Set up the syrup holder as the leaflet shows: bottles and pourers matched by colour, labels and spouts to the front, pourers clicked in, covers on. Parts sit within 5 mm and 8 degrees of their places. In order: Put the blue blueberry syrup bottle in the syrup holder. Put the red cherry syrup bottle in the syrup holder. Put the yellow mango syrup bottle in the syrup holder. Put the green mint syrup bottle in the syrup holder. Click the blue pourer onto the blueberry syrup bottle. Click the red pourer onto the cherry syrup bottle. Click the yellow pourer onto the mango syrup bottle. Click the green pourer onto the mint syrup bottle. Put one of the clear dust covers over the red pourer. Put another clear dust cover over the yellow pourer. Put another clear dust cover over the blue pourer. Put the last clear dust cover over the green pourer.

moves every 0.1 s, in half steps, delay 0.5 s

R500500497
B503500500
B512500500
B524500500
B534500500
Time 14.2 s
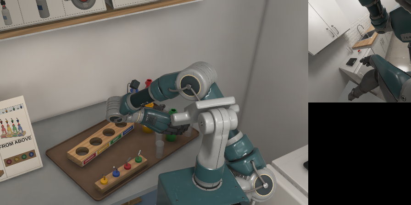C536 R528725542563537569573502432096t515488623i521606624m504606625r487607622l472604602e537662499

B541500500
B544500500
B544500501
B541500501
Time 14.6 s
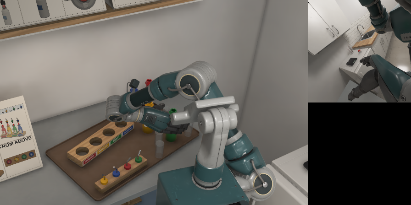C536 R528725544563536569573503432096t515488623i521606624m504606625r487607622l472604602e536662501

B534500500
B524500500
B512500500
hold
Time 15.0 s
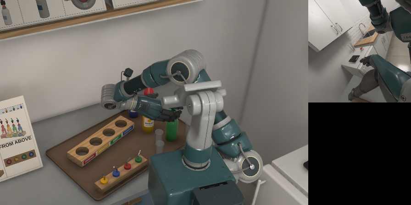C536 R522726563563537569573502432096t515488623i521606624m504606625r487607622l472604602e531662517

hold
hold
hold
hold
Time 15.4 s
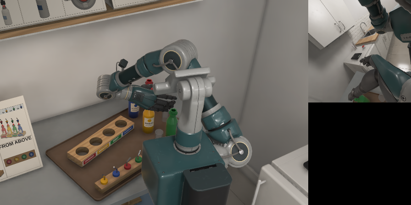C536 R517726575563537569573502432096t515488623i521606624m504606625r487607622l472604602e526662531

hold
hold
hold
hold
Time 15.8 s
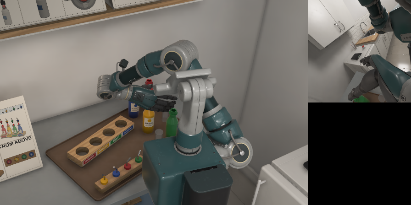C536 R518725574563537569573503432096t515488623i521606624m504606625r487607622l472604602e526662532

hold
hold
Ri501500500r500492501l500499501
Ri502500500m501500500r500462496l502480507
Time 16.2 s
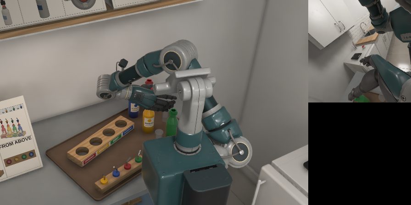C536 R517726575563537569573502432096t515488623i521606624m504606625r487607622l472604602e526662532

Rm502500500r502437471l505448498
Ri502500500m502500500r502446450l507437471
Rr502473451l505458452
Rr501495472
Rl501500484
Rl501500498
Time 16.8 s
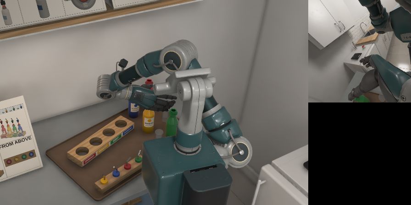C536 R517726575563537569573502432096t515488623i522605624m504606625r487594623l472600605e526662532

R500500497r500500498l501500498
R499504499497498503500r500500499l500501497
R494514500494496506500
R489524500491496511500l500500499
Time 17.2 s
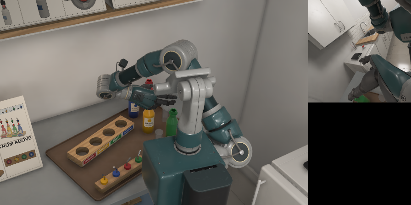C536 R517726575563537569573502432096t515488623i524605624m506606625r490540569l478538565e526662532

R482532501485494517500e512512530
R477540502481490521500e519514540
R473550501478488526500e523518544
R466556496475488532500e527524549
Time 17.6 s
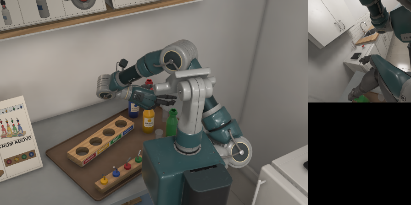C536 R517726575562539569574502433096t515488623i524605624m506606625r490540566l479539560e526662533

R458558493472488538500e530528554
R449558493469488543500e534534559
R442558492468490547500e541542563
R435554490465492553500e547550566
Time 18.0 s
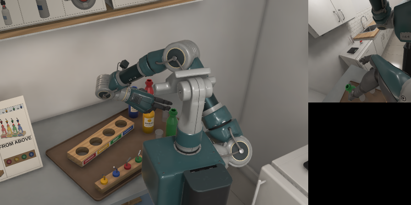C536 R512735576551554567577505437096t515488623i524605624m506606625r490540566l479539560e528664538

R431544491465494559500e552556566
R427534495465498564500e561564567
R424520504467502570500e566574564
R425504517470508573500e574582560
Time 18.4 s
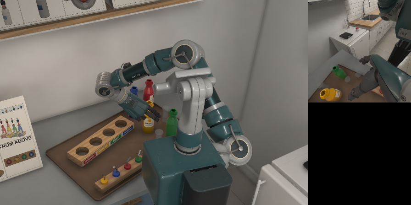C536 R501749574526579555579515441096t515488623i524605624m506606625r490540566l479539560e535670549

R431488535471516577500e579590554
R441474557473524581500e588598546
R451458579473536584500e594604535
R464446590467550584500e590598522
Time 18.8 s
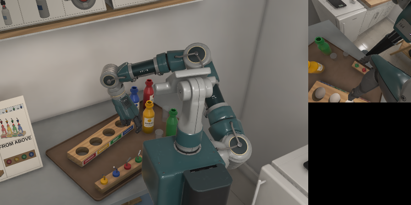C536 R484759572485593533570533437096t515488623i524605624m506606625r490540566l479539560e546682563

R472438587461560578500
R477432574452564568500e561566503
R476428559442562561500
R473432547432558554500e530534499
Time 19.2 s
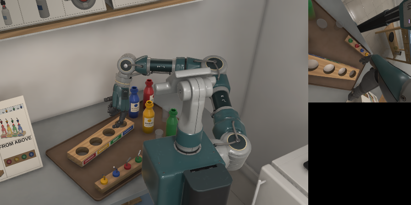C536 R467755582438576521534549420096t515488623i524605624m506606625r490540566l479539560e563701575

R475438543422556549500e520518498
R481442546415556545500e514516498
R486456549410554542500e507518499
R492472552407552539500e500514500
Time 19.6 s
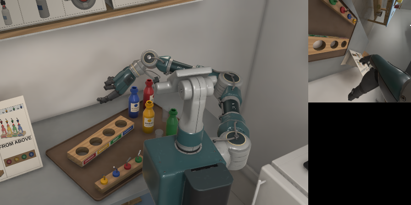C536 R461740601418544536471522407096t515488623i524605624m506606625r490540566l479539560e579718578

R497490555404552533500
R503504555405552530500
R507520551407550528500
R510534546410550525500
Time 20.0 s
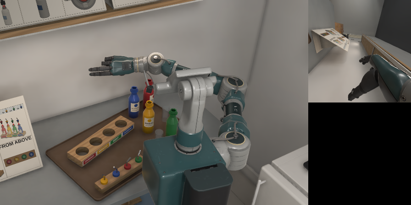C536 R457727612421541546438455435096t515488623i524605624m506606625r490540566l479539560e584722577

R512544538415552521500e486494502
R515548530419552516500e482488504
R522548523428554514500e479486504
R526546516436556511500
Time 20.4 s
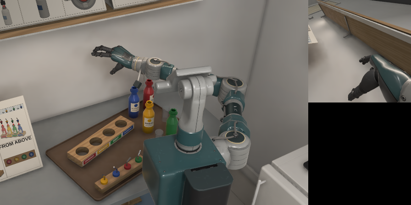C536 R458726626428555542443418508096t515488623i524605624m506606625r490540566l479539560e584723577

R531546512443556510500
R534540509450554509500
R537532507459554506500
R541526502466554505500
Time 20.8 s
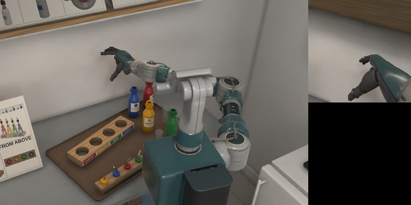C536 R462736634432567530471438573096t515488623i524605624m506606625r490540566l479539560e581723578

R542520498473552504500
R541514497477550502500
R541510494482548501500
R538506491484544501500
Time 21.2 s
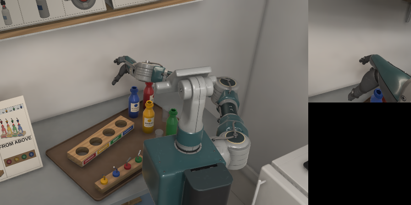C536 R470746638439574528510473596096t515488623i524605624m506606625r490540566l479539560e577724578

R537502490489540500500
R534500489492536500500
R530498488494532500500
R526498486496528498500
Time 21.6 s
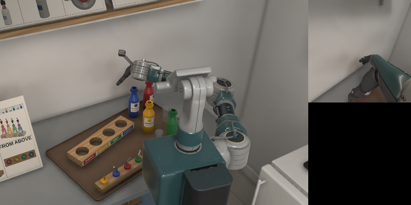C536 R480750639448578535547492588096t515488623i524605624m506606625r490540566l479539560e573725578

R522496488496524498500
R517496489496518498500
R513496490499514499500
R507498493499510499500
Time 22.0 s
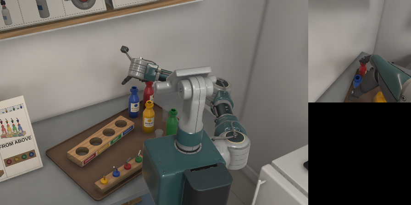C536 R489751638459581542571499571096t515488623i524605624m506606625r490540566l479539560e570726578

R503498494
Re504412499
Re504390496
hold
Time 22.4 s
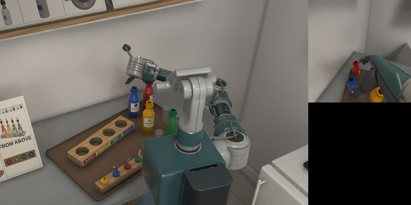C536 R495751636467583546581501558096t515488623i524605624m506606625r490540566l479539560e568725578

R500500497500500500500
Rt500503501i500494501m500497500
R502500493t500508501i500488501m500491500
R502508493t500512501i500486501m500488500
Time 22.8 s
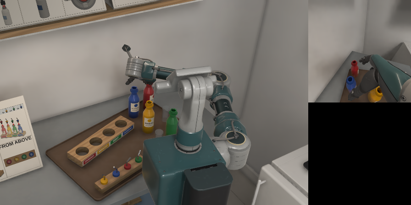C536 R495751636469583547583500556096t515488623i524605624m506606625r490540566l479539560e568718578

R493536504501500499500t500511500i500489500m500488500
R485562517t500510500i500496500m500495500
R485558517t500506500i500498500m500495500
R490538510t500504500i500499500m500498500
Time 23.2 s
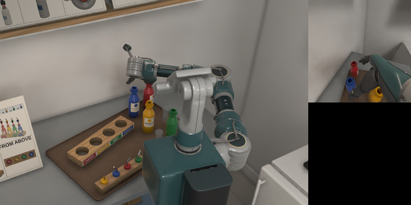C536 R496751636469583547583500555096t515489623i524602625m506605625r490540566l479539560e569711577

R496518501t500510500i500495500m500495500r500501498l500500498
R499510499t500502500i499500500m500499500r500501500l500500499
Rt500498500i500501500m500498500l501500500
R497500497t500495500i500502500r500500501l500500501
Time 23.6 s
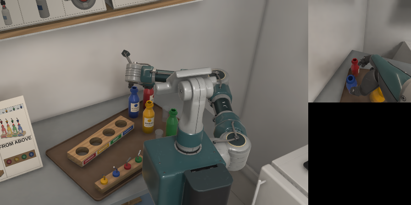C536 R494760638469583547583500555073t515503624i524589626m506593625r490540566l479539560e567716578

R497498497
hold
hold
hold
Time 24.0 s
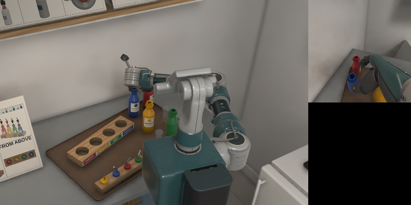C536 R494764639469583547583500555064t515509624i523587626m506589625r490541565l478539559e566719578

hold
R499498496
R497498494
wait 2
R497500497t500501500
R496514498t500502500
R492530500t500509500i500497500m500496500r500500499l501500499
R489548503t500502500i500499500m500498500r500499500l501500500e483520500
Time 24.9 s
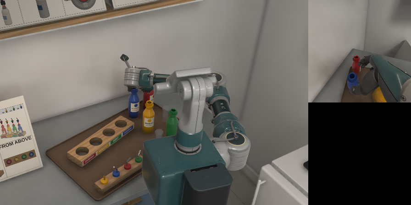C536 R493764639469583547583500555068t515505624i524588626m506588625r490541566l478539560e565719578

R487558507t500505500i500498500m500497500
R487560510t500498500i500499500m500499500
R488556508t500498500
R493542507
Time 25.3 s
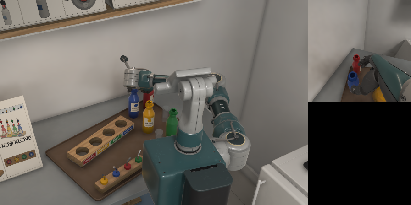C536 R493767639469583547583500555067t515507624i524588626m506588625r490541566l478539560e565720578

R496528504
R497516500
R497508500
hold
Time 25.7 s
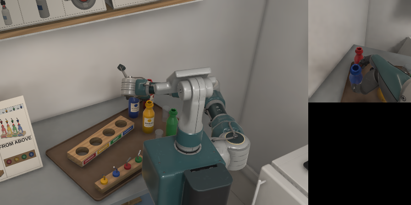C536 R490779641469583547583500555060t515510624i524586626m506585625r490540566l479539560e561726577

hold
hold
Rt500505500i500496500m500495500
hold
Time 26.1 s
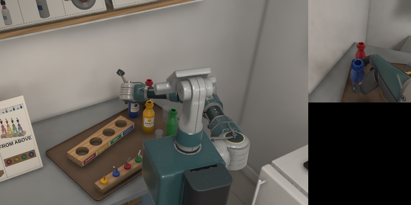C536 R489785643469583547583500555062t515509624i524586626m506585625r490540566l479539560e559730577

Ri500496500m500495500
Rt500504500i500495500m500495500
Rt500504500i500495500m501500500
Rt500504500i500495500
R499500496t500504500i500498500m500501500
Rt500505499i500497499m500496499
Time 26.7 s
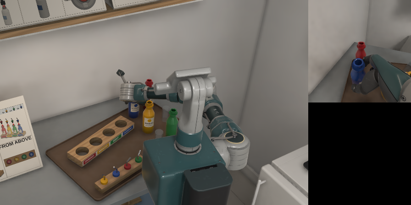C536 R489785643469583547583500555056t515512624i524583626m506581625r490540566l479539560e558730577

Rt501519496i499489498m499489497r500501498l500501498
Rt502532491i498482496m499482495r500500497l500500497
R499488496t503536489i498480496m499482495r500500497
R499468496t503537488i498479496m500481495r500500497l501500497e501480501
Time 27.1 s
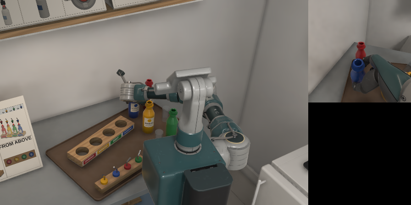C536 R489785643469583547583500555048t515516625i524579626m506581626r490540566l479539560e558730577

R495438486501494501500t504537488r500500497e513464505
R488410467501486501500r500500497l501501498e522452506
R477408441500470500500r500500497l500500498e532452505
R465430414501448499500e548462504
R458468401500442500500t506537487r500501497l500500498e551480501
R460506406500452500500e528504501
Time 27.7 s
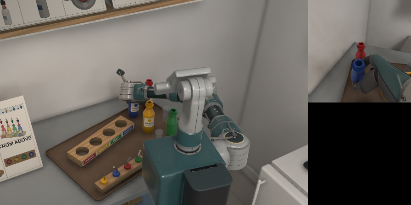C536 R489783643469583547583500556044t514518624i524577625m506578625r490540563l479539556e559729577

R468526429500468500500e511514500
R478532457r500501499l500501499e499518501
R489526480500496500500e493516504
R496514490e497508500
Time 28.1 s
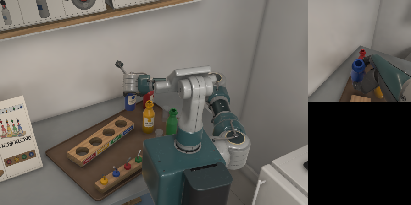C536 R484766631459582539568499573044t514518624i524577625m506578625r490540560l479540554e567719578

R500508494r499501499l500501499e497506500
R500498497
hold
hold
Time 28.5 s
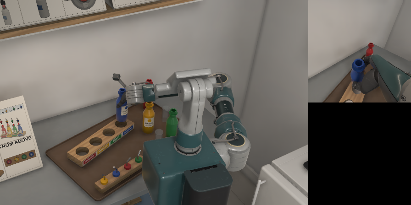C536 R477770615451583527548499588044t515518624i524577625m506578625r490541557l479540552e571721578

R499504499496502498500
R497512497494502497500
R497520497497502497500
R499524499
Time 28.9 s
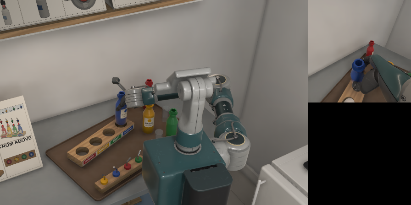C536 R477773614450582527547499588044t515519624i524577625m506578625r490542556l478541551e570722578

R500528497499500499500
R500528497
R500524497
R499518496e494506500
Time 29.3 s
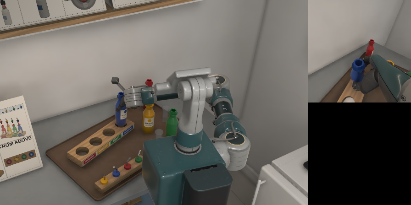C536 R477774614451584526548501588044t515519624i524577625m506578625r490542556l478542551e569722578

R499508496
hold
R499502499
hold
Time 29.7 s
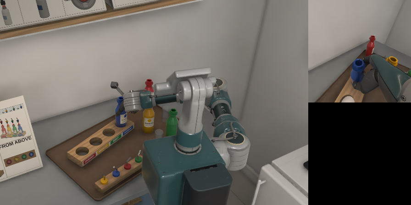C536 R477781615453584525548502587044t515519624i524577625m506578625r490542556l478542551e568726578

R500498497
hold
hold
hold
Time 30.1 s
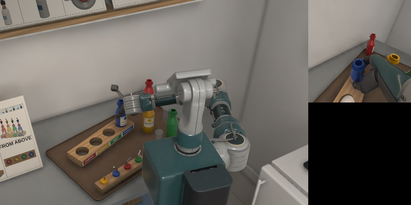C536 R477783614452584525548501587044t515519624i524577625m506578625r490542556l478542551e568727578

R500496497
hold
hold
hold
Rt504535489m500482495r500501499
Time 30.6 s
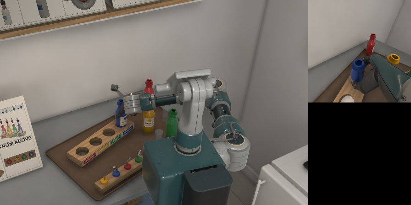C536 R477783614453584525548501587044t515519624i524577625m506578625r490542556l478542551e568727578

R497500497t502518496i499490498m500491498r500501500
Rt500500499i500501500m500500501r500499500
Rt500499500m500501500r500499500
Rt500499500i500502500m500502500
Rt501499500i500502500m500502499
Rt501498500i500503500m500503500
R500498497t501490500i500508500m500508500r500499504l500499501
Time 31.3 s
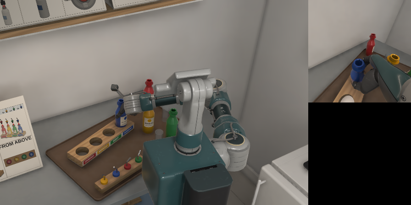C536 R477783614452584525548502587044t515518624i524577625m507578625r490543556l478542551e568727578

Rt500492500i500506500m500507500r500499503l501498505
Rt499495500i499503500m500503500r500499507l500499504
Rt499500500m500499500l500499503
Rm500498500r500499503l500500502
Rr500500502
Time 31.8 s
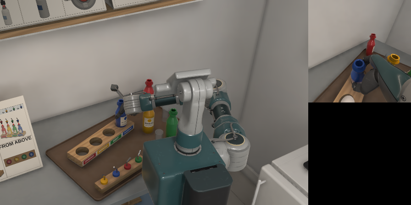C536 R477783614452584525548502587052t516514624i524581625m506581625r490542556l478542551e568727578

Rt500501500r500500502l501500502
hold
Rt500500501r500500502l500500502
R503492494t500497500i500503500m500503500l500500502
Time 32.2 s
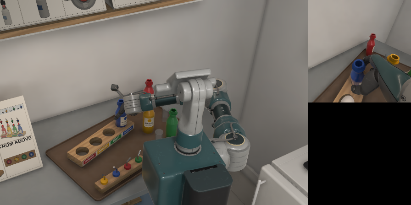C536 R477783614452584525548502587063t515508624i523585625m506586625r490540563l478540556e568727578

R512478489
R529452484501496501500
R546424478503490503500
R561406489503484506500e591448491
R573404507503478506500
R577414537504472507500
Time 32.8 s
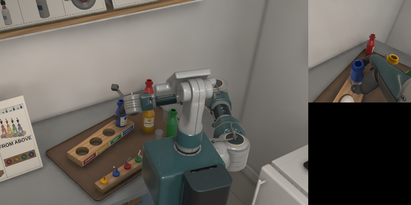C536 R477782614453584525548502587065t515507625i523587626m506587625r490540566l478540559e569727578

R578432567504470507500
R571456592503472509500e587494467
R561476608503472509500
R552494616503472509500
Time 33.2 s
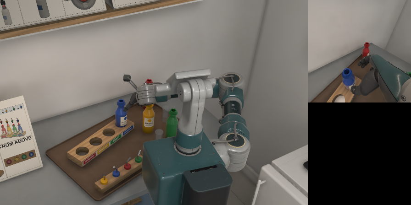C536 R489765612448582522540501591068t515505624i523588625m506588625r490540566l478540559e582719577

R547512619501472507500
R538524613503474509500
R526534600503478509500
R514538572501486507500
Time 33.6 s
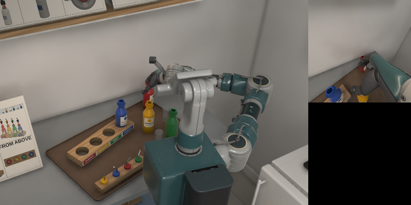C536 R505753627439579511520501598068t515505624i523588625m506588625r490540566l478540559e606715570

R502534540501492504500
R495526515
R494516503
R496508498
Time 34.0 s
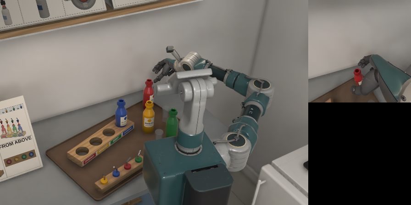C536 R514755652433575499499500600068t515505624i523588625m506588625r490540566l478540559e608719570

hold
hold
R496502496t500502500m500499500
R492516494t500503500
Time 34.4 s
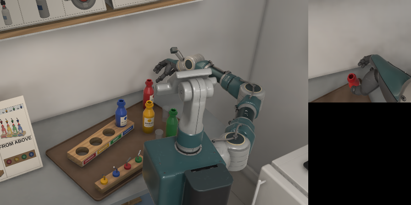C536 R515762661432573496493500600068t515505624i523588625m506588625r490540566l478540559e601726573

R486534494t501510500i500496500m500496500r500500499l501500499
R480550494t500502500i500499500m500499500r500501500l500499500e483516505
R476560492t500508500i500496500m500496500r500500499
R475564494t500496500i500499500m500499500r500500501l500500501
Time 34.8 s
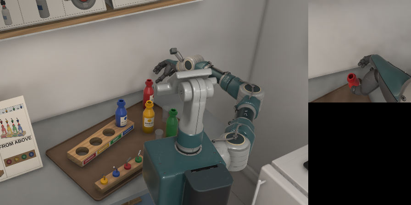C536 R515762661432573496494500600068t515505624i523588625m506588625r490540566l478540559e601727573

R478564494t500497500m499500500
R482550495m500501500
R487534495
R492520494r500500499
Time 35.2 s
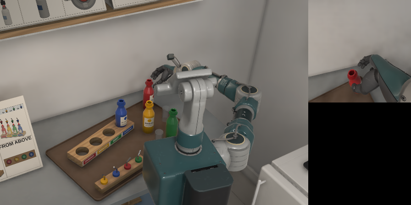C536 R512771661432573496494500600060t515511624i523586626m506586625r490540566l479539559e599729573

R496510496
hold
hold
hold
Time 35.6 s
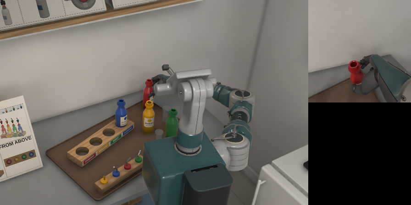C536 R508784661432573496494500600061t515509624i523585626m506585625r490540567l479539560e594735574

Rt500506500i500495500m500495500
hold
Rm500495500
Rt500504500i500495500m500495500
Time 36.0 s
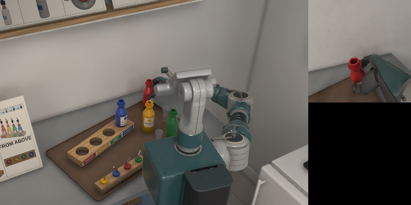C536 R507786661432573496494500600061t515509624i523585625m506585625r490540566l479539560e593737574

Rt500504500i500495500m500495500
Rt500499500i500495500m500495500
Rt500506499i500497499m500497499
R497498494t501522496i499491498m500491497r500501498l500500498
Rt503536491i499485497m499485495r500500497
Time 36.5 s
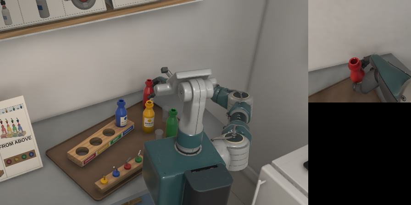C536 R507786661432573496494500600051t515514624i523580626m506580625r490540566l479539560e593737574

Rt503538489i498482497m499482495r500500497l501500497
R496486496499502499500t504538488i498480496m499481494r500500497
R493468496i498479495m500480494r500500497l501501498
R475444485501504501500r500500497l501500498
R448426469503506500500r500500497l500500498e488448508
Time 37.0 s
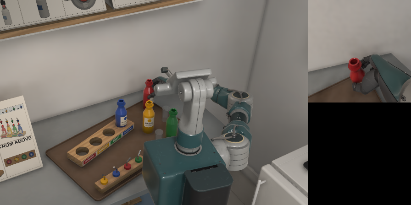C536 R507786661432573496494500600047t515516624i524577625m506577625r490540565l479539559e593737574

R423424452500508500500e479446509
R405434438500508500500r500501497l500500498e467456512
R400452427500508500500e462474509
R401454420501510501500e456480509
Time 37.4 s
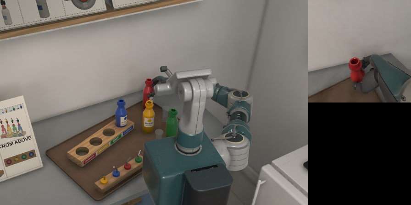C536 R506784660432573495494501600044t514517624i523576625m505577625r490540562l479540556e593735574

R406464410499510501500r499501499l500501498e455490507
R409468404499508501500e450492506
R413476400500508500500e446492504
R419482398501508501500r500501499l500501499e442494503
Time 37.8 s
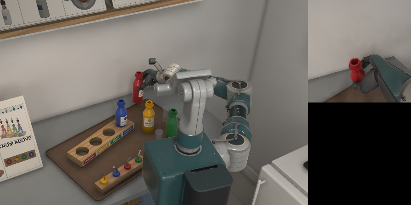C536 R492770652432574500500500600044t514517624i524576625m506576625r490540559l479540554e590725576

R425484392501508501500e435496501
R432490385500510500500e432496498
R436494381499510501500e429498496
R443502380500508500500e425500491
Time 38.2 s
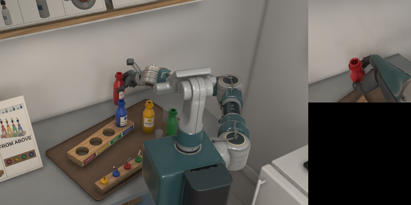C536 R471762634432573504507500600044t514517624i524576625m506576625r490542557l478541552e580721578

R452510377500508500500e421504487
R459518376500508500500e420510483
R469528383500508500500t506538487r500501500
R478544396499506499500
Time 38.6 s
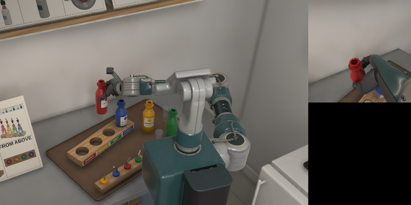C536 R454759611432573510514500599044t514517624i524576625m506576625r490542556l478541551e566720578

R488544423e455560482
R494538456500502500500e478560488
R500528480e493546493
R502516493e503534497
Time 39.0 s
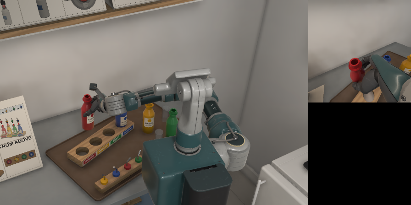C536 R444761585433572514521500598044t514517624i524576625m506576625r490542556l478541551e549720575

R502506496e504522499
Re503508500
hold
hold
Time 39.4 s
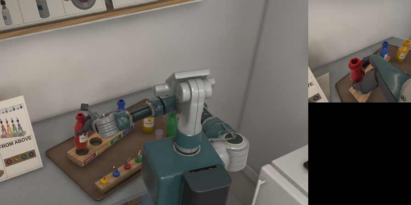C536 R440771568434573516524500597044t516517624i524576625m506576625r490543556l478541551e539731572

R501506499499498499500
R501514499499496496500
R501522499
R500526497500498497500t503538487m500481494
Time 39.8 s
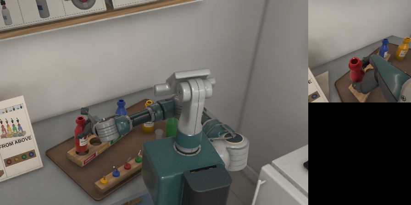C536 R440773567433573517524500597044t516517624i524576625m506576625r490543556l478541551e539736571

R500530497
R501530499
R501528499e506534494
R501520499e504536493
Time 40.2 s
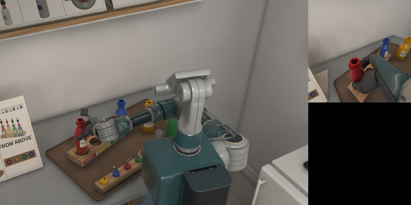C536 R440775568435574515522500597044t516517624i524576625m506576625r490543556l478541551e540737571

R502510496
hold
hold
R501502499
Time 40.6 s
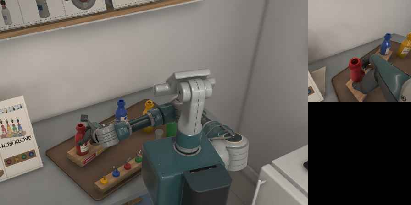C536 R440783568435575514522500598044t515517624i524576625m506576625r490543556l478541551e540740570

R500498497
hold
R500498497
hold
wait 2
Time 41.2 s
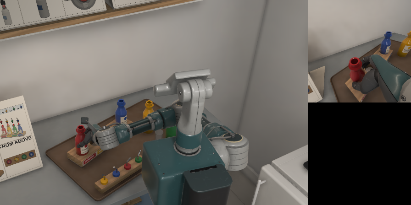C536 R440784568435575514522500598044t516517624i524576625m507576625r490543556l478541551e541745570

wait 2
Rt503537489i497481496m499482495
Rt501518497i499491499m500491498
Rt500499500i501500500m501500500
R500500497i501501500m500501500
Rt500499500i500502500m500502500
Rt500499500i499502500m500502500
Rt500497500i499503500m500503500
Rt500492500i499509500m500508500r500500503l500499501
Rt500494500i500507500r500498506l501498505
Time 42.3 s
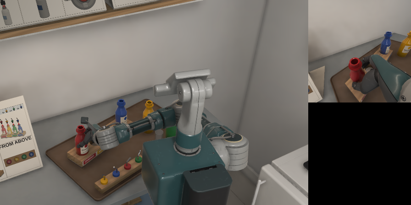C536 R440784567435575514522500598046t516516625i524577625m507577625r490543556l478541551e540745570

Rt499496500i500504500m499503500r500499504l500499504
Rt499500500i500499500r500498506l501499506
hold
Rr500498503l501499504
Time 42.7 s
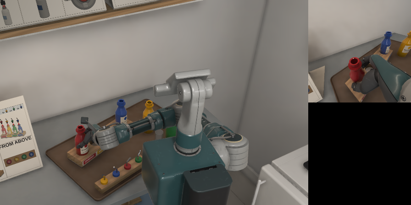C536 R440784567435575514522500598053t516513624i524581626m507580625r490543556l478541551e540745569

Rr500500502l500500502
hold
Rr500500501
hold
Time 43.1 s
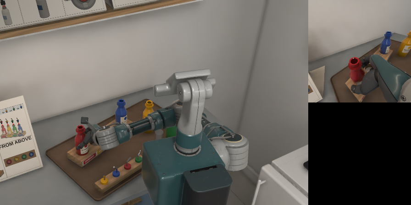C536 R440784567435575514522500598063t515508625i524586626m506585625r490541563l479539556e540745569

R503496497t500497500i500503500m500503500
R513486496
R528468495500498500500
R551444496500492500500
R572428503500486497500e578454533
R589428526500478497500e612446534
R596438549500472497500e651452528
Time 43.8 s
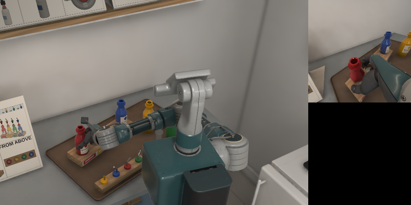C536 R441784567435575514522500598063t515508625i524586626m506585625r490540566l479539559e541745570

R602450566500470497500e664462510
R600460576500470497500e663462491
R596468580500470494500
R593472583502470496500
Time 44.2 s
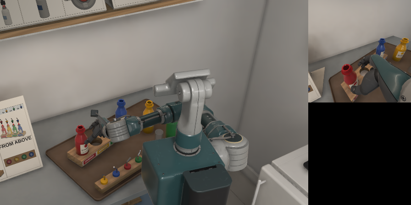C536 R451773567435575511516500599067t515506625i524588626m506588625r490540566l479539559e551739574

R591480587500470497500
R593488588500470494500e596476458
R590490591502470496500e573478464
R586496590503472497500
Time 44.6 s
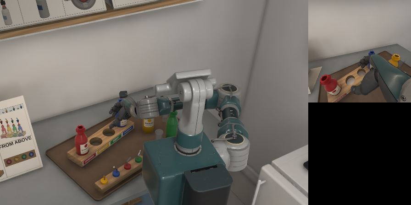C536 R473762580436577497495500600067t515506625i524588626m506588625r490540566l479539559e585730577

R577504584503474497500
R563514569501478499500
R541518546501486499500
R522520523
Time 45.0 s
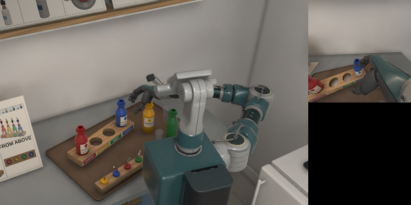C536 R494758599441579483473501596067t515506625i524588626m506588625r490540566l479539559e611724568

R507516507501498499500
R500510500
hold
hold
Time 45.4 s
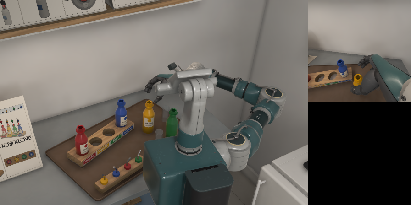C536 R511759618446579473455500589067t515506625i524588626m506588625r490540566l479539559e618725564

R499500496
hold
hold
R497502497m500499500
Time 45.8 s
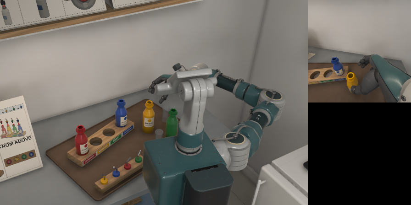C536 R514762621447580472452499588067t515506625i524588626m506588625r490540566l479539559e618727564

R493516493t500501500
R488532490497498500500t501508500i500497500m500496500r500500499l500500499
R483548485t500502500i500499500m500498500r500500501l501500500
R481560485t500505500i500497500m500497500r499500500
R481566485t500498500i500499500m501500500r500500501l500500501e489520505
R482562487e489518505
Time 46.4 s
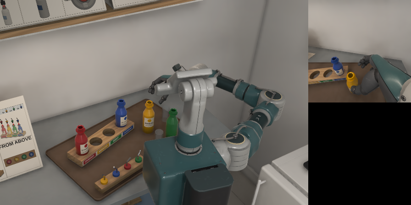C536 R514763621447580472453499588067t515506625i524588626m506588625r490540566l479539559e618727564

R485548490t500498500m500501500
R489534491
R493520496
R496510496
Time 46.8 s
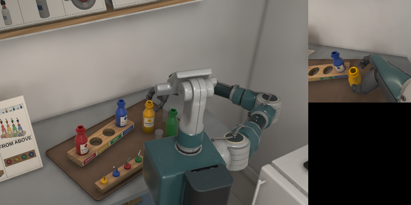C536 R510775619447579470452501588060t515510625i524586626m506585625r490540566l479539559e616731565

hold
hold
hold
Rt500504500i500496500m500495500
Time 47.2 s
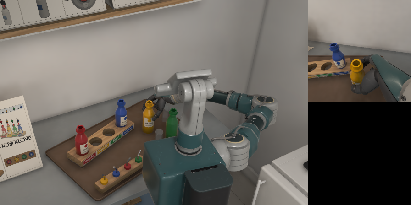C536 R508785617447579470452501588062t515509625i524585626m506585625r490540566l478539560e614735566

hold
Rt500504500i500496500m500495500
Rt500504500i500495500m500495500
Rt500504500i500495500m500495500
Rt500504500i500495500m500498500
Rt500504500i500495500m500501500
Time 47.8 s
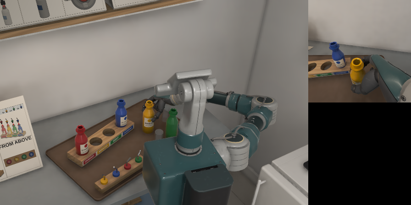C536 R508785617447579470452501588061t515509625i524585626m506585625r490540566l478539560e614735566

Rt500507499i500496499m500496499r500500499
Rt501521496i499489498m500488497r500500497l501500498
Rt503535490i498482496m500481494
R497490491500498500500t503537489i498480496m499481494r500500497l501500497
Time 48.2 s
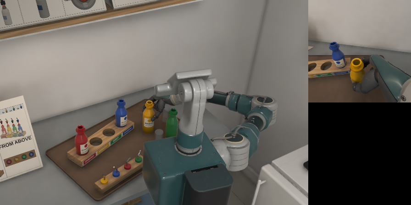C536 R508785617447579470452501588050t515514625i524579626m506578626r490540566l478539560e614735566

R496472484500494500500t504538488i498478495m499479494r500500497l501500497
R485454461501486501500r500500497
R471444429501474501500m500480494r500500497l500500498
R451450405500466500500t505539487i498480495r500500497l500500498
R433456401500464500500e468488519
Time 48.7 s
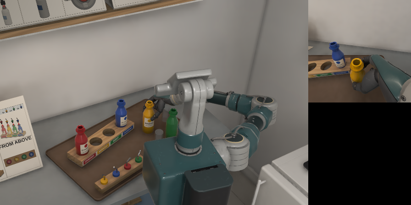C536 R508785617447580470452501588045t515517624i524577625m506577625r490540564l479539558e614735566

R413464406500462500500r500501497l500501498e446490530
R397468418500460500500e420496538
R384476436500460500500
R374484457500462500500r499501499l500501498
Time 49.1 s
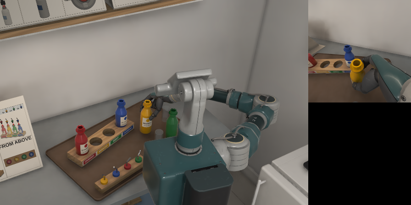C536 R504777606452579463440500580044t514517625i524576625m506576625r490540560l479539555e615733565

R373494477500464500500
R381502494500468500500
R405510502501476501500r500502499l500501499e380514501
R439514503501486501500
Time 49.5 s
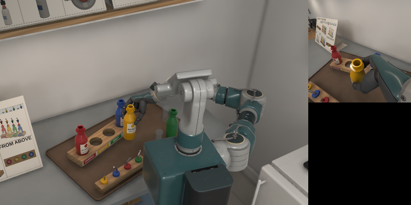C536 R484770587465580451419500559044t515517625i524576625m506576625r491541557l479540553e603731571

R470514504
R490510504
R497506500
hold
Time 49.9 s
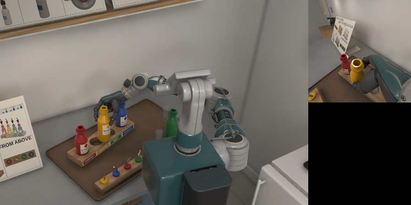C536 R458770583479579443407501536044t515517625i524576625m506576625r490541557l478541551e573736577

R499498499
hold
hold
hold
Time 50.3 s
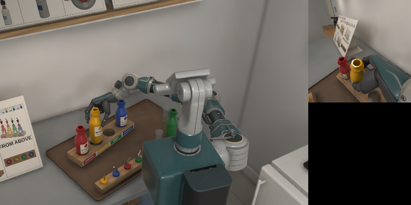C536 R452773584481580443405500532044t515517625i524576625m506576625r490543556l478542550e562737576

R497506497501498499500
R497514497502496496500
R497522497
R497524497
R499526496
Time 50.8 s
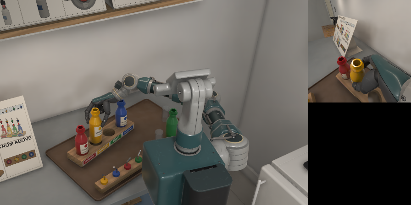C536 R452773584481580443405500532044t515517625i524576625m506576625r490543556l478542550e562738576

R500526497
R500524497
R497518497
hold
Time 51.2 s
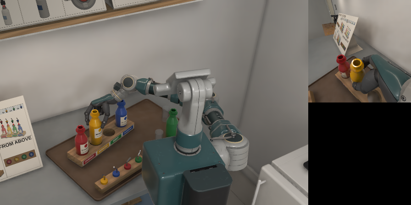C536 R452776585483580443405502530044t515517625i524576625m506576625r490543556l478542550e560739576

R500500497
hold
hold
R500502497t504530492i498485497m500485496
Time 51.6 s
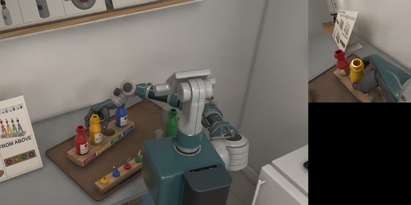C536 R452782585483580443405502530044t515517625i524576625m506576625r490543556l478542550e560742575

Rt501511499i499495500m500495499
Rt500499500i500501500m500501500
Rt500499500i500501500m500501500
Rt500499500i500502500m500502500
Rt500498500i500502500m500502500
Rt500494500i500505500m500505500r500499501l500499501
Rt500492500i500509500m500508500r500500503l501497503
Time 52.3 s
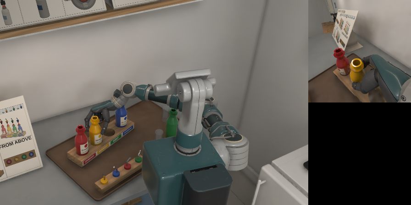C536 R452783584483580443405501530047t515515625i524577626m506577626r490543556l478542550e559743575

Rt500495500i500506500m500506500r500499504l500499504
Ri500502500m500502500r500498507l501498504
Rt500501500l501499505
Rr500499504l501499504
Rr500500502
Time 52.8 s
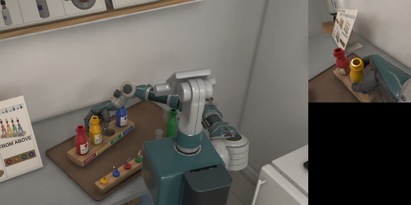C536 R452784584483580443405502531055t515511625i524581626m506581626r490542556l478541551e559743575

Rr500500502l500500502
hold
R499496499t500497500i500503500m500503500
R503482509
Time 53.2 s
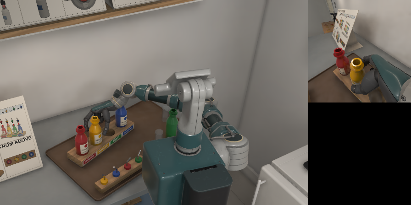C536 R452784584483580443405502531063t515508625i524586626m506585626r490540564l479539557e559743575

R508462523
R517436541e498462507
R528416556
R551412562
R572418558500498500500
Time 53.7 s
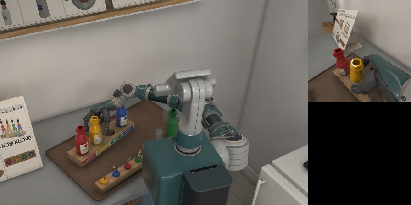C536 R452783585483580443405502530064t515507625i524587626m506586626r490540566l479539559e559743575

R595430553e552468505
R609444545e565476504
R618462537499498501500e576484499
R622476530
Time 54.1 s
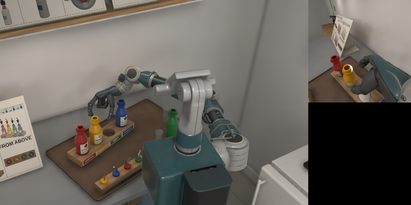C536 R457768595483580443405501531067t515506625i524588626m506588626r490540566l479539559e560736576

R627486523500498500500
R630496517
R631506513e581508481
R627516509e577510476
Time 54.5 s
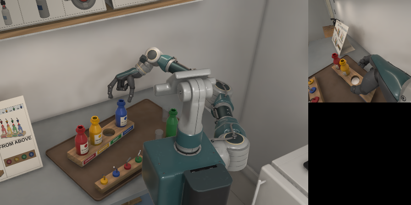C536 R479755607483580443405501530068t515506625i524588626m506588626r490540566l479539559e571729578

R616524503500498500500e570510475
R600532498
R569532495
R538528491
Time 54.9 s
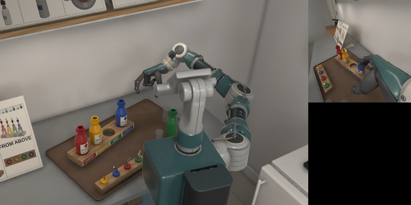C536 R507753612483580443404500529068t515506625i524588626m506588626r490540566l479539559e591729576

R514520492
R503510494
R499504496
hold
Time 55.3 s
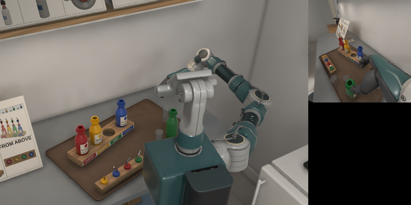C536 R532758614482580443404500529068t515506625i524588626m506588626r490540566l479539559e607732570

hold
R497516491t500501500i500499500m500497500
R496534484499498501500t500502500m500498500
R495552480t500513500i499494500m500493499r500500498l500501499
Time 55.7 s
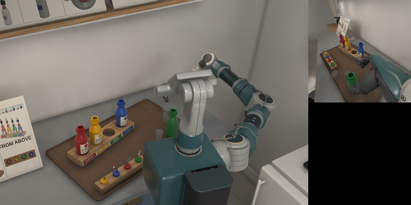C536 R535762613483580443404500528068t515506625i524588626m506588626r490540566l479539559e611734568

R492562477t500502500i500498500m500499500r500500501l500501500
R492566477t500509499i500495500m500495499r500500499l500500499e506522492
R493562479t500495499i500501499m500502500r500500501l500500501
R493550481i500501500m500502500
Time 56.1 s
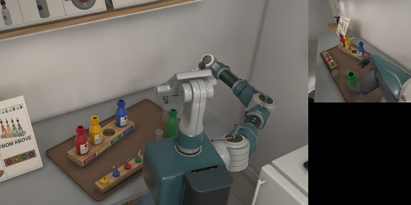C536 R535765612483580442404500528066t515506625i524588626m506587626r490540566l479539559e611734567

R496536487i500502500
R497520491
R497510494
R499504496
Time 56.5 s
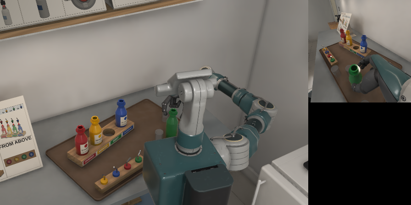C536 R534778608483579442404500528054t515514625i524583626m506582625r490540565l478539559e613740565

hold
hold
Rt500505501i500498500m500497500
Rt500507501i500495500m500495500
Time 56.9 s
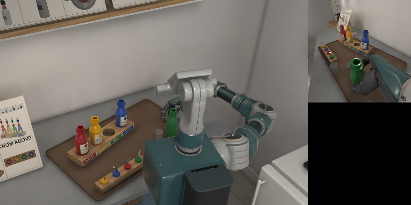C536 R533785605483579442404500528062t515509624i524585626m506585625r490540566l478539560e614743564

Rt500506500m500495500
Rt500504500i500495500m500495500
Rt500503500i500495500m500495500
Rt500503500i500495500m500498500
Rt499500500i500499500
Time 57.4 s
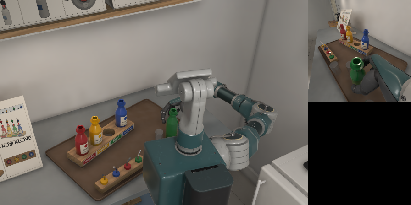C536 R533786605483580442404500528059t515511624i524584626m506584625r490540566l478539560e614743564

Rt501515497i499494499m500493498r500500499l501500499
Rt502529493i499487498m500486496r500500497l501500497
Rt503538488i498481496m499481494
R500494497r500500497
R499478496t503537488i498479495m499479494r500500497l500500498
R497454497500502500500t504537488l500500498
R497418497500508500500r500500497l501501498
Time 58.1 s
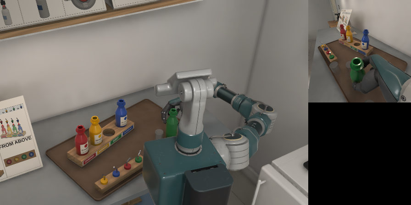C536 R533786605483580442404500528046t515517624i523578625m506578625r490540565l479539559e614743564

R497388497500518500500t505538487i499480496m500480494r500500497l501501498e526458492
R486374494500538500500e540446484
R469376491500558500500r500501497l500500498e547446474
R447392487500566500500
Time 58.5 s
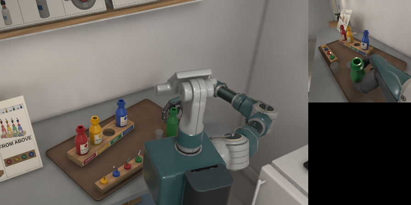C536 R533783605483579442404500528045t514518624i523577625m506578625r490540562l479539556e614743564

R428408486500566500500
R414434485499562501500r499501499l500501499
R406452485499560501500
R403470485499558501500
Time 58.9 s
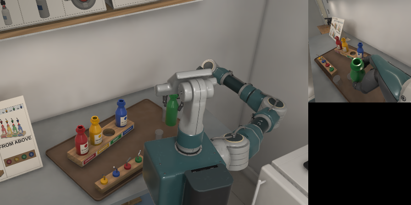C536 R531760605471580447412500548044t515518624i524577625m506577625r490540559l479540553e620734562

R401484484500556500500r500501499l500501499e431482544
R399498483500556500500e407510553
R393518483500562500500e376522558
R384538483499568501500e347520554
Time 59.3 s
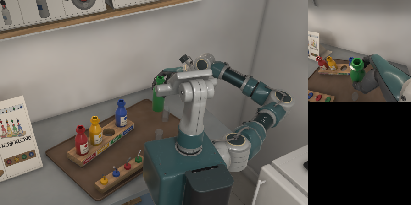C536 R514743603450580466444500583044t515518624i524577625m506577625r490541557l479541552e624724560

R389560482500572503500e331516543
R400582482500574500500
R424592484501568499500
R449596487501558499500
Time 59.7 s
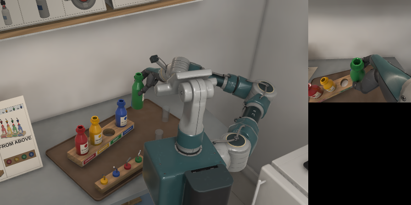C536 R492741601441580489483501599044t515518624i524577625m506577625r490542556l478542551e609721569

R475582491500540500500e421542487
R489556494500520500500
R499530496500508500500
R502516496
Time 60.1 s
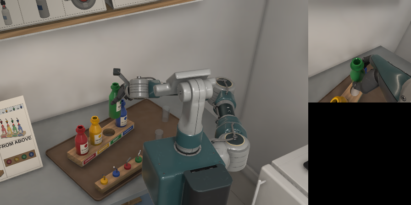C536 R469755599442579520535501594044t515518624i524577625m506577625r490542556l478542551e574725578

R500506497
hold
hold
R499504496499504499500
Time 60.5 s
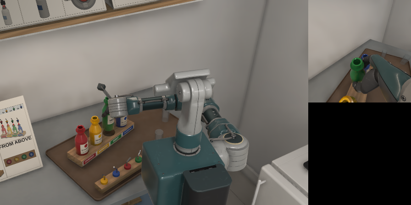C536 R464771599449579534557501582044t515518624i524577625m506577625r490542556l478542551e555734576

R499510496499506499500
R497514494497506497500
R499516496497506497500
R499520496
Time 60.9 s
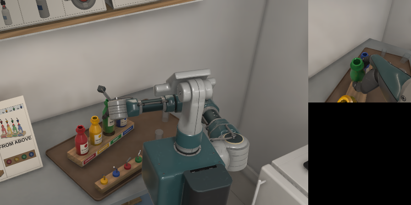C536 R464773599450579534557501582044t515518624i524577625m506577625r490542556l478542551e555735576

R499524496
R500526497
R500526497
R500522497e499506499
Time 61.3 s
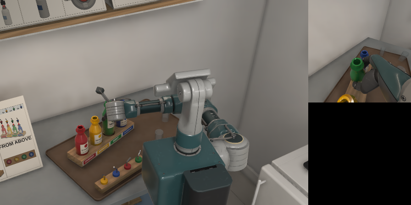C536 R464776599452581535560501580044t515518624i524577625m506577625r490542556l478542551e553737575

R500514497t506538487r500501500
R500506497
hold
hold
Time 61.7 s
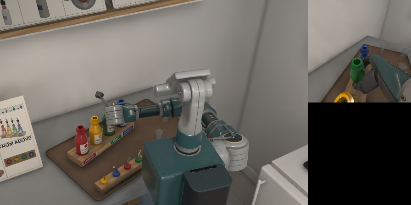C536 R464782598453581535561502579044t515518624i524577625m506577625r490542556l478542551e552740574

R499498499500500500500
hold
hold
hold
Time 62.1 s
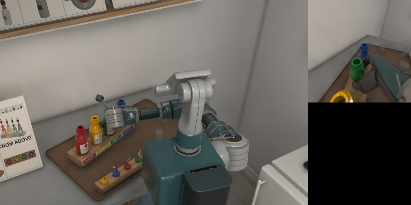C536 R464784598453581535561501579044t516518624i524577625m506577625r490543556l478542551e552741574

R500498497t503538487i497480495m500481494
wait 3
Rt502537488i499481496m499482494
Rt501518497i499491499m500491498
Rt501500500i499500500m500500501
Rt500499500i500501500m500501500
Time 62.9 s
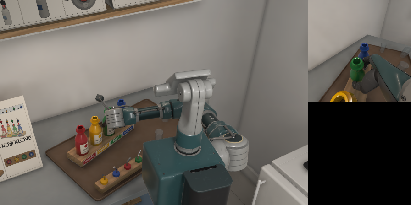C536 R464784599453581535561501579044t517518624i523577625m507577625r490543556l478542551e552741574

Rt500499500i500502500m500502500
R497500497t500499500i500502500m500502500
Rt500498500i500503500m500503500
Rt500491499i500509500m500508500r500499502l500499501
Rt499493500i500507500r500498506l501498505
Rt499496500i500503500m500503500r500498504l500498504
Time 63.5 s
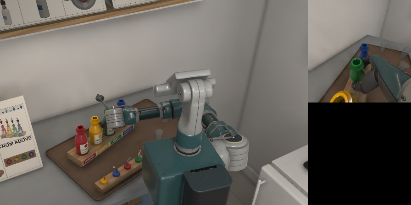C536 R464784599453581535561501579049t516515625i523578625m506578626r490543556l478542551e552741574

Ri500499500r500497504l501498506
Rr500498504
Rt500501500l501499504
Rl500500502
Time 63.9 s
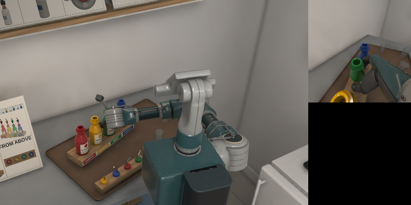C536 R464784599453581535561501579060t516510624i523585625m506584626r490542557l478542551e552741574

Rr500501501
Rr500501501
R504492493r500501501
R513480488r500500501
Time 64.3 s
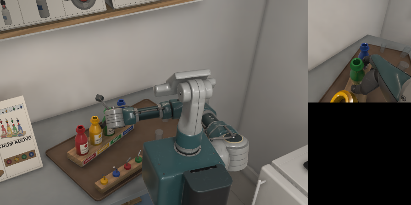C536 R464784599453581535561501579062t515508625i523585625m506585626r490539563l479539558e552741574

R525458477499494496500
R536436465495484491500
R541432447490468484500e551452515
R536442427489452477500e552444514
R525462410489444471500
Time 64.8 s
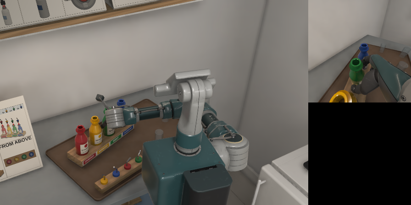C536 R465783598453581535561501579062t515508625i523585625m506585626r490540565l479539559e552741574

R517482399489442469500
R507500394494442467500
R501516394497442467500e479480498
R497526395501442469500e470480498
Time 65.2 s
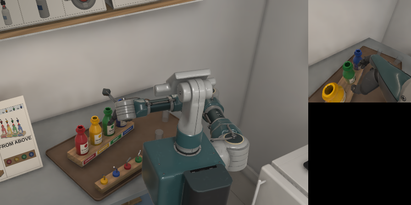C536 R473771589455586523546501589062t515508625i523585625m506585626r490540566l479539559e560734577

R493534397504442469500
R492542408506446472500
R492550422508452476500
R493546443506466483500
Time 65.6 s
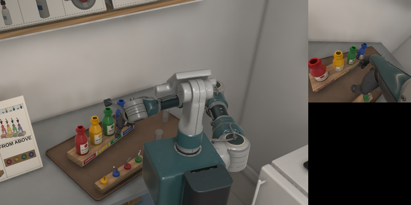C536 R477768566470596502505500600062t515508625i523585625m506585626r490540566l479539559e564727578

R495534466504482490500
R499522484
R500514494
R500506497
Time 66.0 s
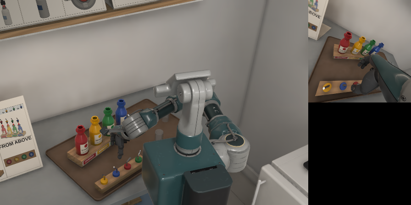C536 R477777546493600498464500593062t515508625i523585625m506585626r490540566l479539559e554725576

R500502497500500500500
hold
hold
hold
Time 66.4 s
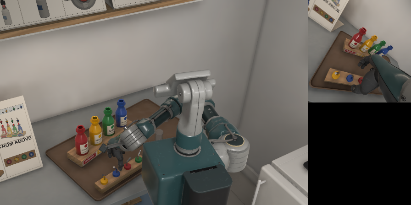C536 R476784540499600500452500588062t515508625i523585625m506585626r490540566l479539559e548727575

R499516496t500503500i501497500m500496500
R499532496499498499500t500508500i501491500m500491500e497510497
R499544496t500511500i500488500m500489500
R499548496i500495500m500495500
R500544497t500503500i500496500m500496500
R499532499t499499500i500499500m500499500
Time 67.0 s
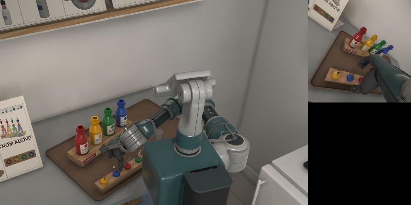C536 R477784540499600500452500588062t515508625i523585625m506585626r490540566l479539559e548728575

R499522499t500504499i500496499m500496499
R497512497t500502500i500499500m500499500
Rt500505499i500497499m500498499
R500502497t499500500i500501500m500501500
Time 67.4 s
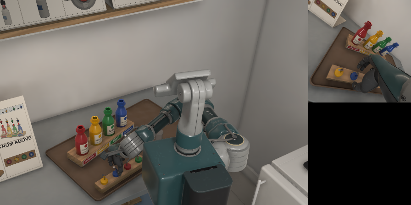C536 R477793539500600499452501588042t516518625i524575626m506575626r490540566l479539559e548732574

Rt500499500
hold
Rt500502500i500499500m500498500
Rt500505500i500496500m500496500
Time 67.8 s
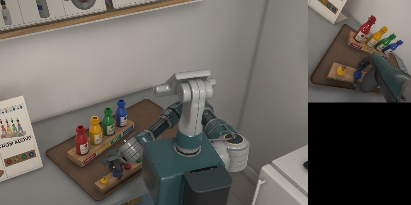C536 R476798539500600499452501588037t515520624i524573625m506572625r490540566l479539559e548736574

Rm500496500
Rt500504500i500496500m500496500
Rt500504500i500496500m500496500
Rm500496500
Rt500504500i500496500m500496500
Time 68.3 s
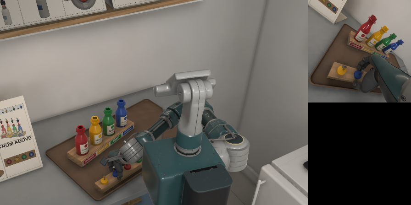C536 R477799539500600499452501588037t515521624i524573625m506573625r490540566l479539559e548736574

Rt500504500i500496500m500501500
Rt500499500m500501500
Rt500501499i500501500m500499499
Rt501510497i499497499m500494498r500501499l500500499
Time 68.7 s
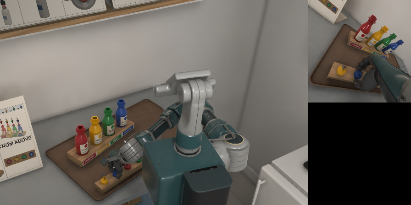C536 R477799539500600499452501588027t515526624i524568625m506567625r490540566l479539559e548736574

Rt501518495i499493498m500490497r500500497l501500497
R500496497t501515496i499493498m500492498
R500478497t501515496i499492498m499491497r500500497
R499456499r500500497l501500497e500470503
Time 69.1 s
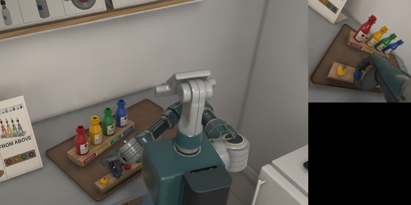C536 R477799539500600499452501588023t515528625i524565625m506567625r490540566l479539559e548736574

R499422499501498499500t501516496e504450507
R499394501501492499500t501516495r500500497e514436509
R501386521500470500500t501518494r499500497l500500498
R502390548500446500500t501520493i498491497m500490496
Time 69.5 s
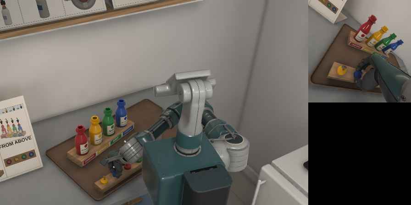C536 R477798539500600499452501588020t515530624i524565625m507566625r491540563l479539557e548736574

R502406578500434500500t502522492i498489496m500488495r500501498l500501498
R502424600500430500500
R500444608500432500500l500501499e602482497
R499456606500436500500i499490497r499501499l500501499e572492495
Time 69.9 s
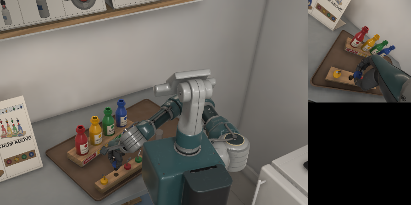C536 R476782540500600500449500586020t515530624i524564625m506565625r491540560l480539554e549726575

R496464603500440503500e541510497
R498470605500440503500
R500478608501440501500t501521493r500502499l500501499
R500484608501440501500
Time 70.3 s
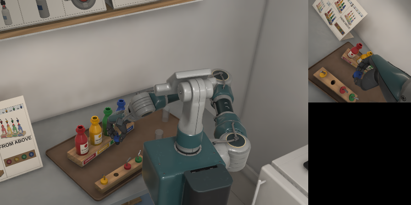C536 R477762555501600499417501555019t515530624i523564625m506565625r491540558l479540552e572716578

R498488605501440499500
R498496593501446499500
R497504581501454501500
R500506572501460501500
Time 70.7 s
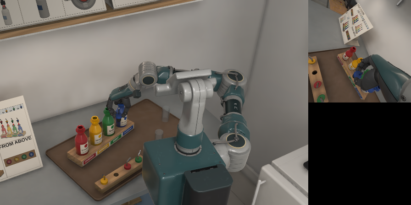C536 R477754578501600499401501512019t516531624i524564625m506565625r490541557l479541551e582716577

R502512554503472500500
R501518535501486499500
R501516518501494499500
R500510506
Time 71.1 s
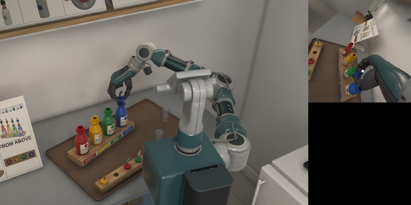C536 R477751602501600499405500469019t515530624i524564625m506565625r490543556l478542551e569721578

hold
hold
hold
R499506496503498500500
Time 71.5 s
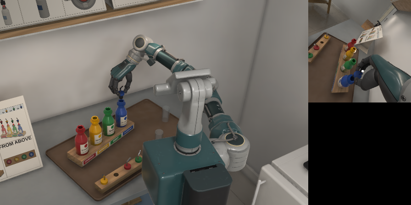C536 R477754614500600499414499449019t515530624i524564625m506565625r490543556l478542551e555721576

R500514494
R502520496
R500522497500498500500
R499522496
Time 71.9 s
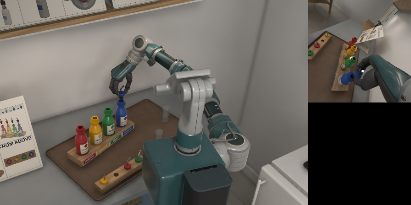C536 R477755616500600499414500448019t515530624i524564625m506565625r490543556l478542551e553721576

R499524496
R500524497
R500524497
R500526497
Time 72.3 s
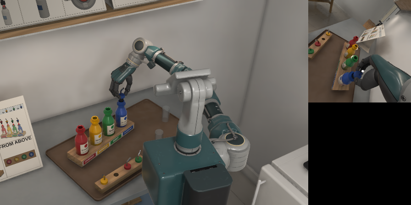C536 R477759616500600500415500447019t515530624i524564625m506565625r490543556l478542551e554723576

R500532500
Rt502522492m500489496
R500528500
R500522500
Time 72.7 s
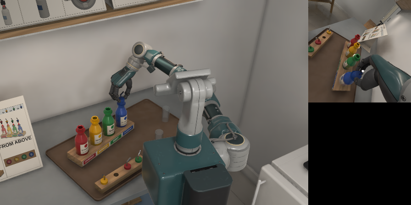C536 R477763615499600500415499447019t515530624i524564625m506565625r490543556l478542551e554725576

R500514500
R500506500
R500500500
R500498497
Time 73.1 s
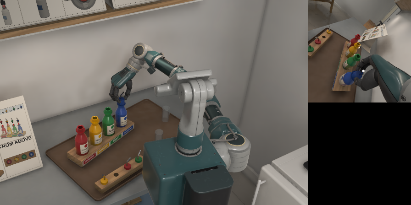C536 R477764615498600501415499447019t515530624i524563625m506565624r490543556l478542551e554726576

hold
hold
Rt501517495i498493498m500491497
Rt500506498i499498499m500497499
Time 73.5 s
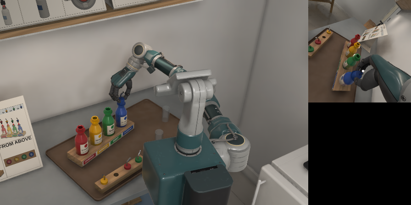C536 R477763615499600500415499447019t515530624i524564625m506565625r490543556l478542551e553726576

Rt500499500i500501500m500501500
Rt500499500m500501500
Rt500498500i500502500m500502500
Rt500498500i500502500m500502500
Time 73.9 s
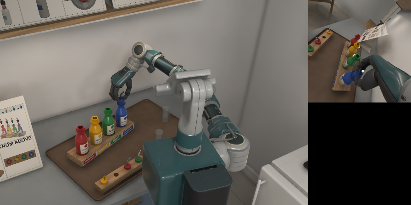C536 R477763615500600500415500447019t515530624i524564625m506565625r490543556l478542551e554726576

Rt500494500i500506500m500506500r500499501l500499501
Rt500492500i500509500m500507500r500499502l501497503
Rm500505500r500498506l500499504
Ri500503500r500499504l500499503
Rl500500506
Rr500498503l501499504
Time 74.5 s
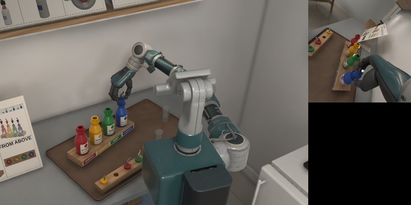C536 R477763615500600500415500447026t515527624i524567625m506568625r490543556l478542551e554726576

Rr500498503l501500504
Rr500499503
Rl500500501
R500496494t500499500i499501500m500501500r500501501
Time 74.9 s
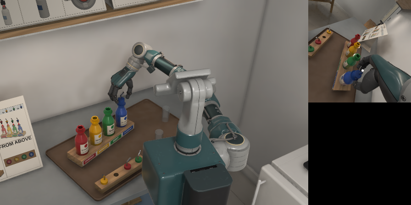C536 R477763615500600500415500447040t515520624i524575625m506574625r490541561l478540555e554726576

R502482490r500501501
R502470479501502501500r500501501
R507478449501504501500r500500501e551498510
R512494420500506500500r500500501e570510510
R517508399500506500500e579522505
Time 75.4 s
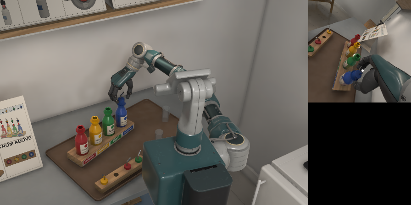C536 R477763615500600500415500447040t515520624i524574625m506574625r490539564l479539559e554726576

R518522383500506500500e578526500
R519534375499508499500e571526496
R517542376497508500500e562526493
R517546379499508501500e553526491
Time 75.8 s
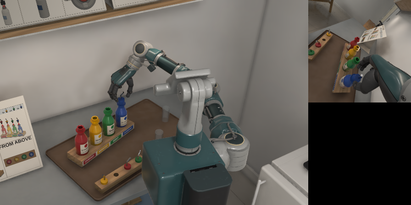C536 R477759610499600501415500448041t515519624i523575625m506575625r490540565l478539559e560725577

R517552382497508500500e544526491
R515556391497506500500e531524492
R514556407500506500500
R510550430500504500500
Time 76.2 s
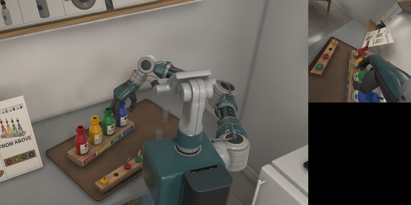C536 R482763586500600501412501453042t515519624i523575625m506575625r490540566l478539559e578730578

R505538456
R502526479499502499500
R500516492
R499508496
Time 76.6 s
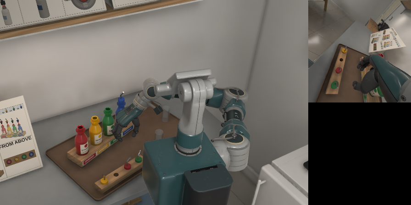C536 R486774561500600500409500458042t515519624i523575625m506575625r490540566l478539559e587734576

hold
hold
hold
hold
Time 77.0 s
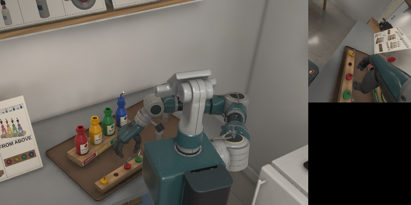C536 R488783551500600500408500460042t515519624i523575625m506575625r490540566l478539559e589739575

R499516496t500502500i500498500m500498500
R499532493499498501500t500504500
R499544493t500501500i500499500
R499548496t500504500i500499500m500498500
R499542496t501511498i500495499m500494498r500500497l500500498
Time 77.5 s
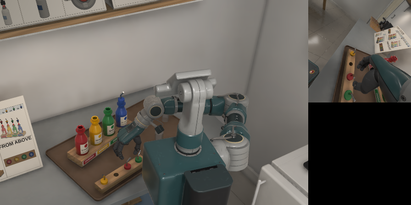C536 R488784551500600500408500460042t515519624i523575625m506575625r490540566l478539559e589739575

R500534497t500501500i501500500m500499500r499500500l501500500
R499522499t500496501m500502501r500500501
R499512499m500504501l500500501
Ri500501501
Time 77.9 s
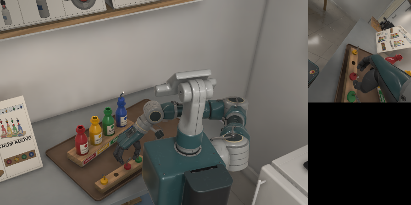C536 R487792550500600499409499459037t515521624i523574625m506573625r490540566l478539559e589743574

hold
hold
Rt500506500i500495500m500495500
Ri500494500
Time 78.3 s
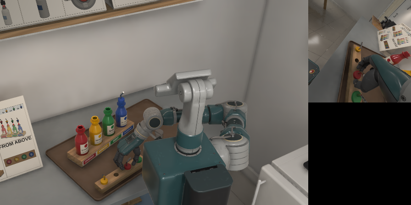C536 R487798550500600499409499459035t515523624i524573625m506572625r490540566l479539559e589747573

Ri500494500
Rt500505500i500494500m500495500
Rt500504500i500494500m500495500
Rt500504500i500494500
Rt500501500i500498500m500499500
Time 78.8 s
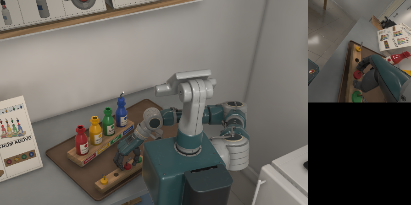C536 R487798550500600499409499459033t515523625i524571626m506571625r490540566l478539559e589747573

Rt500510497i499495498m500496498r500500499l501500499
R500502497t501519494i498491497m499492497r500500497l501500497
Rt502525491i498487496m499489496
R497490497i498488496r500500497
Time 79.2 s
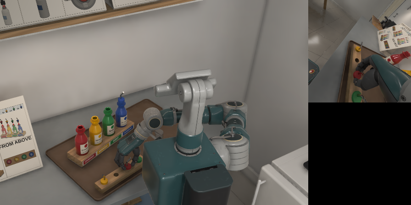C536 R487798550500600499409499459023t515528625i524565626m506566625r490540566l478539559e589747573

R497468497i498486496m500488496r500500497l501500498e500480506
R497436497t503523492m500488495r500500497l501501498e501462510
R500406497500502500500r500500497l500501498e500450511
R483390502500518500500r500500497l500500498e488440514
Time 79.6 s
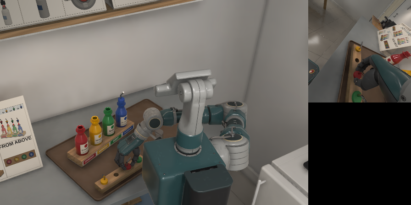C536 R487798550500600499409499459020t515530624i524564626m506565625r490540564l479539558e589747573

R450390514500544500500l500500498
R419402525499564499500r500501497l500501498
R400418532499570499500
R390430536500572500500
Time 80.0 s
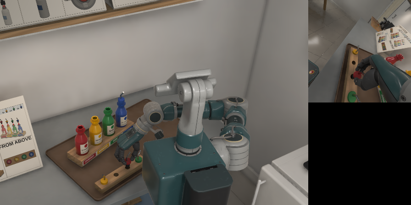C536 R487788550499600499409499460019t515530624i525563626m506565625r491540561l480540555e589743574

R386438537501574501500i497487495r499501499l500501499
R387450538501570501500
R393464536501564501500
R412482529503552500500r500502499e403468471
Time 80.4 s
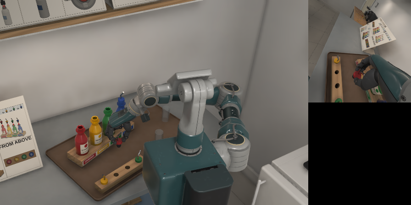C536 R475766555500600499400500494019t515530624i525563626m506564625r491540558l479540552e581729577

R440502518503532500500
R469514511501516501500
R489514505
R499508501
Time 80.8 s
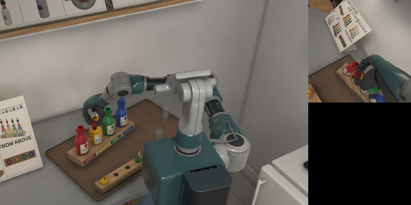C536 R451754563499600499411500545019t515530624i524563626m506564625r490541557l478542551e556717576

hold
hold
hold
hold
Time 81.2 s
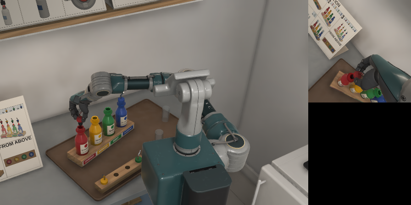C536 R439754567499600499422500563019t515530624i524563626m506564625r490543556l478542551e540714572

hold
R501502499
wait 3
R499506499501502499500
R499512499501506499500
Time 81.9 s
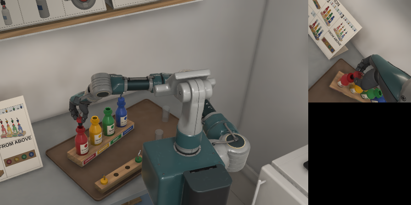C536 R439755568499600500422499563019t515530624i524563626m506564625r490543556l478542551e540714572

R497518497
R499522496501502499500
R500524497
R500522497
R500524497
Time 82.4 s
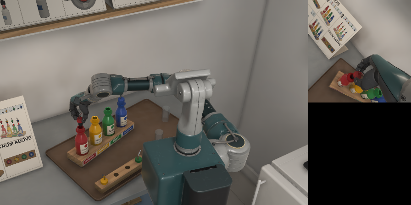C536 R439756568499600500423499563019t515530624i524563626m506564625r490543556l478542551e540715572

R500524497
R501522499
R500528500
R500528500
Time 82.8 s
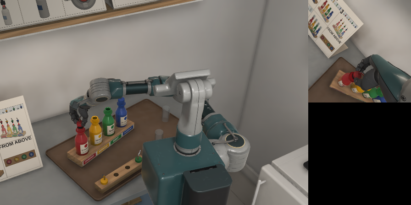C536 R439760568500600500424500565019t515530624i524563626m506564625r490543556l478542551e539717572

hold
R500520500
R501512499
R501504499e500494500
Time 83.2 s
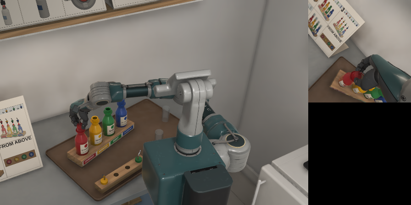C536 R439763568499600501424499565019t515529624i524563625m506564624r490543556l478542551e539719572

R501498499e503490500
R501498499
hold
R500498497
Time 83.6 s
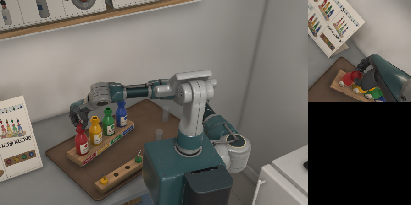C536 R439763568499600501424499565019t515529624i524562625m506564624r490543556l478542551e539719572

hold
hold
hold
Rt501513496i499494498m500495498
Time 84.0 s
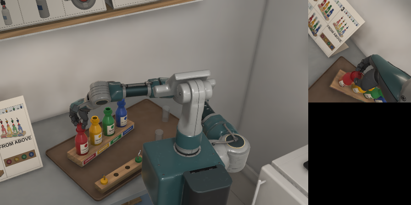C536 R439763568500600501424500565019t515529624i524562625m506564624r490543556l478542551e539718572

Rt500500499i500499500m500499500
Rt500499500i500501500m500501500
Rt500499500i500502500m500502500
Rt500499500i500502500m500503500
Rt500498500i500503500m500503500
Rt500492500i500509500m500508500r500499504l500499501
Rl500498505
Rt500495500r500498507l500499504
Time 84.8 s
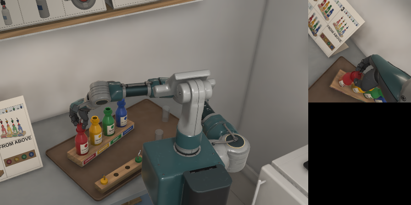C536 R439763568500600501424500565023t515527624i524564625m506565625r490543556l478542551e539718572

Rl500499503
Rr500501503l500500502
Rr500500502
Rr500500502l500500502
Rr500499502
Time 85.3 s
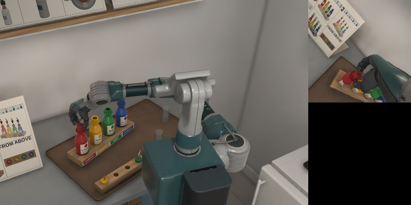C536 R439763568500600501424500565037t515521624i524572625m506572625r490542559l478541553e539718572

Rl501500502
hold
hold
R500480494t500499500i500501500m500501500l500499501
R498460486
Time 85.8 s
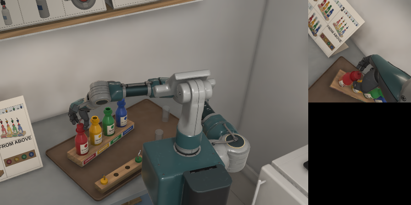C536 R439763568500600501424500565040t515519624i524574625m506574625r490541565l478540557e539718572

R488450456500496500500e483460488
R483456422500492500500e476444481
R491486395500492500500e474462481
R510522386499492499500e478494488
R535548395497490500500e494514500
R557564412499490501500e510532510
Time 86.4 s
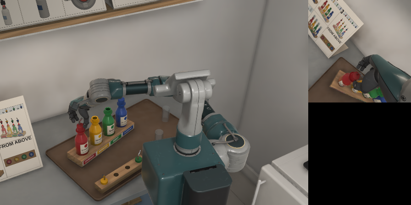C536 R439759567500600501424500565041t515519624i524575625m506575625r490541566l479539559e539716571

R578572434500492500500e529548522
R586574451500492500500e540550525
R584574469500492500500
R574566482499494499500
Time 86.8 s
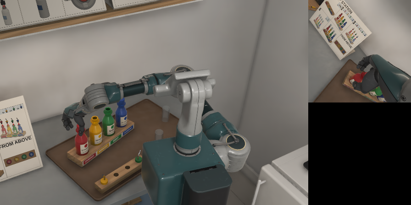C536 R438756546500600500420500561042t515518624i524575625m506575625r490541566l478539560e533708568

R553550491499496499500
R530536496
R511522497
R503514497
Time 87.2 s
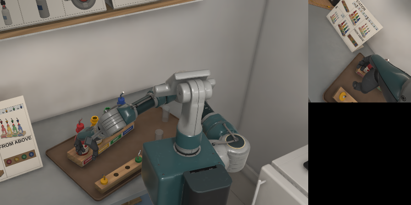C536 R453771531499600500417499555042t515518624i524575625m506575625r490541566l478539560e538716571

R500506497
hold
hold
hold
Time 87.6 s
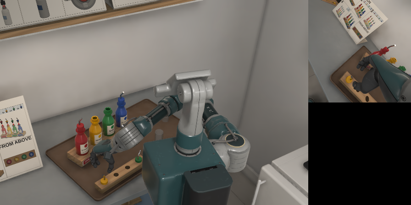C536 R465782529499600499415499552042t515518624i524575625m506575625r490541566l478539560e546724574

hold
hold
R500516497500498500500t500502500i499498500m500498500
R500534494t501505500i499497500
R500544494t500502500i500499500
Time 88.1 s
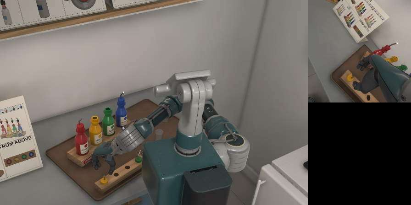C536 R466784529499600499415500552042t515518624i524575625m506575625r490541566l478539560e546725574

R499546496e499524499
R500544497501500499500e499520499
R500536497e497520497
R499522499e500512500
R499512499
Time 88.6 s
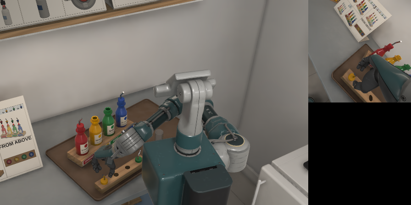C536 R466789529500600499414500552037t515521624i523573625m506573625r490541566l478539560e546727574

R499504499500500500500
hold
hold
Rt500504500i500495500m500496500
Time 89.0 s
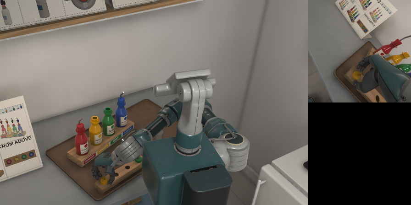C536 R466797529500600500414500552038t515521624i524574625m506573625r490541566l478539560e546732574

hold
Rt500504500i500494500m500496500
Rt500504500i500494500m500496500
Rt500504500i500494500m500496500
Rt500504500i500494500m500496500
Rt500504500i500494500m500496500
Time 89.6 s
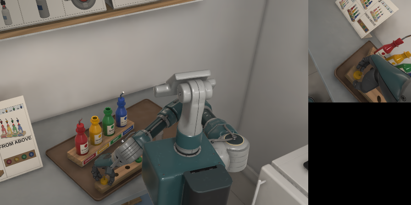C536 R466798529500600499414500552037t515521624i524573625m506572625r490541566l478539560e545733574

Rt500499500i500499500m500496501
Rt500505499i499496499m500499500
Rt501515496i498492497m500495497r500500498l501501498
Rt502523493i498489496m500492496r500500497
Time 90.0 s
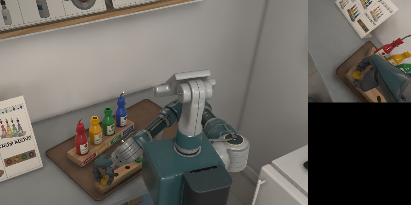C536 R466798529500600499414500552025t515526624i524565626m506567625r490541566l478539560e545733574

Rt502518495i498491497m500493497l501500497
R500490497i498490497m500493497r500500497l500500497
R500472497r500500497
R500446497l500500498
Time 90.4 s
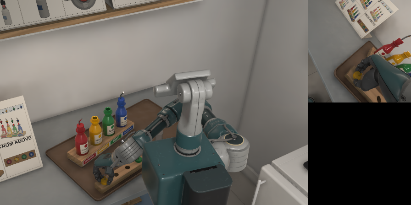C536 R466798529500600499414500552022t515527625i524563626m506564626r490541566l478539560e545733574

R501418499500498500500r500500497l501501498e507444504
R495400513500486500500
R491398537500466500500t503519494m499492497r500501497l500501498
R486410560499450499500t503521493i498489496l500500498
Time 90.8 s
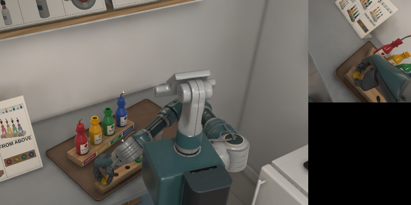C536 R466797529500600499414500552020t514528624i524562626m506564625r490540562l479539556e545733574

R481426579500444497500t503523492i498487496m499490496l500500498e569454509
R477440586500442500500t503524492r499501498l500501499e554468504
R474446589500444503500m500489496l500501499
R474452591500444503500r499501499
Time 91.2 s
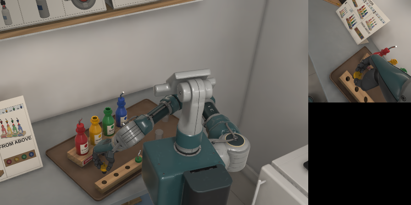C536 R465779531500600500410500545020t514528624i524562626m506564625r491540559l479540554e548722575

R474460594501442501500e483538502
R472464598501440499500e459544498
R474472597501442499500
R475482590500448500500
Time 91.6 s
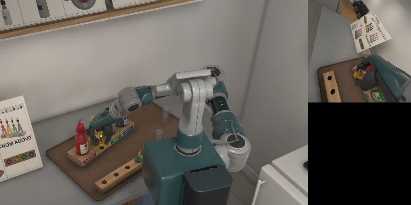C536 R461763548501600499400501505019t515529624i524562626m505564625r490542557l479541551e562712577

R481496567501462501500
R489508541501478501500
R495512521503490500500
R498510507
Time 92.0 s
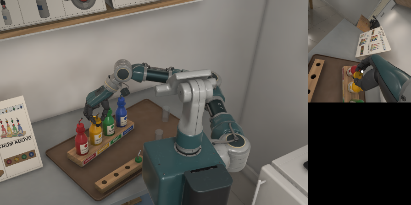C536 R456754570501600500407500462019t515529624i524562626m506564625r490542556l478541551e559718577

R500506500
hold
hold
R497500497
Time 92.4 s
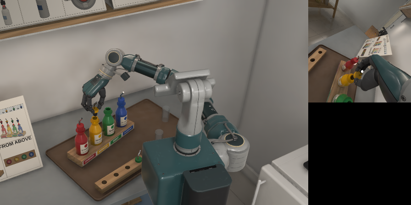C536 R452754584500600499419499441019t515529624i524562626m506564625r490542556l478541551e545721574

R497506494499504499500
R497510491496506498500
R499516493496506498500
R497520494497506500500
R499524496
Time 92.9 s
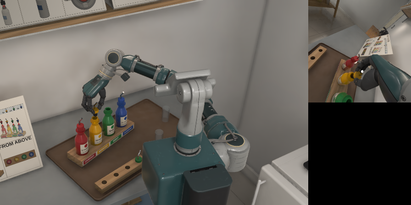C536 R452755584500600500420500441019t515529624i524562626m506564625r490542556l478541551e544722574

R500526497
R500526497e500510500
R500524497e500508500
R500526497e500508500
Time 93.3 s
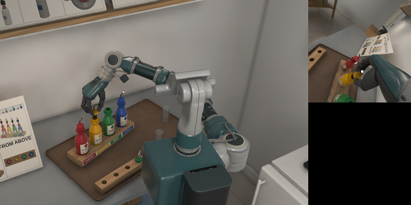C536 R452757583501600498418499443019t515529624i524562626m506564625r490542556l478541551e545723574

R499532499e499516499
hold
hold
R499522499
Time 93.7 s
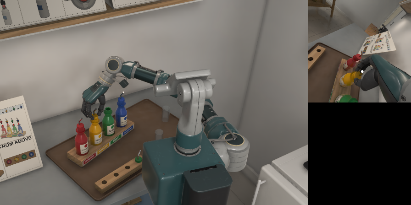C536 R451763583500600497417499445019t515529624i524562626m506564625r490542556l478541551e545726574

R499514499
R500508500
R499500499
hold
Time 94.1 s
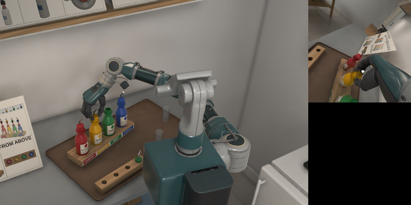C536 R452763583499600497417498445019t514529624i524561626m506563624r490542556l478541551e545726574

R500502497
hold
hold
Rt502518495i498490497m500492497r500501500
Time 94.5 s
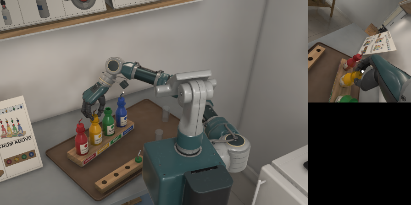C536 R451763583500600497417498445019t515529624i524561626m506563624r490542556l478541551e545726574

Rt501506499i499497499m500497499
Rt500499500i500501500m500501500r500499500
Rt500499500i500501500r500499500
Rt500499500i500502500m500502500
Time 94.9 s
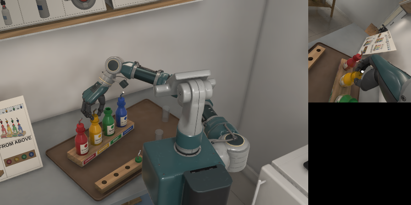C536 R451763583500600497417499445019t515529624i524561626m506564625r490542556l478541551e545725574

Rt500498500i500502500m500502500
Rt500495500i500507500m500506500r500500501l500499501
Rt500491499i500513499m500509500r500498503l501498503
Rt500494500i499510499m500507500r500499506l500498505
Rt500497500i499505499l500499503
Rr500500503l500500502
Ri500499500r500500502l501500502
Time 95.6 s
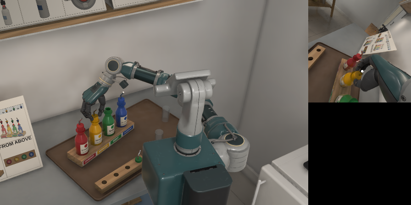C536 R451763583500600497417499445025t515525624i524565626m506566625r490542556l478541551e545726574

Rr500500502
Rr500500502
Rr500500502l500500502
R500496497i500501500m500501500r500500502
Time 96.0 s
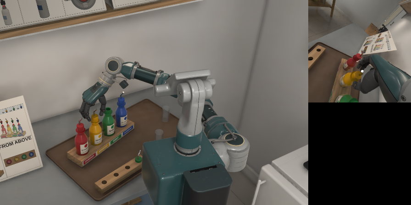C536 R451763583500600497417499445041t515519624i523575625m506574625r490540562l478539555e545726574

R500482497l500500502
R506466494
R529456481
R559462469
R583494460501506499500e599500519
R596530453503510500500
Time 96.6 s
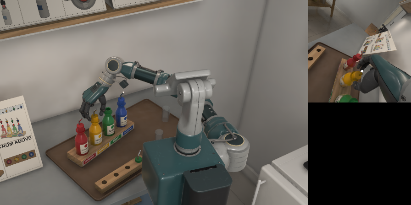C536 R452762583501600497417499445041t515519624i524575625m506575625r490540565l478539559e545725574

R597554451501514501500
R592564454500516500500
R586572457500516500500e605530488
R580574457501514499500
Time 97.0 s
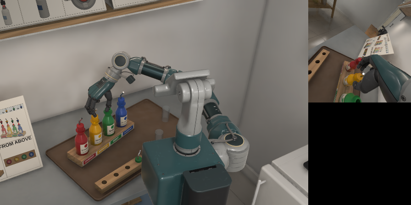C536 R460755579500600498416499445042t515519624i524575625m506575625r490540566l479539559e553723576

R572566462501508499500
R556558469500504500500
R537544478
R522530488
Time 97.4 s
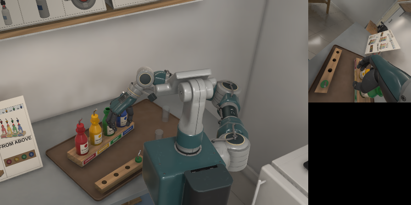C536 R481767569500600499411499455042t515519624i524575625m506575625r490540566l479539559e579728578

R510518493
R504510496
hold
hold
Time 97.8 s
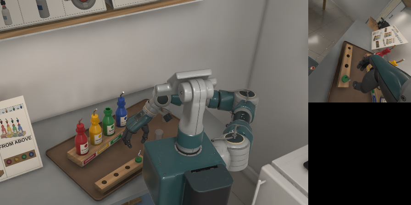C536 R496781562500600500408500460042t515519624i524575625m506575625r490540566l479539559e597734574

hold
hold
hold
R499500496
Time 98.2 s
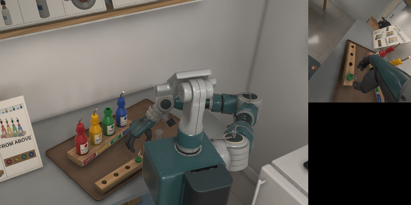C536 R498784561500600500408500460042t515519624i524575625m506575625r490540566l479539559e600736572

R499502496t500502500i500498500m500498500
R499516496t501504500i500499500m500499500
R499532496t501510499i500496500m500496500r500500498l500500498
R497542494499498499500t500502500i500500501m501500500r500500501l501500500
R497546494t500498500i500499500r500500501e499516499
R499542496500500500500i500501500m500501500r500500501l500500501
R500534497
R500522497
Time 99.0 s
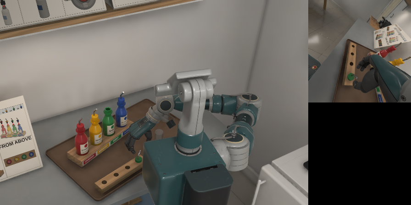C536 R498787561500600500408500460038t515521624i524574625m506574625r490540566l479539559e600737572

R499512499t500499500
hold
hold
hold
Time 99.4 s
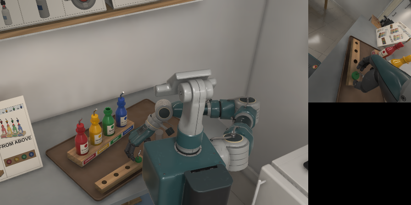C536 R498796560500600499409500460037t515521624i524573625m507574625r490540566l479539559e600740571

hold
hold
R497498497
hold
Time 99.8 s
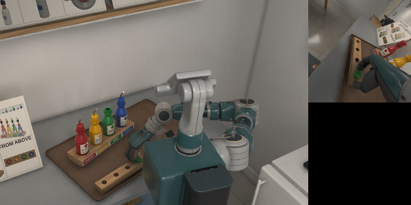C536 R498798561500600499409500460038t515520624i524574625m506574625r490540566l478539559e600742571

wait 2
Rt500505500i500495500m500496500
hold
Ri500495500m500496500
Rt500504500i500495500m500496500
Rt500504500i500495500m500496500
Ri500495500m500496500
Rt500504500i500495500m500496500
Rt500499500i500501500m500496500
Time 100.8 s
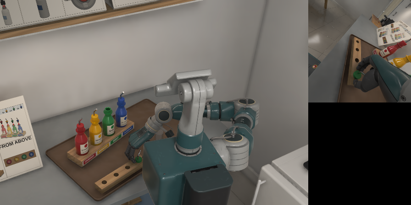C536 R498798561500600499409500460030t515524624i524569625m506570625r490540566l478539559e599742571

Rt500501500i500498500m501500500
Rt501510497i499494498m500497498r500500499l501500499
Rt502519494i499490497m500493497r500500497l501500497
hold
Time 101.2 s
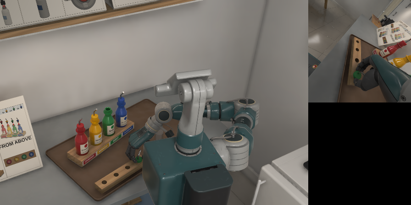C536 R498798561500600499409500460023t515527624i524565626m506566625r490540566l478539559e599742571

R499488496i498490497m499492497r500500497
R499470496r500500497l501500498
R499440499500502500500t502517495l501501498
R499410499500504500500i499489497r500500497l501501498
R494394500500518500500t502518495r500500497l500500498e508444506
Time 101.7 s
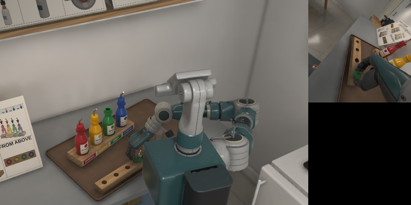C536 R498798561500600499409500460021t515529624i524564626m506565625r490540565l479539558e599742571

R488394508500544500500t502519494m500492497l500500498
R477404522500562500500r500501497l500500498
R465418536500568500500t502521493i497488496m500491496l500501498
R455432546500570500500t502523492i497487495m500490496
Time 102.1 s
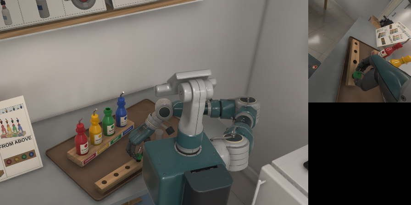C536 R498792561500600499408500460020t515529624i523564625m506564625r490540561l479539555e600739572

R448442553500572500500r499501499l500501499
R442452558500572500500l500501499e436454514
R439460561500570500500i498487496r500501499e425452511
R438468562500570500500
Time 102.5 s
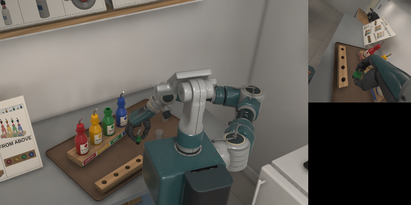C536 R496769563500600499401500488020t515529624i525564626m506564625r490540558l479540553e600727573

R438476565503572500500
R438486565503570500500
R439496564500568500500
R449508551500554500500
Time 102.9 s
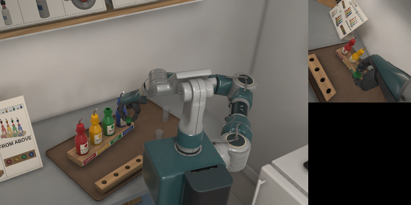C536 R485756575500600499408500540019t515529624i524563625m506564624r490541557l478541551e589717576

R465518533501532499500
R484522518501516499500e469506496
R493516507e487504498
R497508500e494506500
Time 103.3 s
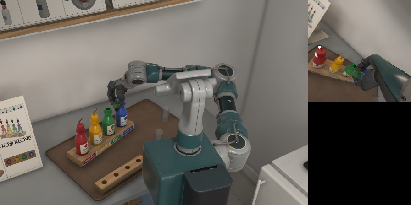C536 R472751590499600499441500581019t515529624i524564625m506564625r490542556l478541551e570709577

Re500502500
R500502497
hold
hold
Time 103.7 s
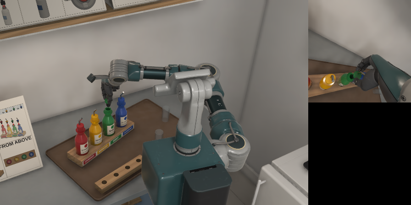C536 R464754599500600499466501594019t515529624i524564625m506564625r490542556l478541551e556709576

hold
R499506496501498501500
R499512496501494504500
R499518496500494503500
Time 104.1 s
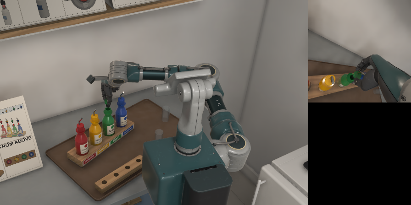C536 R464755599499600500466500594019t515529624i524564625m506564625r490542556l478541551e556709576

R499520496
R499524496501498501500
R497524497
R499524499500500500500
R499524499
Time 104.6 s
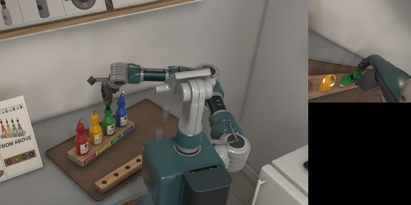C536 R463756599498600500464499593019t515529624i524564625m506564625r490542556l478541551e557710576

R499522496
R499528496
R499528499
hold
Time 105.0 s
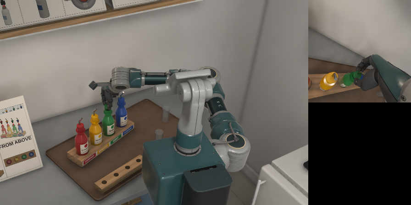C536 R463762599497600500463499593019t515529624i524564625m506564625r490542556l478541551e558714577

R500518497
R500512497
R500504497
R500496497
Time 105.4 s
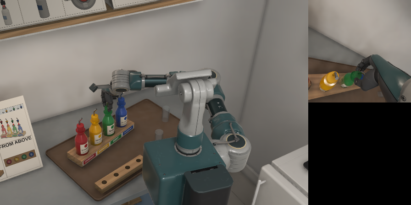C536 R463764599496600501463498593019t514529624i524563625m506564624r490542556l478541551e558715577

hold
R499498496
hold
hold
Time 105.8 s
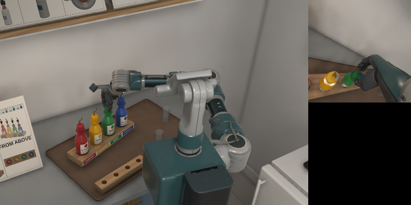C536 R463763599497600501463498593019t514529624i524563625m506564624r490542556l478541551e558715577

Rt501512497i499494498m500495498
Rt501500500i500499500m500499500
Rt500499500i500501500m500501500
Rt500499500i500502500m500502500
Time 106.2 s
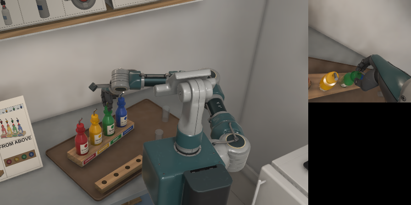C536 R463763599497600500463499593019t514529624i524563625m506564624r490542556l478541551e558715577

Rt500499500i500502500m500502500
Rt500498500i500503500m500503500
Rt500492500i500509500m500508500r500499504l500500502
Rl500499503
Rr500499507l501498506
Rt501498500l500499504
Rr500499504l500500503
Rr500500502l500500502
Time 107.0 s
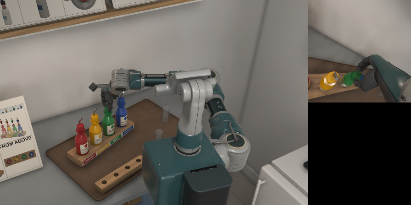C536 R463763599497600500463499593027t514526624i524567626m506567625r490542556l478541551e558715577

Rr500500502
Rl500500502
Rl500500501
hold
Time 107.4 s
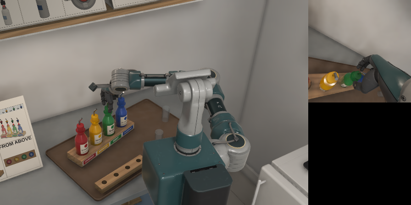C536 R463763599497600500463499593040t515519624i524575626m506574625r490541563l478540556e558715577

Rl501499501
R500488497t500495500i500506499m500506500
R503468497498502504500t500494500m500507500e507482499
R520444498496504510500i500505500e531474501
R547424497494506517500
R579426496492508521500
R610450494491508525500
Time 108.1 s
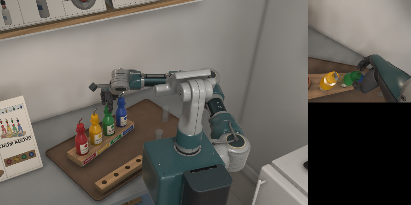C536 R463763599497600500463499593041t515519624i524575626m506574625r490540566l478540559e558715577

R626484493491510525500e650524487
R629518493491510525500e655538471
R622546492491510525500e654556456
R613568491491510525500e647562440
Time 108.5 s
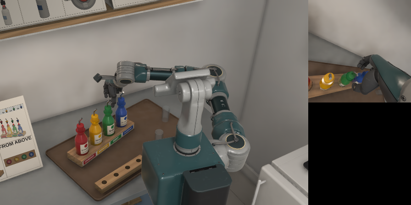C536 R468752599490599498466499594053t515513624i524581625m506581625r490540566l479539560e565710577

R603582493492508527500
R595592492494508525500
R581598492495510524500
R564596492495508521500
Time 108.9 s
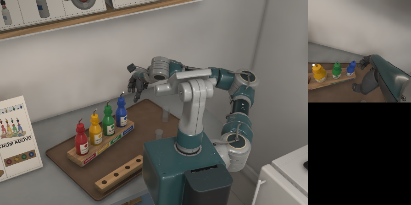C536 R493747598471595493473498596053t515513624i524581625m506581625r490540566l479539560e597714574

R544582494495506515500
R523560495498504510500
R507538496
R500520497
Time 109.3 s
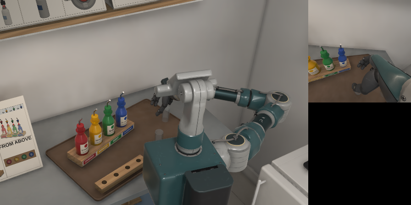C536 R516764597452587491480499598053t515513624i524581625m506581625r490540566l479539560e625728558

R499508499
hold
hold
hold
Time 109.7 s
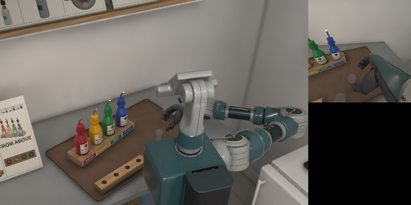C536 R526781595440580491485500599053t515513624i524581625m506581625r490540566l479539560e636734547

R492516494499500501500t500502500e494498506
R482536492t500508500i500497500m500497500l500500499e488510511
R476552492t500503500i500498500m500498500l499500500
R473560492t500505500i500497500m500498500l500501500
R478552494t500498500i500499500m500499500l500500501
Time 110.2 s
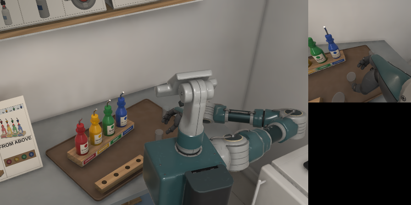C536 R526784595440580491485500599053t515513624i524581625m506581625r490540566l479539560e636735547

R483536494
R490522496
R493510496
hold
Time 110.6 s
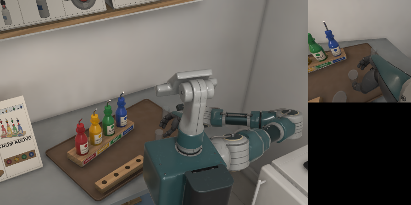C536 R523791595440579491485500599046t515518624i524579625m506579625r490540566l479539559e633738549

R499500499
hold
hold
Rt500502500i500497500m500498500
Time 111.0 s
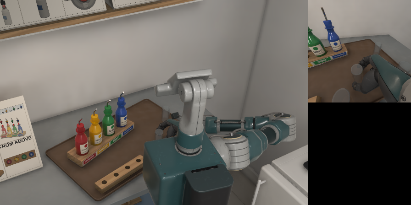C536 R520800594440579491485500599047t515516624i524578625m506578625r490540566l479539560e630743551

Rt500505500i500495500m500496500
Ri500495500m500496500
Rt500504500i500495500m500496500
Rt500504500i500495500m500496500
Ri500495500m500496500
Rt500504500i500494500m500496500
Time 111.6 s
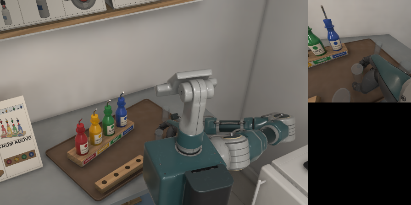C536 R519800594440579491485500599045t515517624i524576625m506577625r490540566l479539560e630744551

Rt500499500i500499500m500496501
Rm500496501
Rt500504499i499496499m500500499
Rt501511498i499493498m500498498r500500499l500500498
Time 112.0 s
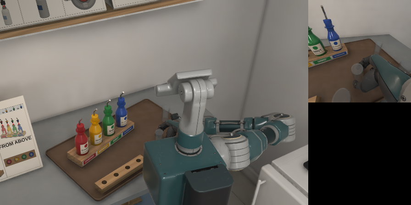C536 R519800594440579491485500599034t515522624i524570626m506572625r490540566l479539560e630744551

Rt501513497r500500497l501500497
R499496496t501512498m500497499
R499480496r500500497l501501497
R499458499i499493499r500500497
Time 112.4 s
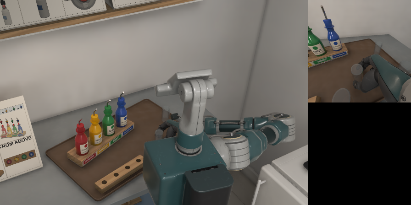C536 R519800594440579491485500599034t515520625i524569626m506568626r490540566l479539560e630744551

R499426499m500496499l500500498
R493400496r499500497l500500498e507456504
R471390487500502500500e491458520
R445394480t501512498i499492498r500501497l500501498
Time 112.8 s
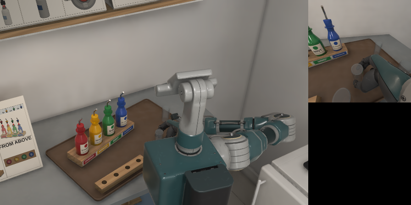C536 R519800594440579491485501599031t515523624i524568625m506569625r491540563l479539557e630744551

R421404473500502500500t501514497i499491498m500495499l500501498
R407416467500504500500t501515497r500501498l500501498
R399426464l500501498e405478566
R395432462500502500500m500495498r499501499e391472562
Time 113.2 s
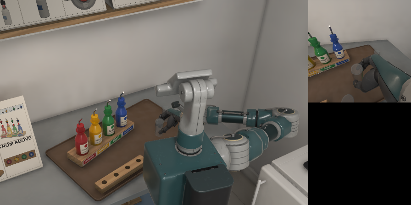C536 R518782594440579491486500599031t515523624i524568626m506569625r490540560l479540554e631738552

R392438462500504500500t502514497l500501499e384472555
R391444461e376470544
R389448459500502500500r500501499e373468532
R388454458500504500500e371472521
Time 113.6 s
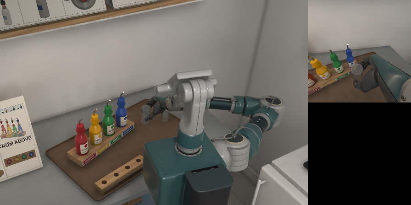C536 R501762588439579492488500599030t515523624i524568626m506569625r490541557l478541552e619733563

R385460458e367472508
R386464459501504501500e373472497
R395476462e387480489
R407486467501502501500e404486484
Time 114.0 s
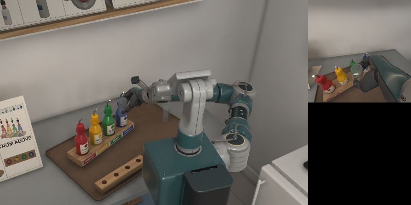C536 R478750580440579493490501599030t515523624i524568626m506569625r490542556l478542551e593726575

R435500476
R461508485
R483510491
R496508496
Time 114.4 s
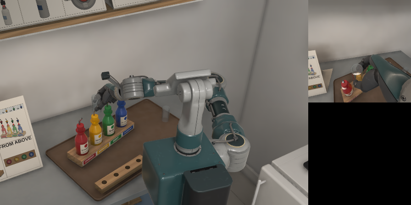C536 R453741572439579495493500600030t515523624i524568626m506569625r490543556l478542551e564720578

R500504497
hold
hold
R499506496499500499500
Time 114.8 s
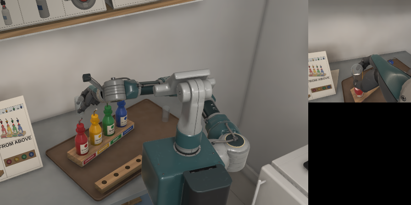C536 R440742568439579496493500600030t515523624i524568626m506569625r490543556l478542551e548718575

R499514496497500497500
R497522497497500497500
R497528497497500497500
R499532496
R500536497e501518501
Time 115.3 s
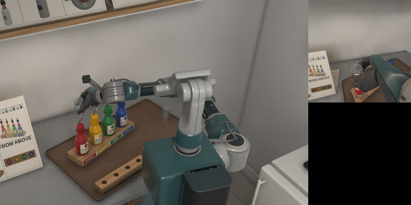C536 R440743568439579496493500600030t515523624i524568626m506569625r490543556l478542551e547719575

R500538497e506514503
R500536497
R500536497
R500534497t503515497
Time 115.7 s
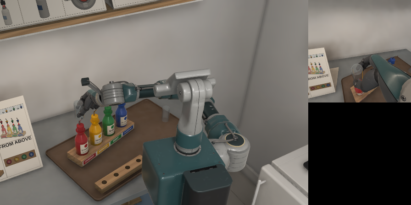C536 R440747568441580494493502600030t515523624i524568626m506569625r490543556l478542551e546721574

R499530499
R499522499
R500510497
hold
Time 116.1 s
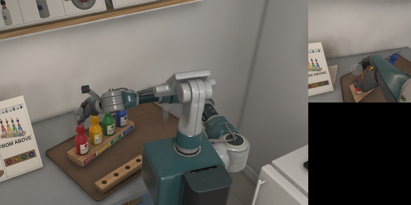C536 R440755568441580494493503600030t515523624i524568626m506569625r490543556l478542551e547725575

hold
hold
Rt501507499i499495499m500498500
Rt499500500i499500500m500499500
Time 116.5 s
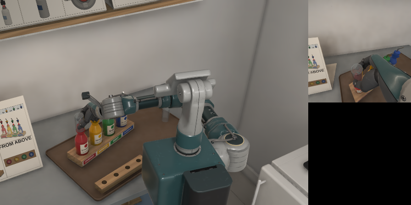C536 R440762568441580494493503600030t516523624i524568626m506568625r490543556l478542551e547729575

Rt500499500i500501500m500501500
Rt500499500i500502500m500502500
R497502497t500498500i500502500m500503500
Rt500498500i500503500m500503500
Rt500494500i500508500m500507500r500500503l500498503
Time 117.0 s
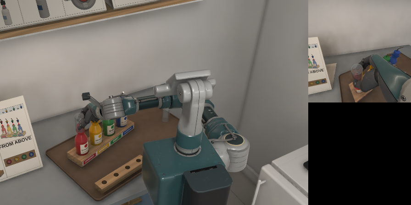C536 R440762568441580494493502600031t516523625i524568626m506569625r490543556l478542551e547729575

Rt500496499i500507499m500505500r500499504l500499503
Ri500504499m500504500r500498507l501498506
Rt499500500l501500504
Rr500500504l500500503
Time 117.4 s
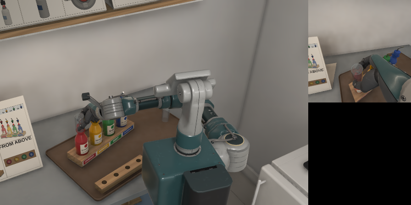C536 R440762568441580494493503600036t516520625i524571626m506571625r490543556l478542551e547729575

Rr500500502l500500502
Rr500500502
hold
Rr500500502l500500501
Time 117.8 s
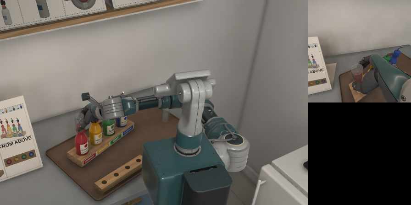C536 R440762568441580494493503600046t516516624i524578625m506577625r490541561l478540555e547729575

R500490497t500496500i500503500m500504500
R501472499500498500500
R511448500501494501500l501499501e517470506
R528426503501490501500e539460512
R558426508500486500500
R592448515500482500500
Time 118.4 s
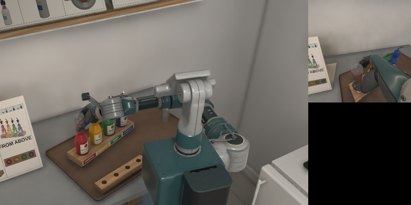C536 R440762568441580494493503600046t515517625i524577625m506577625r490541566l478540559e547729575

R614480518500482500500e633502512
R620506518500482500500e641512501
R616524517500482500500e649524488
R613536517501482501500e648532472
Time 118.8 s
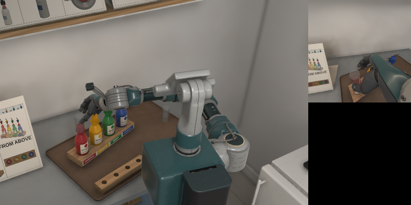C536 R444749569441580491488502599053t515513625i524580625m506581625r490541566l479539560e551724576

R610544517503482500500e642530458
R607552517501482499500
R606558515500482500500
R603562515500482500500
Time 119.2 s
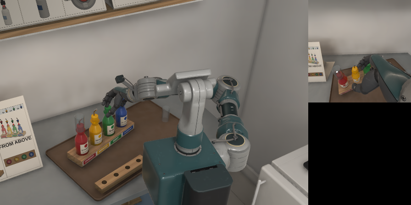C536 R469747572442580483475502597053t515513625i524580625m506581625r490541566l479539560e578723578

R600564515500482500500
R597568512500482500500
R587570511501484499500
R572566509501486499500
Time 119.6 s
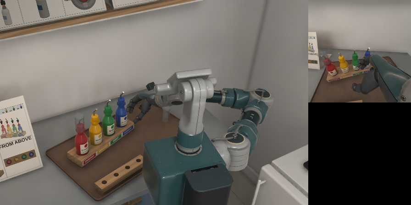C536 R493757576444580477462501592053t515513625i524580625m506581625r490541566l479539560e608729569

R551556504500490500500
R528542501
R511526497501498499500
R502516496
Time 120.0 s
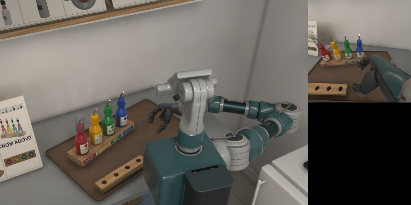C536 R515771579447579470450500587053t515513625i524580625m506581625r490541566l479539560e631732553

R499508496
hold
hold
hold
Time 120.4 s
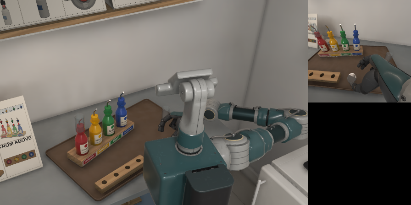C536 R525782580449579467445500584053t515513625i524580625m506581625r490541566l479539560e638733544

R492516491t500502500
R485534487t501507499i500497500m500498500r500500499l500500499
R479552484499500501500t500503500i500498500r500499500l501500500
R478560483t500503500l501500500e483520517
R481552485t500507499i499496500m500496499r500500498l500500499e486518514
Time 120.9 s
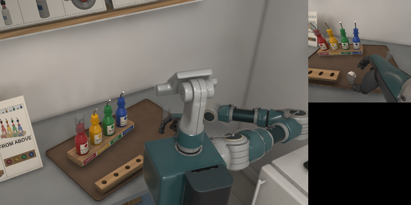C536 R526784580449580467445500583053t515513625i524580625m506581625r490541566l479539560e639733544

R486536488t500499500i500499500m500498500r500501500l499500500
R490522490r500501500
R494510494m500501501r500500501l500500501
R497504497
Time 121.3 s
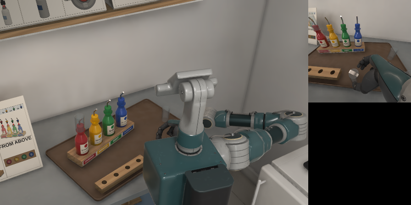C536 R523793578449579466445500583047t515517624i524578625m506580625r490540566l479539559e637736546

hold
hold
R497498497
hold
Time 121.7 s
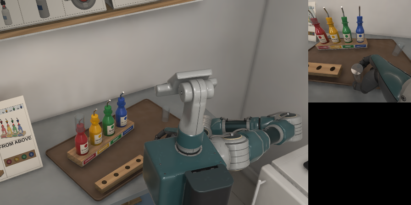C536 R520800576449579466445500583045t515517624i524577625m506577625r490541566l478539559e634740548

hold
Rt500505500i500496500m500495500
hold
Rt500505500i500496500m500495500
Rt500504500i500496500m500495500
Rt500504500i500496500m500495500
Rt500504500i500496500m500495500
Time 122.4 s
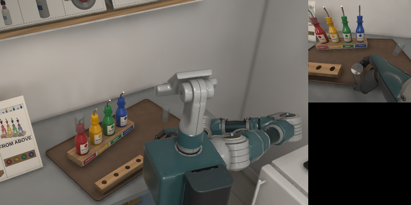C536 R520800576449579466445500583047t515516624i524577625m506578625r490540566l478539560e634740548

Rt500499500i500496500m500500499
Rt500502499i499500500m500498499
Rt500508498i499498499m500496498r500500498l501500499
Rt501514497i499497499m500493498r500500497l501500497
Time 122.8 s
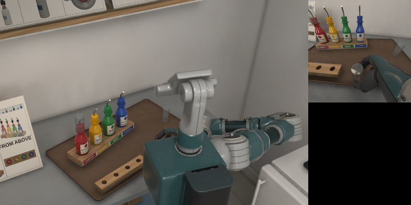C536 R520800576449579466445500583035t515522624i524572625m506571625r490540566l478539560e634740548

R499490496t501511498m500495499
R497472497r500500497l501500497
R492444497t500509499m499494499r500500497l501500497
R482416498
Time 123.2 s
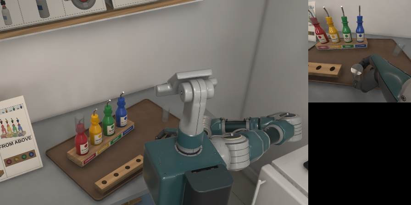C536 R520800576449579466445500583033t515522624i524570625m506570625r490540566l478539560e634740548

R467398501500502500500r500500497l500500498
R450392500500506500500t500511498i500496500m500494498l500500498
R435394501500514500500t500512497i500495499m500493497r500501497e456478547
R424400504500526500500t500514497i500494499l500501498
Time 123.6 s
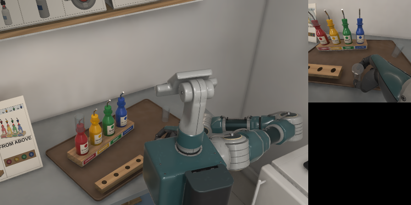C536 R520796576449579466445500583031t515524624i523570625m507570625r490540562l479539556e634739548

R414408502500532500500r500501498
R407416503500534500500
R399424505500534500500r499501499l500501499
R394432505500536500500e366466562
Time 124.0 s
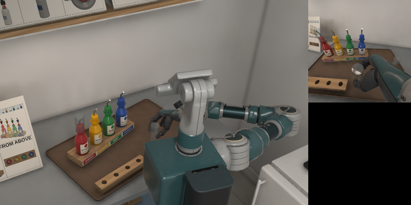C536 R512774577448579468448500585031t515524624i523570625m506569625r490540559l479539553e632735552

R388438504500534500500e356458549
R384446506500528500500r500501499l500501499e356462532
R390460506500518500500e371468515
R401476506503508500500
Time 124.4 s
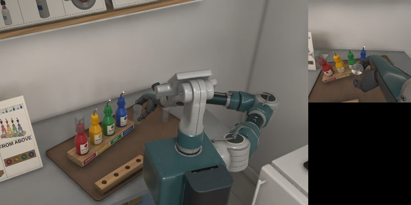C536 R493755579442579481469500595031t515524624i524569625m506569625r491541557l479540552e613731567

R422492505
R450506503
R474512502
R489510500
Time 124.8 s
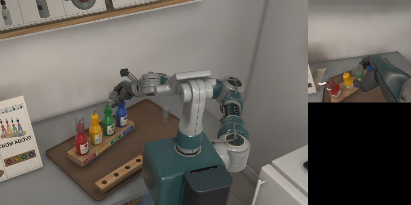C536 R468742582440579494491501600031t515524624i524569625m506569625r490542556l478541551e582723577

R496506498
R499504496
hold
hold
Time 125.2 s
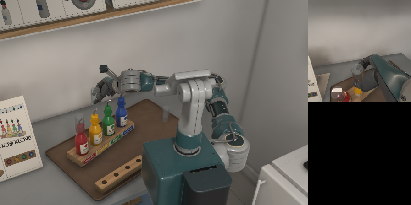C536 R453741583440580496493500600031t515524624i524569625m506569625r490542556l478542550e564720578

hold
R497508497499500499500
R497518497
R496530496499500499500
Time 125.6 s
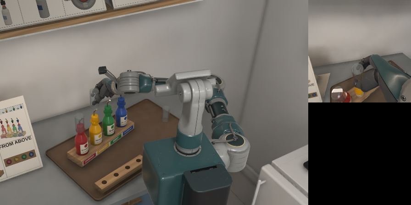C536 R452743583439579496493500600031t515524624i524569625m506569625r490542556l478542550e563722578

R499538496e503516500
R499542496
R500540497
R499542499
R499542499
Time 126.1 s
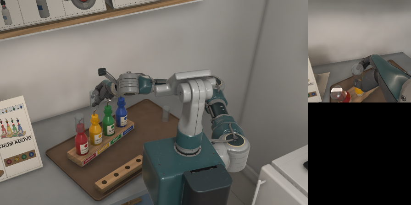C536 R452745583440580495493501600031t515524624i524569625m506569625r490542556l478542550e563723578

R497536497
R499526496
R500514497
hold
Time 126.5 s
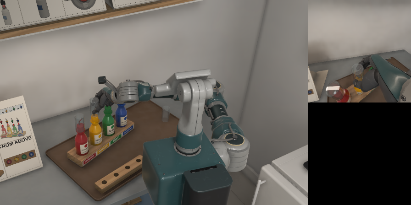C536 R452755583440580495493501600031t515524624i524569625m506569625r490542556l478542550e563727578

hold
hold
Rt500507498i499497499m500496499
Rt500501500i500500501m500499500
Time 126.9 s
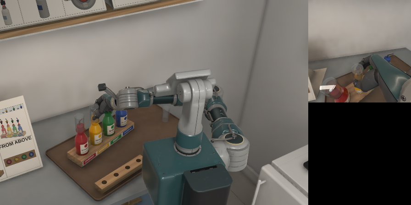C536 R452762583440580495493501600031t515524624i524569625m506569625r490542556l478542550e563732577

Rt500499500i500501500m500501500
Rt500499500i500502500m500502500
Rt500498500i500503500m500503500
Rt500498500i500503500m500503500
Rt500494500i500505500m500505500r500500503l500499503
Rt500495500i500505500r500499504
Rm500503500r500498507l501498506
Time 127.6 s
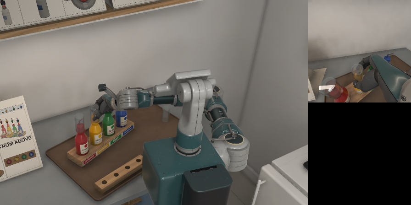C536 R452762583440580495493501600033t515522625i524570626m506570625r490542556l478542550e564732577

Rt500499500l500499503
Rr500500504
Rr500500502l500500502
Rr500500502
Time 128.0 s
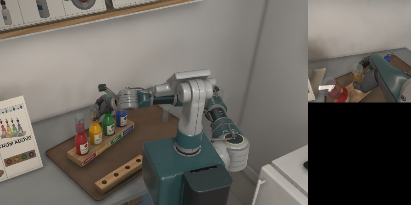C536 R452762583440580495493501600042t515518625i524575625m506575625r490542557l478541552e564732577

hold
Rr500500502l501500502
R500490497t500497500i500504500m500504500e501488501
R500472497
R514446500i500503500
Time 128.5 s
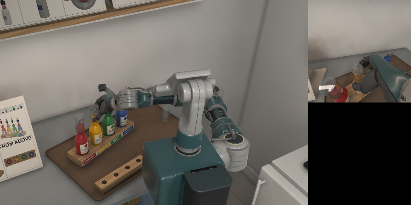C536 R452762583440580495493501600046t515516625i524577625m506577625r490541564l478540557e564732577

R535424505
R563414511e558454506
R586418518e585456499
R601432519501504499500e596470494
R611450521501508499500e599480485
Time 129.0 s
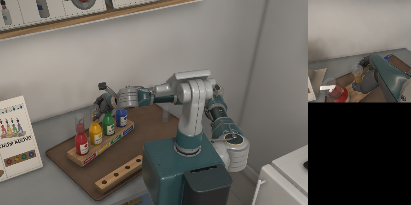C536 R452759583440580495493501600051t515514625i524580626m506580625r490541566l479540559e564730578

R615466523500514500500e604490478
R620482524500520500500e605498471
R620502524500524500500e607508464
R618516523500524500500
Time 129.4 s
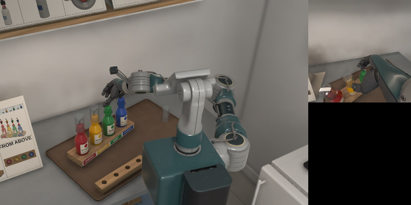C536 R465742586440580495494501600053t515513625i524581625m506581625r490541566l479540559e576721578

R615530523500524500500
R614542524499524499500
R610554522499524499500
R603562521501524499500e582522433
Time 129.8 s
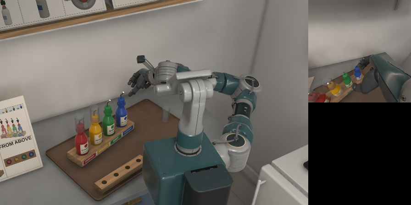C536 R491734592440580502504500600053t515513625i524581625m506581625r490541566l479540559e599718573

R599570519501524499500e574516430
R593578519500522500500e565514429
R587586519500518500500
R582592519501512499500
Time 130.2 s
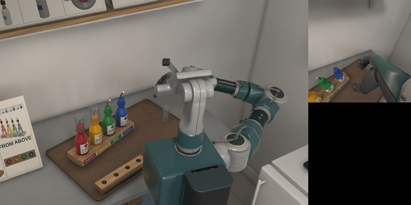C536 R517740598441580513522501597053t515513625i524581625m506581625r490541566l479540559e620723563

R572590517501506499500
R559586516500504500500
R542572512
R524550508
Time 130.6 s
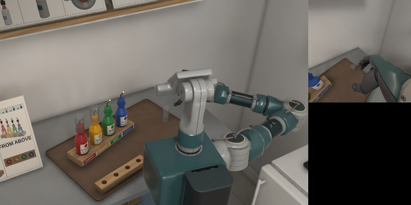C536 R540756604444579523539501592053t515513625i524581625m506581625r490541566l479540559e636727548

R510532502
R500516500
R497506500
R499502499
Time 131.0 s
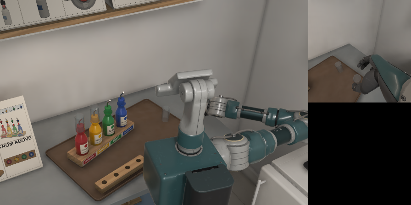C536 R556775608445579527544500590053t515513625i524581625m506581625r490541566l479540559e644729536

hold
hold
R492516500t500503500i500497500m500497500
R484534501t501505500i500498500m500498500r500500499
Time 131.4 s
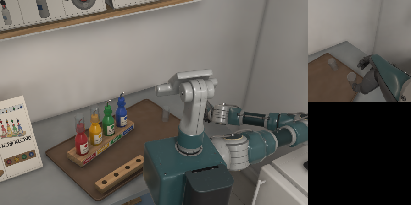C536 R559784609445579527545500589053t515513625i524581625m506581625r490541566l479540559e645730535

R477552505501498499500t501509499i500496499m500496499r500500498l500500499
R476558507t500502500i500499500m500499500r500499500l500499500
R479550507t500498500e481522524
R484536504r500500501e485510519
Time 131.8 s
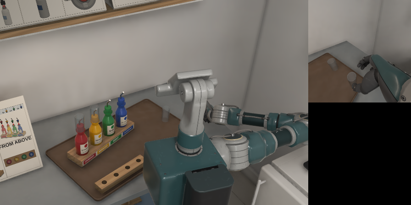C536 R559784610446579527545500589053t515513625i524581625m506581625r490541566l479540559e645730535

R490520501l500500501e491506511
R496510498
R499502499
hold
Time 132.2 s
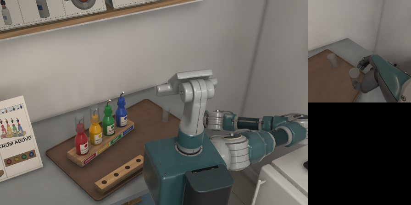C536 R555794611446580527544500590043t515520624i524577625m506577625r490540565l479539559e641735540

hold
hold
Rt500505500i500495500m500495500
R497500497
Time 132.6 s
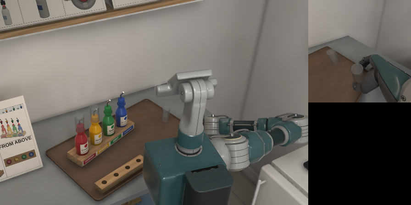C536 R553800612446580527544500590047t515516624i524578625m506578625r490540566l479539560e639737543

Rt500505500i500495500m500495500
Rt500504500i500495500m500495500
Rt500504500i500495500m500495500
Rt500504500i500495500m500495500
Rt500501500i500499500m500499500
Rt500506499i499497499m500498499r500500499l500500499
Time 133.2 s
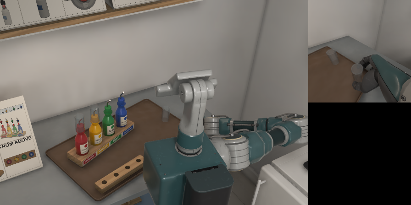C536 R553800612446580527544500590040t515519624i524574626m506574625r490540566l478539560e639737543

Rt501512497i499495498m500496498r500500497l501500497
Rt501515496i499493498m500494497
R499488499m500494498r500500497l501501497
R497468497t501514497i499492499m500493498r500500497l501501497
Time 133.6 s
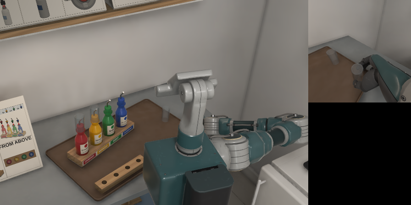C536 R553800612446580527544500590033t515522625i524570626m506570626r490540566l478539560e639737543

R490438498r500500497
R479410498r500500497l500500498
R460392499r500500497l500500498
R441388499
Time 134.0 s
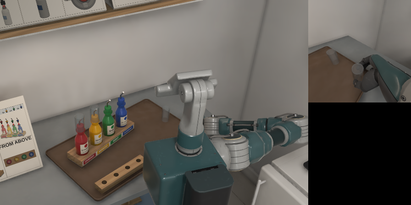C536 R553800612446580527544500590031t515524624i524570625m506569625r490540564l479539557e639737543

R422394500r500501497l500501498e456482556
R409402501499500501500
R401412500
R394420499
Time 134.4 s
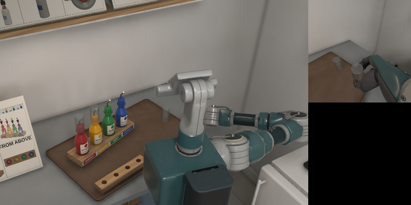C536 R550785612446579527544499590031t515524624i524569626m506569625r490540560l479540554e639734543

R388426499r499501499l500501499
R384434500e387472564
R381442500e383466554
R378450500r500502499e380474542
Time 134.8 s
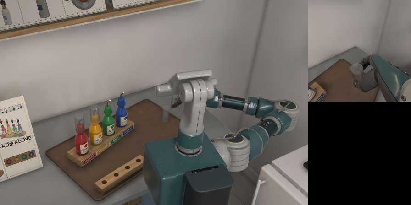C536 R533763613445579527544500590031t515524624i524569626m506569625r490541557l479541552e630731554

R381462500
R388474499e389482520
R410488498e413488511
R441504499e443500504
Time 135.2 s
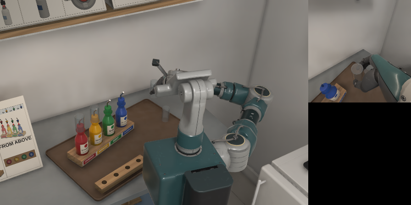C536 R508748614446580526544500590031t515524624i524569626m506569625r490542556l478542551e607727570

R469512499e472506505
R487510498
R494506497
hold
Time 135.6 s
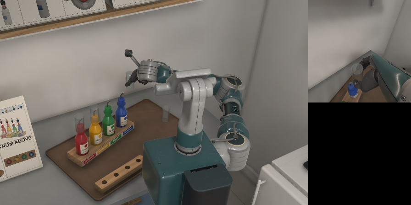C536 R483740614446580526544500590031t515524624i524569626m506569625r490543556l478542551e581721578

hold
hold
hold
R500508494501500501500
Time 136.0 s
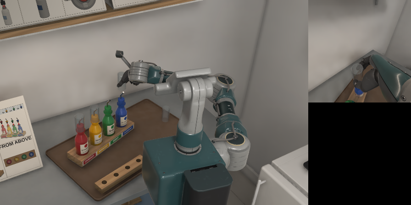C536 R477743615446580527544500590031t515524624i524569626m506569625r490543556l478542551e573721578

R500520494
R499530496
R497536497
R497542497
R499542499e503518500
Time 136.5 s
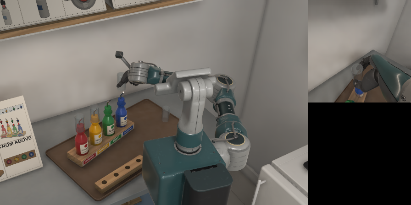C536 R477743615445579527544500590031t515524624i524569626m506569625r490543556l478542551e573722578

R500542497e504516499
R500538497
R499530496
R499528496
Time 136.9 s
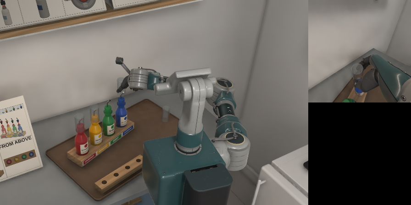C536 R477750614445579527544500590031t515524624i524569626m506569625r490543556l478542551e574725578

R499514499
hold
hold
Rt500511498i500494499m500496499
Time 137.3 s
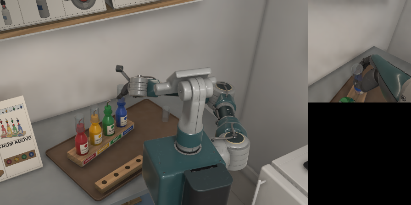C536 R477759614445579527544500590031t515524624i524569626m506569625r490543556l478542551e574729578

Rt500504500i500498500m500499500
Rt500499500i500501500m500501500
Rt500499500i499502500m500501500
Rt500498500i500502500m500502500
Rt500498500i500502500m500502500
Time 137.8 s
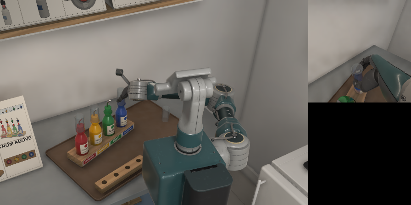C536 R477762614445579527544500590031t515524624i524569626m506569625r490543556l478542551e574732578

Rt500495500i500506500m500506500r500499501l500499501
R499498496i500506500r500499502
Rr500498506l500498505
Rm500502500r500499504l500499504
Rr500498507l501498504
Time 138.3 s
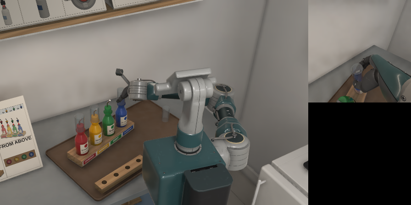C536 R477762614445579527544500590035t515521625i524571626m506571625r490543556l478542551e574732578

Rr500499505l501499503
Rl501499503
Rr500500502
hold
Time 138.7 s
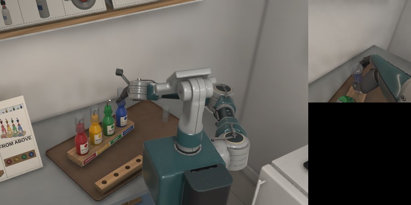C536 R477762614445579527544500590045t515517625i524577626m506577625r490541560l478540554e574732578

Rl500501501
hold
R502498496t500498500i500502499m500502500
R509484492t500496500i500503499m500504500
R524468488i500503500m500503500
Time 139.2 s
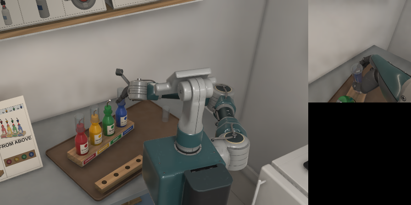C536 R477762614445579527544500590046t515516624i524577626m506577625r490540566l479539559e574732578

R553456489501502501500e551476498
R579458493
R602488511500504500500
R611524529499504501500e608516471
R611548541500504503500e606522463
R608556544501506501500e600524457
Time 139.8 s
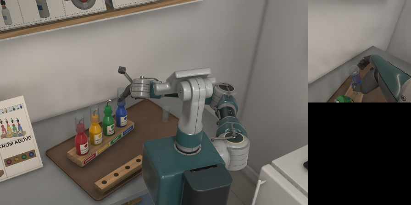C536 R481757613445579527544500590052t515513624i524580625m506581625r490540566l479539559e577730578

R602564543501506501500e587522455
R597568543501506501500e576518455
R584570542501504501500
R567568538501504501500
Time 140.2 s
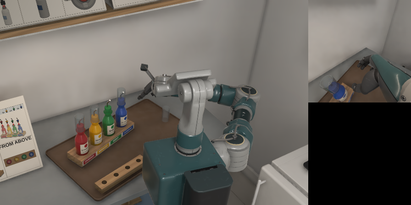C536 R504757617444578529547501588053t515513624i524581626m506581625r490540566l479539559e597730574

R543556528
R519540517
R504522507
R499510501
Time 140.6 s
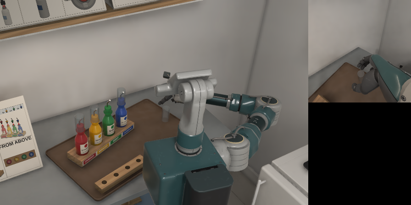C536 R526772627445577532551501586053t515513624i524581626m506581625r490540566l479539559e616734564

R497504497
hold
hold
hold
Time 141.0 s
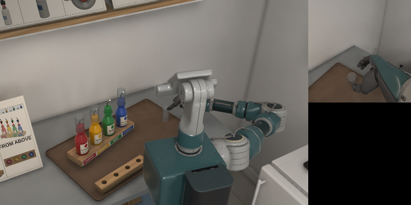C536 R534783633445576533552501586053t515513624i524581626m506581625r490540566l479539559e622738560

R492516500503502500500t500502500i500499500
R484534504t501507500i500497500m500497500r500500499
R477552508t500503500i500498500m500498500r499500500e476520512
R474558511t500504500i500498500m500498500r499500500
R479550509t500499500r500500501
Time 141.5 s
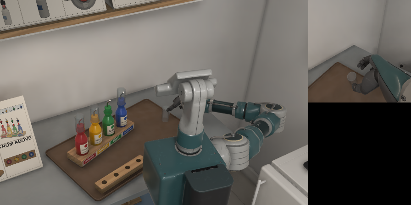C536 R534784633445576533552501586053t515513624i524581626m506581625r490540566l479539559e621739560

R486538505
R492522500
R496510498t500499500
R497502500
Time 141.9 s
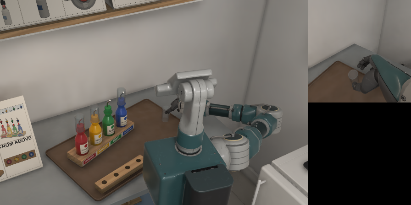C536 R531791635445576534553500585047t515517625i524579626m506579625r490540566l479539559e618742562

hold
hold
hold
Rt500505500i500494500m500495500
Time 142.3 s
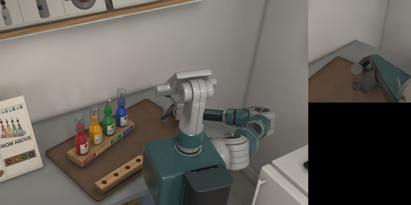C536 R528800637445576534552500585047t515516625i524578626m506578625r490540566l478539559e614747563

hold
Rt500505500i500494500m500495500
Rt500504500i500494500m500495500
Rt500504500i500494500m500495500
Rt500504500i500493500m500495500
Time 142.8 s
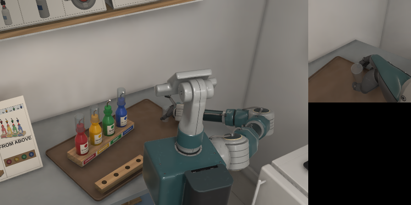C536 R528800637445576534553500585047t515516625i524578626m506578625r490540566l479539559e613747563

Rt500500499i500499500m500495500
Rt500506499i499496499m500498499r500500499
Rt501512497i499495498m500497498r500500497l500500498
Rt501518497i499492498m500496498l501500497
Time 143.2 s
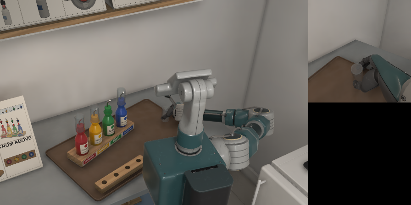C536 R527800637445576534553500585034t515522625i524570626m506571625r490540566l479539559e613747563

R499488496t501516496m500495498r500500497
R499470496500498500500t501515497m500494498r500500497l501501498
R494442494500496500500r500500497l501500498
R488414490500496500500i499491498r500500497l500500498e507460507
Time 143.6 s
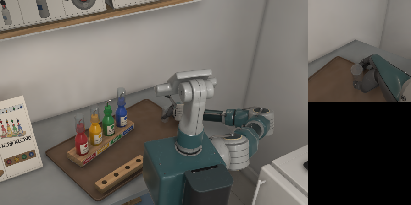C536 R527800637445576534553500585032t515521624i524567626m506569625r490540566l479539559e613747563

R476392484500496500500e503450511
R465384478500494500500r500500497l500500498
R454384472500494500500
R447388468499494499500r500501498l500501498
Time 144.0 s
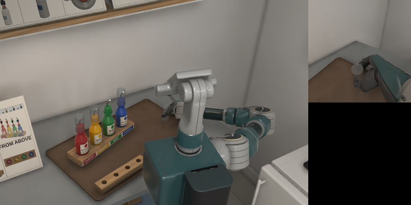C536 R527796637444576534552500586030t515524624i524568626m507569625r490540562l479540556e614746563

R439394462499494499500e463456525
R432400457500494500500e456452526
R423408454501494501500t502514497r500501499l500501499
R416416450500494500500
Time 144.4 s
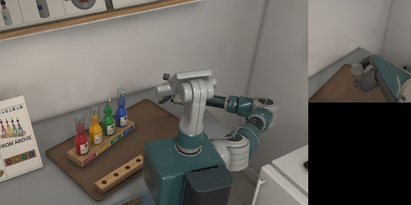C536 R522773633443576532549500587030t515523624i524567626m507569625r490540559l479540554e614737565

R409428443500494500500
R404440440500494500500r499501499e413464522
R398460437500494500500e409470518
R394478435500492500500e404478512
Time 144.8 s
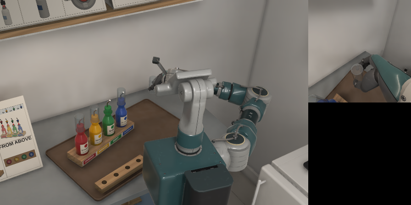C536 R508751625442576529545500589030t515523624i524567626m507569625r490541558l478541552e606728570

R400502438500494500500e409490506
R415522446500496500500
R436532459500496500500
R462532475
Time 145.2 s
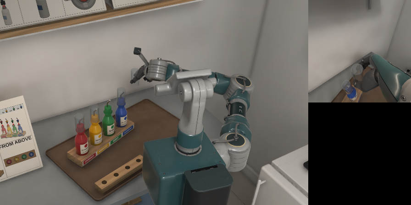C536 R488736613441576527541500591030t515523624i524567626m507569625r490542557l478542551e589720576

R483524488
R493514493
R497508494
hold
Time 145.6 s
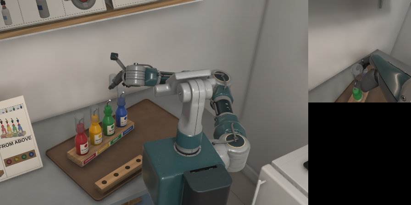C536 R468738601440576524537500593030t515523624i524567626m507569625r490542556l478542551e569717578

hold
hold
R497506497
R497514497497500500500
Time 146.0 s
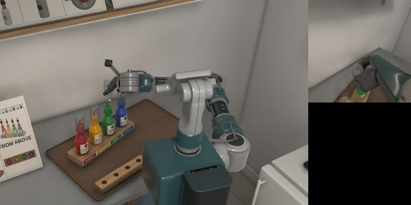C536 R464743599440576523536500593030t515523624i524567626m507569625r490542556l478542551e564720578

R497522497
R497526497497500500500
R497532497e504512502
R497536497
R500536497
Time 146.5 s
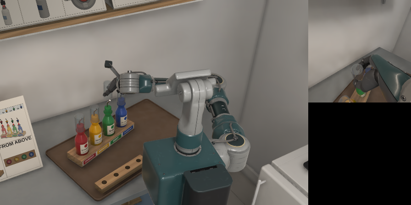C536 R464744599440576523536500593030t515523624i524567626m507569625r490542556l478542551e564721578

R500538497
R499536499
R497534497
R499530496
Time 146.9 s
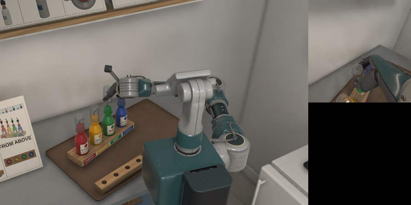C536 R464750599440577522536502593030t515523624i524567626m507569625r490542556l478542551e564724578

R499522496
R499510496
hold
hold
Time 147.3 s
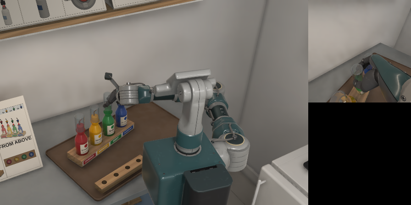C536 R464758599440577522536502593030t515523624i524567626m507569625r490542556l478542551e564728578

hold
Rt501507499i499496499m499497500
Rt499500500i500500501m500499500
Rt500499500i500501500m500501500
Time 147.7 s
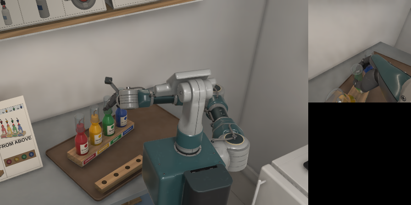C536 R464762599440577522536502593030t515523624i524567626m507569625r490542556l478542551e565731578

Rt500499500i500502500m500502500
R497502497t500498500i500502499m500502500
Rt500497500i500503500m500503500
Rt500494500i500509500m500507500r500499503l500499501
Rt500496500i499507500m500505500l501497503
Rr501497505l501498505
Rr500499506l500499503
Rl500500502
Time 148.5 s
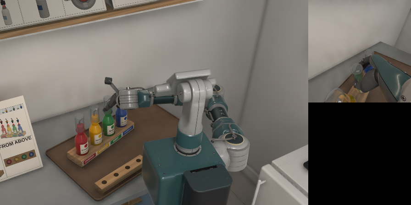C536 R464763599440577522536502593035t515521625i524570626m507571625r490542556l478542551e564731578

Rr500501503l500500502
Rr500500502
Rr500500502
Rl501500502
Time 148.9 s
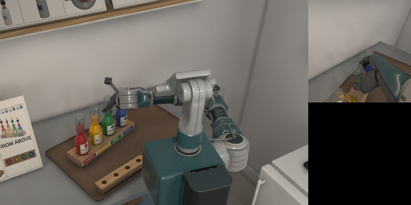C536 R464763599440577522536502593046t515517625i524577626m507577625r490540560l479539554e564731578

R506492494t500495500i500505500m500506500e507488502
R516476490t500489500i500511500m500511500
R533454485t500484500i500515500m500516500l500500501
R553432477i500512500
R576432475e568466502
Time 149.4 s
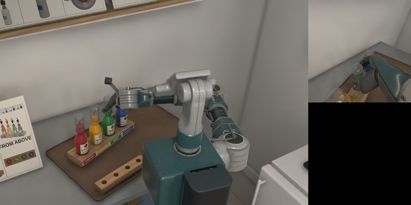C536 R464762599440577522536502593046t515516625i523577626m507577625r490540565l478539557e564731578

R600450477e592476495
R609480481e605496488
R608514488e609508479
R588524494
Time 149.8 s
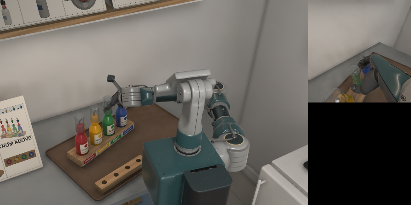C536 R468757597440577522536502593066t515507625i524588626m507587625r490540566l479539559e568728578

R560512493
R531502492
R511500495
R500500497501500499500
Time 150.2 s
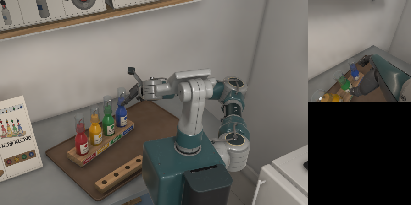C536 R488747593440577522536502593080t515499625i524594626m507594625r490540566l479539560e587723577

hold
hold
hold
hold
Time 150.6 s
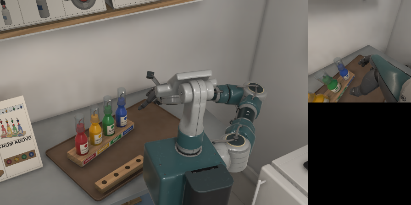C536 R503750592439577522536502593080t515499625i524594626m507594625r490540566l479539560e602725572

hold
hold
hold
hold
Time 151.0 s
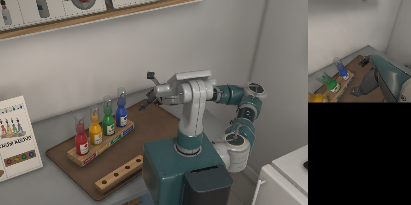C536 R503750592440577522536502593080t515499625i524594626m507594625r490540566l479539560e602725572

hold
hold
hold
hold
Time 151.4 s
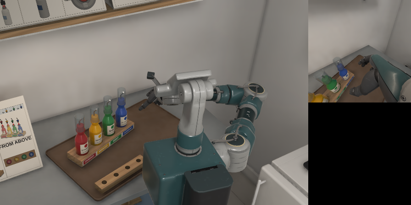C536 R503750592440577522536502593080t515499625i524594626m507594625r490540566l479539560e602725572

hold
hold
hold
hold
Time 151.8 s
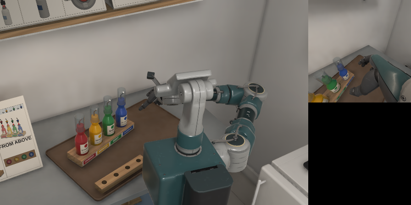C536 R503750592440577522536502593080t515499625i524594626m507594625r490540566l479539560e602725572

done
